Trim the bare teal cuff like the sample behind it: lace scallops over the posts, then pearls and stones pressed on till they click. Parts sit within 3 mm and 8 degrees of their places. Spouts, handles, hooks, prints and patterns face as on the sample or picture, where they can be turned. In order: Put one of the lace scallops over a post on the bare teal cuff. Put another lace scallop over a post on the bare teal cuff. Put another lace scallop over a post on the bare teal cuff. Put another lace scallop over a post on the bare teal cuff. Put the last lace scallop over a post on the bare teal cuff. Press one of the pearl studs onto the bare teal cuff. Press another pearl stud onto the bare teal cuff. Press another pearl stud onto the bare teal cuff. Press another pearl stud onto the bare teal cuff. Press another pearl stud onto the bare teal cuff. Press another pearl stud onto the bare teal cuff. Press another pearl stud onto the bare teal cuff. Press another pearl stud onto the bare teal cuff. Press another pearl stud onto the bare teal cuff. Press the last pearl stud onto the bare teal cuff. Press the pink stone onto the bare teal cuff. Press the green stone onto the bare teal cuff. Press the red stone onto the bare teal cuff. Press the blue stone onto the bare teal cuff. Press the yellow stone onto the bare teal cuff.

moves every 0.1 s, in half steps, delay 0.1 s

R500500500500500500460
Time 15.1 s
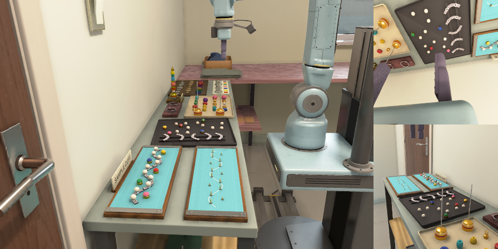C521 R533535508500600500490500400072e613472507

R497512489500510500460
R491530469500526498460
R485558459500542498461
R485584459500556500500
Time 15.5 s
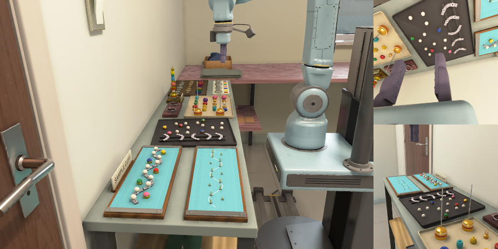C521 R531541503500600500472500404031e610472507

R490600467500562500500
R492606473502564500500
R494606482502564500500
R497608487500564502500
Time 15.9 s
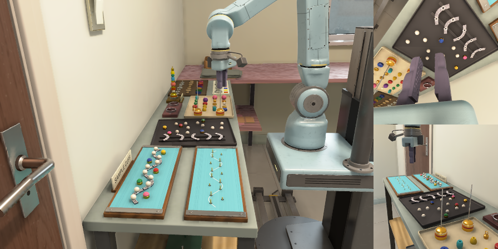C521 R529564497501600501431501427020e598473507

R498610489500564502500
R498608491500564500500
R499598496500560500500
R500582498500550500500
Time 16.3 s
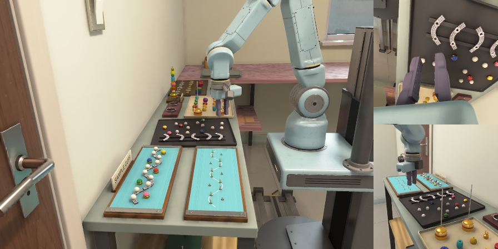C521 R528588495501600500406501467020e581477507

R500560498500538502500
R500540500500526502500
R502522500500514500500
hold
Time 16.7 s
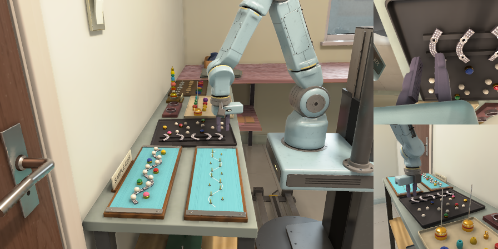C521 R528598495500600500401500487020e573480506

hold
hold
R498502501
R496512501
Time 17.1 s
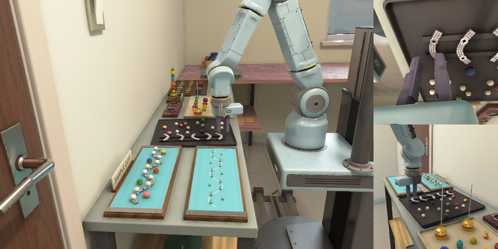C521 R528598495500600500401500487020e572480506

R494522501
R496518499
R500508500
R502508500
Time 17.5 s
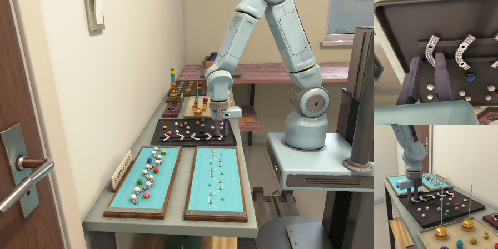C521 R528601495500600500401500487020e569481506

R500512500500500500480
hold
hold
hold
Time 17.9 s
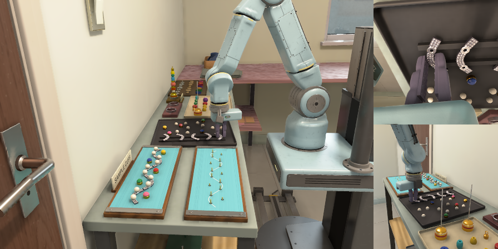C521 R528603495500600500401500487011e568482506

hold
hold
R500496500
R500480500
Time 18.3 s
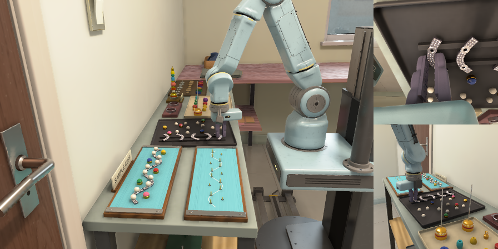C521 R528603495500600500401500487011e568482506

R499466496500496500500
R495466476500476500500
R491474451500454500500
R488480421500432500500
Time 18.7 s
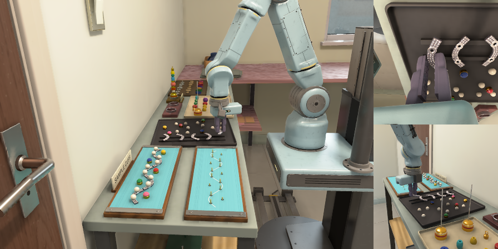C521 R527596490500600500405500470011e573480505

R487484402500416500500
R486488396500412500500
R484490395500412500500
R484494395498410500500e460522480
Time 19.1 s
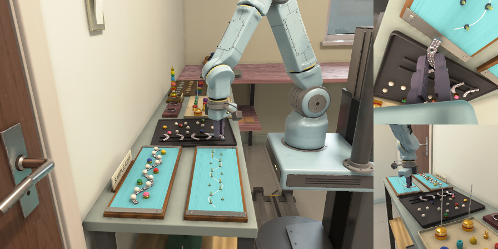C521 R523593468500600501443501418011e568482499

R486496396498410500500e454526478
R486498396500410500500
R487500394500412500500
R485500393498412500500
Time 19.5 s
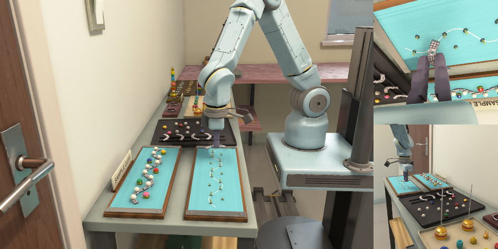C521 R520592445500600501507501400010e558488493

R485500393498410500500
R485504393500410500500
R487506394500410500500
R486508396498410500500
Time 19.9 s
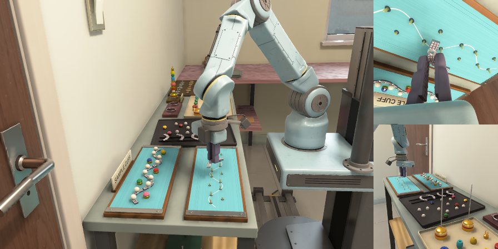C521 R517592421501600501569500427010e547498483

R485510400498412500500
R488514413500424500500
R491516428500438502500e474552457
R494514449498456501500e480540471
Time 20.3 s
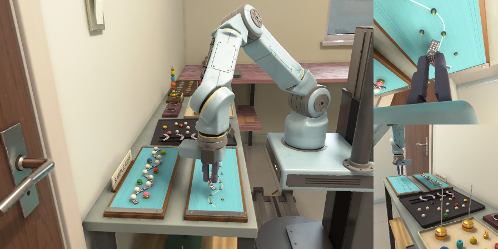C521 R514595402500600501597500477010e540511471

R495512470498472500500
R499506487500486500500
hold
hold
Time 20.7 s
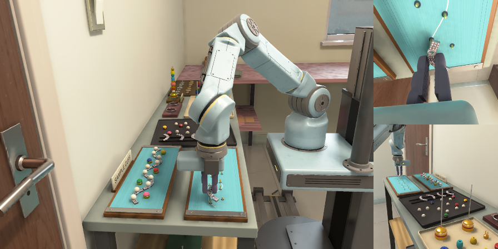C521 R513597398500600500600500491010e538514469

hold
R499504506500514500500
R498506510500526500500
R499506506500518500500
R500508502
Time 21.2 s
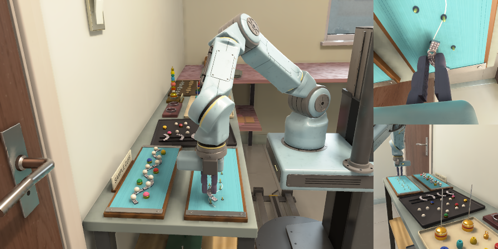C521 R513597399500600500598500481010e539514469

R500514500
R500516500
R500516500
R500514500
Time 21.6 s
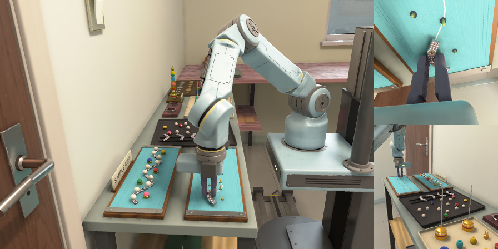C521 R513600399500600500598500478010e538515469

hold
hold
hold
R502504500500500500510
R502504500500500500506
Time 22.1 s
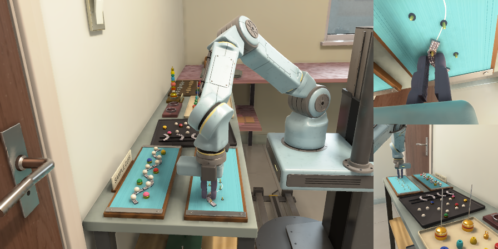C521 R513601399500600500598500479010e538515468

hold
hold
hold
hold
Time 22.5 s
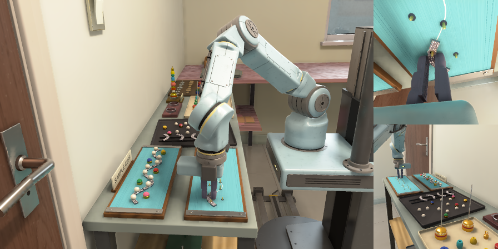C521 R513601399500600499598500478010e538515469

hold
hold
R500490500
R500472500
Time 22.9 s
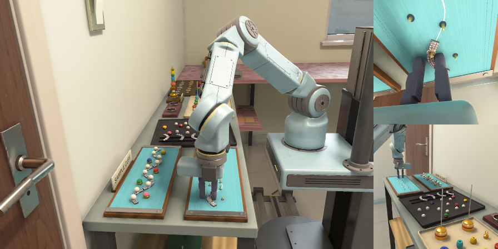C521 R513602399500600500598500479016e538515468

R501464513500500500503
R503470538500498500500
R504478567500494500500
R505482590500492500500
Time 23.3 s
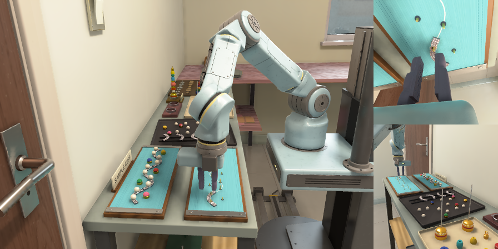C521 R514595405500600500598500480019e540508475

R506488602500490500500
R507492607500490498500e513458583
R508494603500490498500e514464579
R506496602500492500500e521466575
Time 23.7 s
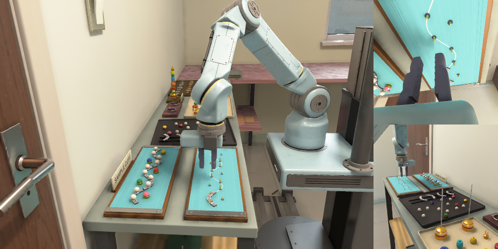C521 R515593427500600500599500487019e543499493

R507498605500492500500
R507498607500490500500
R508500603500490498500
R508502603500492498500
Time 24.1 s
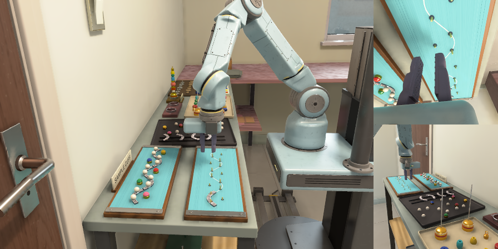C521 R517592447500600500600500493019e548494505

R507506609500492500500
R508506603500490500500
R508508603500490500500e528488562
R506512604500492500500
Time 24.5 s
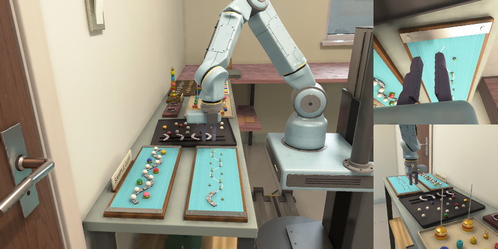C521 R519594473500600500600500501019e558488522

R505514596500492500500
R507514580500492498500
R504514561500494498500
R503514540
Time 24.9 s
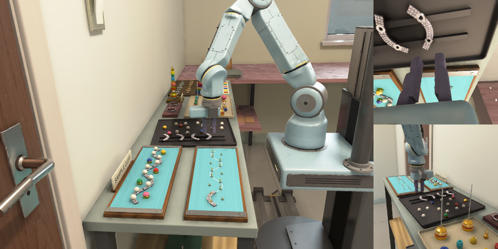C521 R521597492500600500600500507019e562487531

R501510521502498500500
R501504506
hold
R500500500
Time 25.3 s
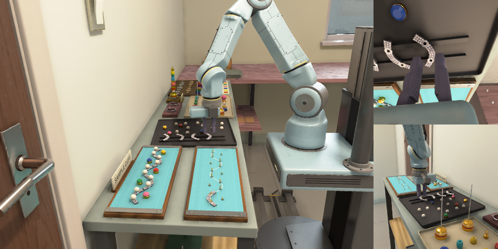C521 R521598496500600500600500508019e562488532

hold
R500506500
R500516502
R500520502
R500518500
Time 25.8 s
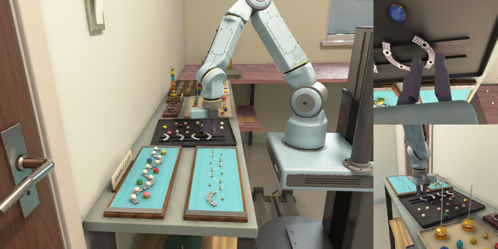C521 R521601496500600500600500508019e560489532

R500512500500500500481
hold
hold
hold
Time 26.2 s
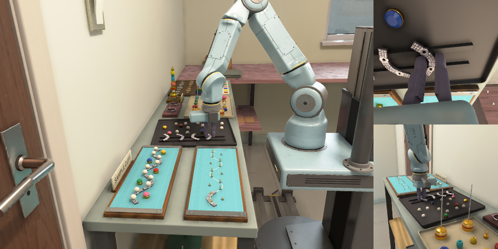C521 R521603496500600500600500508011e559490532

hold
hold
R500490500
R500472500
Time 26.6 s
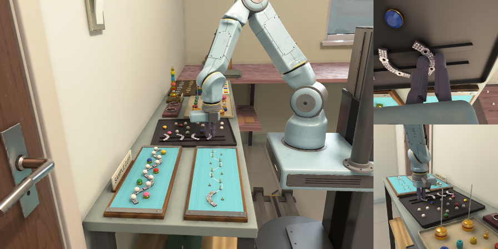C521 R521603496500600500600499508011e560489532

R500464492500514500500
R497470477500536500500
R495478462500558500500
R494482447500576500500
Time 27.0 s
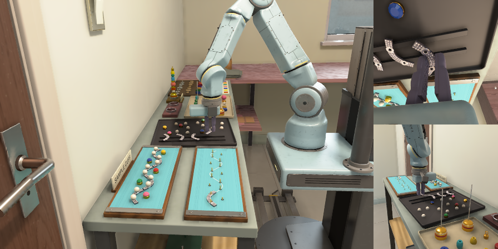C521 R521596494500600500600500495011e563486530

R493486437500586500500
R492488432502592500500e493498445
R494492433502594500500e492500447
R493494435500592502500
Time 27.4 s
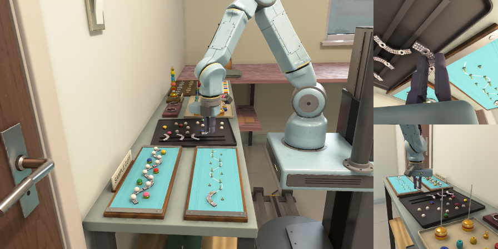C521 R519593479500600500572500431011e562485516

R493496435500590502500
R494496433500592500500
R492498432500592500500
R491500434500592500500
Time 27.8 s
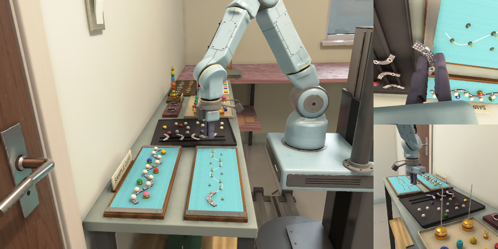C521 R517592465500600500511500401011e561485503

R493500435500590500500
R493500435500590500500
R494502433500592500500e492514447
R493504435500590500500e492514447
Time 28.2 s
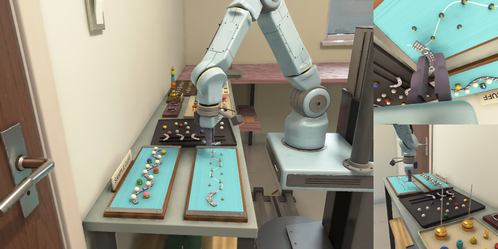C521 R516592450500600500445500417011e559488491

R493506437501590502500e497516444
R493510435501592502500
R494512439500586502500
R496512448498574500500
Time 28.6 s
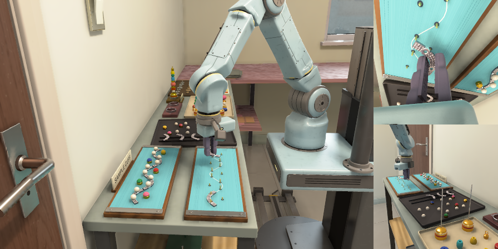C521 R514594436500600500405500470011e559492478

R497512462500556500500
R495512476500538500500
R499508487500522502500
R499504498
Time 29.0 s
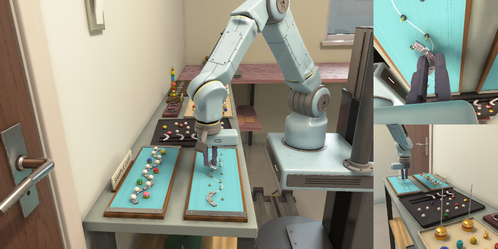C521 R513596429501600500400501505011e559494473

hold
hold
hold
R502504499
R502510499500498500500
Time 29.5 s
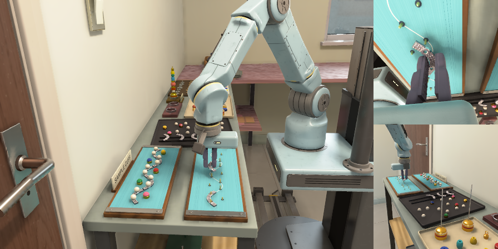C521 R513596428500600500400500509011e559494472

R500512498
R498510500500498500500
R500512500
R500516500
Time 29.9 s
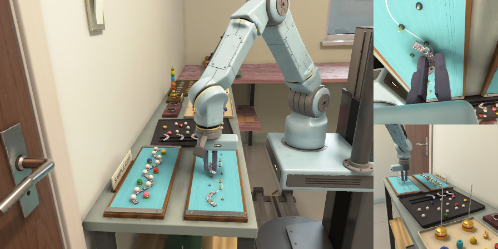C521 R513599428500600500400500508011e558496471

R500516500
R500514500
R500508500
hold
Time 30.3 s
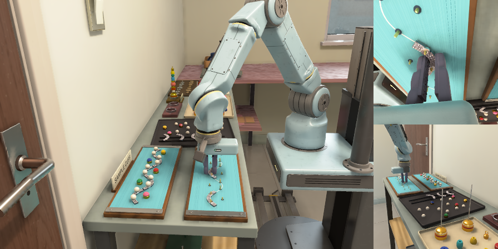C521 R513602428500600500400500508011e557497470

hold
R500502500500500500510
R500502500500500500505
hold
hold
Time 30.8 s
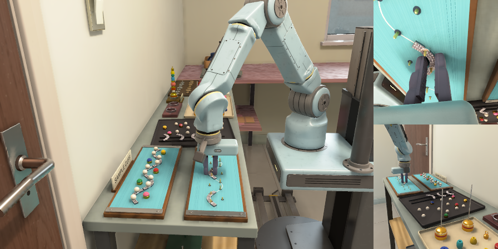C521 R513602428500600500400500508016e556497470

R500492500
R498474500
R495464511500498500504
R488468534500494500500
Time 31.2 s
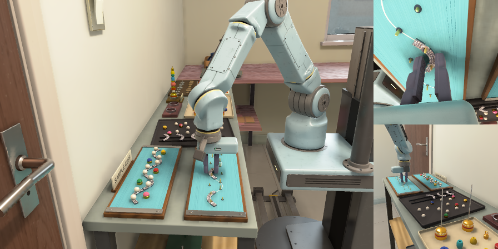C521 R513598428500600500400500508016e558495472

R481476559500492500500
R474482580500488500500
R472488592500486498500e491484562
R468492597500486498500
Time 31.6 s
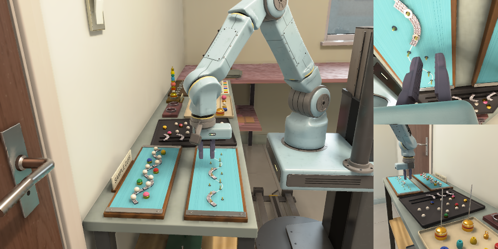C521 R509594442500600500400500500020e558491483

R468496599500486500500
R470498600500486500500
R470500600500486500500
R471504596500486500500
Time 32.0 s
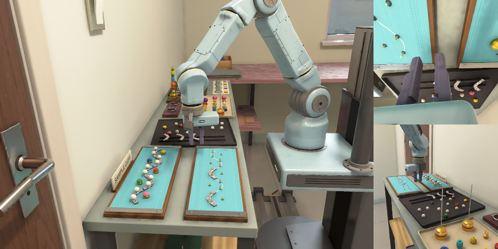C521 R502593464500600500401500489020e556489495

R470508598500486500500
R468512597500486500500
R471514586500488500500
R476516574502490500500
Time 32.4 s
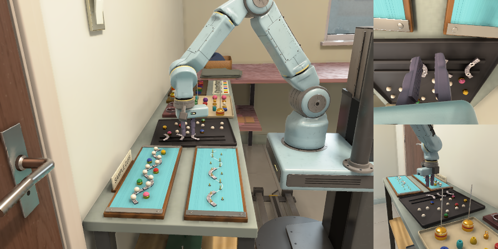C521 R496594483500600499402500480020e554490503

R484518556502492500500
R490516535500494500500
R494512517
R498504508
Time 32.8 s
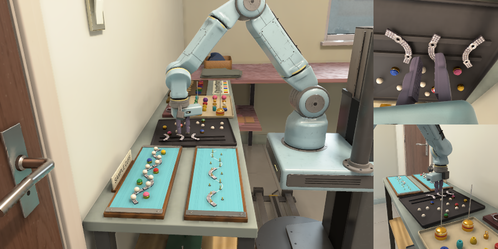C521 R492598496500600500404500473020e550492509

hold
hold
hold
R500510498
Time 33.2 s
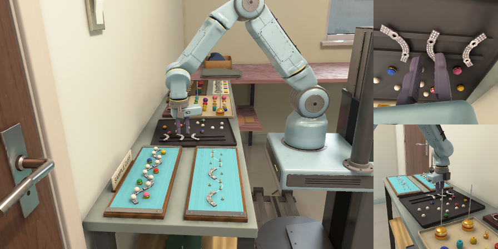C521 R492598496500600500404500473020e550492509

R501520496500498500500
R500522498
R500516500
R500508500
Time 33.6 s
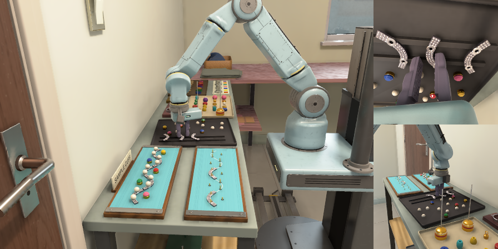C521 R492602496500600500404500472020e548494509

hold
R500500500500500500480
hold
hold
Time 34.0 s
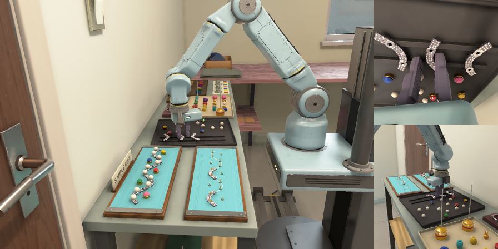C521 R492603496500600500404500472017e548494509

hold
hold
hold
R500496500
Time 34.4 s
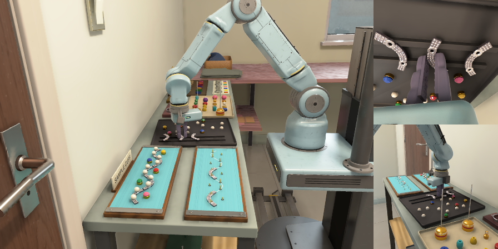C521 R492603496500600500404500472011e548494509

R500480500e508492508
R501464496
R508466475500504500500
R516474450500508500500
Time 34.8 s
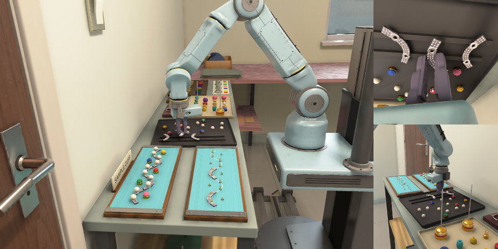C521 R493597494500600500404500474011e551491509

R525478424500510500500
R531482407500512500500
R535488399500512500500
R535490397500512500500
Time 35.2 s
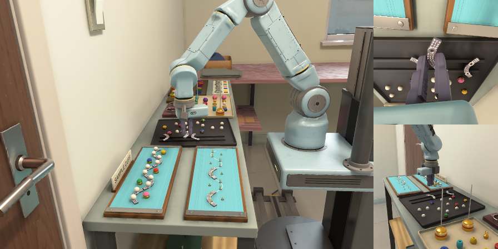C521 R499593475500600500402500482011e556489499

R536492395500514500500
R533496399500514500500
R535498397500512500500e507508452
R535500397500512500500
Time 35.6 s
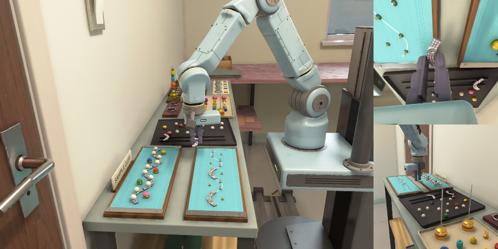C521 R507592452500600500400500492011e559489487

R533502397500512500500
R536504395500514500500
R533506399498514500500
R532508401498512501500
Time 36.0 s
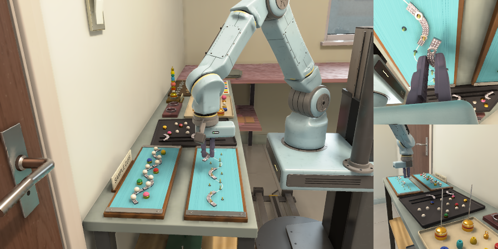C521 R514593430501600500400501502011e560492475

R529512412500510502500
R526516428500508500500
R515516454500506500500
R509512471500504500500
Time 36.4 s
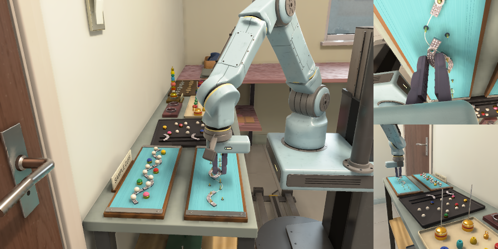C521 R519596414500600500400500509011e561497464

R505506487
hold
hold
hold
R498508500500504500500
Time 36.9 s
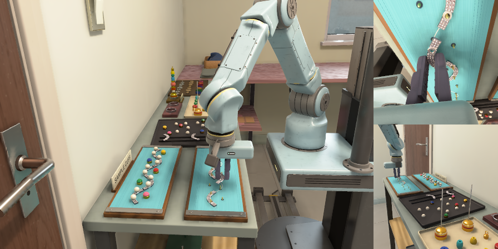C521 R520596412500600500400500510011e561497463

R498516500500508500500
R500520500
R500520500
R500518500
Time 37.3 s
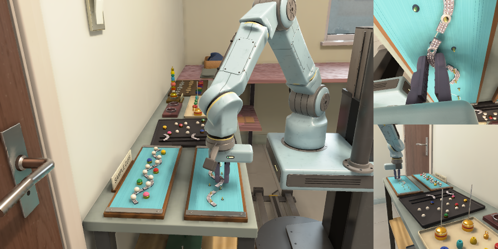C521 R520599412500600500401500513011e560499462

R500514500
R500506500
hold
hold
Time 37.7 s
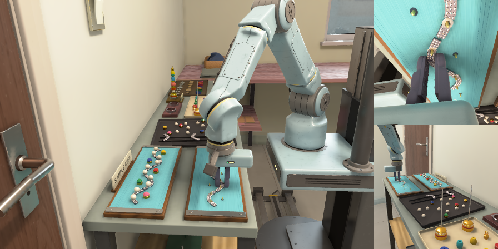C521 R520602412500600500401500513011e559500461

R500500500500502500510
R500500500500502500505
hold
hold
R500490500e496496509
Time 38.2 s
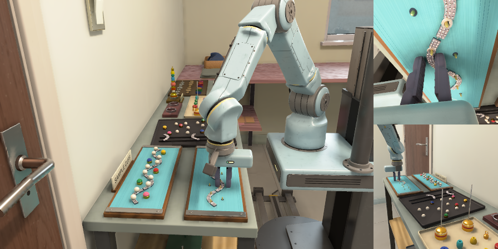C521 R520602412500600500401500514016e559500461

R498474500e503490515
R495466513500498500504
R492470535500494500500
R485478562500490500500
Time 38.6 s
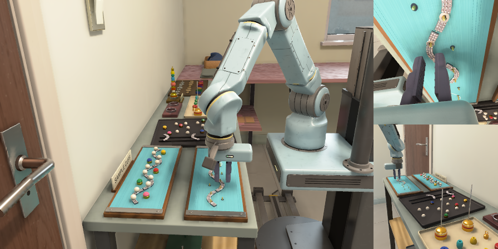C521 R519597414500600500401500513020e560496466

R482482584500488500500
R479486596500486500500
R477492602500486500500
R478496600500486500500
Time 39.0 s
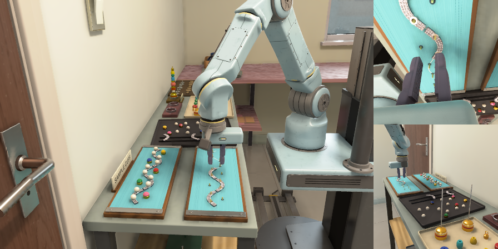C521 R515593433500600500400500503020e561491478

R478498600500486498500
R477498602500486498500
R478502600500488500500
R478502598500488500500
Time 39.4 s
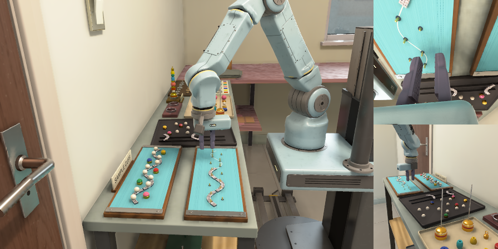C521 R510593455500600500400500492020e561487490

R477506602500486500500e491494555
R475508601500486500500e486498556
R477510602500486500500
R480514592502488500500
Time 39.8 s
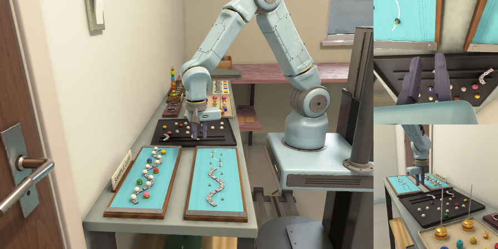C521 R505594477500600499402500482020e559487502

R484516576502490500500
R488516559500492498500
R491516539500494498500
R496510517
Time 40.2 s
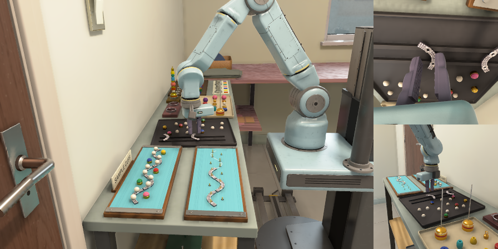C521 R502597493501600500403500475020e556488508

R499504506
hold
hold
R500510500
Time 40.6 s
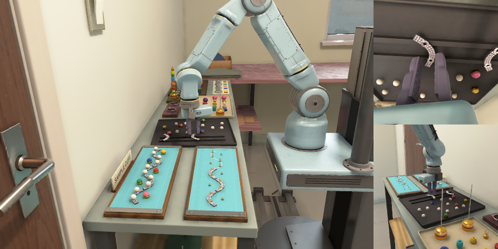C521 R502598494500600500403501474020e556488508

R500520500500502500500
R500522500
R500516500
R500508500
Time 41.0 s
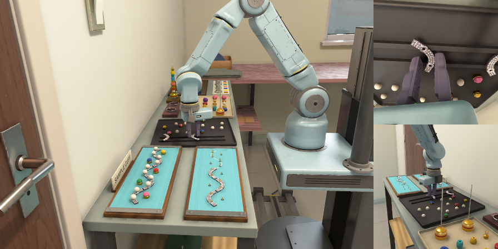C521 R502602494501600500403501475020e553490508

hold
hold
R500500500500500500480
hold
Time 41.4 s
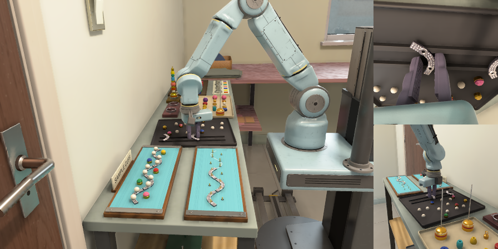C521 R502603494500600500403501475018e553490508

hold
hold
hold
hold
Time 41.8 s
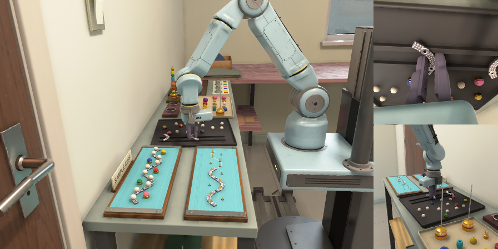C521 R502603494500600500403500475011e553490508

R500498500
R500480500
R501464496
R509458480500506500500
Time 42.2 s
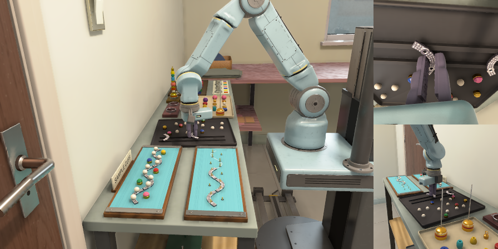C521 R502599494500600500403500475011e555488508

R517464457500514500500
R527472430500520500500
R536480410500524500500
R540492403500526500500
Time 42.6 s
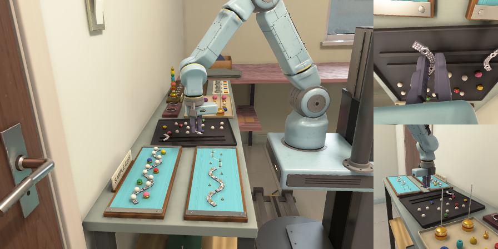C521 R507592480500600500401500489011e562485500

R540502405500526500500
R532510417500522502500e505504462
R527516430500518502500
R519520455500514500500
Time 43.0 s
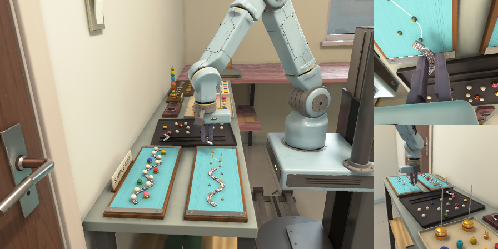C521 R515594461500600500400500506011e564485491

R512518474500508500500
R504510491
hold
hold
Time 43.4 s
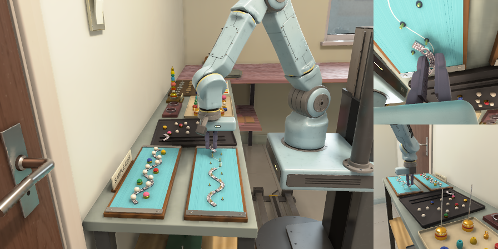C521 R516597458500600500400500510011e563486488

R500508500
R498516500
R498520500
R500520500
R500516500
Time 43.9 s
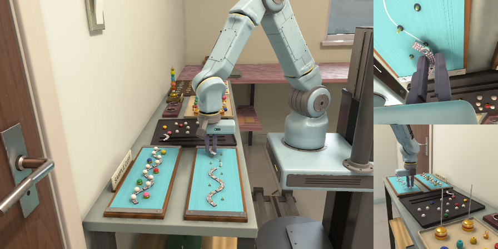C521 R516600458500600500400500509011e560488487

R500512500
R500508500
hold
hold
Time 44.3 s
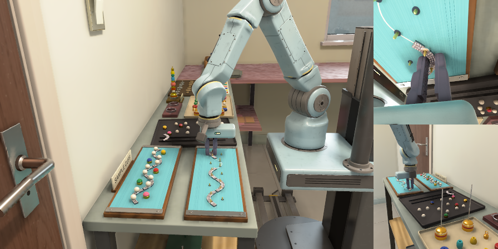C521 R516602458500600500400500510011e559489487

R500502500500500500510
R500502500500500500505
hold
hold
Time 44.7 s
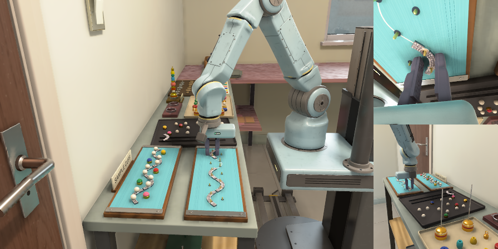C521 R516602458500600500400500510016e559489487

R500490500
R498474501
R490464508500500500504
R478466521500498500500
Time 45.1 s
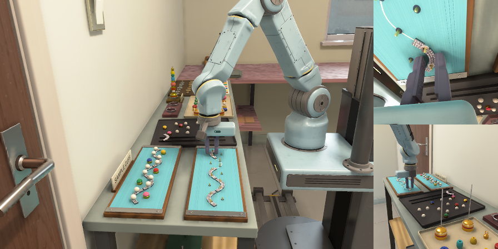C521 R516600458500600500400500509016e561488487

R462476538500496500500
R446482553500496500500
R437488563500496500500
R437494565500496500500
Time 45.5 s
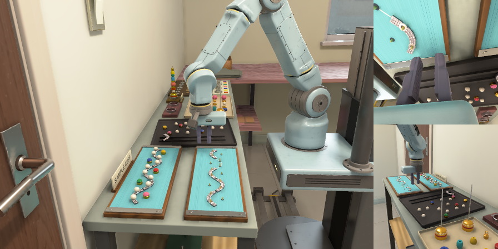C521 R507593467500600500400500507020e559487494

R434498566500494500500
R434502566500494500500
R437506563500496500500
R437510565500496500500
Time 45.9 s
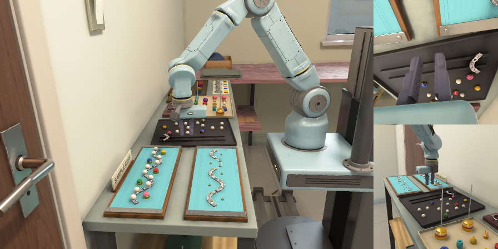C521 R492593482500600500400500503020e552491501

R443516558500496500500e459528533
R451518548500496500500e464528530
R465518535
R478516521500498500500
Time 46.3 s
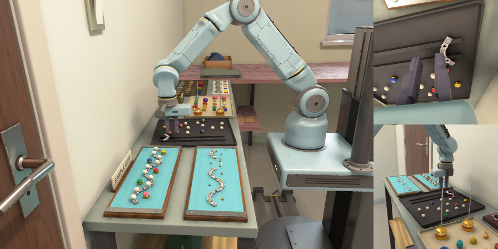C521 R482596493501600500400501500020e545496506

R489514512
hold
hold
R500500500
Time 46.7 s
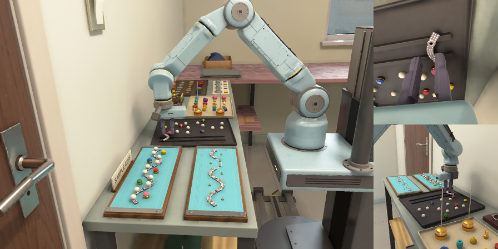C521 R479599496501600500400501499020e542499508

hold
R500506500
R502514500500498500500
R501520502
R500518502
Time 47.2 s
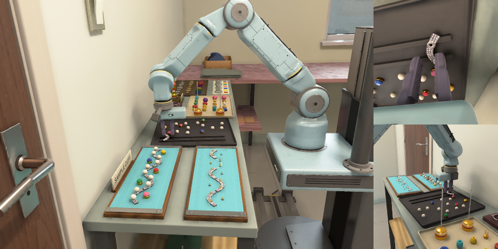C521 R479601496501600500400501498020e541500508

R500512500
hold
hold
R500500500500500500480
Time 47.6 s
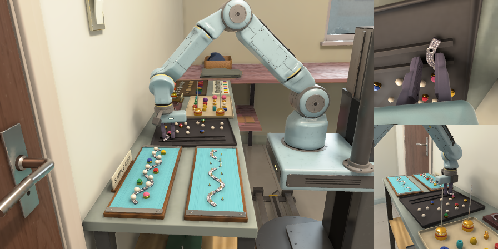C521 R479603496501600500400501498020e540500508

hold
hold
hold
hold
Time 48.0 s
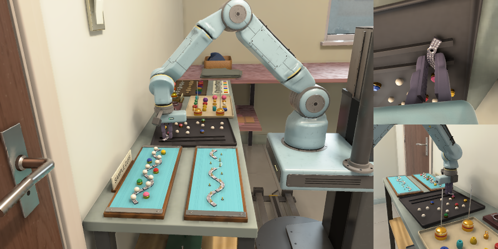C521 R479603496501600500400501498011e540500508

hold
R500496500
R500480500
R501464496
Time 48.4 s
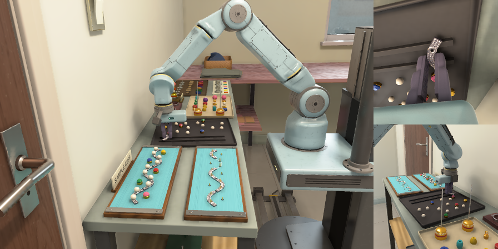C521 R479601496501600500400501499011e541500508

R512462482
R529470464500502500500
R546478445502504500500
R558482432500504500500
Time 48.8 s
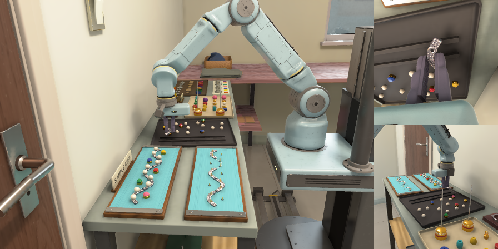C521 R485594489500600500400500500011e548494504

R562488424500504500500
R562490424500504500500
R562494424500506500500
R564496423
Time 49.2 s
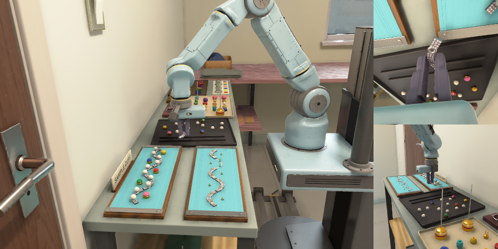C521 R498592472500600500400500504011e556489496

R564500421500504500500
R564504423500504500500e526490471
R564506425500504500500
R561508426498506500500
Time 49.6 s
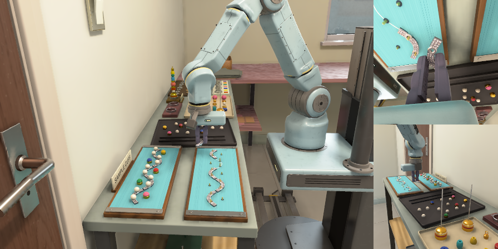C521 R512593455500600501400500507011e562487488

R553512433
R542516446500502500500
R529516466500502500500
R519514480
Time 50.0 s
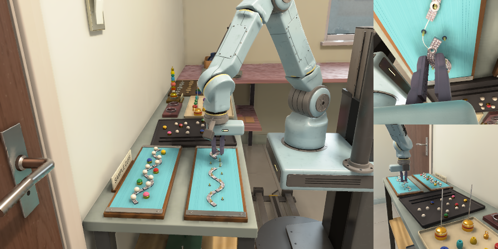C521 R522596443500600500400500509011e565487482

R508508492
hold
hold
hold
R498508500500502500500
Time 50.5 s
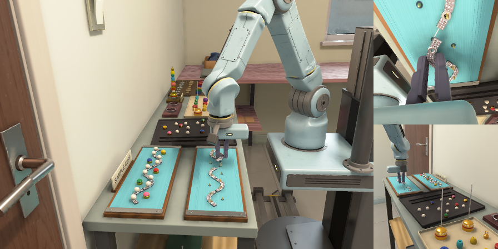C521 R523597442500600500400500509011e565488481

R498516500
R500520500500502500500
R502518500
R500516500
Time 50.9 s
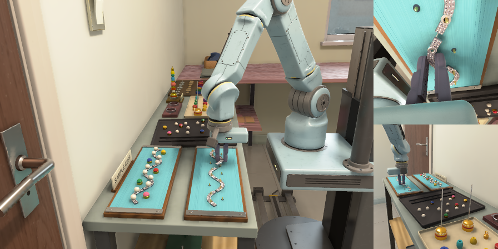C521 R523600442500600500401500511011e563489479

R500514500
hold
R500502500
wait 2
R500500500500500500510
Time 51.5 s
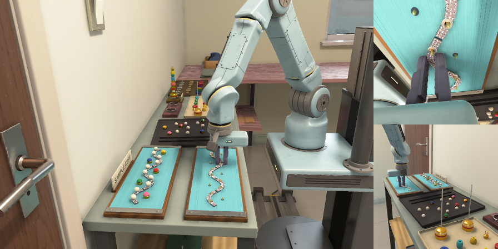C521 R523602442500600500401500511011e562490478

R500500500500500500505
hold
hold
R500490500
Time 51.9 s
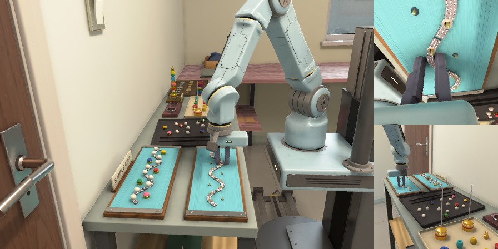C521 R523602442500600500401500511016e562490478

R498474500
R493464513500500500504
R486470534
R476478558
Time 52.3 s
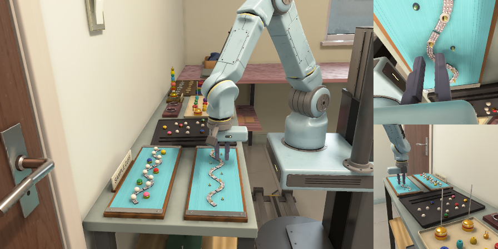C521 R522597443500600500401500511016e564488481

R469484577
R466488590
R463492594
R460496595
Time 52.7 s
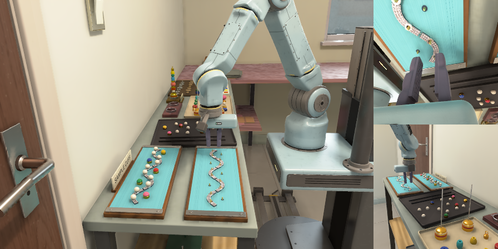C521 R516593459500600500401500511020e565485489

R463500592
R463502594
R463504592e478506546
R463508594
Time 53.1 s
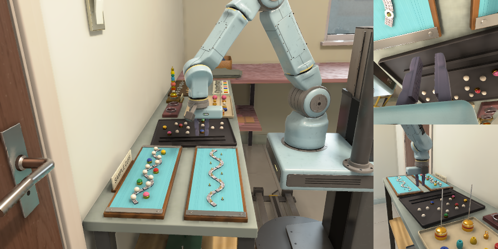C521 R507593482500600500401500511020e561485501

R463512594
R467516585
R470518573
R479518554
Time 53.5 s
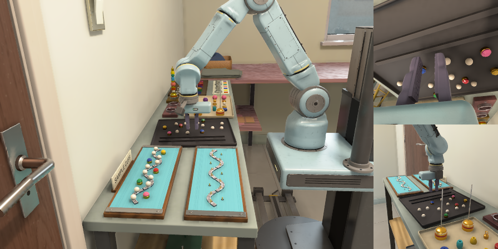C521 R499596501500600500401500511020e556488510

R488516534
R494512517
R497506505
hold
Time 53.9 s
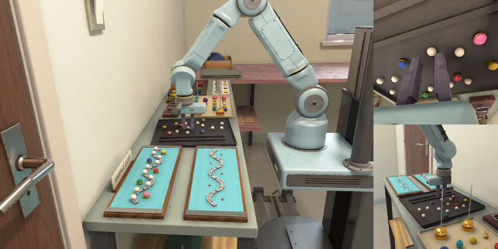C521 R497599508500600500401500511020e553490512

hold
R500510500
R500522500
R500526500500500498500
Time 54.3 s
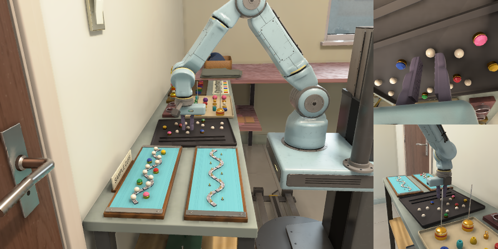C521 R497601508500600500401500511020e553490512

R500520500
R500510500
hold
hold
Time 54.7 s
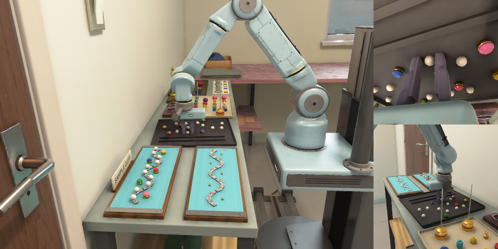C521 R497604508500600500401500511020e550492512

R500500500500500500480
hold
hold
hold
hold
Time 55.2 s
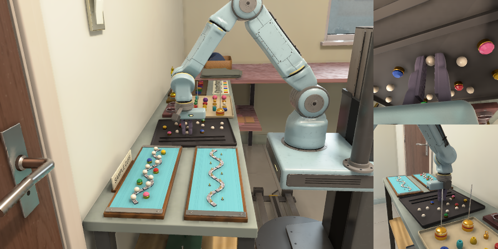C521 R497604508500600500401500511013e550492512

hold
R500498498
R498480500
R499464496
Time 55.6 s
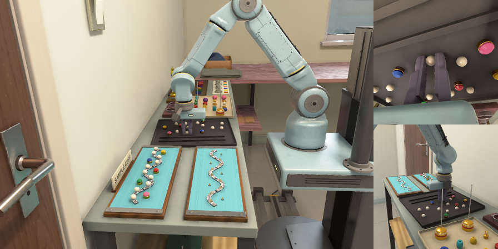C521 R497604508501600500401500511012e551491512

R504464474
R507476446
R510480418
R514482400
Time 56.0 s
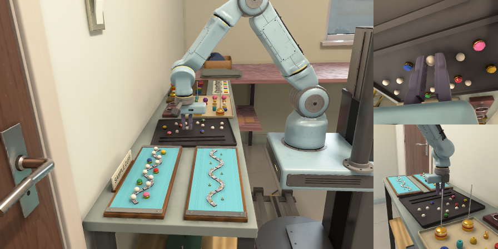C521 R497597502500600500401500511012e554489509

R516486391e511496455
R515490388e508500457
R512492390e506504452
R514492390e504506450
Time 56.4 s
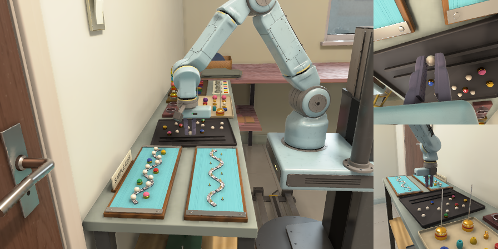C521 R500594476500600500401500511012e557489496

R516494391e502508449
R514496390500500502500e500512449
R514498390
R515498388
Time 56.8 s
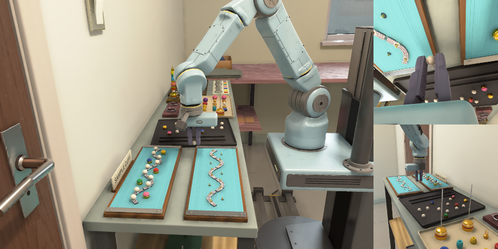C521 R504593452500600500401500511012e557491484

R514500390
R514500392
R514502392
R514504390
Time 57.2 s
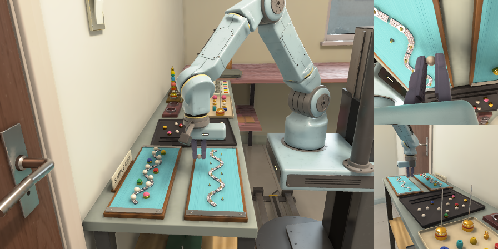C521 R507592428500600500401500511012e556496471

R515506386
R516508393
R512510408e494540447
R510512426e492536457
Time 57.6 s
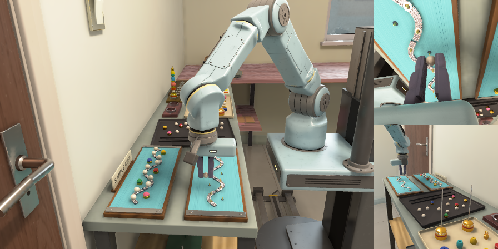C521 R510594404500600500401500511012e556505457

R506512448
R506512468
R501506486
R499502496
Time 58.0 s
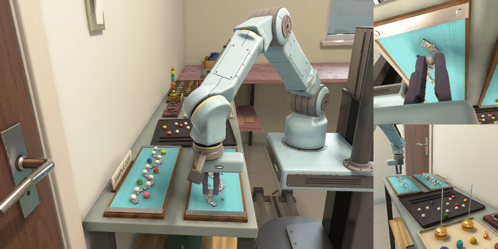C521 R511596394500600500401500511012e555510452

hold
hold
R500508502
R500516502
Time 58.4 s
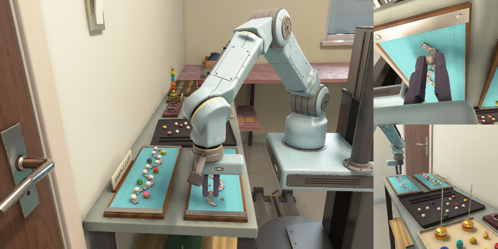C521 R511596394500600500401500511012e555510452

R500520502
R500518500
R500510500
R500504500
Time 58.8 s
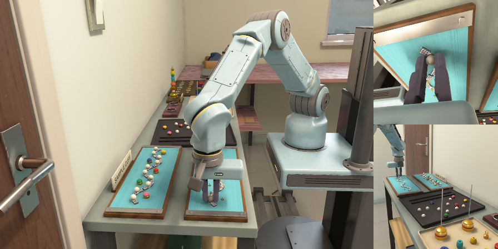C521 R511600394500600500401500511012e554511452

hold
hold
R500504500500500500510
R500504500500500500505
hold
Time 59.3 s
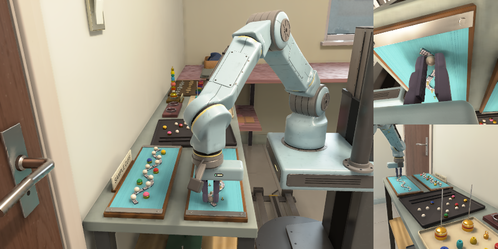C521 R511601394500600500401501511019e554511451

hold
R500488500
R500474500
R504472499500500500482
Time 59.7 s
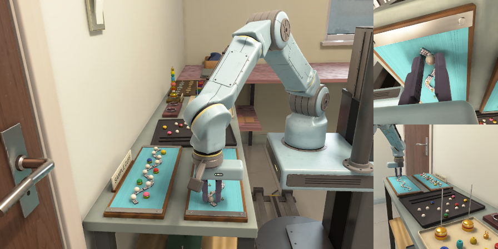C521 R511599394500600500401501511018e554511452

R511484497
R513498497
R508508500
R502518500
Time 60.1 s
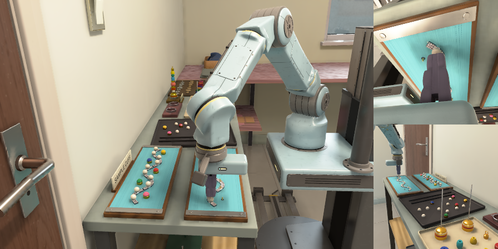C521 R513597394500600500401500511000e556509452

R500528500
R500530500
hold
hold
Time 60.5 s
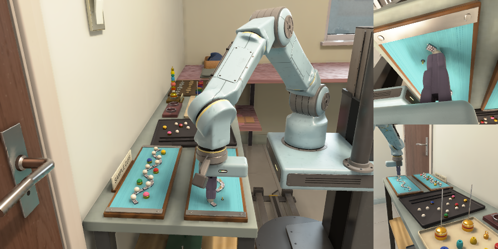C521 R513598394500600499401500511000e556509452

R500506500
R499484504502500499514
R494474525
R490474551
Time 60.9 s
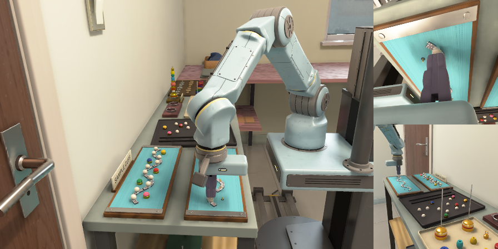C521 R513596394500600500401500511001e556509452

R481484580
R477488595e493462564
R475490603
R475494601
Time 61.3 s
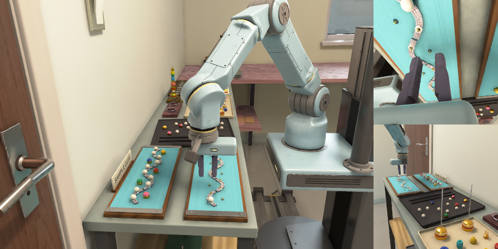C521 R508592416500600500401500511020e556499466

R477496602
R476498605
R477500603
R475500603
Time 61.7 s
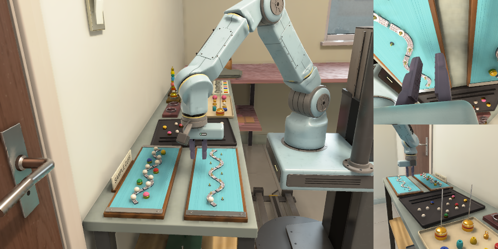C521 R503592438500600500401500511020e556494478

R475502601
R477502602
R477504603e490490557
R475504603e488494557
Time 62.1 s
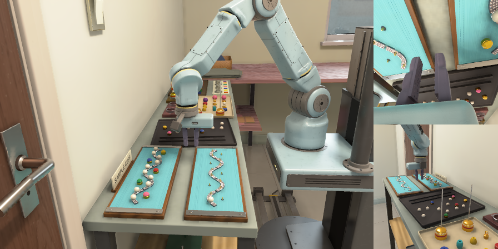C521 R499592458500600500401500511020e555491486

R475506603e490498551
R477508602500500498500e491500547
R477508603
R475510603
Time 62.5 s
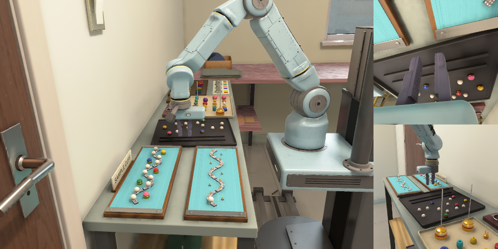C521 R493594483500600500401500511020e553491501

R475512601
R476514599
R481514588
R485514568
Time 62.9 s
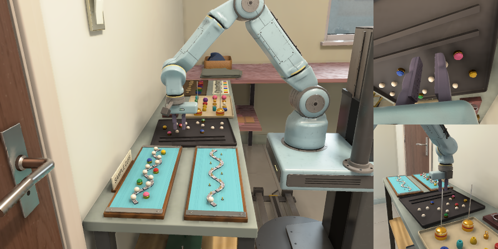C521 R488596504500600500401500511020e550493510

R489514547500500500500
R493512529
R497506514
R499502504
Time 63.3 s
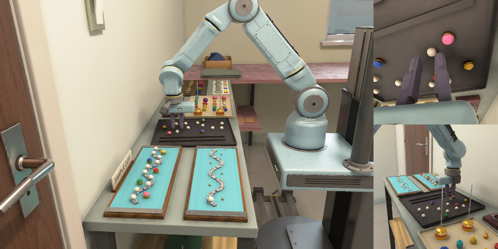C521 R487599512500600500401500511020e548494514

hold
hold
R500512500
R500524500
R500526500
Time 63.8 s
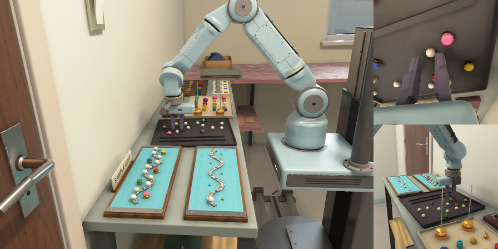C521 R487602512500600500401500511020e546495514

R500520498
R500512500
hold
hold
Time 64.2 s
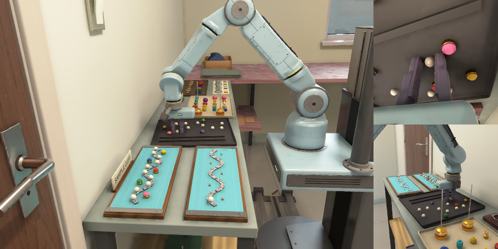C521 R487604512500600500401500511020e545497514

R500500500500500500480
hold
hold
hold
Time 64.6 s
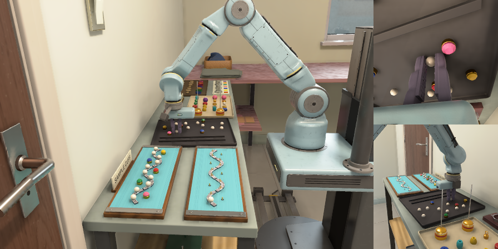C521 R487604512500600500401500511013e545497514

hold
hold
R500496500
R500480500
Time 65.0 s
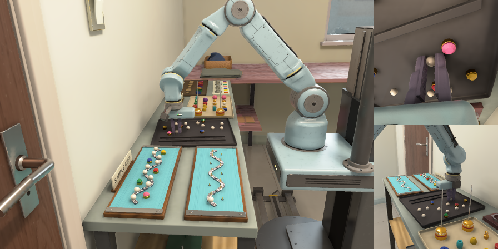C521 R487604512500600500401500511012e545497514

R501464496
R506466475
R511474447
R517480420e518484467
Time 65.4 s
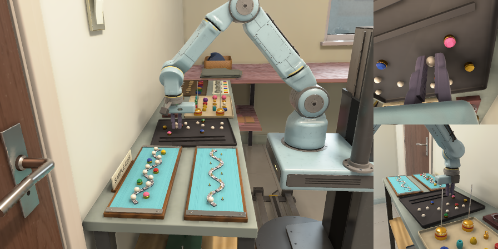C521 R487598508500600500401500511012e548494513

R523482405
R525486397
R525488395
R525490395
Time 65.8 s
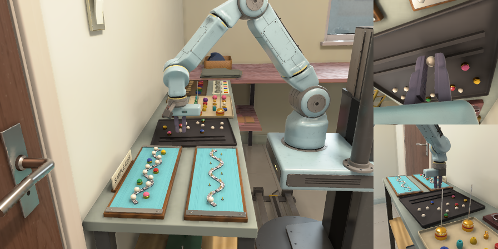C521 R492594487500600500401500511012e552491504

R523494397
R523496397
R526496393
R525496395
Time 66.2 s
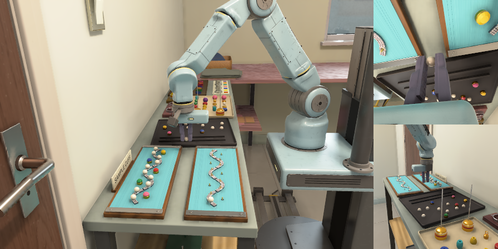C521 R498593461501600500401501511012e555491489

R524498395e503510453
R523500397e503514455
R526500393e505516448
R525502395e505518446
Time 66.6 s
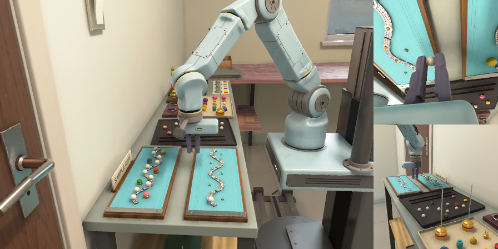C521 R503592438501600500401501511012e555494478

R526502393500500502500e504522443
R524506395
R525508399
R522512409
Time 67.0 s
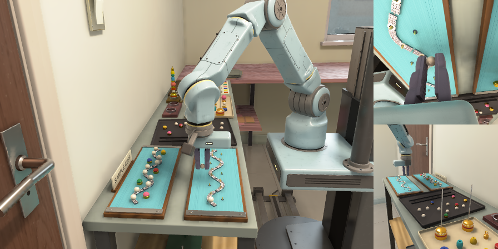C521 R509594414500600500401500511012e556500465

R517512428
R512512449
R508510469
R503506486
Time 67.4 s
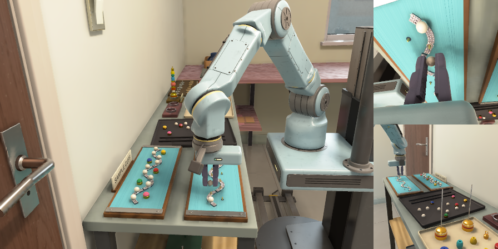C521 R512596403500600500401500511012e556504458

hold
hold
R500508500
R498516500
R498520500
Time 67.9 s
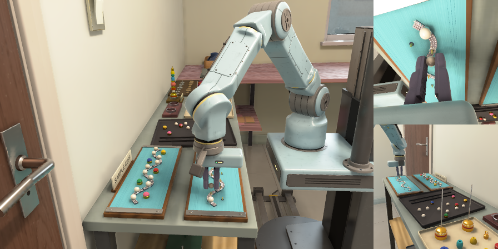C521 R512597402500600500401500511012e556506456

R500520500
R500512500
R500506500
hold
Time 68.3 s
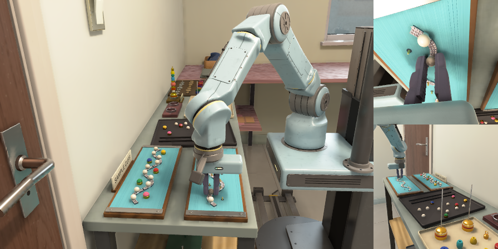C521 R512600402500600500401500511012e555507456

hold
R500502500500500500510
R500502500500500500505
hold
hold
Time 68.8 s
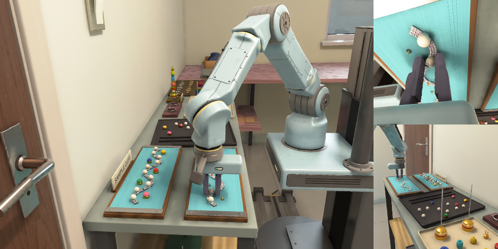C521 R512601402500600500401500511017e555507456

R498490500
R498474500
R504472501500500500483
R512484501
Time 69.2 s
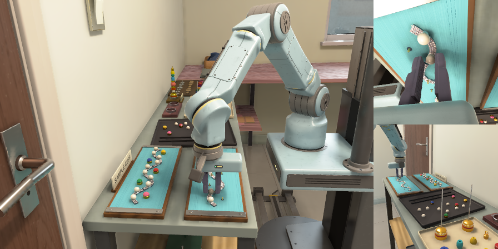C521 R511598402500600500401500511017e555506456

R515500499
R509510498
R502518500
R500526502
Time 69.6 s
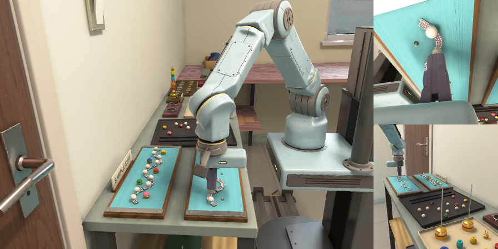C521 R514598402500600500401500511000e557505456

R500528500
R500530500
hold
hold
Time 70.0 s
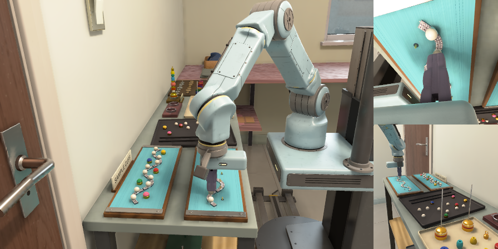C521 R514598402499600499401499511000e557505456

R500506502
R501486506502500499514
R502476525e504478526
R507474549
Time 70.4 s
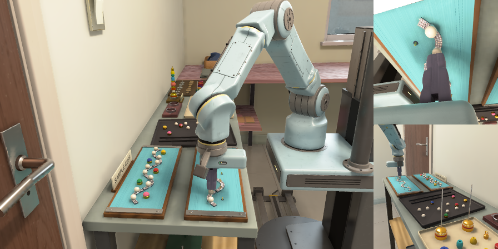C521 R514595404500600500401500511007e558503458

R508482576
R512486594
R514490602
R514494602
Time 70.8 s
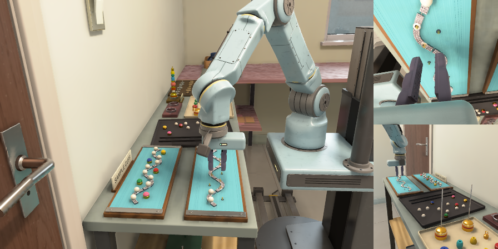C521 R517592423500600500401500511020e562493471

R515496600
R514498604500500498500
R513498600
R512500602
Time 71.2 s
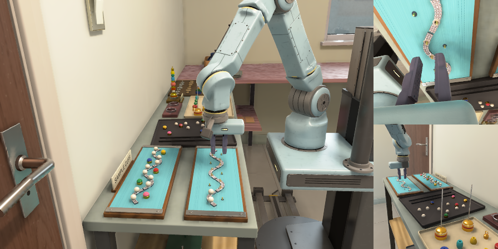C521 R520592445500600500401500511020e566486483

R514502602
R514502602500500500500
R514504602
R513504600
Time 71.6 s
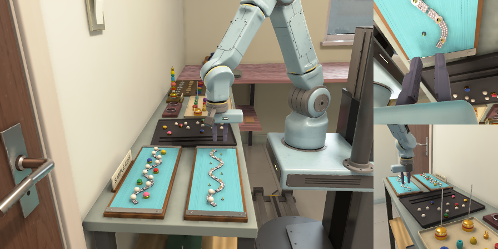C521 R523592468500600500401500511020e572481493

R513506600e515488549
R514506602
R513508600
R513508598
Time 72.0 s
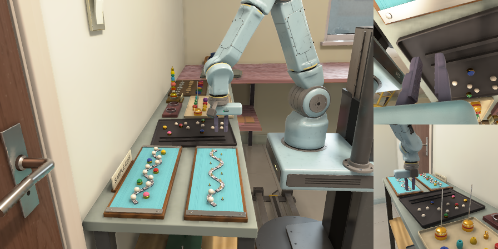C521 R526594490500600500401500511020e575479503

R513512600
R514514596
R512514585500500498500
R510514570
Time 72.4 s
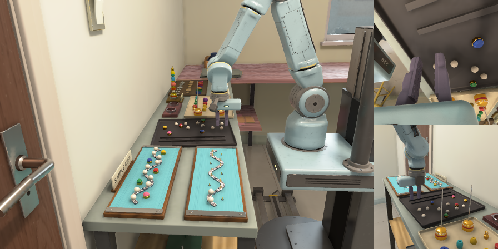C521 R529597510500600500401500511020e575479511

R507514549
R504512528
R501506513
hold
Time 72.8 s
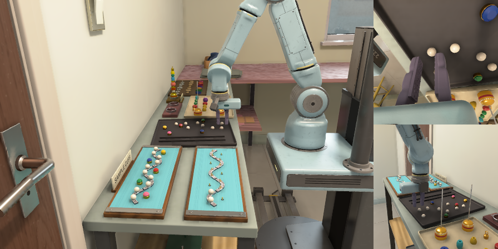C521 R530599518500600500401500511020e574479514

R500500500
hold
R500502500
R500512500
R498524500
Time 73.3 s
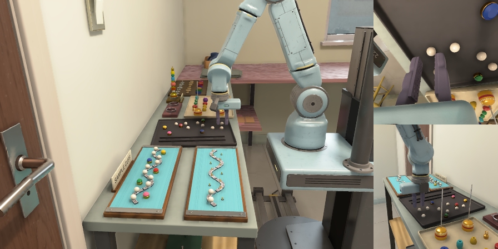C521 R530600518500600500401500511020e573480514

R498526500
R500522500
hold
hold
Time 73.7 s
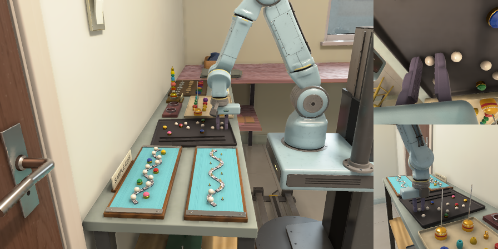C521 R530605518500600500401500511020e568482514

hold
R500500500500500500480
hold
hold
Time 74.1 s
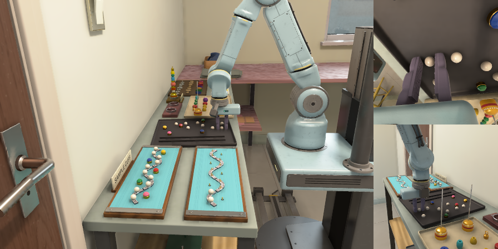C521 R530604518500600500401500511014e568482514

hold
hold
hold
R500490500
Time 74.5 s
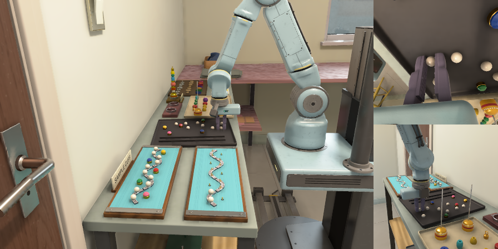C521 R530604518500600500401500511013e568482514

R500472500
R499464487
R496470464
R491478434
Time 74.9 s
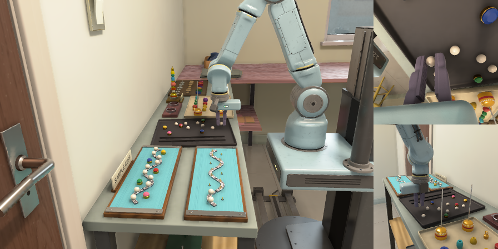C521 R530598514500600500401500511013e574479512

R489480411
R490484399
R490488397
R489490394
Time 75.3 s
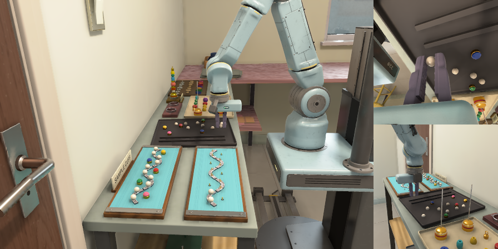C521 R527594493501600501401500511013e575479503

R488492396
R489494394e484510465
R491496395500500502500e482512465
R491498395
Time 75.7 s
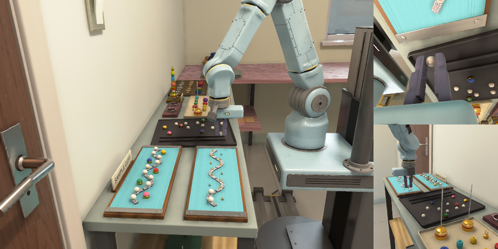C521 R525593470500600501401500511013e572481495

R491498395
R488498396
R488498396
R489502392
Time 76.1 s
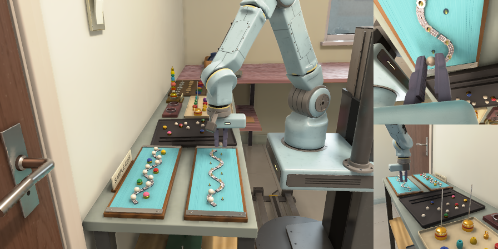C521 R522592447500600500401500511013e567485484

R489504392
R489504392
R489506394
R491510403
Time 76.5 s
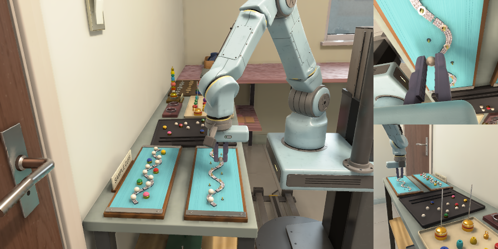C521 R520593426500600500401500511013e564490474

R492512416
R494512439
R495512462
R497508479
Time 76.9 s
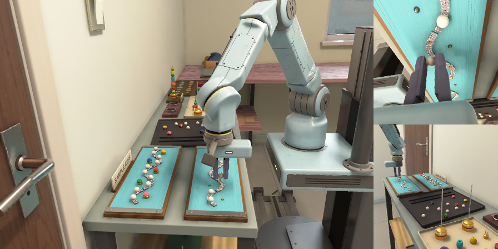C521 R518596409500600500401500511013e560499461

R499504494
hold
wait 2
R498508500
R498516500e490508500
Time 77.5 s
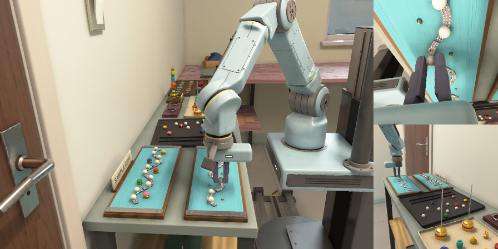C521 R518596408500600500401500511013e560500460

R498520500e490508500
R500518500e493506496
R500512500e497504497
Re500502500
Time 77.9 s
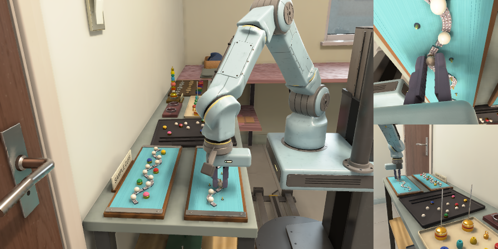C521 R518600408500600500401500511013e558501460

R500502500
hold
R500502500500500500510
R500502500500500500505
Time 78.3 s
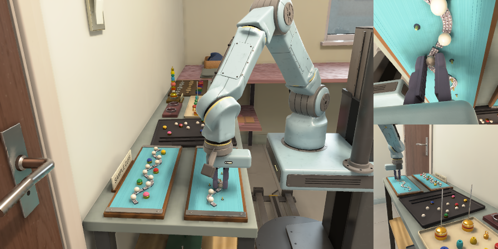C521 R518600408500600500401500511013e558501460

hold
hold
R500496500
R500482500
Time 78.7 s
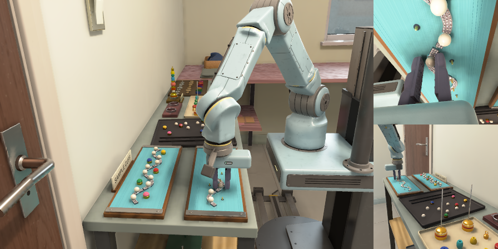C521 R518601408500600500401500511018e558501460

R500470500500500500482
R508476500
R515492499
R513506499
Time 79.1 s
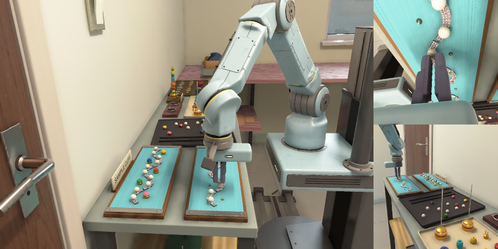C521 R519596408500600500401500511000e560499461

R504514499
R500524500
R500528500
R500530500
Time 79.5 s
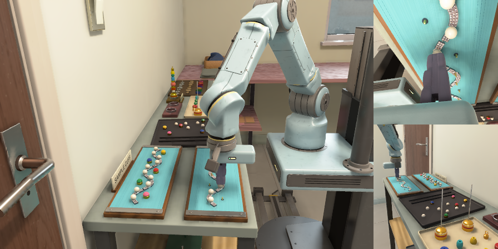C521 R520598408500600499401500511000e560500460

hold
hold
R500504500
R501484504502500499514
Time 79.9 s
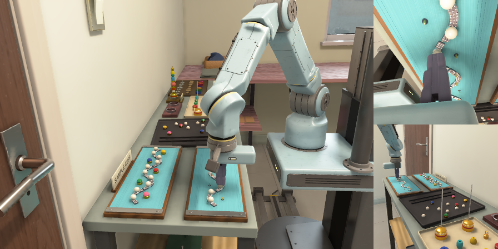C521 R520598408500600500401500511000e560500461

R500474527500500500500
R500472551
R499482580
R501488597
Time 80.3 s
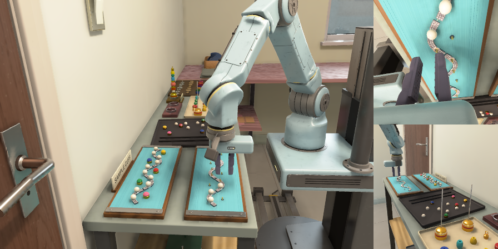C521 R520593419500600500401500511020e563494468

R501492607e509464566
R500494609
R499496607
R501498607
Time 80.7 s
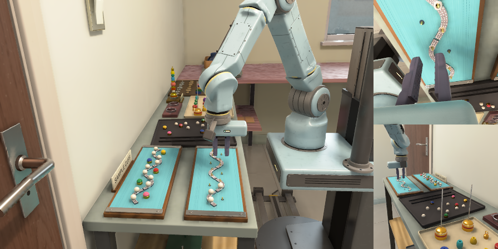C521 R521592442500600500401500511020e566486482

R501500607
R501502607
R501504607
R501504607
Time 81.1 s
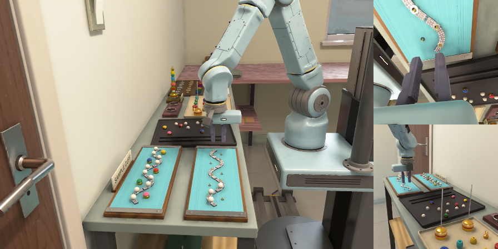C521 R521592466500600500401500511020e570482493

R501504607
R501506607500500498500
R499510605
R499510605
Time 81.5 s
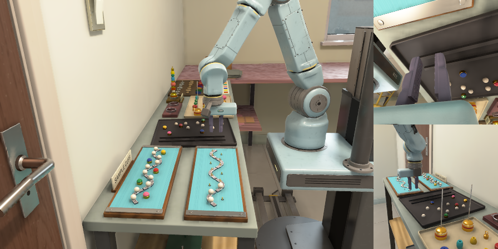C521 R521594489500600500401500511020e571480502

R501512605
R502514601
R501516591
R500516576
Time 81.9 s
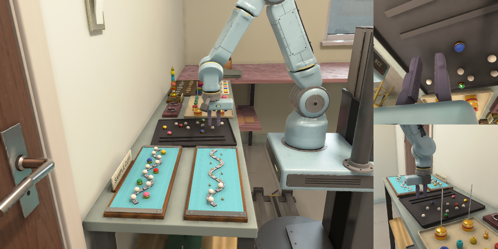C521 R521597511500600500401500511020e570481511

R500514549e489506530
R501512529e490506522
R501508515e494504509
hold
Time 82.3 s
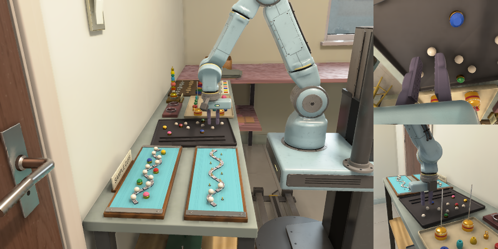C521 R522599519500600500401500511020e568482515

hold
R498512500
R498524500
R498526500
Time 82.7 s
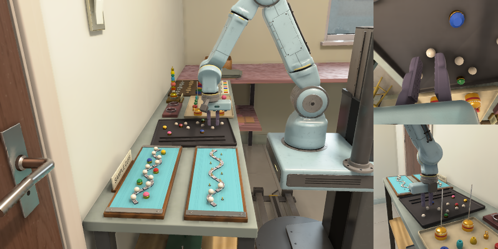C521 R521602519500600500401500511020e566483516

R500520500
hold
hold
R500500500
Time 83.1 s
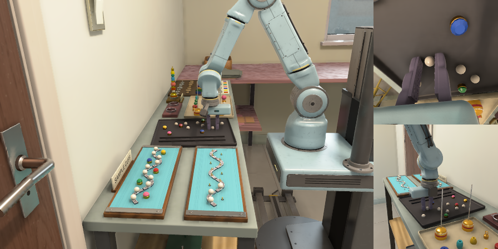C521 R521604519500600500401500511020e564484516

R500500500500500500480
hold
R500500500
hold
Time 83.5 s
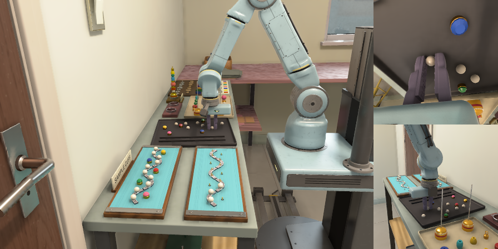C521 R521604519500600500401500511013e564484516

hold
hold
R500490500
R500472500
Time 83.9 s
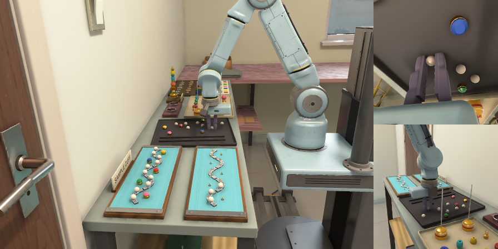C521 R521604519500600500401500511012e564484516

R499464485
R499468461
R498476432
R497480409
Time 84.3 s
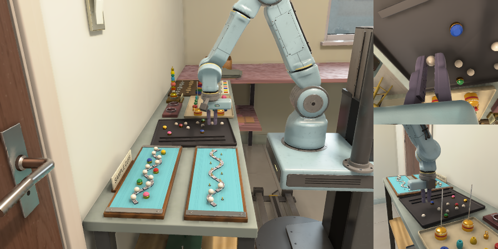C521 R521597511500600500401500511012e570481511

R497484392
R498488388
R500490391
R498492390
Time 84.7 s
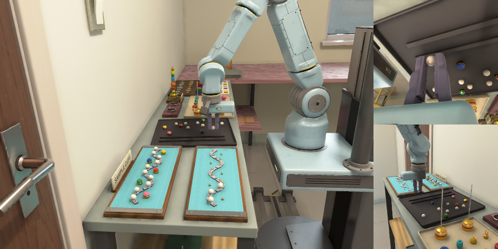C521 R521594487500600500401500511012e571481501

R498494390
R498496390
R500498391
R498498390e484516455
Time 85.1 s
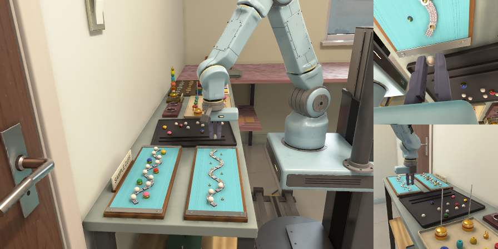C521 R520592463501600500401501511012e569483491

R499500386e481520452
R498502390e482522448
R498504388500500502500e483526442
R498508390
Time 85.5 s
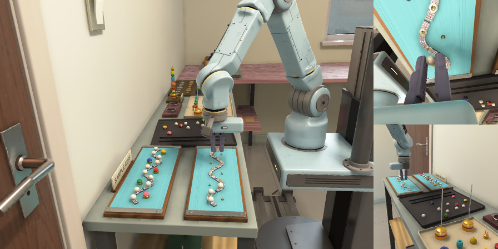C521 R519593438500600500401500511012e564488479

R498510399
R498512415
R499512436
R500512459
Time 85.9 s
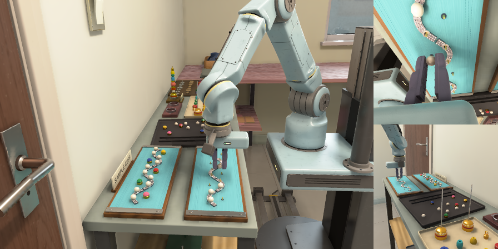C521 R519595421500600500401500511012e562493470

R501510480
R500504492
hold
hold
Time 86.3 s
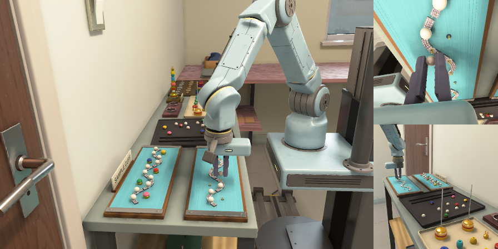C521 R519596416500600500401500511012e561496465

hold
R500508502
R500516502
R500520502
R500520500
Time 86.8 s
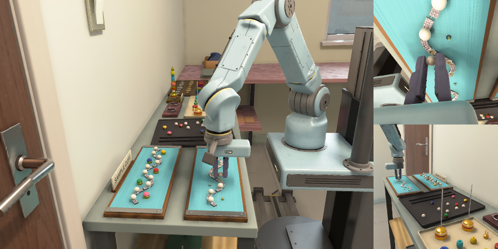C521 R519599417500600500401500511012e560497465

R500512500
hold
hold
R500502502500500500510
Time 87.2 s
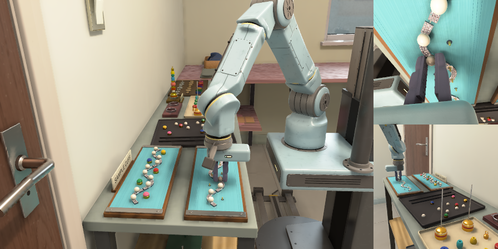C521 R519601416500600500401500511012e559498464

R501500502500500500505
R502500500
hold
R500492498
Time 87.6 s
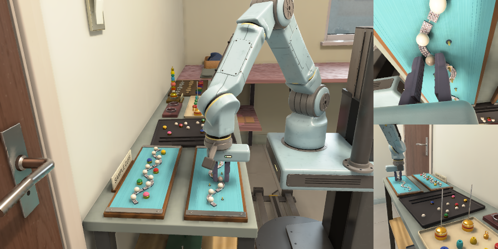C521 R519601417500600500401500511017e559498464

R500476500
R504470499500500500483
R513480499
R513500497
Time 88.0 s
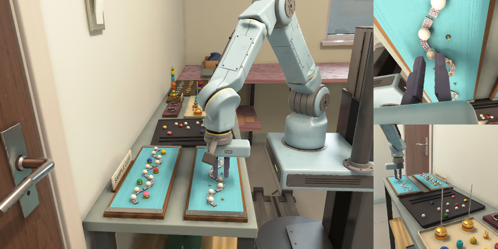C521 R520596417500600500401500511005e562496466

R509510498
R502518500
R500526500
R500528500
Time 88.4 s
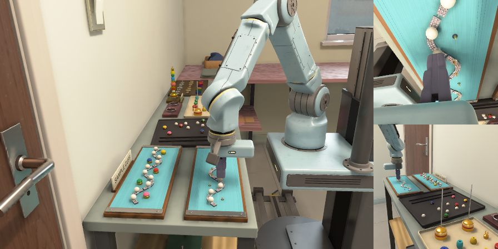C521 R521598416500600500401500511000e562496465

hold
hold
R500506500
R499484504500500498514
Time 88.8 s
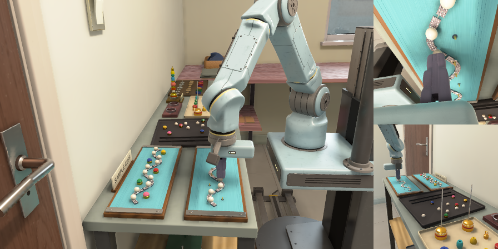C521 R521598416499600500401499511000e562496465

R494474525500500498500
R488474551e500478541
R482484576
R477486593
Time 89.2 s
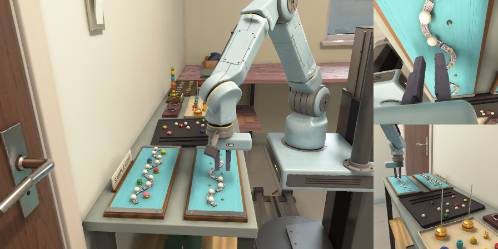C521 R519594424500600500401500511020e563492472

R475490601
R475496601
R477498602
R477498602
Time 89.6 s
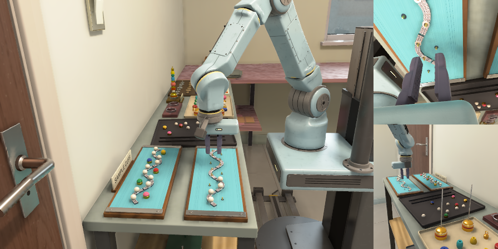C521 R514592446500600500401500511020e563487484

R475500601
R475502601
R475502601
R477504602
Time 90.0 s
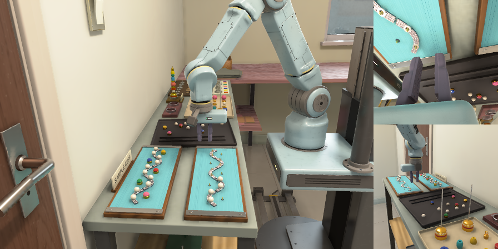C521 R509592468500600500401500511020e563485494

R478506600e488500551
R478506600e486502550
R475508603
R475510601
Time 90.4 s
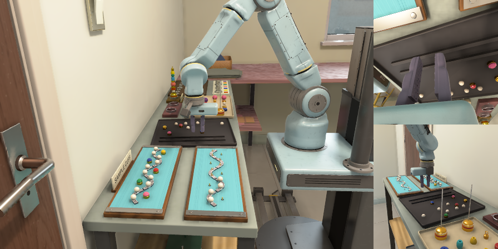C521 R505593487500600500401500511020e561485502

R475514601
R478514598
R482514584
R483516568
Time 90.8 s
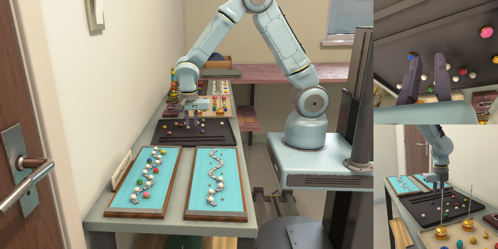C521 R499596512500600500401500511020e556488514

R489516547
R493512529500500500500
R497506514
hold
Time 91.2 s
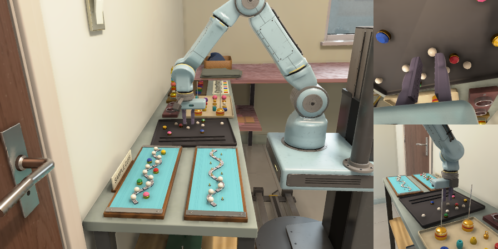C521 R497599521500600500401500511020e554490518

hold
hold
R500512498
R500524498
R500526498
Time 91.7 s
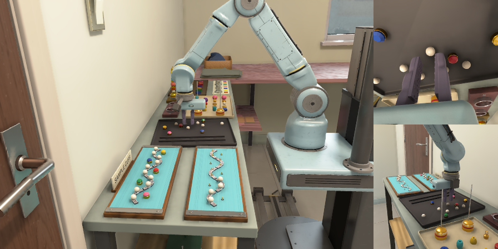C521 R497600521500600500401500511020e553490518

R500522500
R500512500
hold
hold
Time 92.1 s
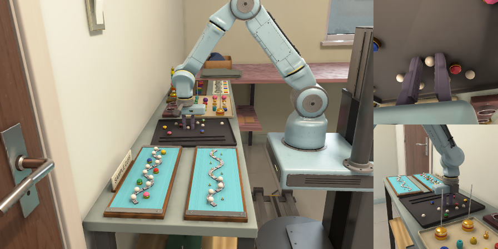C521 R497604521500600500401500511020e551492518

R500500500500500500480
hold
hold
hold
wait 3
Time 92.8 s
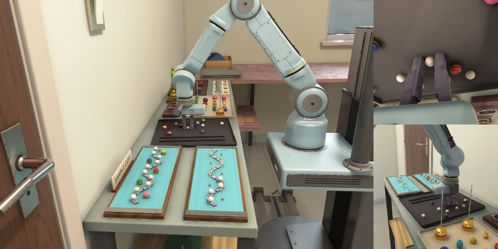C521 R497604521500600500401500511013e551492518

hold
R500498500
R500480500
R499464496
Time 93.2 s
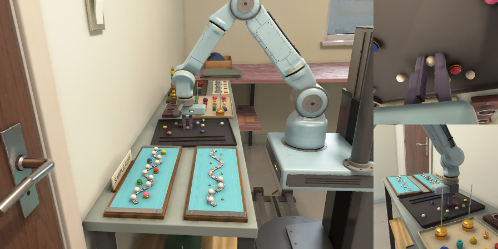C521 R497604521500600500401500511012e552491518

R504464474
R508474449
R515478423
R517482405
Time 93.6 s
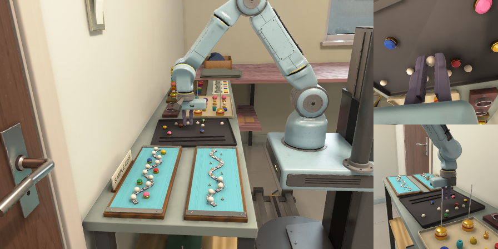C521 R498597514500600500401500511012e556488512

R519486396e518490459
R520488394
R519490398
R517492395
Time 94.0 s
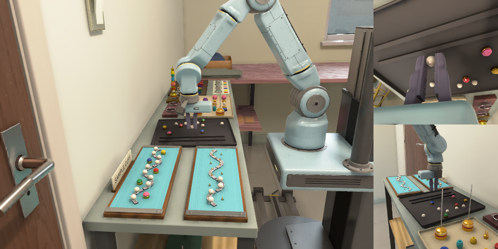C521 R502594491500600500401500511012e560486502

R518494393
R519496396
R520498394
R519500396
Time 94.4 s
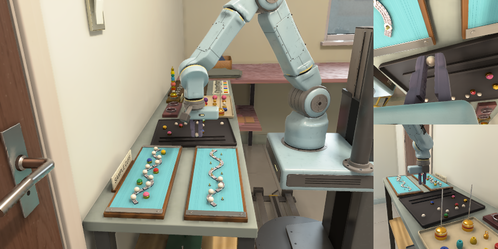C521 R506592468500600500401500511012e561487491

R520502394
R518502393
R517506395e493518451
R519508396e491522451
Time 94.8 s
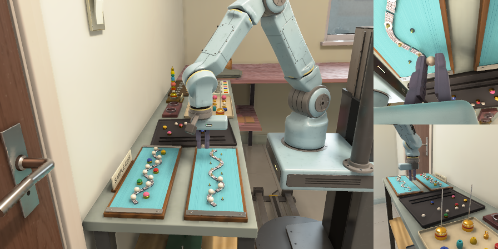C521 R510593445500600500401500511012e560490480

R515510411
R513512429
R510514449
R506512468
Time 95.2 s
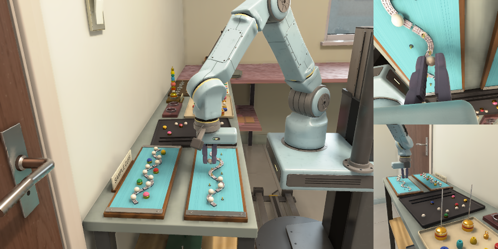C521 R513595427500600500401500511012e559495471

R501506488
R500502498
hold
hold
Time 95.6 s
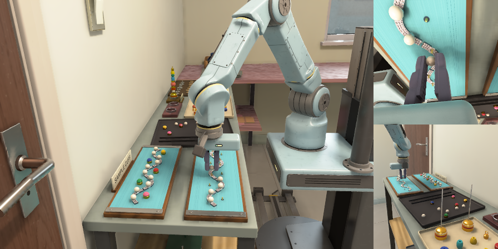C521 R514596424500600500401500511012e559495470

R500508500
R500516500
R500520500
R500518500
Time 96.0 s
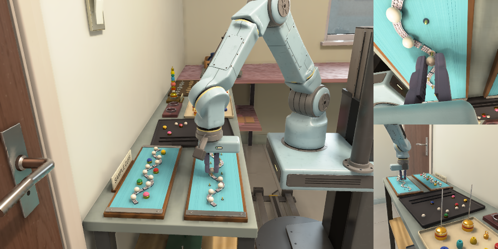C521 R514599424500600500401500511012e558496469

R500512500
hold
hold
R500502500500500500510
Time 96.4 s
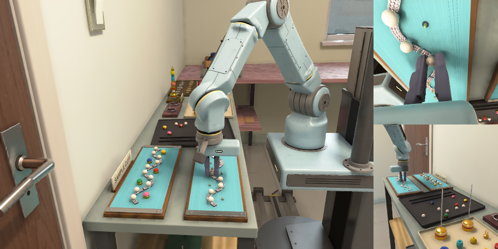C521 R514600424500600500401500511012e557497468

R500502500500500500505
hold
hold
R500496500
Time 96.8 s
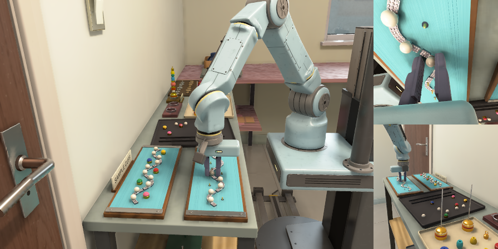C521 R514601424500600500401500511017e557497468

R500482500
R500470500500500500483
R506478499
R515492497
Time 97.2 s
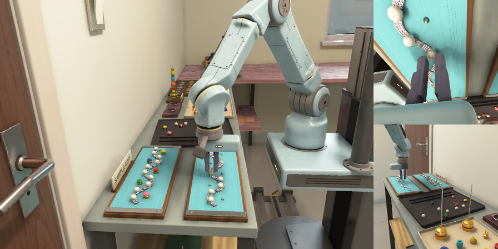C521 R514596424500600500401500511000e559495469

R513504499
R504514499
R500524500
R500528500
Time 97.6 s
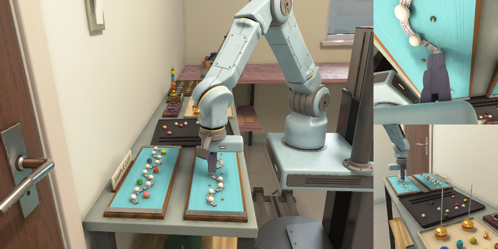C521 R516598424500600500401500511000e559495469

R500528500
hold
R500528502
hold
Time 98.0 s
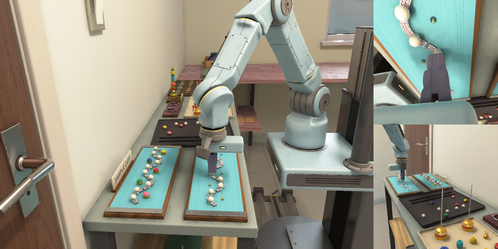C521 R516598424500600499401500511000e559495469

R500524500
R500506500
R499484506502500499514
R497474528500500500500
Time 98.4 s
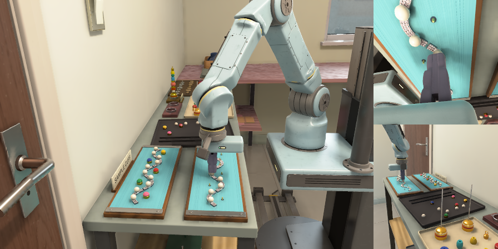C521 R516598424500600500401500511000e560495469

R497472555
R496482583
R496488600e510470562
R494492608
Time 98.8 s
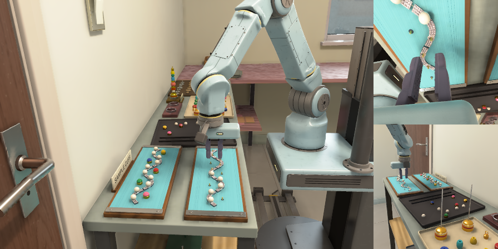C521 R515592441500600500401500511020e563489480

R493494612
R496498610
R496500610
R495502612
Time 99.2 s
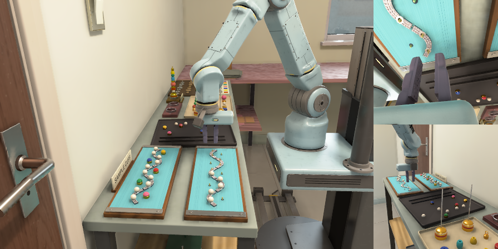C521 R514592465500600500401500511020e566484492

R493502612
R493504612
R495506612
R495510612500500498500
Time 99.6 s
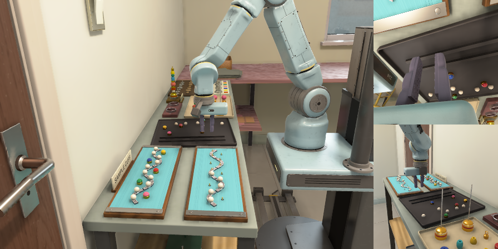C521 R513593489500600500401500511020e567482502

R494510610
R496512610
R496514608e490506551
R496518594e486510548
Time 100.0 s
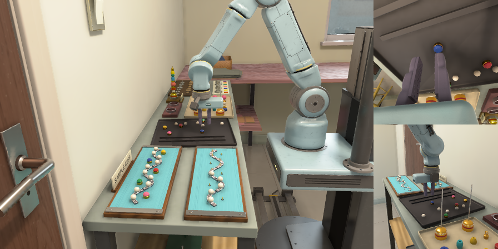C521 R513595514500600500401500511020e566483513

R496518575
R498516551
R499512531
R499508514
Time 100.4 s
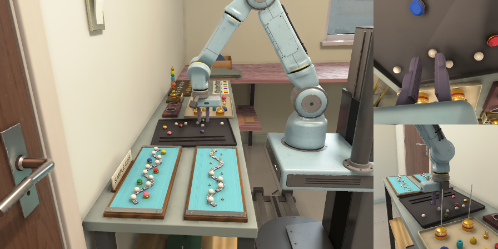C521 R512598525500600500401500511020e563484518

hold
hold
hold
R500510498
R500522498
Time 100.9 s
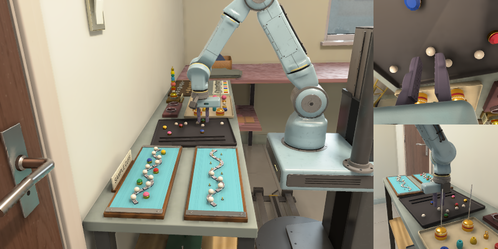C521 R512599526500600500401500511020e562485519

R500526498
R500522500
hold
hold
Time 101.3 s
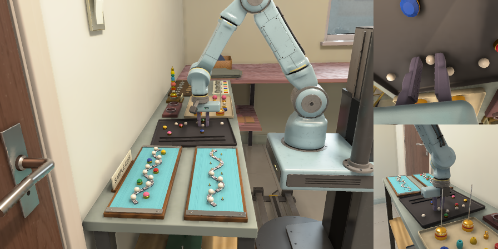C521 R512604526500600500401500511020e559487520

R500500500
R500502500500500500480
hold
R500500500
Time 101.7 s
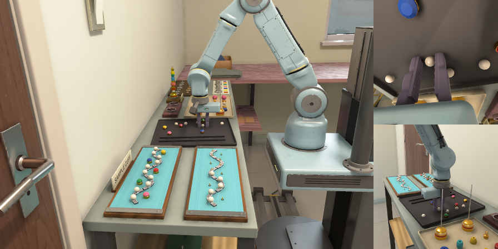C521 R512604526500600500401500511014e559487520

hold
hold
hold
R500490500
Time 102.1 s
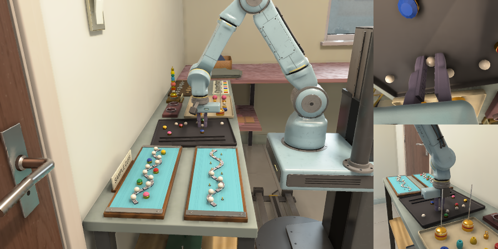C521 R512604526500600500401500511013e559487520

R500470500
R499462487
R501468463
R503478437
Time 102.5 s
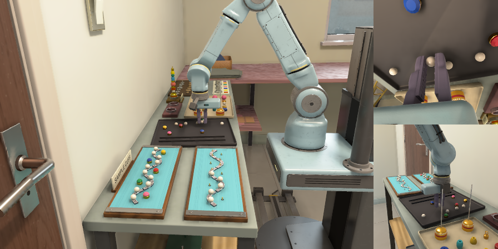C521 R512598524500600500401500511013e564484517

R504480415
R503484404
R502486398
R503490396
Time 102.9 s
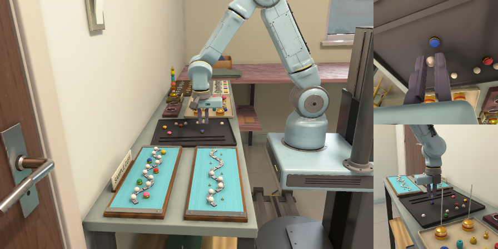C521 R513594505500600500401500511013e566482508

R505492396
R504494398
R504496398e496504464
R504498398e492508463
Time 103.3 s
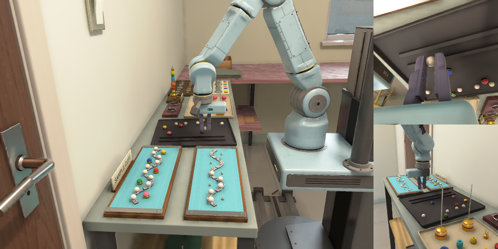C521 R513593483500600500401500511013e566483498

R502498398e491510459
R503500396
R504502398
R504504400500500502500
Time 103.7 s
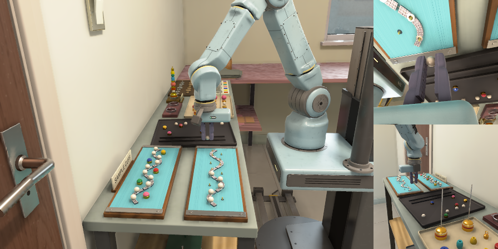C521 R514593460501600500401501511013e564486488

R504506398
R502510408
R502512422
R502512441
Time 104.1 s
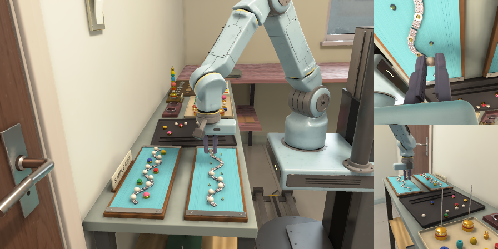C521 R514594441500600500401500511013e562489479

R501512461
R501510480
hold
hold
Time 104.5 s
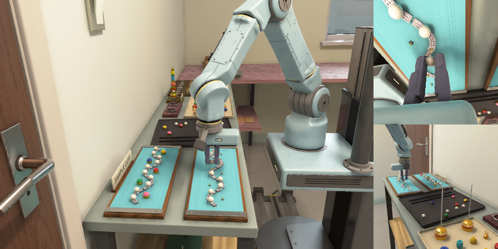C521 R515596432500600500401500511013e560493474

hold
R500508500
R498516500
R498520500
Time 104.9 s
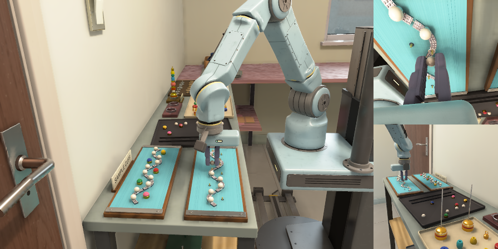C521 R515598432500600500401500511013e560493473

R500518500
R500512500
hold
R500502500
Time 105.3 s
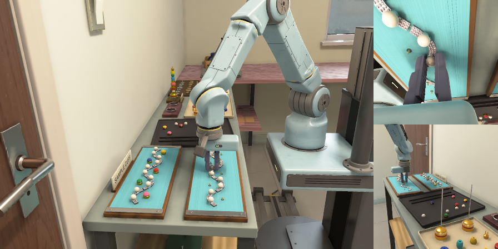C521 R514600432500600500401500511013e558494472

hold
R500502500500500500510
R500502500500500500505
hold
hold
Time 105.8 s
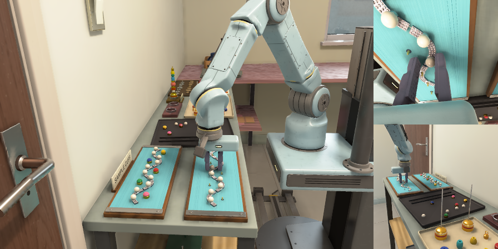C521 R514601432500600500401500511018e558494472

R500496500
R500482500
R500470500500500500482
R508476500
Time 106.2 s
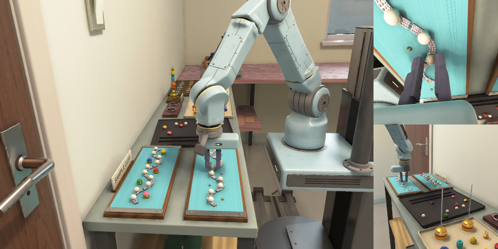C521 R515597432500600500401500511012e560493473

R515492499
R513506499
R504514501
R500522500e484510498
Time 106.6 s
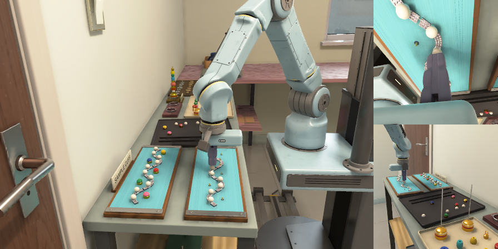C521 R517597432500600500401500511000e561492473

R500528500
R500530502
hold
hold
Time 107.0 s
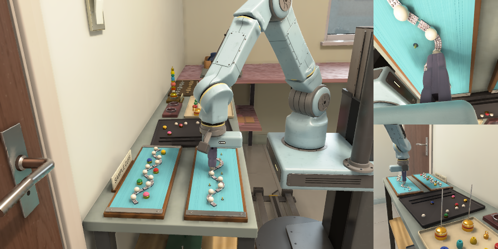C521 R517598432499600499401499511000e560493474

R500504500
R499484504502500499514
R492474523
R484472548
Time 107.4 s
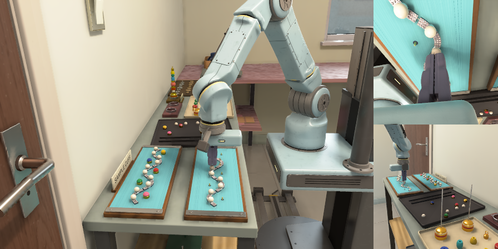C521 R516595434500600500401500511010e562491475

R476482574
R472488590
R468492599
R468494597
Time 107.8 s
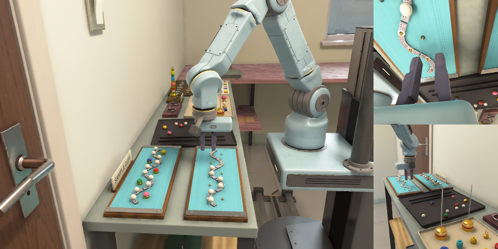C521 R510592452500600500401500511020e562488485

R468496599
R470500598500500498500
R468502599
R468502597
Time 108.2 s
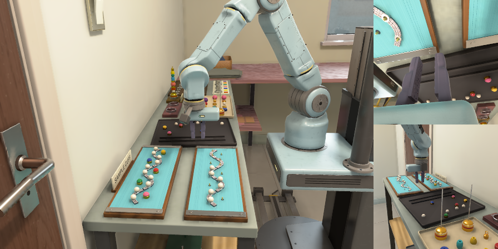C521 R504592473500600500401500511020e560487495

R468502599
R470504598e484504550
R470506600
R468508597
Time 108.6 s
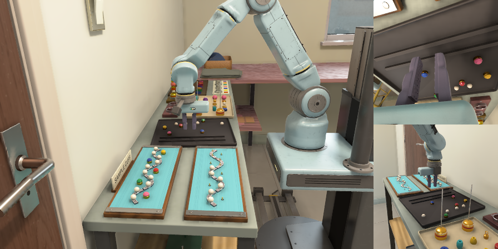C521 R498592493500600500401500511020e558487503

R469508595500500500500
R468510597
R469512595
R469514595
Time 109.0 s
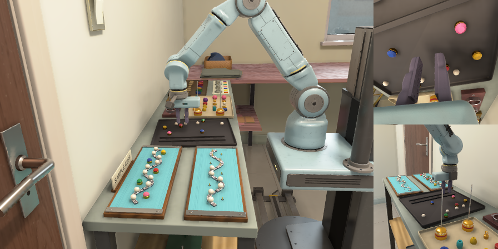C521 R490595516500600500401500511020e552491515

R474516582
R480516567
R485516544
R491512527
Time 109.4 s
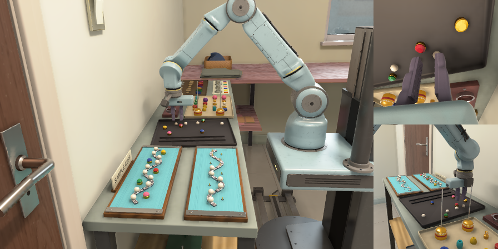C521 R486598531500600500401500511020e547495522

R497506512
R499502504
hold
hold
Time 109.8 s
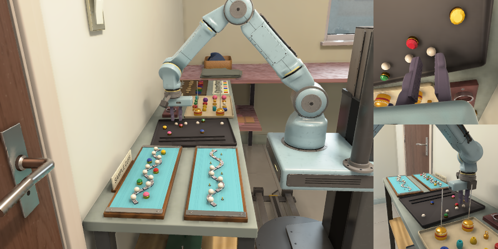C521 R485599533500600500401500511020e547496523

R500510500
R500522500
R500526500
R500522500
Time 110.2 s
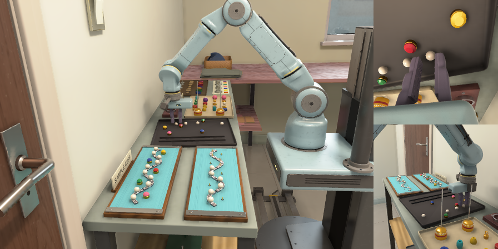C521 R485603533500600500401500511020e545498524

R500512500
hold
hold
R500500500500500500480
hold
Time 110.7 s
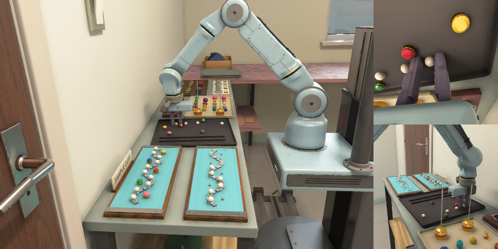C521 R485604533500600500401500511020e544498524

hold
hold
hold
hold
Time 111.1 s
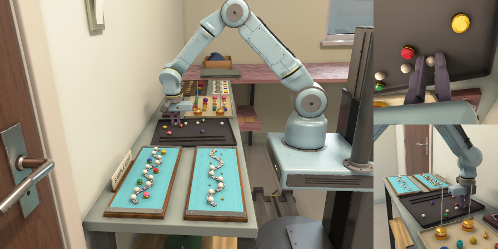C521 R485604533500600500401500511012e544498524

R500490500
R500472500
R505462487
R513468464e524478485
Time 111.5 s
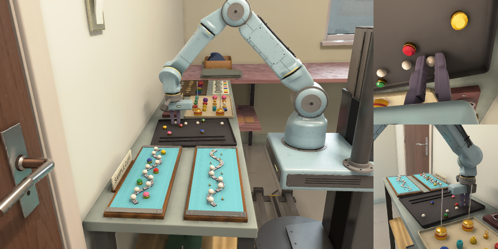C521 R485600533500600500401500511012e547496523

R524476436
R533480415
R538482402
R539486398
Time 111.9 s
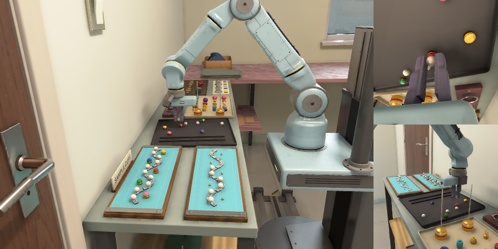C521 R491595518500600500401500511012e553490514

R540490396
R542492397
R541494401
R539496398
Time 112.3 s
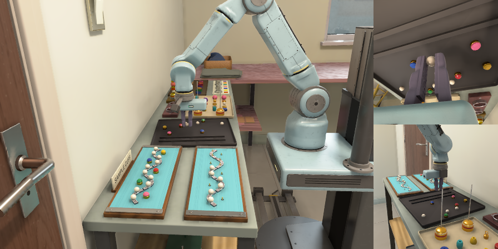C521 R499593495500600500401500511012e559486503

R537498398
R539498398e517496463
R542500397
R539502398
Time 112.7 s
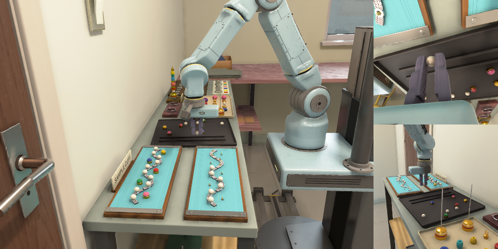C521 R508592473500600500401500511012e563485494

R539504398
R539506398
R537508408
R532512419
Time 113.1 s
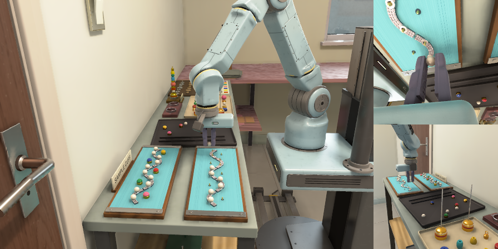C521 R516593450501600500401501511012e564487483

R523514440
R513512462
R507508479
hold
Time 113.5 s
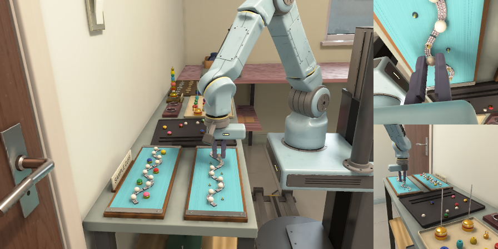C521 R521596439501600500401501511012e564489477

R500502500
hold
hold
R500508500
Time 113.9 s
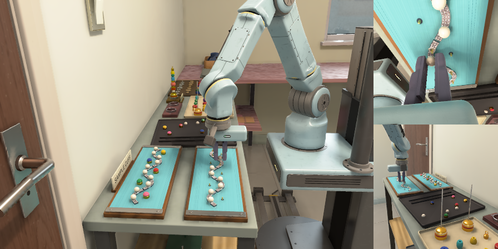C521 R521596438501600500401501511012e564489477

R500516500
R500520500
R500518500
R500512500
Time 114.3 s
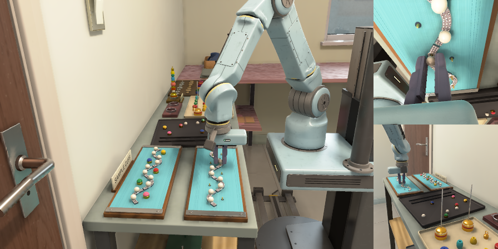C521 R521600438501600500401501511012e562490476

hold
hold
R500502500500500500510
R500502500500500500505
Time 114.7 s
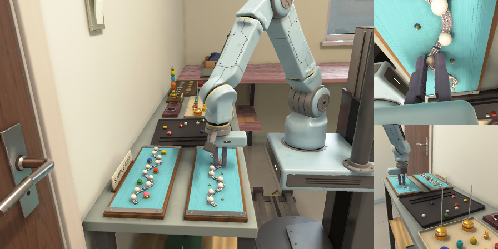C521 R521600438501600500401501511015e562491476

hold
hold
R500498500
R500484500
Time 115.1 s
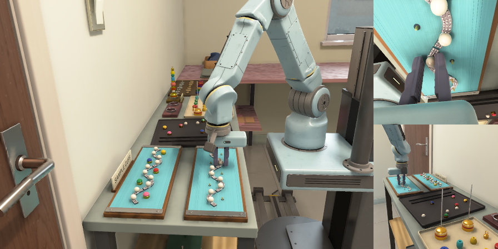C521 R521601438501600500401501511017e562491476

R500470500500500500483
R508474500
R515490499
R513506499
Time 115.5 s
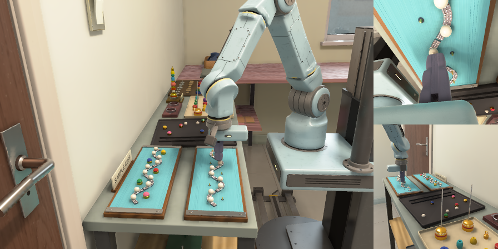C521 R523596438501600500401501511000e565488477

R504514499
R500522500
R500526500
R500530500
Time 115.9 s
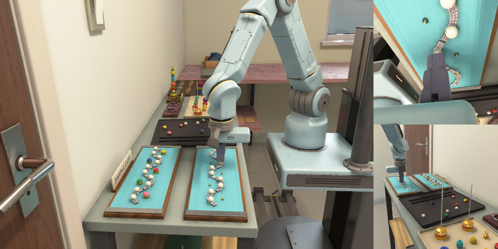C521 R523598438500600500401500511000e565489476

hold
hold
R500504500e495502505
R499484504500500498514e504492515
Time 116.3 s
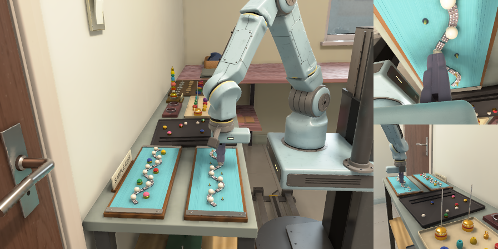C521 R523598438500600500401500511000e565489477

R492472525500500500500e508486527
R484472550
R475482576
R471488596
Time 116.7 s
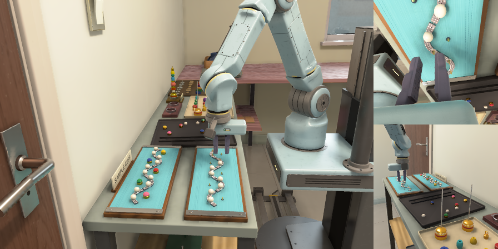C521 R520593448500600500401500511020e566486484

R469492604
R468494605
R469496604
R468500605
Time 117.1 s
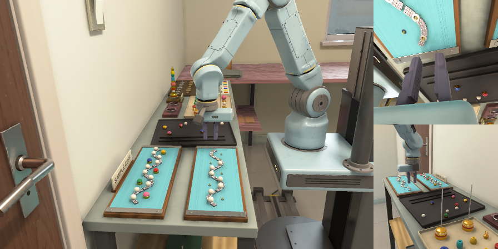C521 R513591471500600500401500511020e566483495

R467504603
R469504602
R469504602
R469506602
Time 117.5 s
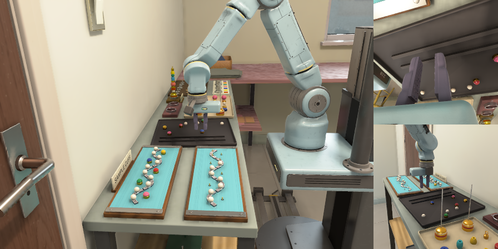C521 R507592494500600500401500511020e563484504

R469510602
R469510602
R467512601500500500500e473516553
R470516600
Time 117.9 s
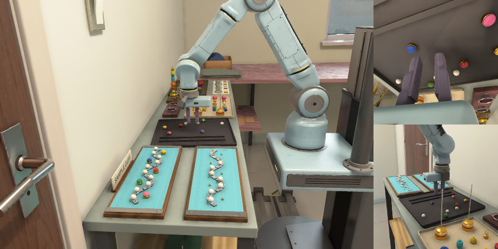C521 R500594516500600500401500511020e558487514

R472518588
R479516569
R486516548
R491512529
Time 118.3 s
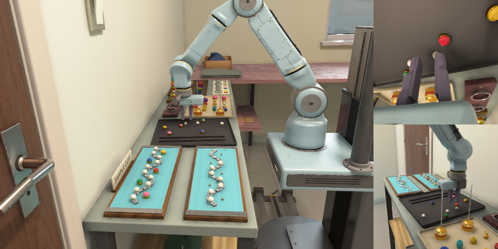C521 R495598532500600500401500511020e553491523

R495508513
hold
hold
hold
R500510498
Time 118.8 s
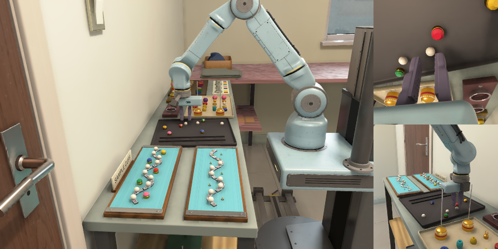C521 R495599534500600500401500511020e552492523

R502522499
R500526500
R500522500
R500512500
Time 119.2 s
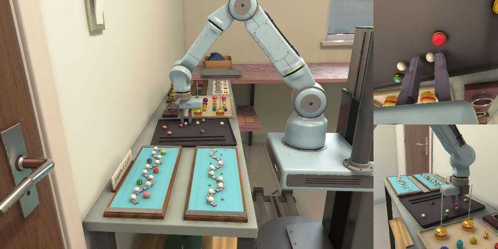C521 R495603534500600500401500511020e550494524

hold
hold
R500500500500500500480
hold
hold
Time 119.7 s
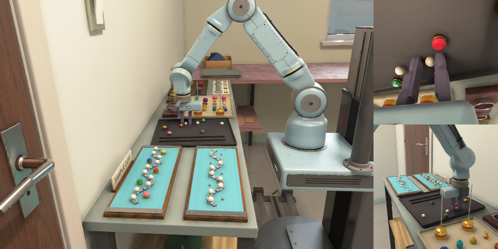C521 R495604534500600500401500511017e550494524

hold
hold
hold
R500496500
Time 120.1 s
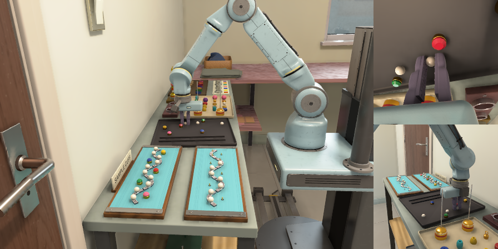C521 R495604534500600500401500511013e550494524

R500480500
R501464496
R506464477
R513474456
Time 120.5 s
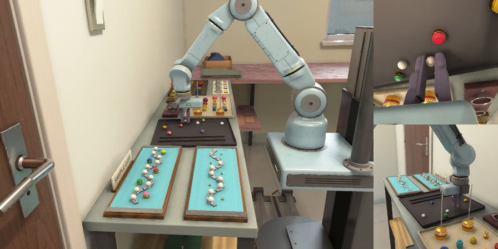C521 R495599533500600500401500511012e553491522

R521480431
R527482414
R529484404
R531488407
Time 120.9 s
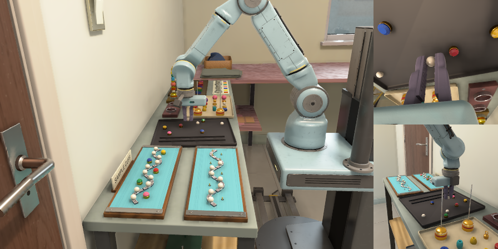C521 R500595517500600500401500511012e559486513

R531492407e523488464
R531492407e521490466
R529494404e520492462
R530496402e516494461
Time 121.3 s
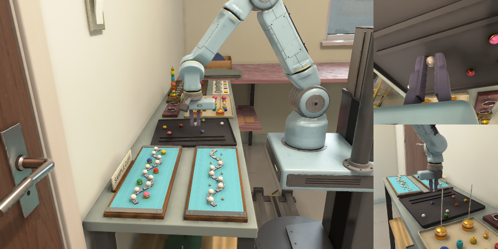C521 R506593496500600500401500511012e563484504

R529498404
R531498407
R531502407
R529504404
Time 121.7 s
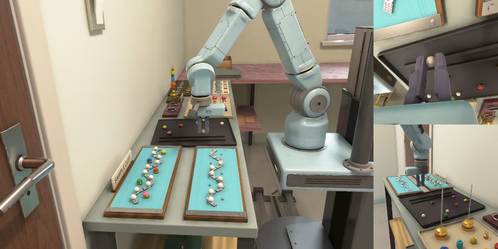C521 R513592475500600500401500511012e566484495

R529506406
R528508408
R526510420
R522512435
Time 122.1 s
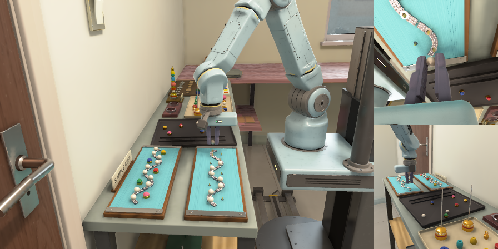C521 R518594457500600500401500511012e566485488

R515512456
R507512473
R503506488
hold
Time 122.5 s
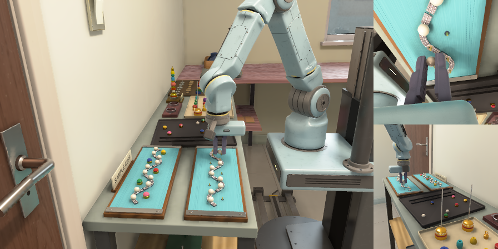C521 R522596446500600500401500511012e565487481

hold
hold
R500508500
R498516500
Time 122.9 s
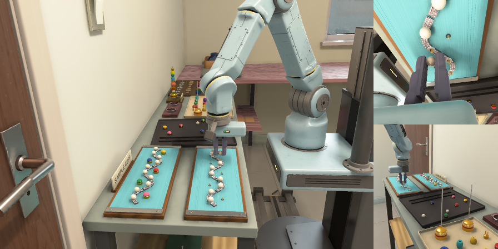C521 R522597446500600500401500511012e565487481

R498522500
R500520500
hold
R500504500
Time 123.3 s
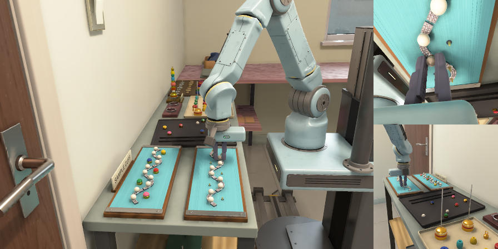C521 R522600446501600500401501511012e563488480

hold
hold
R500502500500500500510
R500502500500500500505
hold
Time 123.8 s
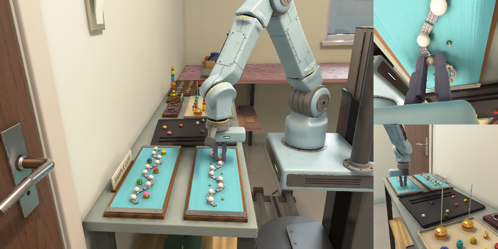C521 R522601446500600500401500511014e563489480

hold
R500490500
R498474500
R504472499500500500483
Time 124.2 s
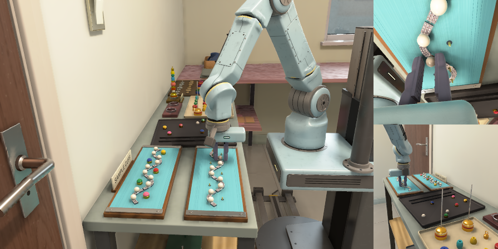C521 R522599446500600500401500511017e564488481

R513484499
R515500499
R508510500
R502518500
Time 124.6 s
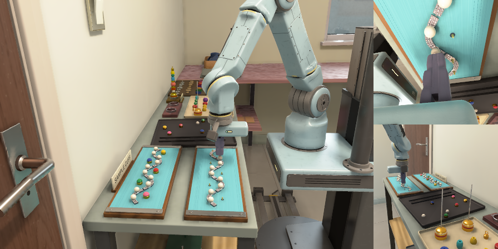C521 R524597446500600500401500511000e566487481

R500526500
R500528500
hold
hold
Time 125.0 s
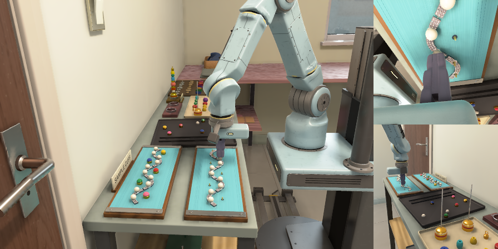C521 R524598446500600499401500511000e566487480

R500504502e495502505
R501482504500500498514e506492516
R502472525
R504470550
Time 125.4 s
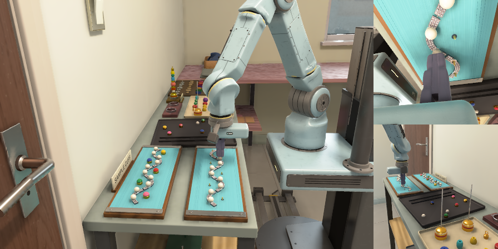C521 R524596447500600500401500511001e568485484

R506482578
R508486595
R508492603
R508496603
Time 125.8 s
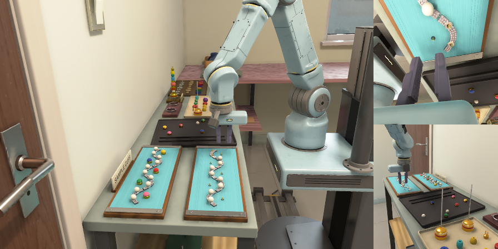C521 R525592465500600500401500511020e573480494

R510500603
R510502603
R509504605
R507506605
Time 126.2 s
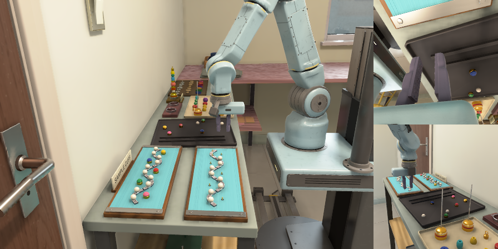C521 R528592487500600500401500511020e578478503

R509508605
R510510603
R508512603
R508516601
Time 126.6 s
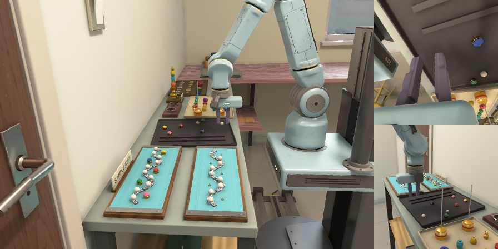C521 R530594510500600500401500511020e578478511

R508518586
R506518569
R504516550
R504514528
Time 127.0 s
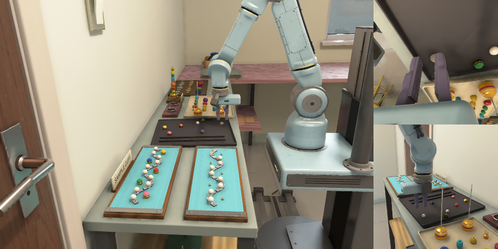C521 R531598528500600500401500511020e575479517

R502508511
R499502504
hold
hold
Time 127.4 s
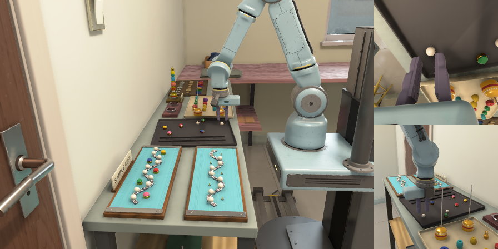C521 R532599530500600500401500511020e574479518

R500512500
R500524500
R500526500
R500522500
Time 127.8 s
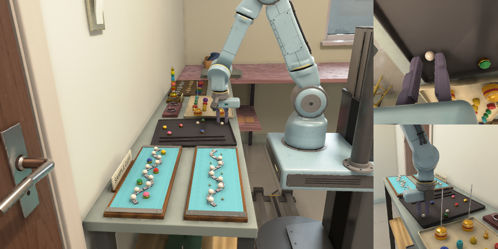C521 R532603530500600500401500511020e570481519

hold
R500504500
hold
R500500500500500500480
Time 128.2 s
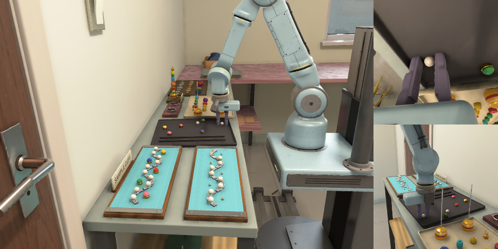C521 R532605530500600500401500511020e569482519

hold
hold
hold
hold
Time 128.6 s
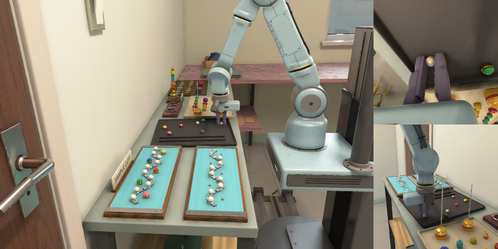C521 R532604530500600500401500511013e569482519

hold
R500490500
R500472500
R497462485
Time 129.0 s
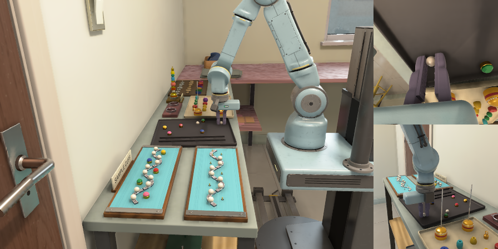C521 R532602530500600500401500511012e571481519

R493466461
R487474435
R482478411e513494470
R480482394
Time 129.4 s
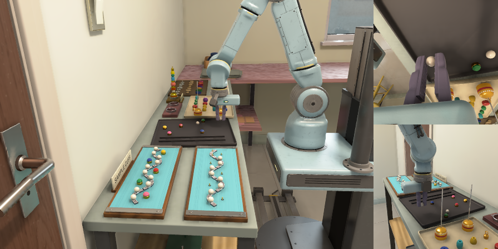C521 R529595517500600500401500511012e576478512

R479486390
R479490390
R479494392
R477496390
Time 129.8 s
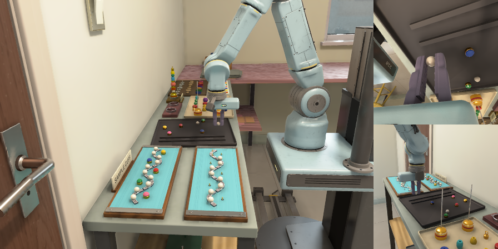C521 R524593493500600500401500511012e575479503

R479500392
R480502388
R481506392
R481508401
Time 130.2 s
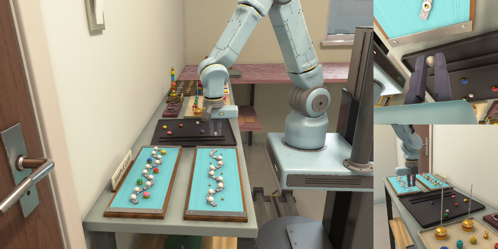C521 R520593469500600500401500511012e569482493

R483512416
R489514436
R491514459
R495512478
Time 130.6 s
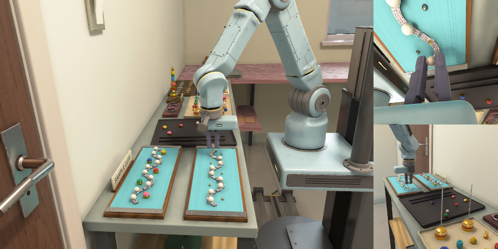C521 R517596455500600500401500511012e564486485

hold
hold
hold
R500508500
R500514500
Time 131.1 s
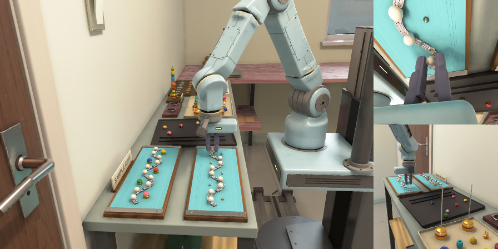C521 R517597454500600500401500511012e564487484

R500518500
R500518500
R500512500
hold
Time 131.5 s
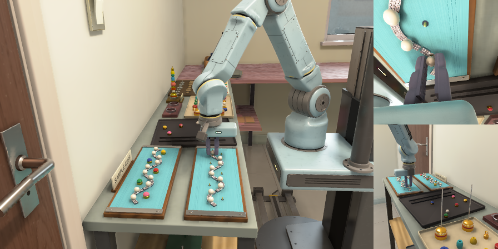C521 R517601454500600500401500511012e561488483

hold
hold
R500502500500500500510
R500502500500500500505
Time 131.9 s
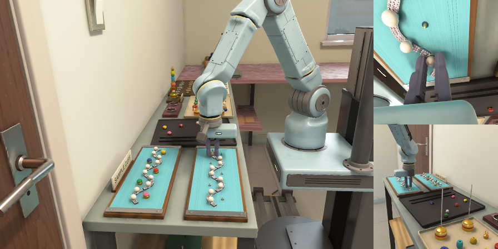C521 R517601454500600500401500511015e561488483

hold
hold
hold
hold
R500490500
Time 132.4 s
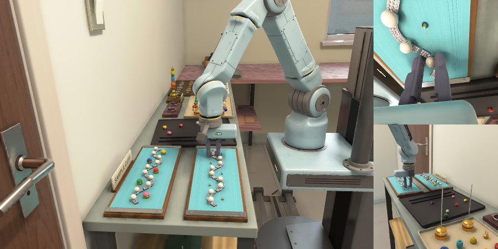C521 R517601454500600500401500511018e561488483

R498474500
R504472501500500500483
R513484499
R515500499
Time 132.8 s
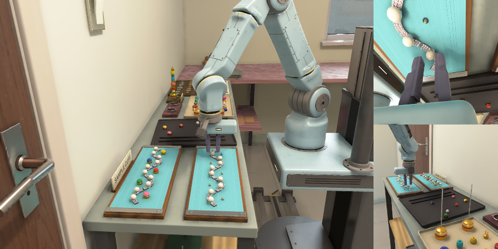C521 R517596454500600500401500511011e565486484

R508510500e495502503
R502518500
R500526500
R500530500
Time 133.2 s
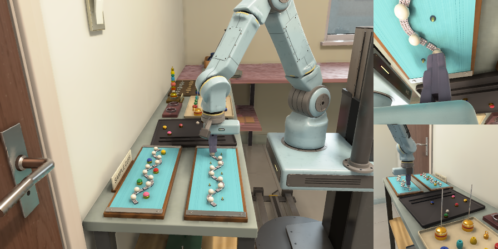C521 R519598454500600500401500511000e564487484

hold
hold
R502504500
R501484504502500499514
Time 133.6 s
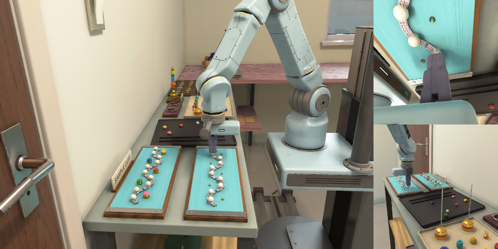C521 R519598454499600499401499511000e564487484

R496472524
R493472548
R488482575
R486486591
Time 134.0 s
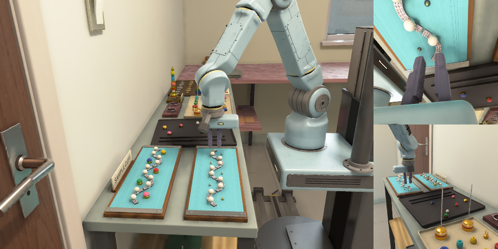C521 R518593461500600500401500511020e567484490

R484492599
R485496597
R484500599
R484502599
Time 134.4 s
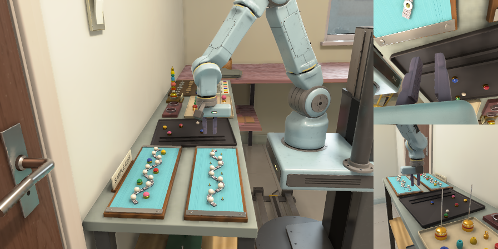C521 R515592480500600500401500511020e568482497

R484504599
R486506600
R486508600
R484510599500500500500e484508550
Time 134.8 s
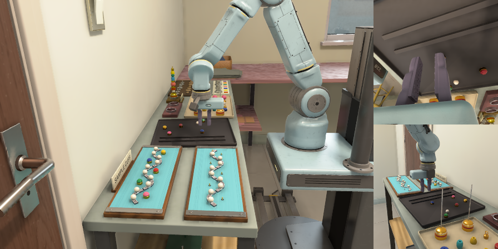C521 R512593504500600500401500511020e566482508

R484512601
R485516597
R488518582
R490518567
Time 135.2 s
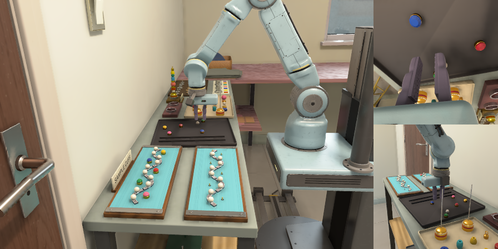C521 R508596525500600500401500511020e562485519

R493516546
R496514526
R497508512
R499502504500500500500
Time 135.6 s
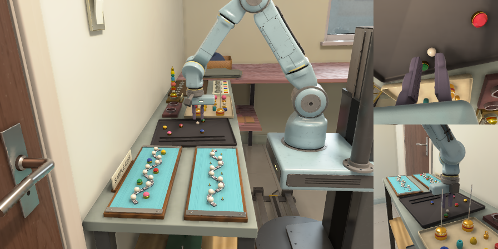C521 R507599534500600500401500511020e560487522

hold
hold
R500512498
R500524498
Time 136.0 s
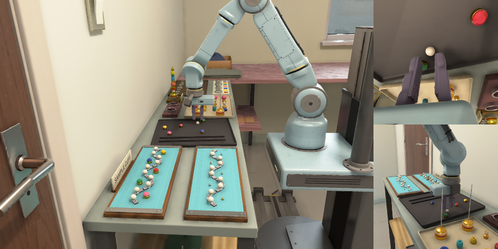C521 R507599535500600500401500511020e560487522

R500528500
R500520500
R500512500
hold
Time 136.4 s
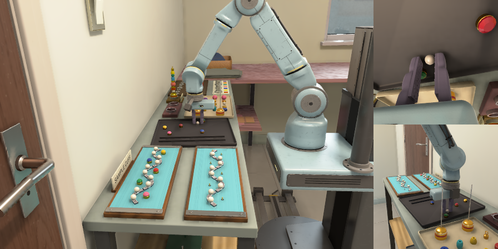C521 R507604534500600500401500511020e556489523

hold
R500500500500500500480
hold
hold
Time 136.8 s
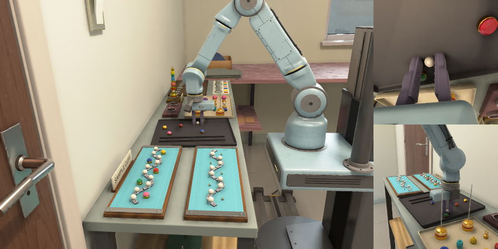C521 R507605534500600500401500511014e556489523

hold
hold
hold
R500496500
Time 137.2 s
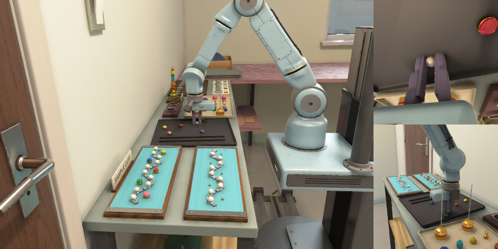C521 R507605534500600500401500511013e556489523

R500480500
R501464496
R504464476
R507470452
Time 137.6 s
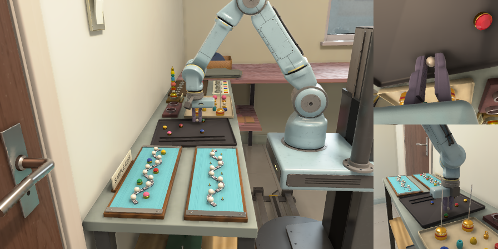C521 R507600534500600500401500511012e559487522

R512476425
R514480407
R514484399
R514488399
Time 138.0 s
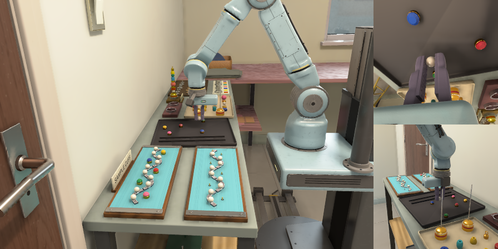C521 R510594516500600500401500511012e565483511

R515492397
R515494397
R517498397
R517500397e503502464
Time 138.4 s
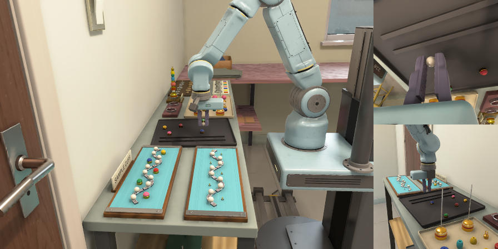C521 R512593496500600500401500511012e567482504

R515504397e498506465
R514506399
R513510411
R511514429
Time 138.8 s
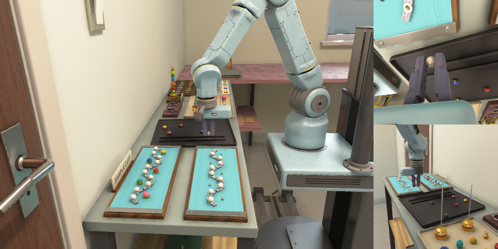C521 R516594471500600500401500511012e567484493

R507514452
R505512472
R501506488
hold
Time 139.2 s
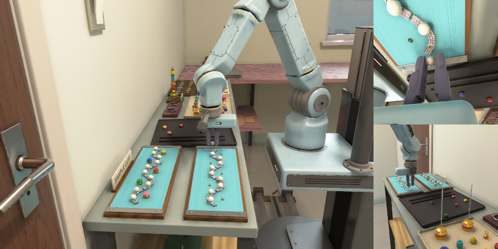C521 R518596462500600500401500511012e565485489

R500500500
hold
R500502500
R500506500
R500510498
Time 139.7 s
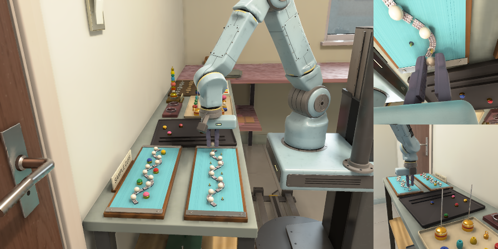C521 R517597462500600500401500511012e565485489

R500510498
R500510500
R500512500
R500516500
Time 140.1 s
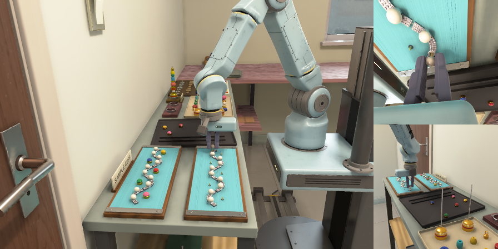C521 R517599462500600500401500511012e563486488

R500512500
hold
hold
hold
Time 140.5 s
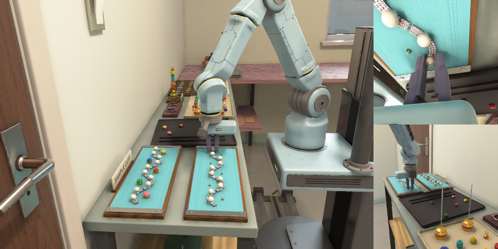C521 R517601462500600500401500511012e562487487

hold
R500500500500500500510
R500500500500500500505
hold
hold
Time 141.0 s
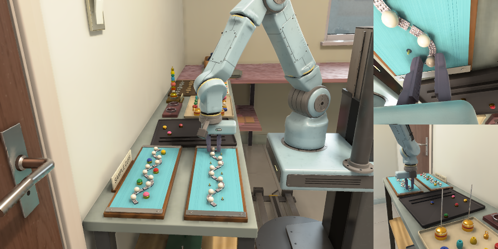C521 R517601462500600500401500511018e562487487

R498492500
R498478500
R504474499500500500482
R514484501
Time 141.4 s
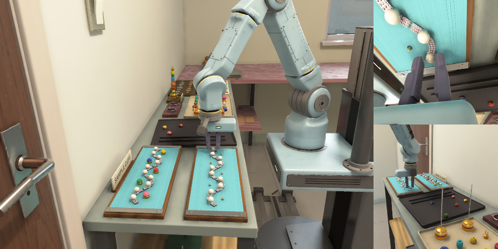C521 R518597461500600500401500511011e565486488

R514498501
R506508499
R502518499
R500528500
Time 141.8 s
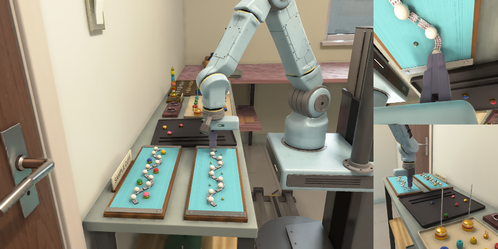C521 R519598461500600500401500511000e565485488

R500530500
hold
hold
R502506500
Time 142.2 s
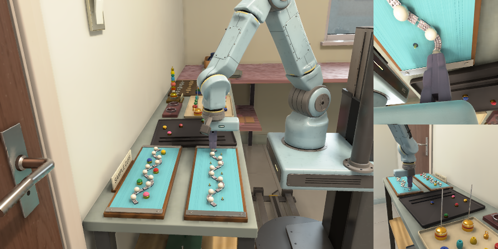C521 R519598461499600500401499511000e565485488

R499484504500500498516
R485472519
R466470537
R447480555
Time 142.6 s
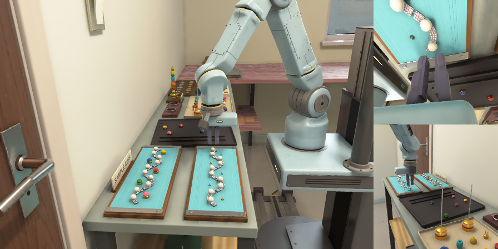C521 R517594464500600500401500511017e567484490

R437488571
R432496578
R429500581
R429504580e456520539
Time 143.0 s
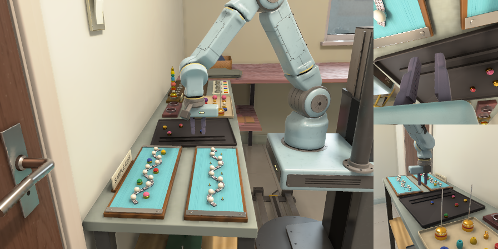C521 R503592480500600500401500511022e562486496

R432508576
R432514578
R435516575
R441520566
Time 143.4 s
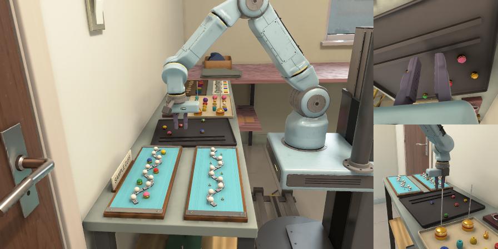C521 R489594497500600500401500511022e552491504

R452522554
R469520534
R483516520
R492510508
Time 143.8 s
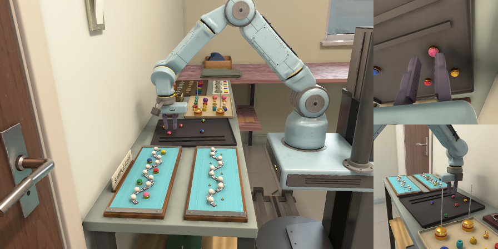C521 R479599508500600500401500511022e543498510

hold
hold
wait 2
R502510500
R502522500
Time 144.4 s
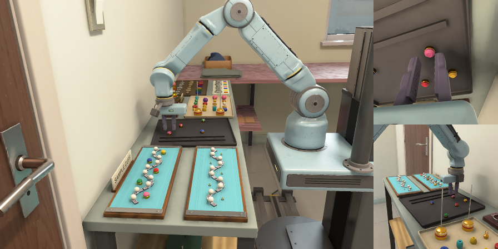C521 R479599508500600500401500511022e543498510

R500526500
R500522498
hold
R500504500
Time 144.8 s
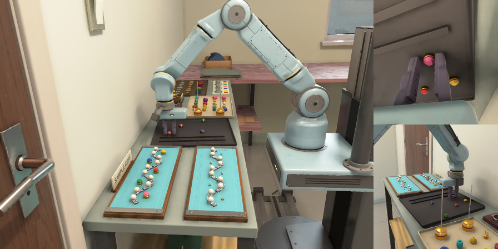C521 R479604508500600500401500511022e541500510

hold
R500500500500500500478
hold
hold
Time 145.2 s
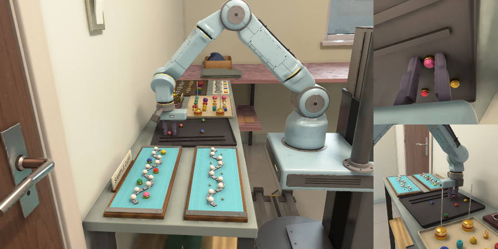C521 R479604508500600500401500511016e541500510

hold
hold
hold
R498490501
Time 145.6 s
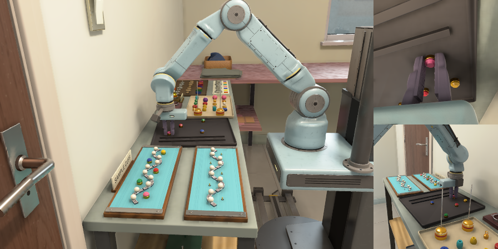C521 R479604508500600500401500511014e541500510

R498470501
R505462489
R513470464
R521480439
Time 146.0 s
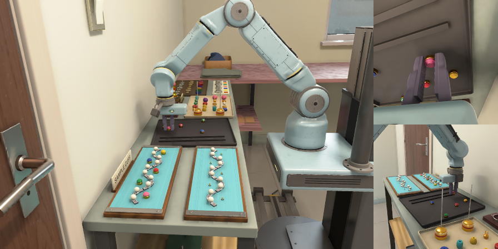C521 R480598505500600500401500511014e544497508

R530482419
R534484410e524484461
R534488403e522488460
R534492403e521490458
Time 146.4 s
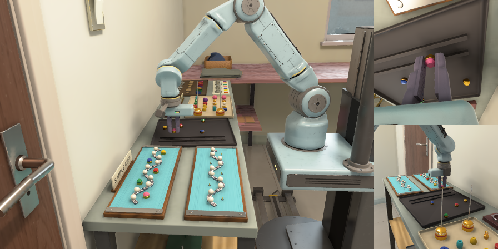C521 R487594486500600500401500511014e549493499

R536492402e519492455
R534492403
R533494405
R533496405
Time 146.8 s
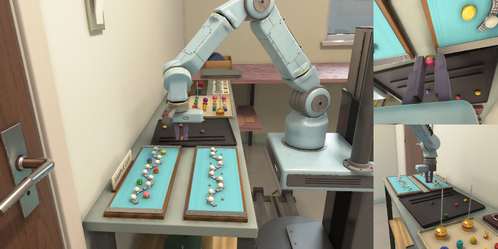C521 R494593467500600500401500511014e552492492

R533498405
R536498404
R536498402
R533500405
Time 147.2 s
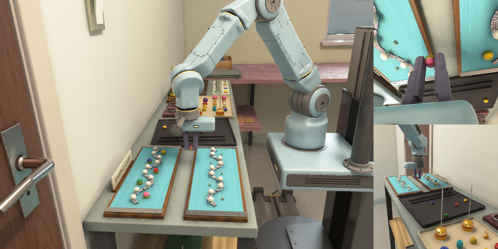C521 R502592443500600500401500511014e557493479

R534502403
R536502404
R536502404e507518452
R534506403e506522452
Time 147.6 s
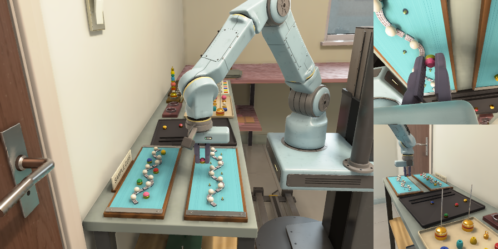C521 R509593422501600500401501511014e559496468

R533508405e508526449
R531510413e510526449
R529510425e507526454
R520512443e504522466
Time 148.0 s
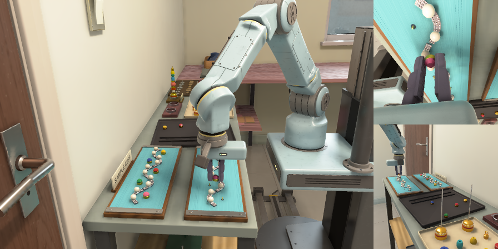C521 R516595403501600500401501511014e560502457

R513512462e501516478
R507508479
hold
hold
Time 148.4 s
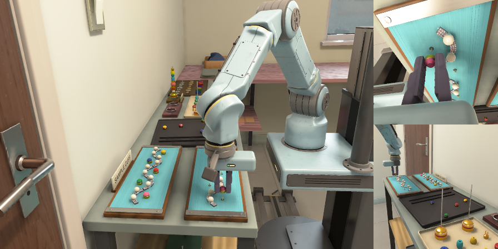C521 R518596397501600500401501511014e560505453

hold
hold
R500512500
R500524500
R500528500
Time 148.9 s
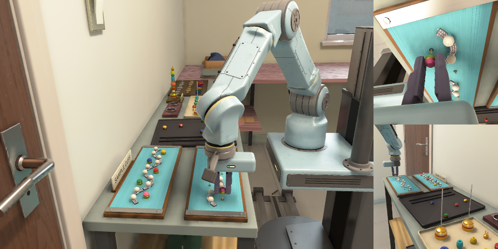C521 R518598398501600500401501511014e560505453

R500522500
R500512500
hold
hold
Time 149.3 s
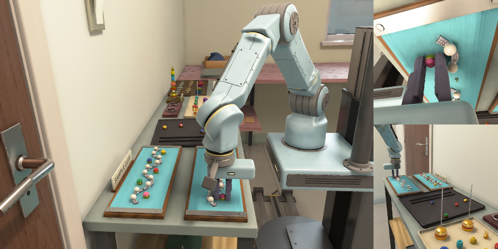C521 R518601397501600500401501511014e559507452

R500502500502500500510
R500502500502500500505
hold
hold
R500490500
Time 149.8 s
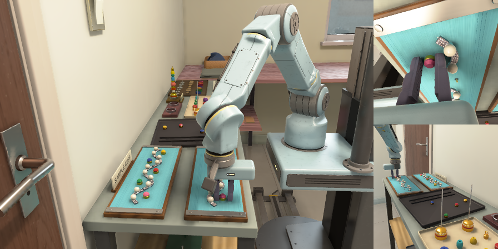C521 R518602397500600500401500511019e559507451

R500474500
R504470499500500502481
R515482499
R516498500500500500500
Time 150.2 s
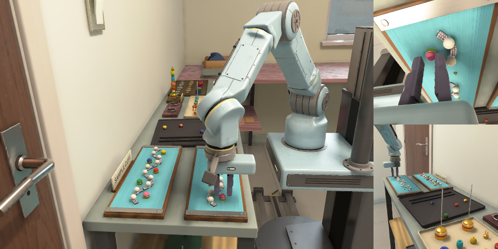C521 R519597397500600500401500511007e562504453

R508508500
R500518498
R500528498
R500528500
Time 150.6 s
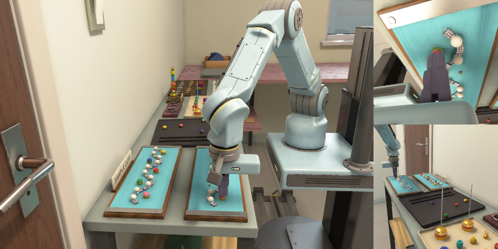C521 R520599397500600500401500511000e562505452

hold
hold
R500500500
R499476504500500498516
R498464526
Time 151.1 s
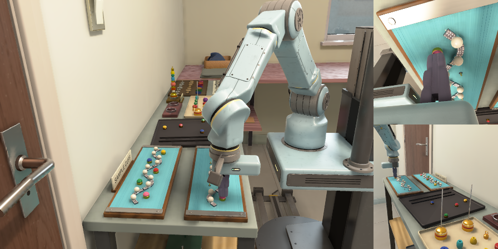C521 R520598397500600500401500511000e562504453

R495472552
R495486579
R495488598e501458564
R493490603
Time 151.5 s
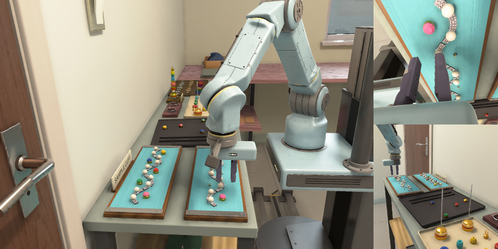C521 R520593411500600500401500511022e564495464

R493494605
R493496603
R493496605500500498500
R493498603
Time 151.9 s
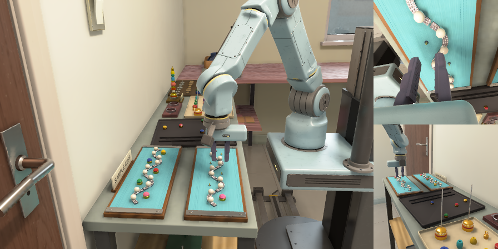C521 R518592434500600500401500511022e566488477

R495500606
R495502606
R493500605
R493500603
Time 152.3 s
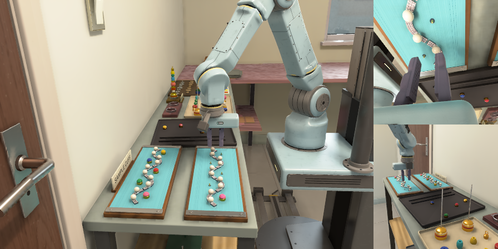C521 R517592457500600500401500511022e568484488

R493502603
R493504603
R493504605
R495504606
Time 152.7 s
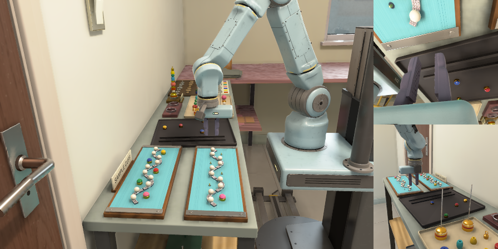C521 R516592480500600500401500511022e569482498

R493506603
R493508603
R493508603
R495508606
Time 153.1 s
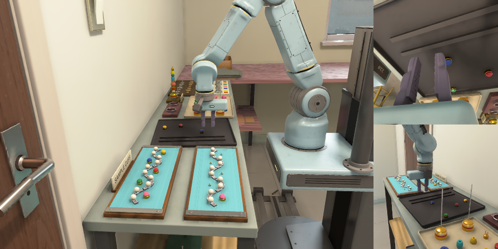C521 R515593503500600500401500511022e568481507

R494510608e490506551
R493510603
R493512603
R495514587
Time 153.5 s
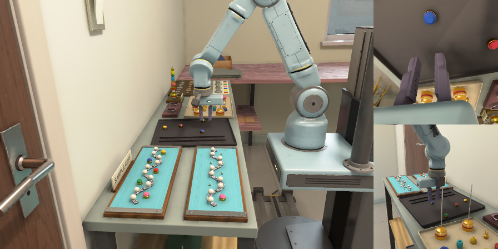C521 R514596526500600500401500511022e565483518

R497514571
R498514551
R496512532
hold
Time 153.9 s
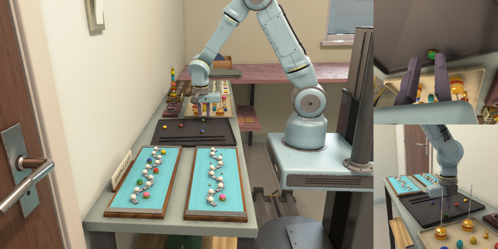C521 R513599540500600500401500511022e563486524

R499502504
R500500500
hold
R500502498
R500512498
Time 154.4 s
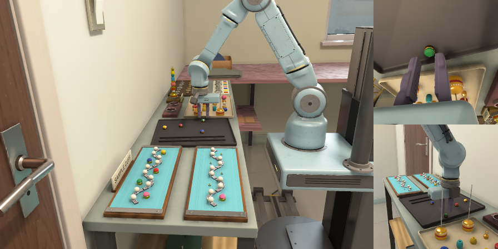C521 R513599541500600500401500511022e562486524

R500522498
R500524500
R500520500
hold
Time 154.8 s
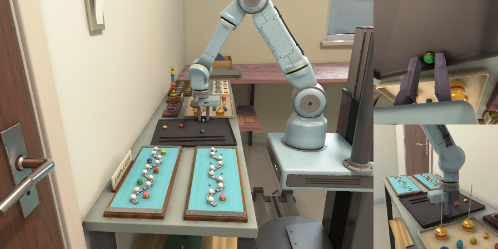C521 R513603541500600500401500511022e559488525

hold
R500500500
R500500500500500500478
R500500500
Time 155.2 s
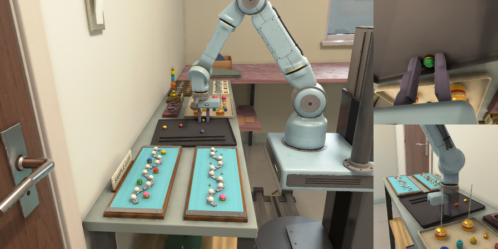C521 R513604541500600500401500511022e559488525

hold
hold
hold
hold
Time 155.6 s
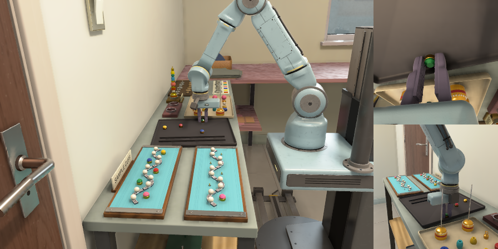C521 R513604541500600500401500511015e559488525

R500490500
R500472500
R499462485
R499470461
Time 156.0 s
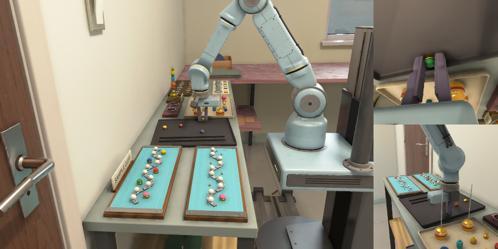C521 R513600540500600500401500511015e562486523

R500480432
R500482405
R499484393
R498488388
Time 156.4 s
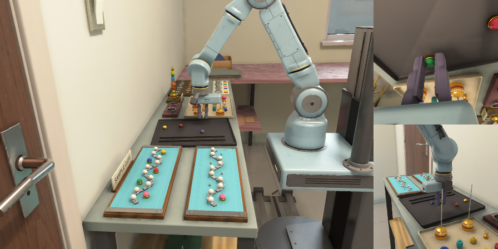C521 R513595524500600500401500511015e566483513

R500490389
R500492389e505498462
R499494386
R498494388
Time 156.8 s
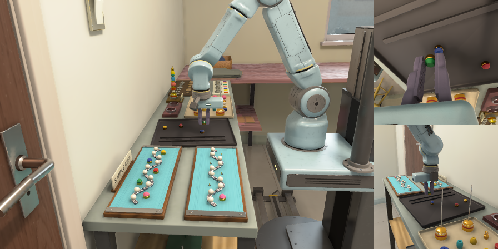C521 R512593500500600500401500511014e567482504

R501496387
R500498389
R500498391
R498498390
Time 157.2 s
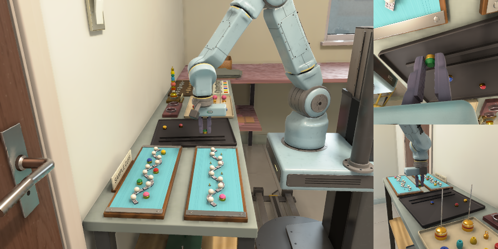C521 R512593475500600500401500511014e566484493

R498500390
R498500388
R501502387
R501504387
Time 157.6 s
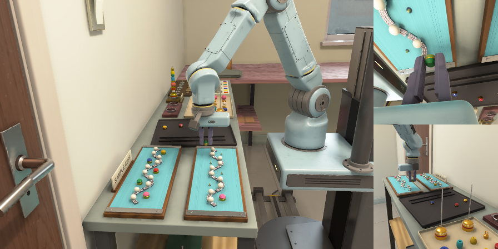C521 R512592454500600500401500511014e564487484

R499506386
R500506391e485532445
R500510399e486534447
R501512412e488534450
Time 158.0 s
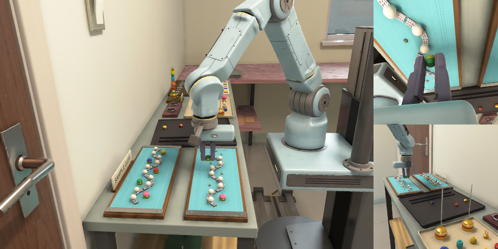C521 R512594426501600500401501511014e560495468

R500512434e491528461
R500510459e494520474
R499508479e497512487
R500504492e499504496
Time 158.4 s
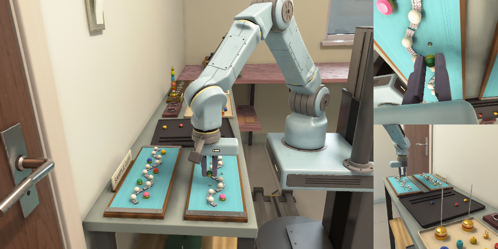C521 R512596414501600500401501511014e558500462

hold
hold
hold
R500512500
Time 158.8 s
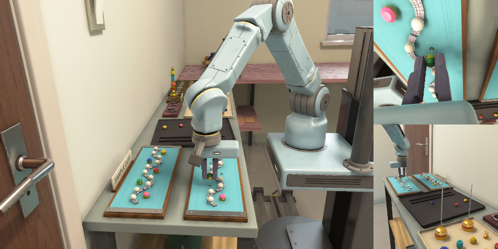C521 R511596413501600500401501511014e558500462

R500524500
R500528500
R500522502
R500512502
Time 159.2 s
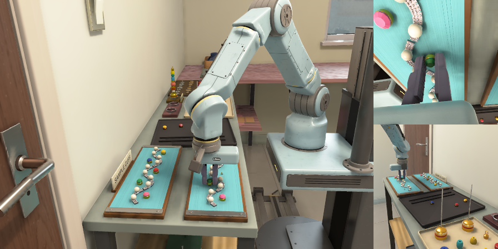C521 R511601413501600500401501511014e557502460

hold
hold
R500504500502500500510
R500504500502500500505
hold
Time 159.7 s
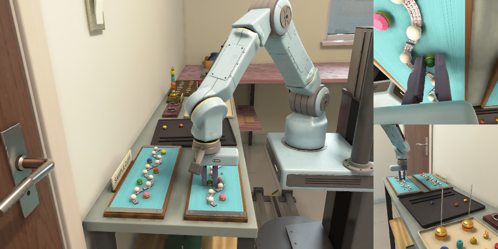C521 R511602413500600500401500511020e557503460

hold
R500496500
R500482500
R500468500500500500481
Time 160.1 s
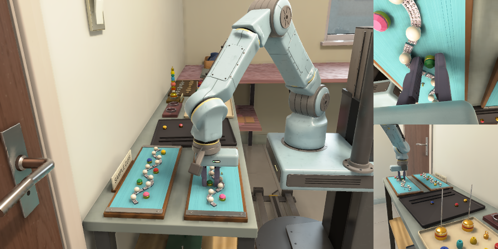C521 R511600413500600500401500511019e557502460

R508474500
R517490498
R513506499
R504514499
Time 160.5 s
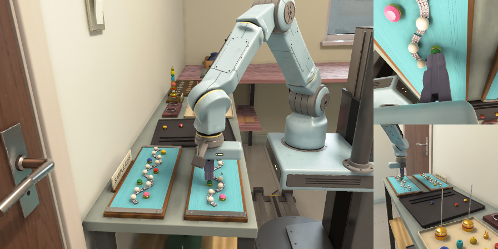C521 R514598413500600500401500511000e559500461

R500524500
R502528500
R502530500
hold
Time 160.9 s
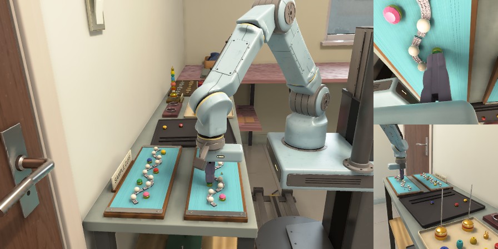C521 R514599413499600500401499511000e559500460

hold
R500500500
R499476504500500498516
R494464523
R490470549
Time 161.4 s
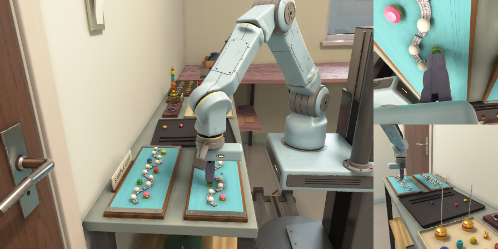C521 R513596414500600500401500511001e560498463

R484484576
R480488592e495472556
R478490600e494474560
R477494602
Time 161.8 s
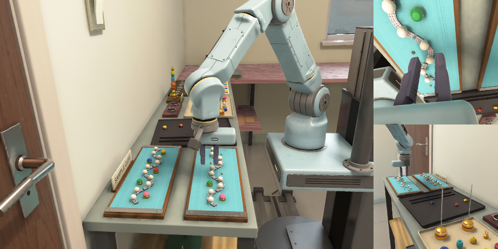C521 R511592428500600500401500511022e561494471

R478498598
R477498602
R477500602
R477500602
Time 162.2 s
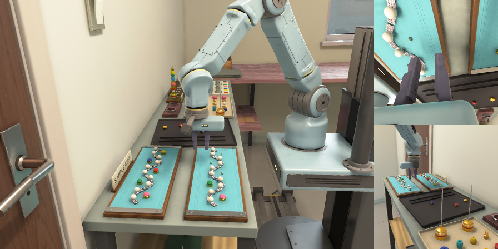C521 R505591453500600500401500511022e560489485

R478502598
R478502598
R478504600
R478506600
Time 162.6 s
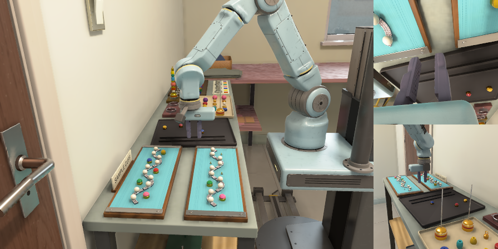C521 R501592475500600500401500511022e559487495

R478508600
R478508598
R478508600
R479508602e481510553
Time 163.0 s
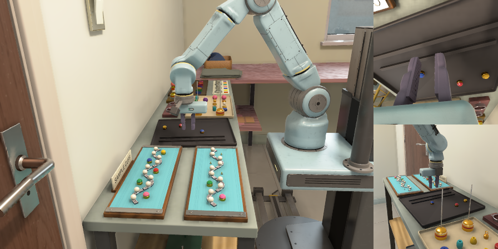C521 R497593494500600500401500511022e557488502

R478512598
R479514596
R482516584500500498500
R485516568
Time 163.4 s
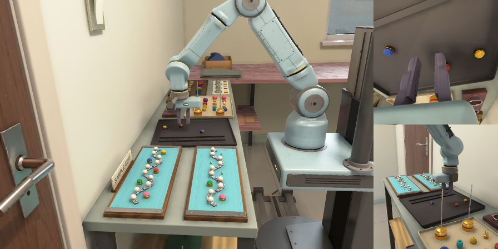C521 R492596518500600500401500511022e551491515

R489516547500500500500
R493510529
R497506514
hold
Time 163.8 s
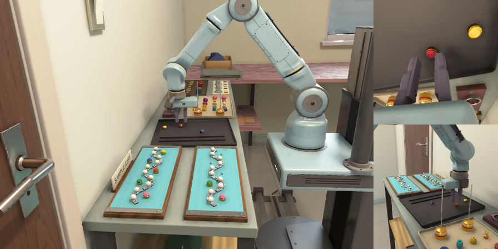C521 R489599528500600500401500511022e549493519

hold
hold
R502512500
R502522499
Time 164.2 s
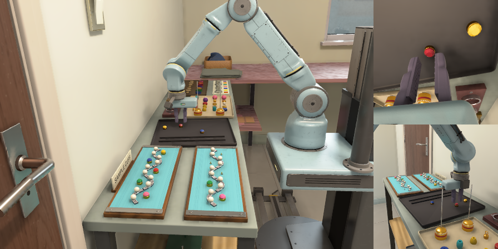C521 R490600528500600500401500511022e549494519

R500526498
R498520500
R500512500
hold
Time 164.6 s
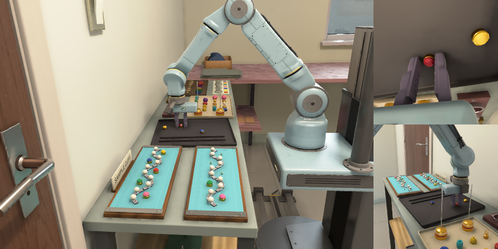C521 R490604528500600500401500511022e546496519

hold
R498500500500500500478
hold
R500500500
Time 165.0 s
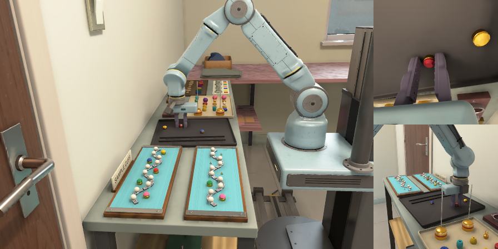C521 R490604527500600500401500511016e546496519

hold
hold
hold
R500496500
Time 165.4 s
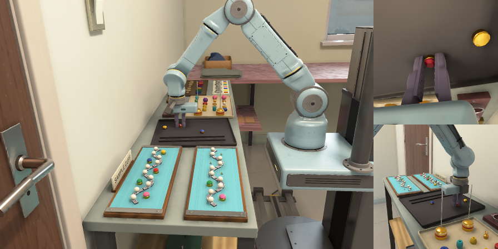C521 R490604527500600500401500511015e546496519

R500480500
R501464496
R508464477
R513474454
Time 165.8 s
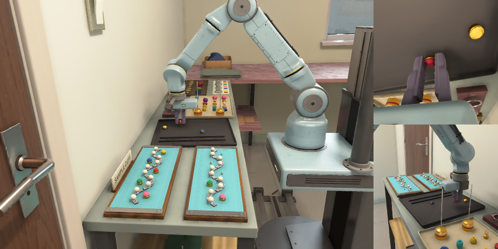C521 R490598526500600500401500511015e550493517

R521480429
R529484412
R531486405
R529488404
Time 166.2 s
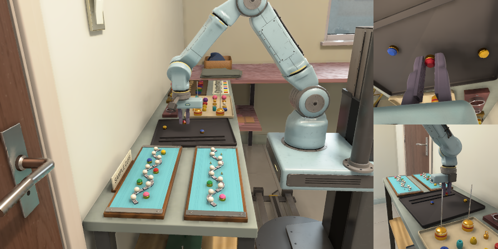C521 R496595508500600500401500511015e555488508

R530492402
R532492403e521490464
R531494405e519494465
R530496402e518496461
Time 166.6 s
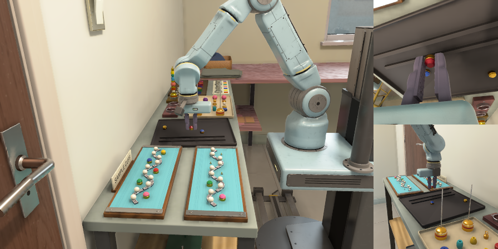C521 R502593489500600500401500511015e559486501

R529498404
R532498403
R532498403
R529500404
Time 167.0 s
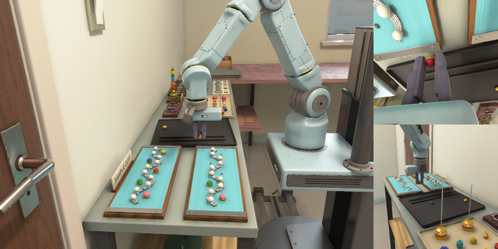C521 R509592465501600500401500511015e563486490

R529502404
R532504403
R531506405
R529508406500500502500
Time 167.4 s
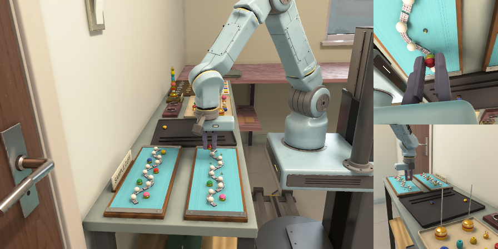C521 R516593444501600500401501511015e564488479

R527510416
R522512433
R513512456
R509510471
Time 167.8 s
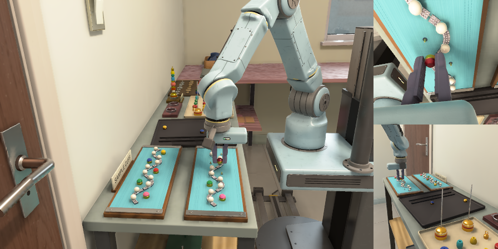C521 R520595430500600500401500511015e565491472

R505506489
R501502496
hold
hold
R498512501
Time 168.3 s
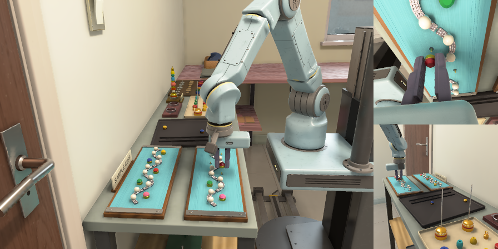C521 R521596427500600500401500511015e565492469

R498524500
R500528500e483512496
R502522500
R500512502
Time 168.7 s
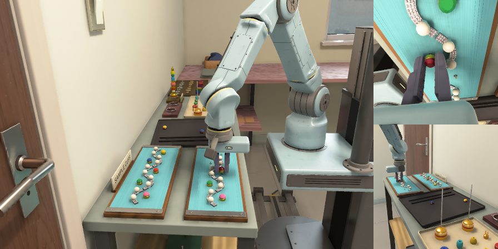C521 R521601427500600500401500511015e562494468

hold
hold
R500502500500500500510
R500502500500500500505
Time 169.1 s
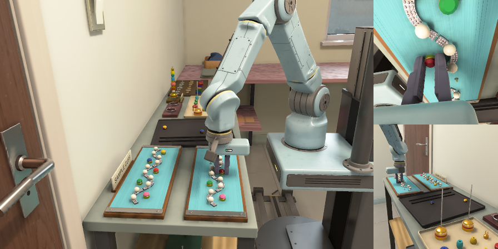C521 R521602427500600500401500511015e562494468

R500502500
hold
R500496500
R500482500
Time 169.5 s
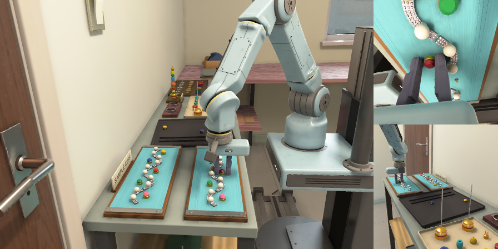C521 R521602427500600500401500511020e562494468

R500468500500500500480
R508474500
R517492498
R513506497
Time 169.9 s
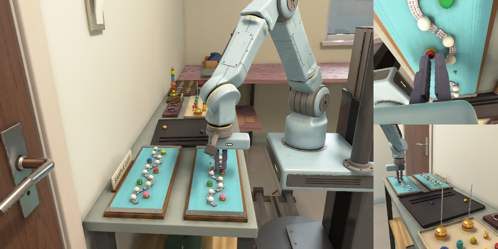C521 R522597427500600500401500511000e565492470

R504514499
R500522502
R500526500
R500528500
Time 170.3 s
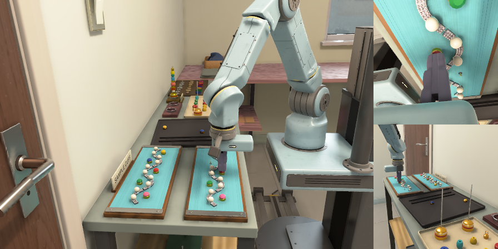C521 R523599427500600500401500511000e564492469

hold
hold
R500500500
R499474504500500498516
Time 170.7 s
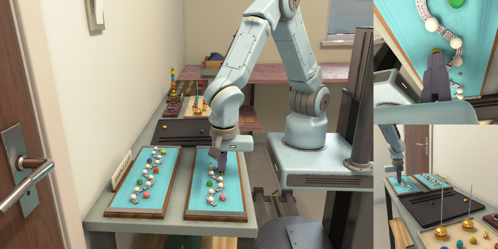C521 R523599427500600500401500511000e564492469

R496464526
R492470551500500500500
R488482575
R486486593
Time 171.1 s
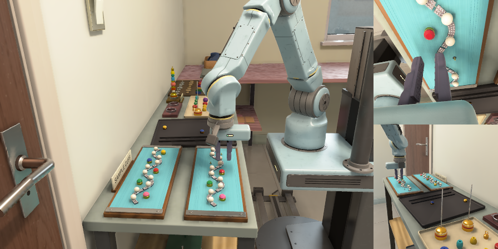C521 R522593437500600500401500511022e567488477

R483492603
R483498603
R484500601
R483500603
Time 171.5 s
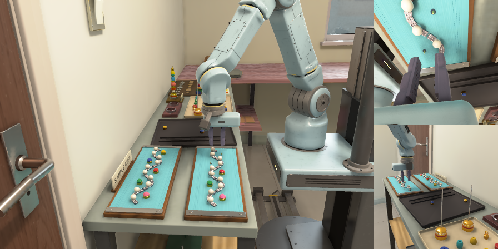C521 R518592460500600500401500511022e569484488

R484504601
R484506601
R484508601
R484510601
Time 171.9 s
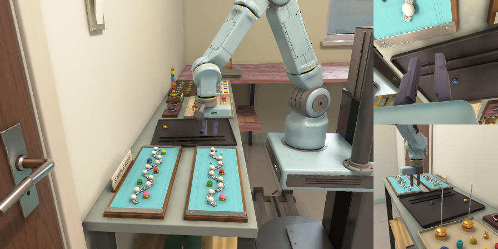C521 R515593482500600500401500511022e568482497

R484512601e483502545
R485516597e480506547
R488518584
R489520569
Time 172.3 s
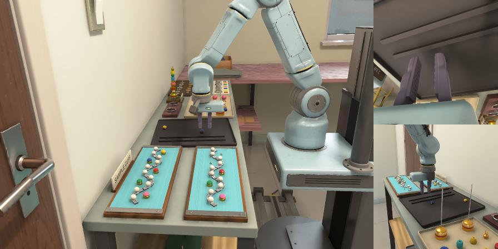C521 R512596501500600500401500511022e565483504

R493516548
R495514528
R497508512
hold
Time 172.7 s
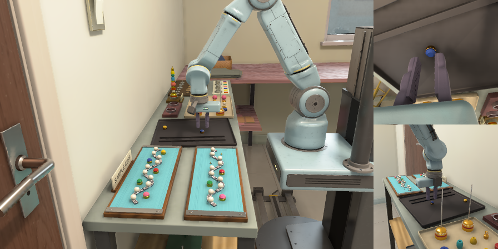C521 R510599510500600500401500511022e562485510

hold
hold
R500512500
R500524500
R500526500
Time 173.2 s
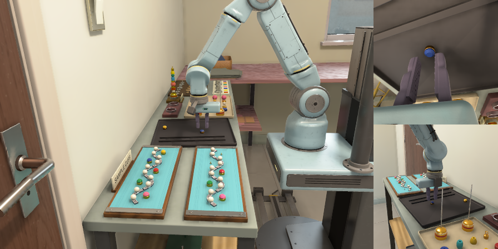C521 R510601510500600500401500511022e560486510

R500520498
R500512500
R500504500
hold
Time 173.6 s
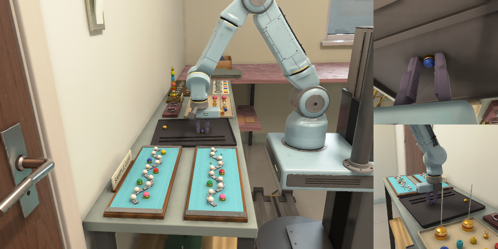C521 R510604510500600500401500511022e558487509

R500500500500500500478
hold
hold
hold
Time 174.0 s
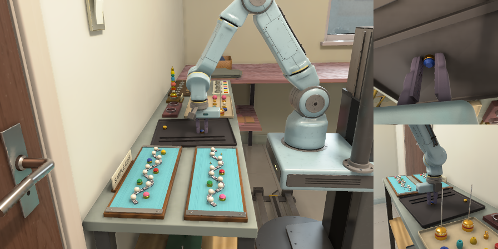C521 R510604510500600500401500511016e558487509

hold
hold
R500496500
R500480500
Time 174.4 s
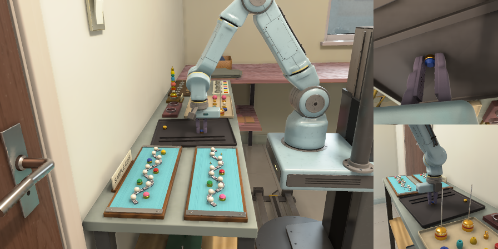C521 R510604510500600500401500511015e558487509

R499464496
R501462478
R502472457
R504476431
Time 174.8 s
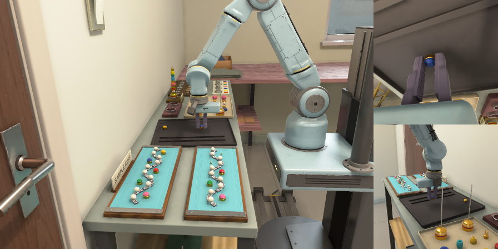C521 R510597507500600500401500511015e563484507

R506480415
R507484405
R507488405
R505492402
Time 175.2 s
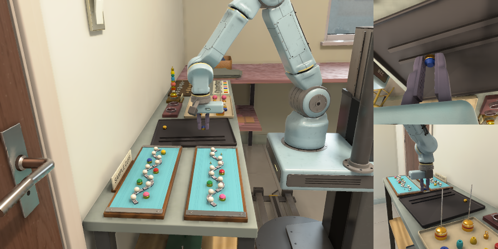C521 R511594491500600500401500511015e566483501

R505496402
R506498407
R507500403
R507504403
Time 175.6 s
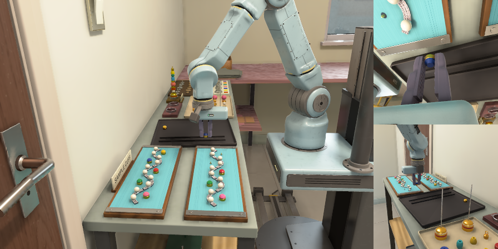C521 R513592467500600500401500511015e566485489

R505508404e487516460
R505510419
R505514437
R505514456
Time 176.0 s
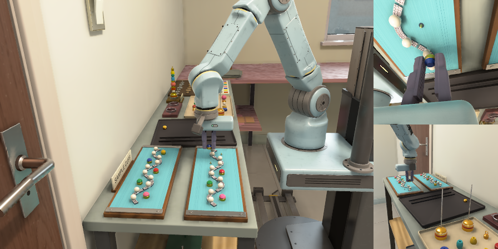C521 R514594448500600500401500511015e563488480

R500512473
R500508490
hold
hold
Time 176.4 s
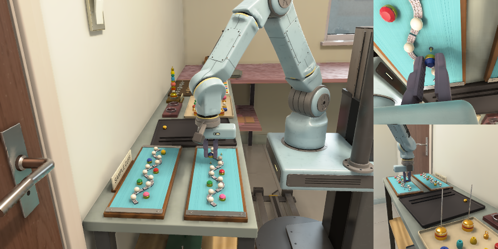C521 R514596443500600500401500511015e562490478

R500500500
R500502500
R500512500
R500522500
R500526500
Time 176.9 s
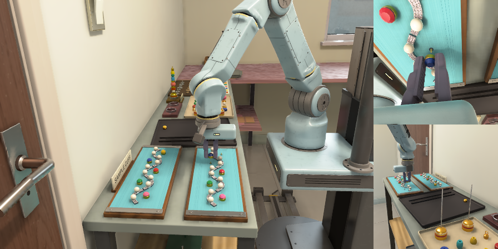C521 R514598443500600500401500511015e561491477

R500522500
R500514500
hold
hold
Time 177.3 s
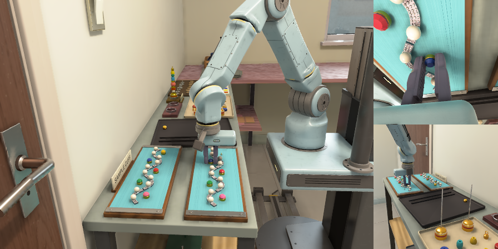C521 R514602443500600500401500511015e560492476

R500502500500500500510
R500502500500500500505
hold
hold
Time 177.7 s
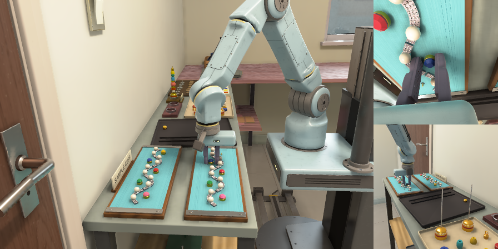C521 R514602443500600500401500511020e559492476

R500498500
R500482500
R500468500500500500480
R509474498
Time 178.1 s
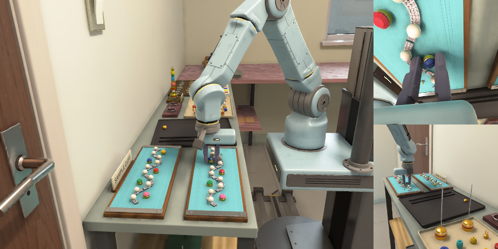C521 R514598443500600500401500511014e561491477

R517492498
R513504499
R504512499
R500524500
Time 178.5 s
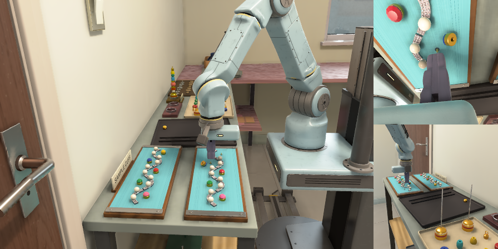C521 R517598443500600500401500511000e563490477

R500528500
R500520500
hold
hold
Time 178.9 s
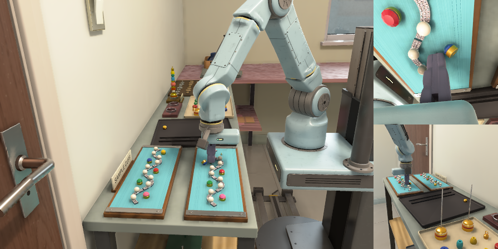C521 R517600443500600500401500511000e562491476

hold
hold
hold
hold
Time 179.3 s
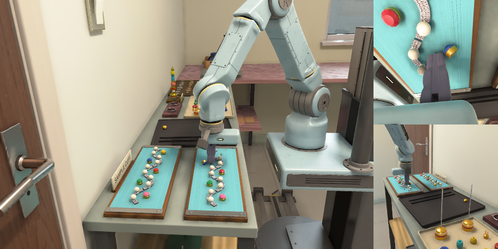C521 R517600443500600500401500511000e562491476

hold
R500492500
R500472500500496498500
R497472497500476500500
R493488494500452500500
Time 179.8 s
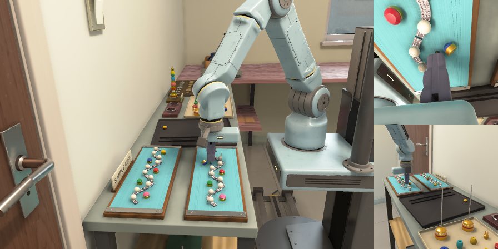C521 R517597443500600500400500508000e563489478

R488500491500430500500
R486498490500418500500
R486498490500420500500
R489500493500432500500e475508519
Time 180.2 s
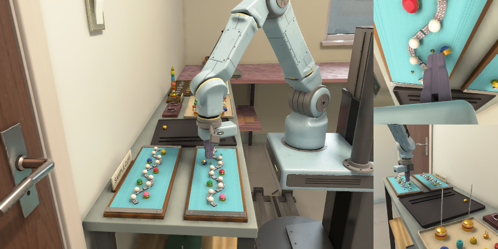C521 R514596441500600500410500456000e559491480

R493502496500454498500e482508514
R495502497500472500500e490506506
R499506496500486500500
R500512500
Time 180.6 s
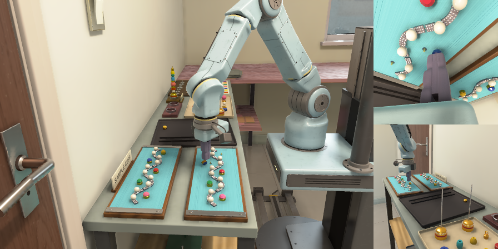C521 R513596440500600500429500430000e556492482

R498510501
R498504501
R495502505
R492502508
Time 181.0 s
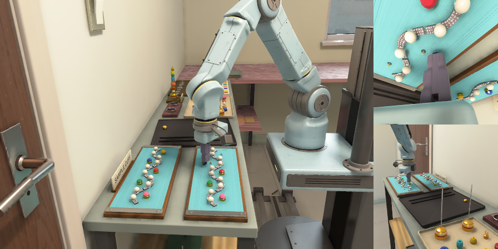C521 R512598440500600500429500429000e555493482

R491504510
R491504510
R489502510
R489500510
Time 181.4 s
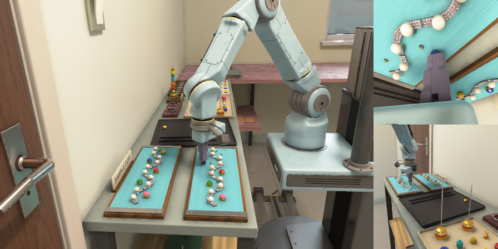C521 R510598442500600500429500429000e554493483

R489500510
R489500510
R491502510
R494500507
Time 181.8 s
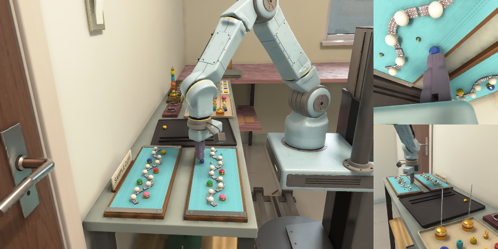C521 R508598444500600500429500430000e554493484

R495494505
R495488503500504500516
R496490501500524500500
R496498499500548500500
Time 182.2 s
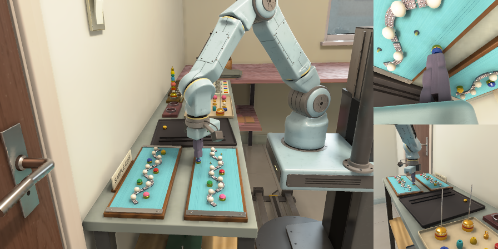C521 R507596445500600500427500432007e554493485

R497502497500570502500
R497500497500582502500
R496500499500580500500
R496502499500566500500
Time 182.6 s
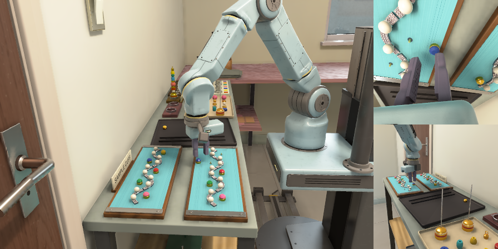C521 R506596445500600500404500472022e556492481

R498502500500548500500
R498500500500530500500
R498500500500514500500
hold
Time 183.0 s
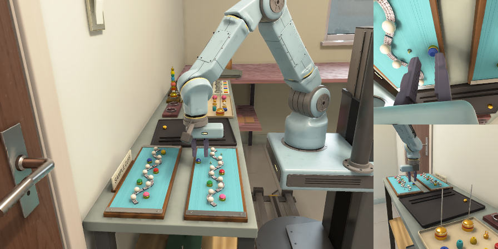C521 R506596445500600500401500511022e558493478

hold
hold
R498506501
R493510502
R495514503
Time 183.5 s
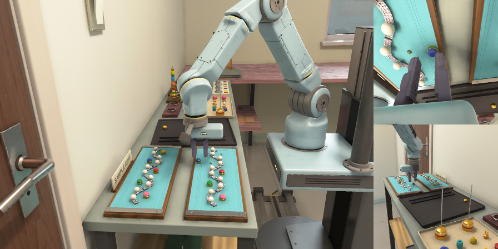C521 R505597445500600500401500511022e557493478

R498516501
R500518500
R500518500
R500512500
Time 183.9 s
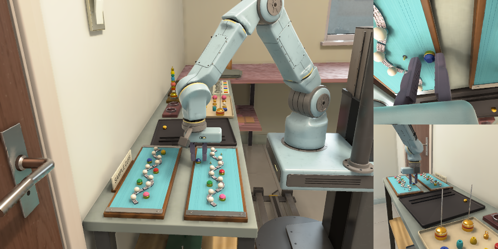C521 R505601445500600500401500511022e555495477

R500504500
hold
R500500500500500500478
R500500500
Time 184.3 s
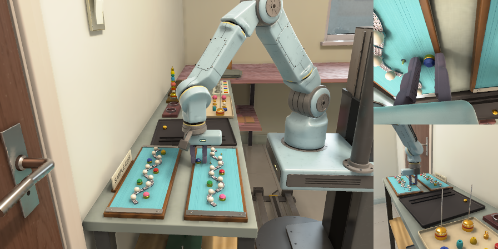C521 R505602445500600500401500511022e555495476

hold
hold
hold
hold
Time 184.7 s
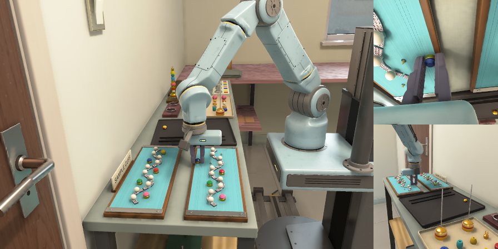C521 R505602445500600500401500511014e555495476

R500496500
R500480500
R506466499
R537472492
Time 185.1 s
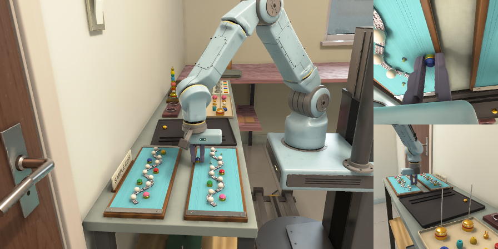C521 R505599445500600500401500511014e557493477

R563488486
R550498488
R517500496e505494503
Re496500507
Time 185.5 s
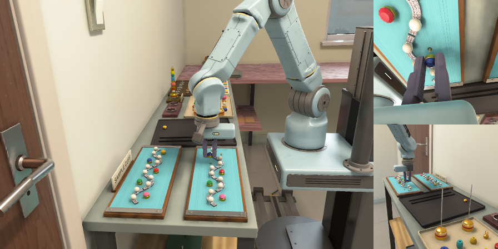C521 R514596443500600500401500511014e562490477

hold
R500500500
R500502500
R500512500
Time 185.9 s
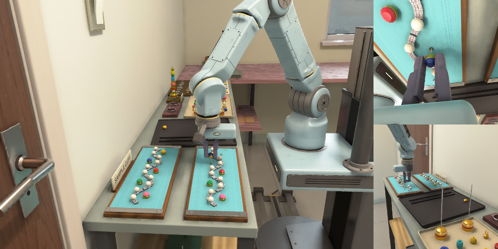C521 R514596443500600500401500511014e562490478

R500524500
R500526500
R500522500
R500512500
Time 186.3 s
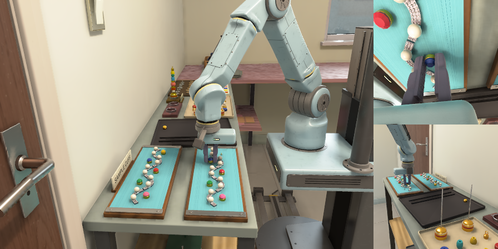C521 R514601443500600500401500511014e560492476

hold
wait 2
R500502500500500500510
R500502500500500500505
hold
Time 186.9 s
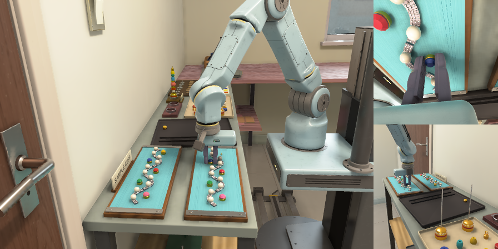C521 R514602443500600500401500511017e559492476

hold
hold
hold
R498494500
R498482500
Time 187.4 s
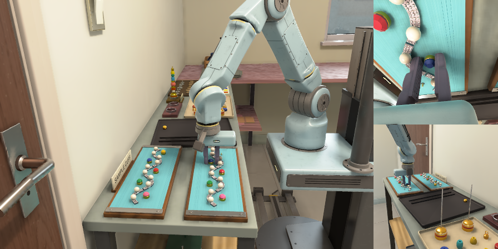C521 R514602443500600500401500511020e560492476

R500470500500500500481
R510478500
R517492498
R515504497
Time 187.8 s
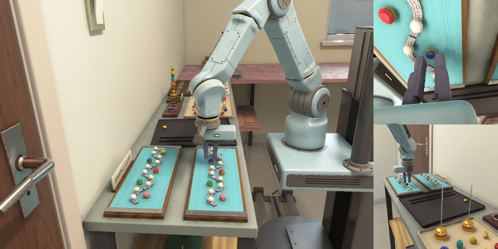C521 R515597443500600500401500511002e563490477

R506514499
R500524500
R498528500
R500528500
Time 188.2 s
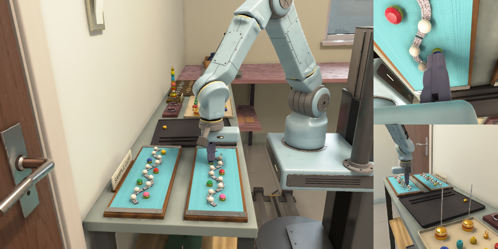C521 R517599443500600500401500511000e562490477

hold
hold
R500500500
R497474503500500498516
R489462522
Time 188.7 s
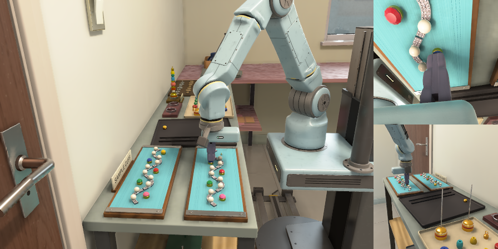C521 R516598443500600500401500511000e564489478

R477470544
R464484565
R456488580
R452492587
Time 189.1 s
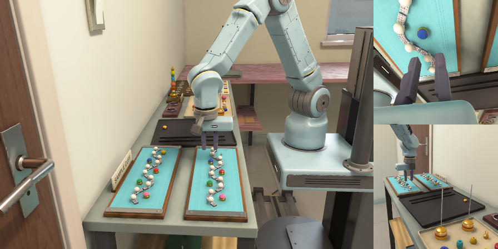C521 R511592454500600500401500511022e563487485

R452496587
R454498590
R454500588
R452502587e471508542
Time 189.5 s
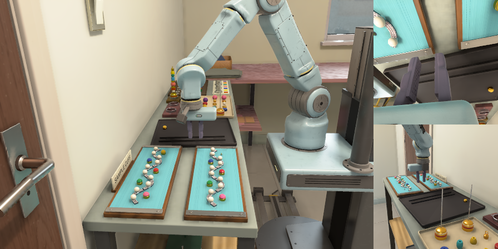C521 R501591473500600500401500511022e559488494

R452504587e469512542
R452506587e470514540
R454508586
R454508586
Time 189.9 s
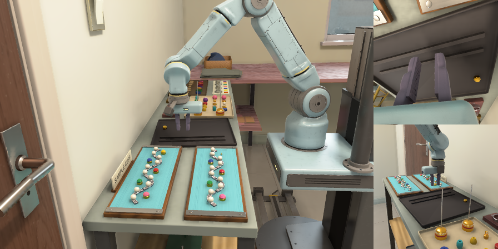C521 R490592492500600500401500511022e552491503

R454510588
R452512587
R455516584
R460518573
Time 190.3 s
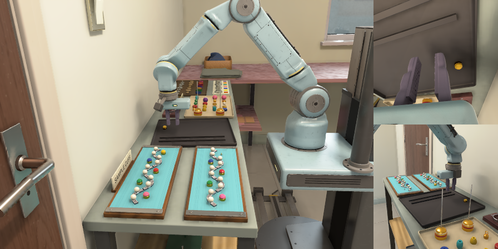C521 R480595511500600500401500511022e545496511

R467518560
R477516542
R488514526
R493508511
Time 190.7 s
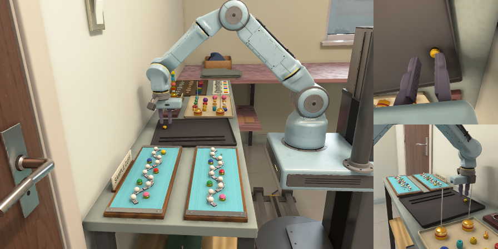C521 R474598523500600500401500511022e541500516

R498502501
hold
hold
R500512500
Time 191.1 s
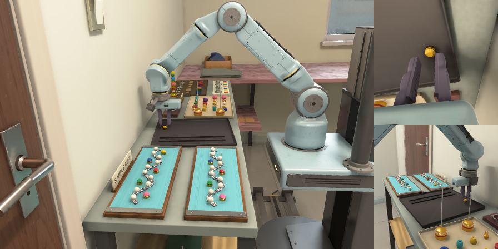C521 R474599524500600500401500511022e540501517

R500522500
R500524500
R500520498
R500512498
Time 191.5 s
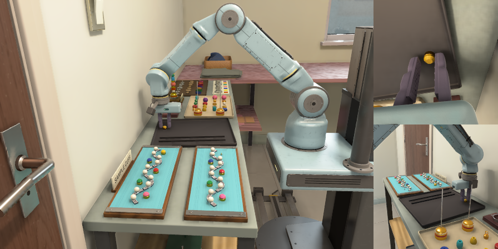C521 R474603524500600500401500511022e538503517

hold
R500500500
R500500500500500500478
hold
hold
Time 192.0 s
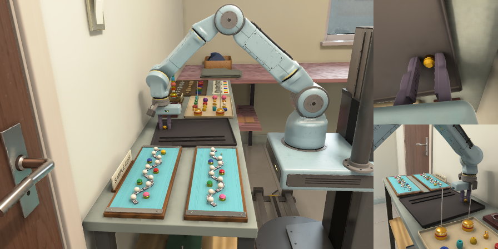C521 R474604524500600500401500511021e538503517

hold
hold
hold
R500490500
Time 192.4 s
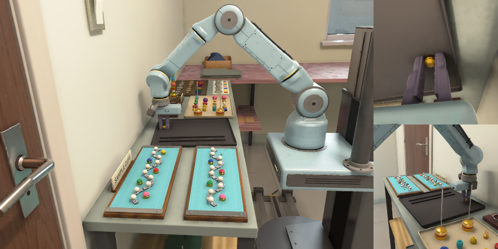C521 R474604524500600500401500511014e538503517

R500472500
R506462491
R521468472
R539476450
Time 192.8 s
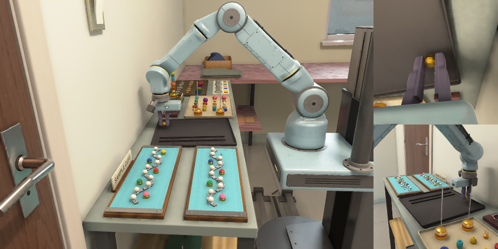C521 R475598522500600500401500511014e541499515

R551478432
R558482423e544464470
R563486419
R563490421
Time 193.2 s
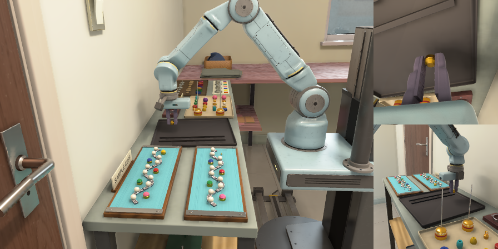C521 R486594507500600500401500511014e551491507

R561492418
R561494418
R561496420
R563500419
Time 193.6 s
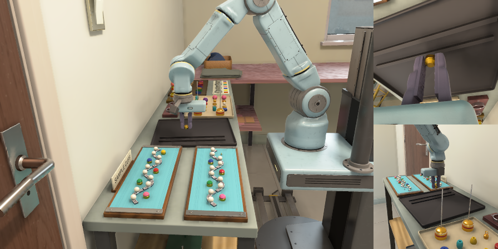C521 R500592489500600500401500511014e560486499

R563502419
R563504419
R561504418
R558508423
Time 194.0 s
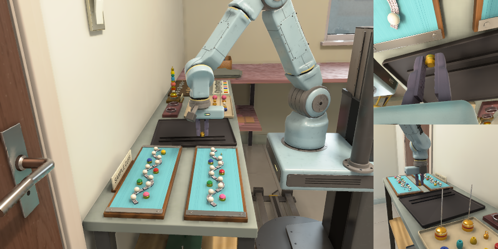C521 R511593473500600500401500511014e565484493

R549512436
R536514455
R524514469
R514510483
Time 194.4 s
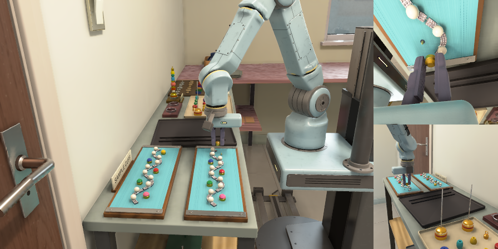C521 R522595459500600500401500511014e569484487

hold
hold
hold
hold
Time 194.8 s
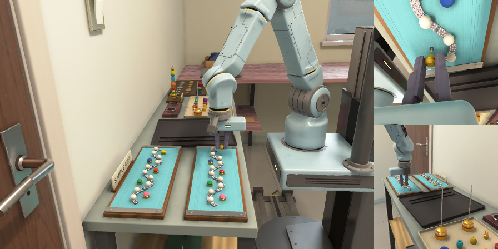C521 R524596457500600500401500511014e569484485

R498512500
R498524500
R500528500
R500520500
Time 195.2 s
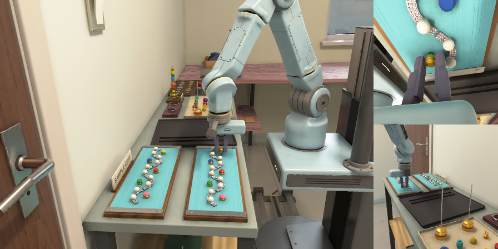C521 R524601457500600500401500511014e566486484

R500512500
hold
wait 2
R500504500500500500510
R500504500500500500505
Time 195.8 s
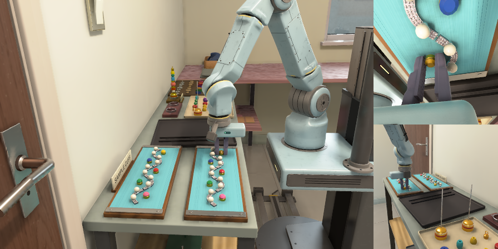C521 R524602457500600500401500511014e566486483

hold
hold
R500498500
hold
R498488500
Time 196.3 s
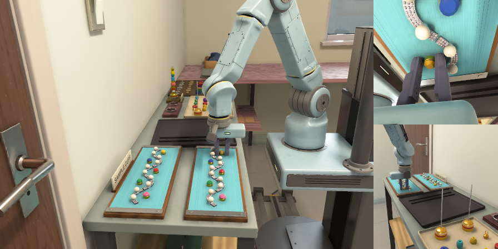C521 R524602457500600500401500511019e565486483

R498474500
R504472501500500500481
R515484499
R517498498
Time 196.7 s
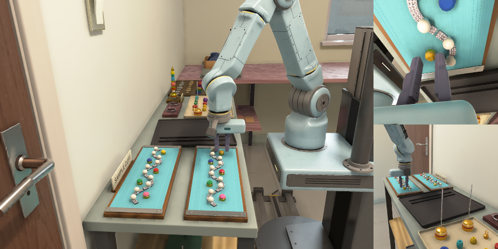C521 R524598457500600500401500511019e568485485

R510510500
R502520500
R500528500
R500528500
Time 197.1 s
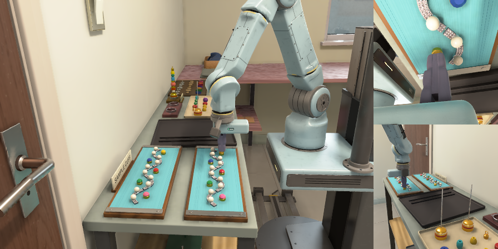C521 R526599457500600500401500511000e568484484

hold
hold
R500500500e498500508
R500472500500500498540
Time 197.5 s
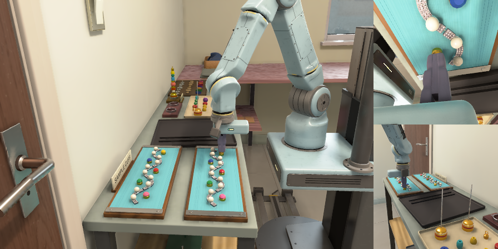C521 R526599457500600500401500511000e569484485

R502448499500500500540
R507438498500500500540
R513432499500500500540
R521420499500500500540
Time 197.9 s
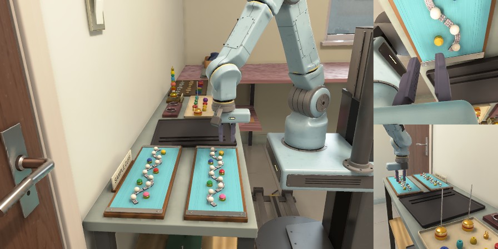C521 R527586457500600500401500511038e577480489

R534416496500500500535
R542424496
R550426496
R555434495
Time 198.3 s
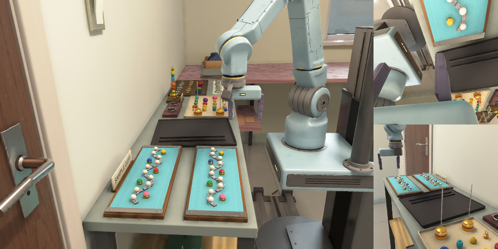C521 R536569456500600500401500511072e592475496

R553444494
R544458496
R532470497
R521482497
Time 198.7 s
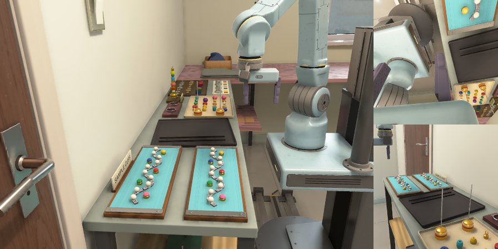C521 R546559455500600500401500511072e603473502

R511492498
hold
hold
hold
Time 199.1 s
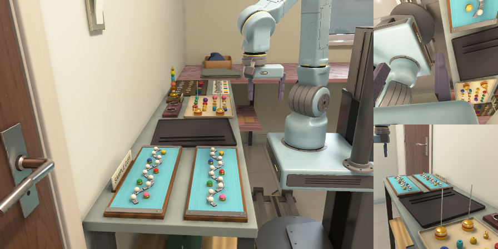C521 R548558455500600500401500511072e604473502

hold
hold
hold
hold
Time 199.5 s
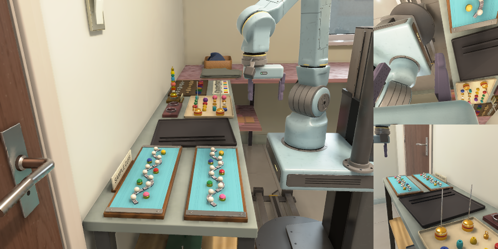C521 R548558455500600500401500511072e604473502

hold
hold
hold
hold
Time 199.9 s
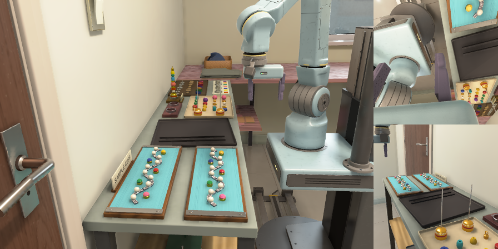C521 R548558455500600500401500511072e604473502

done
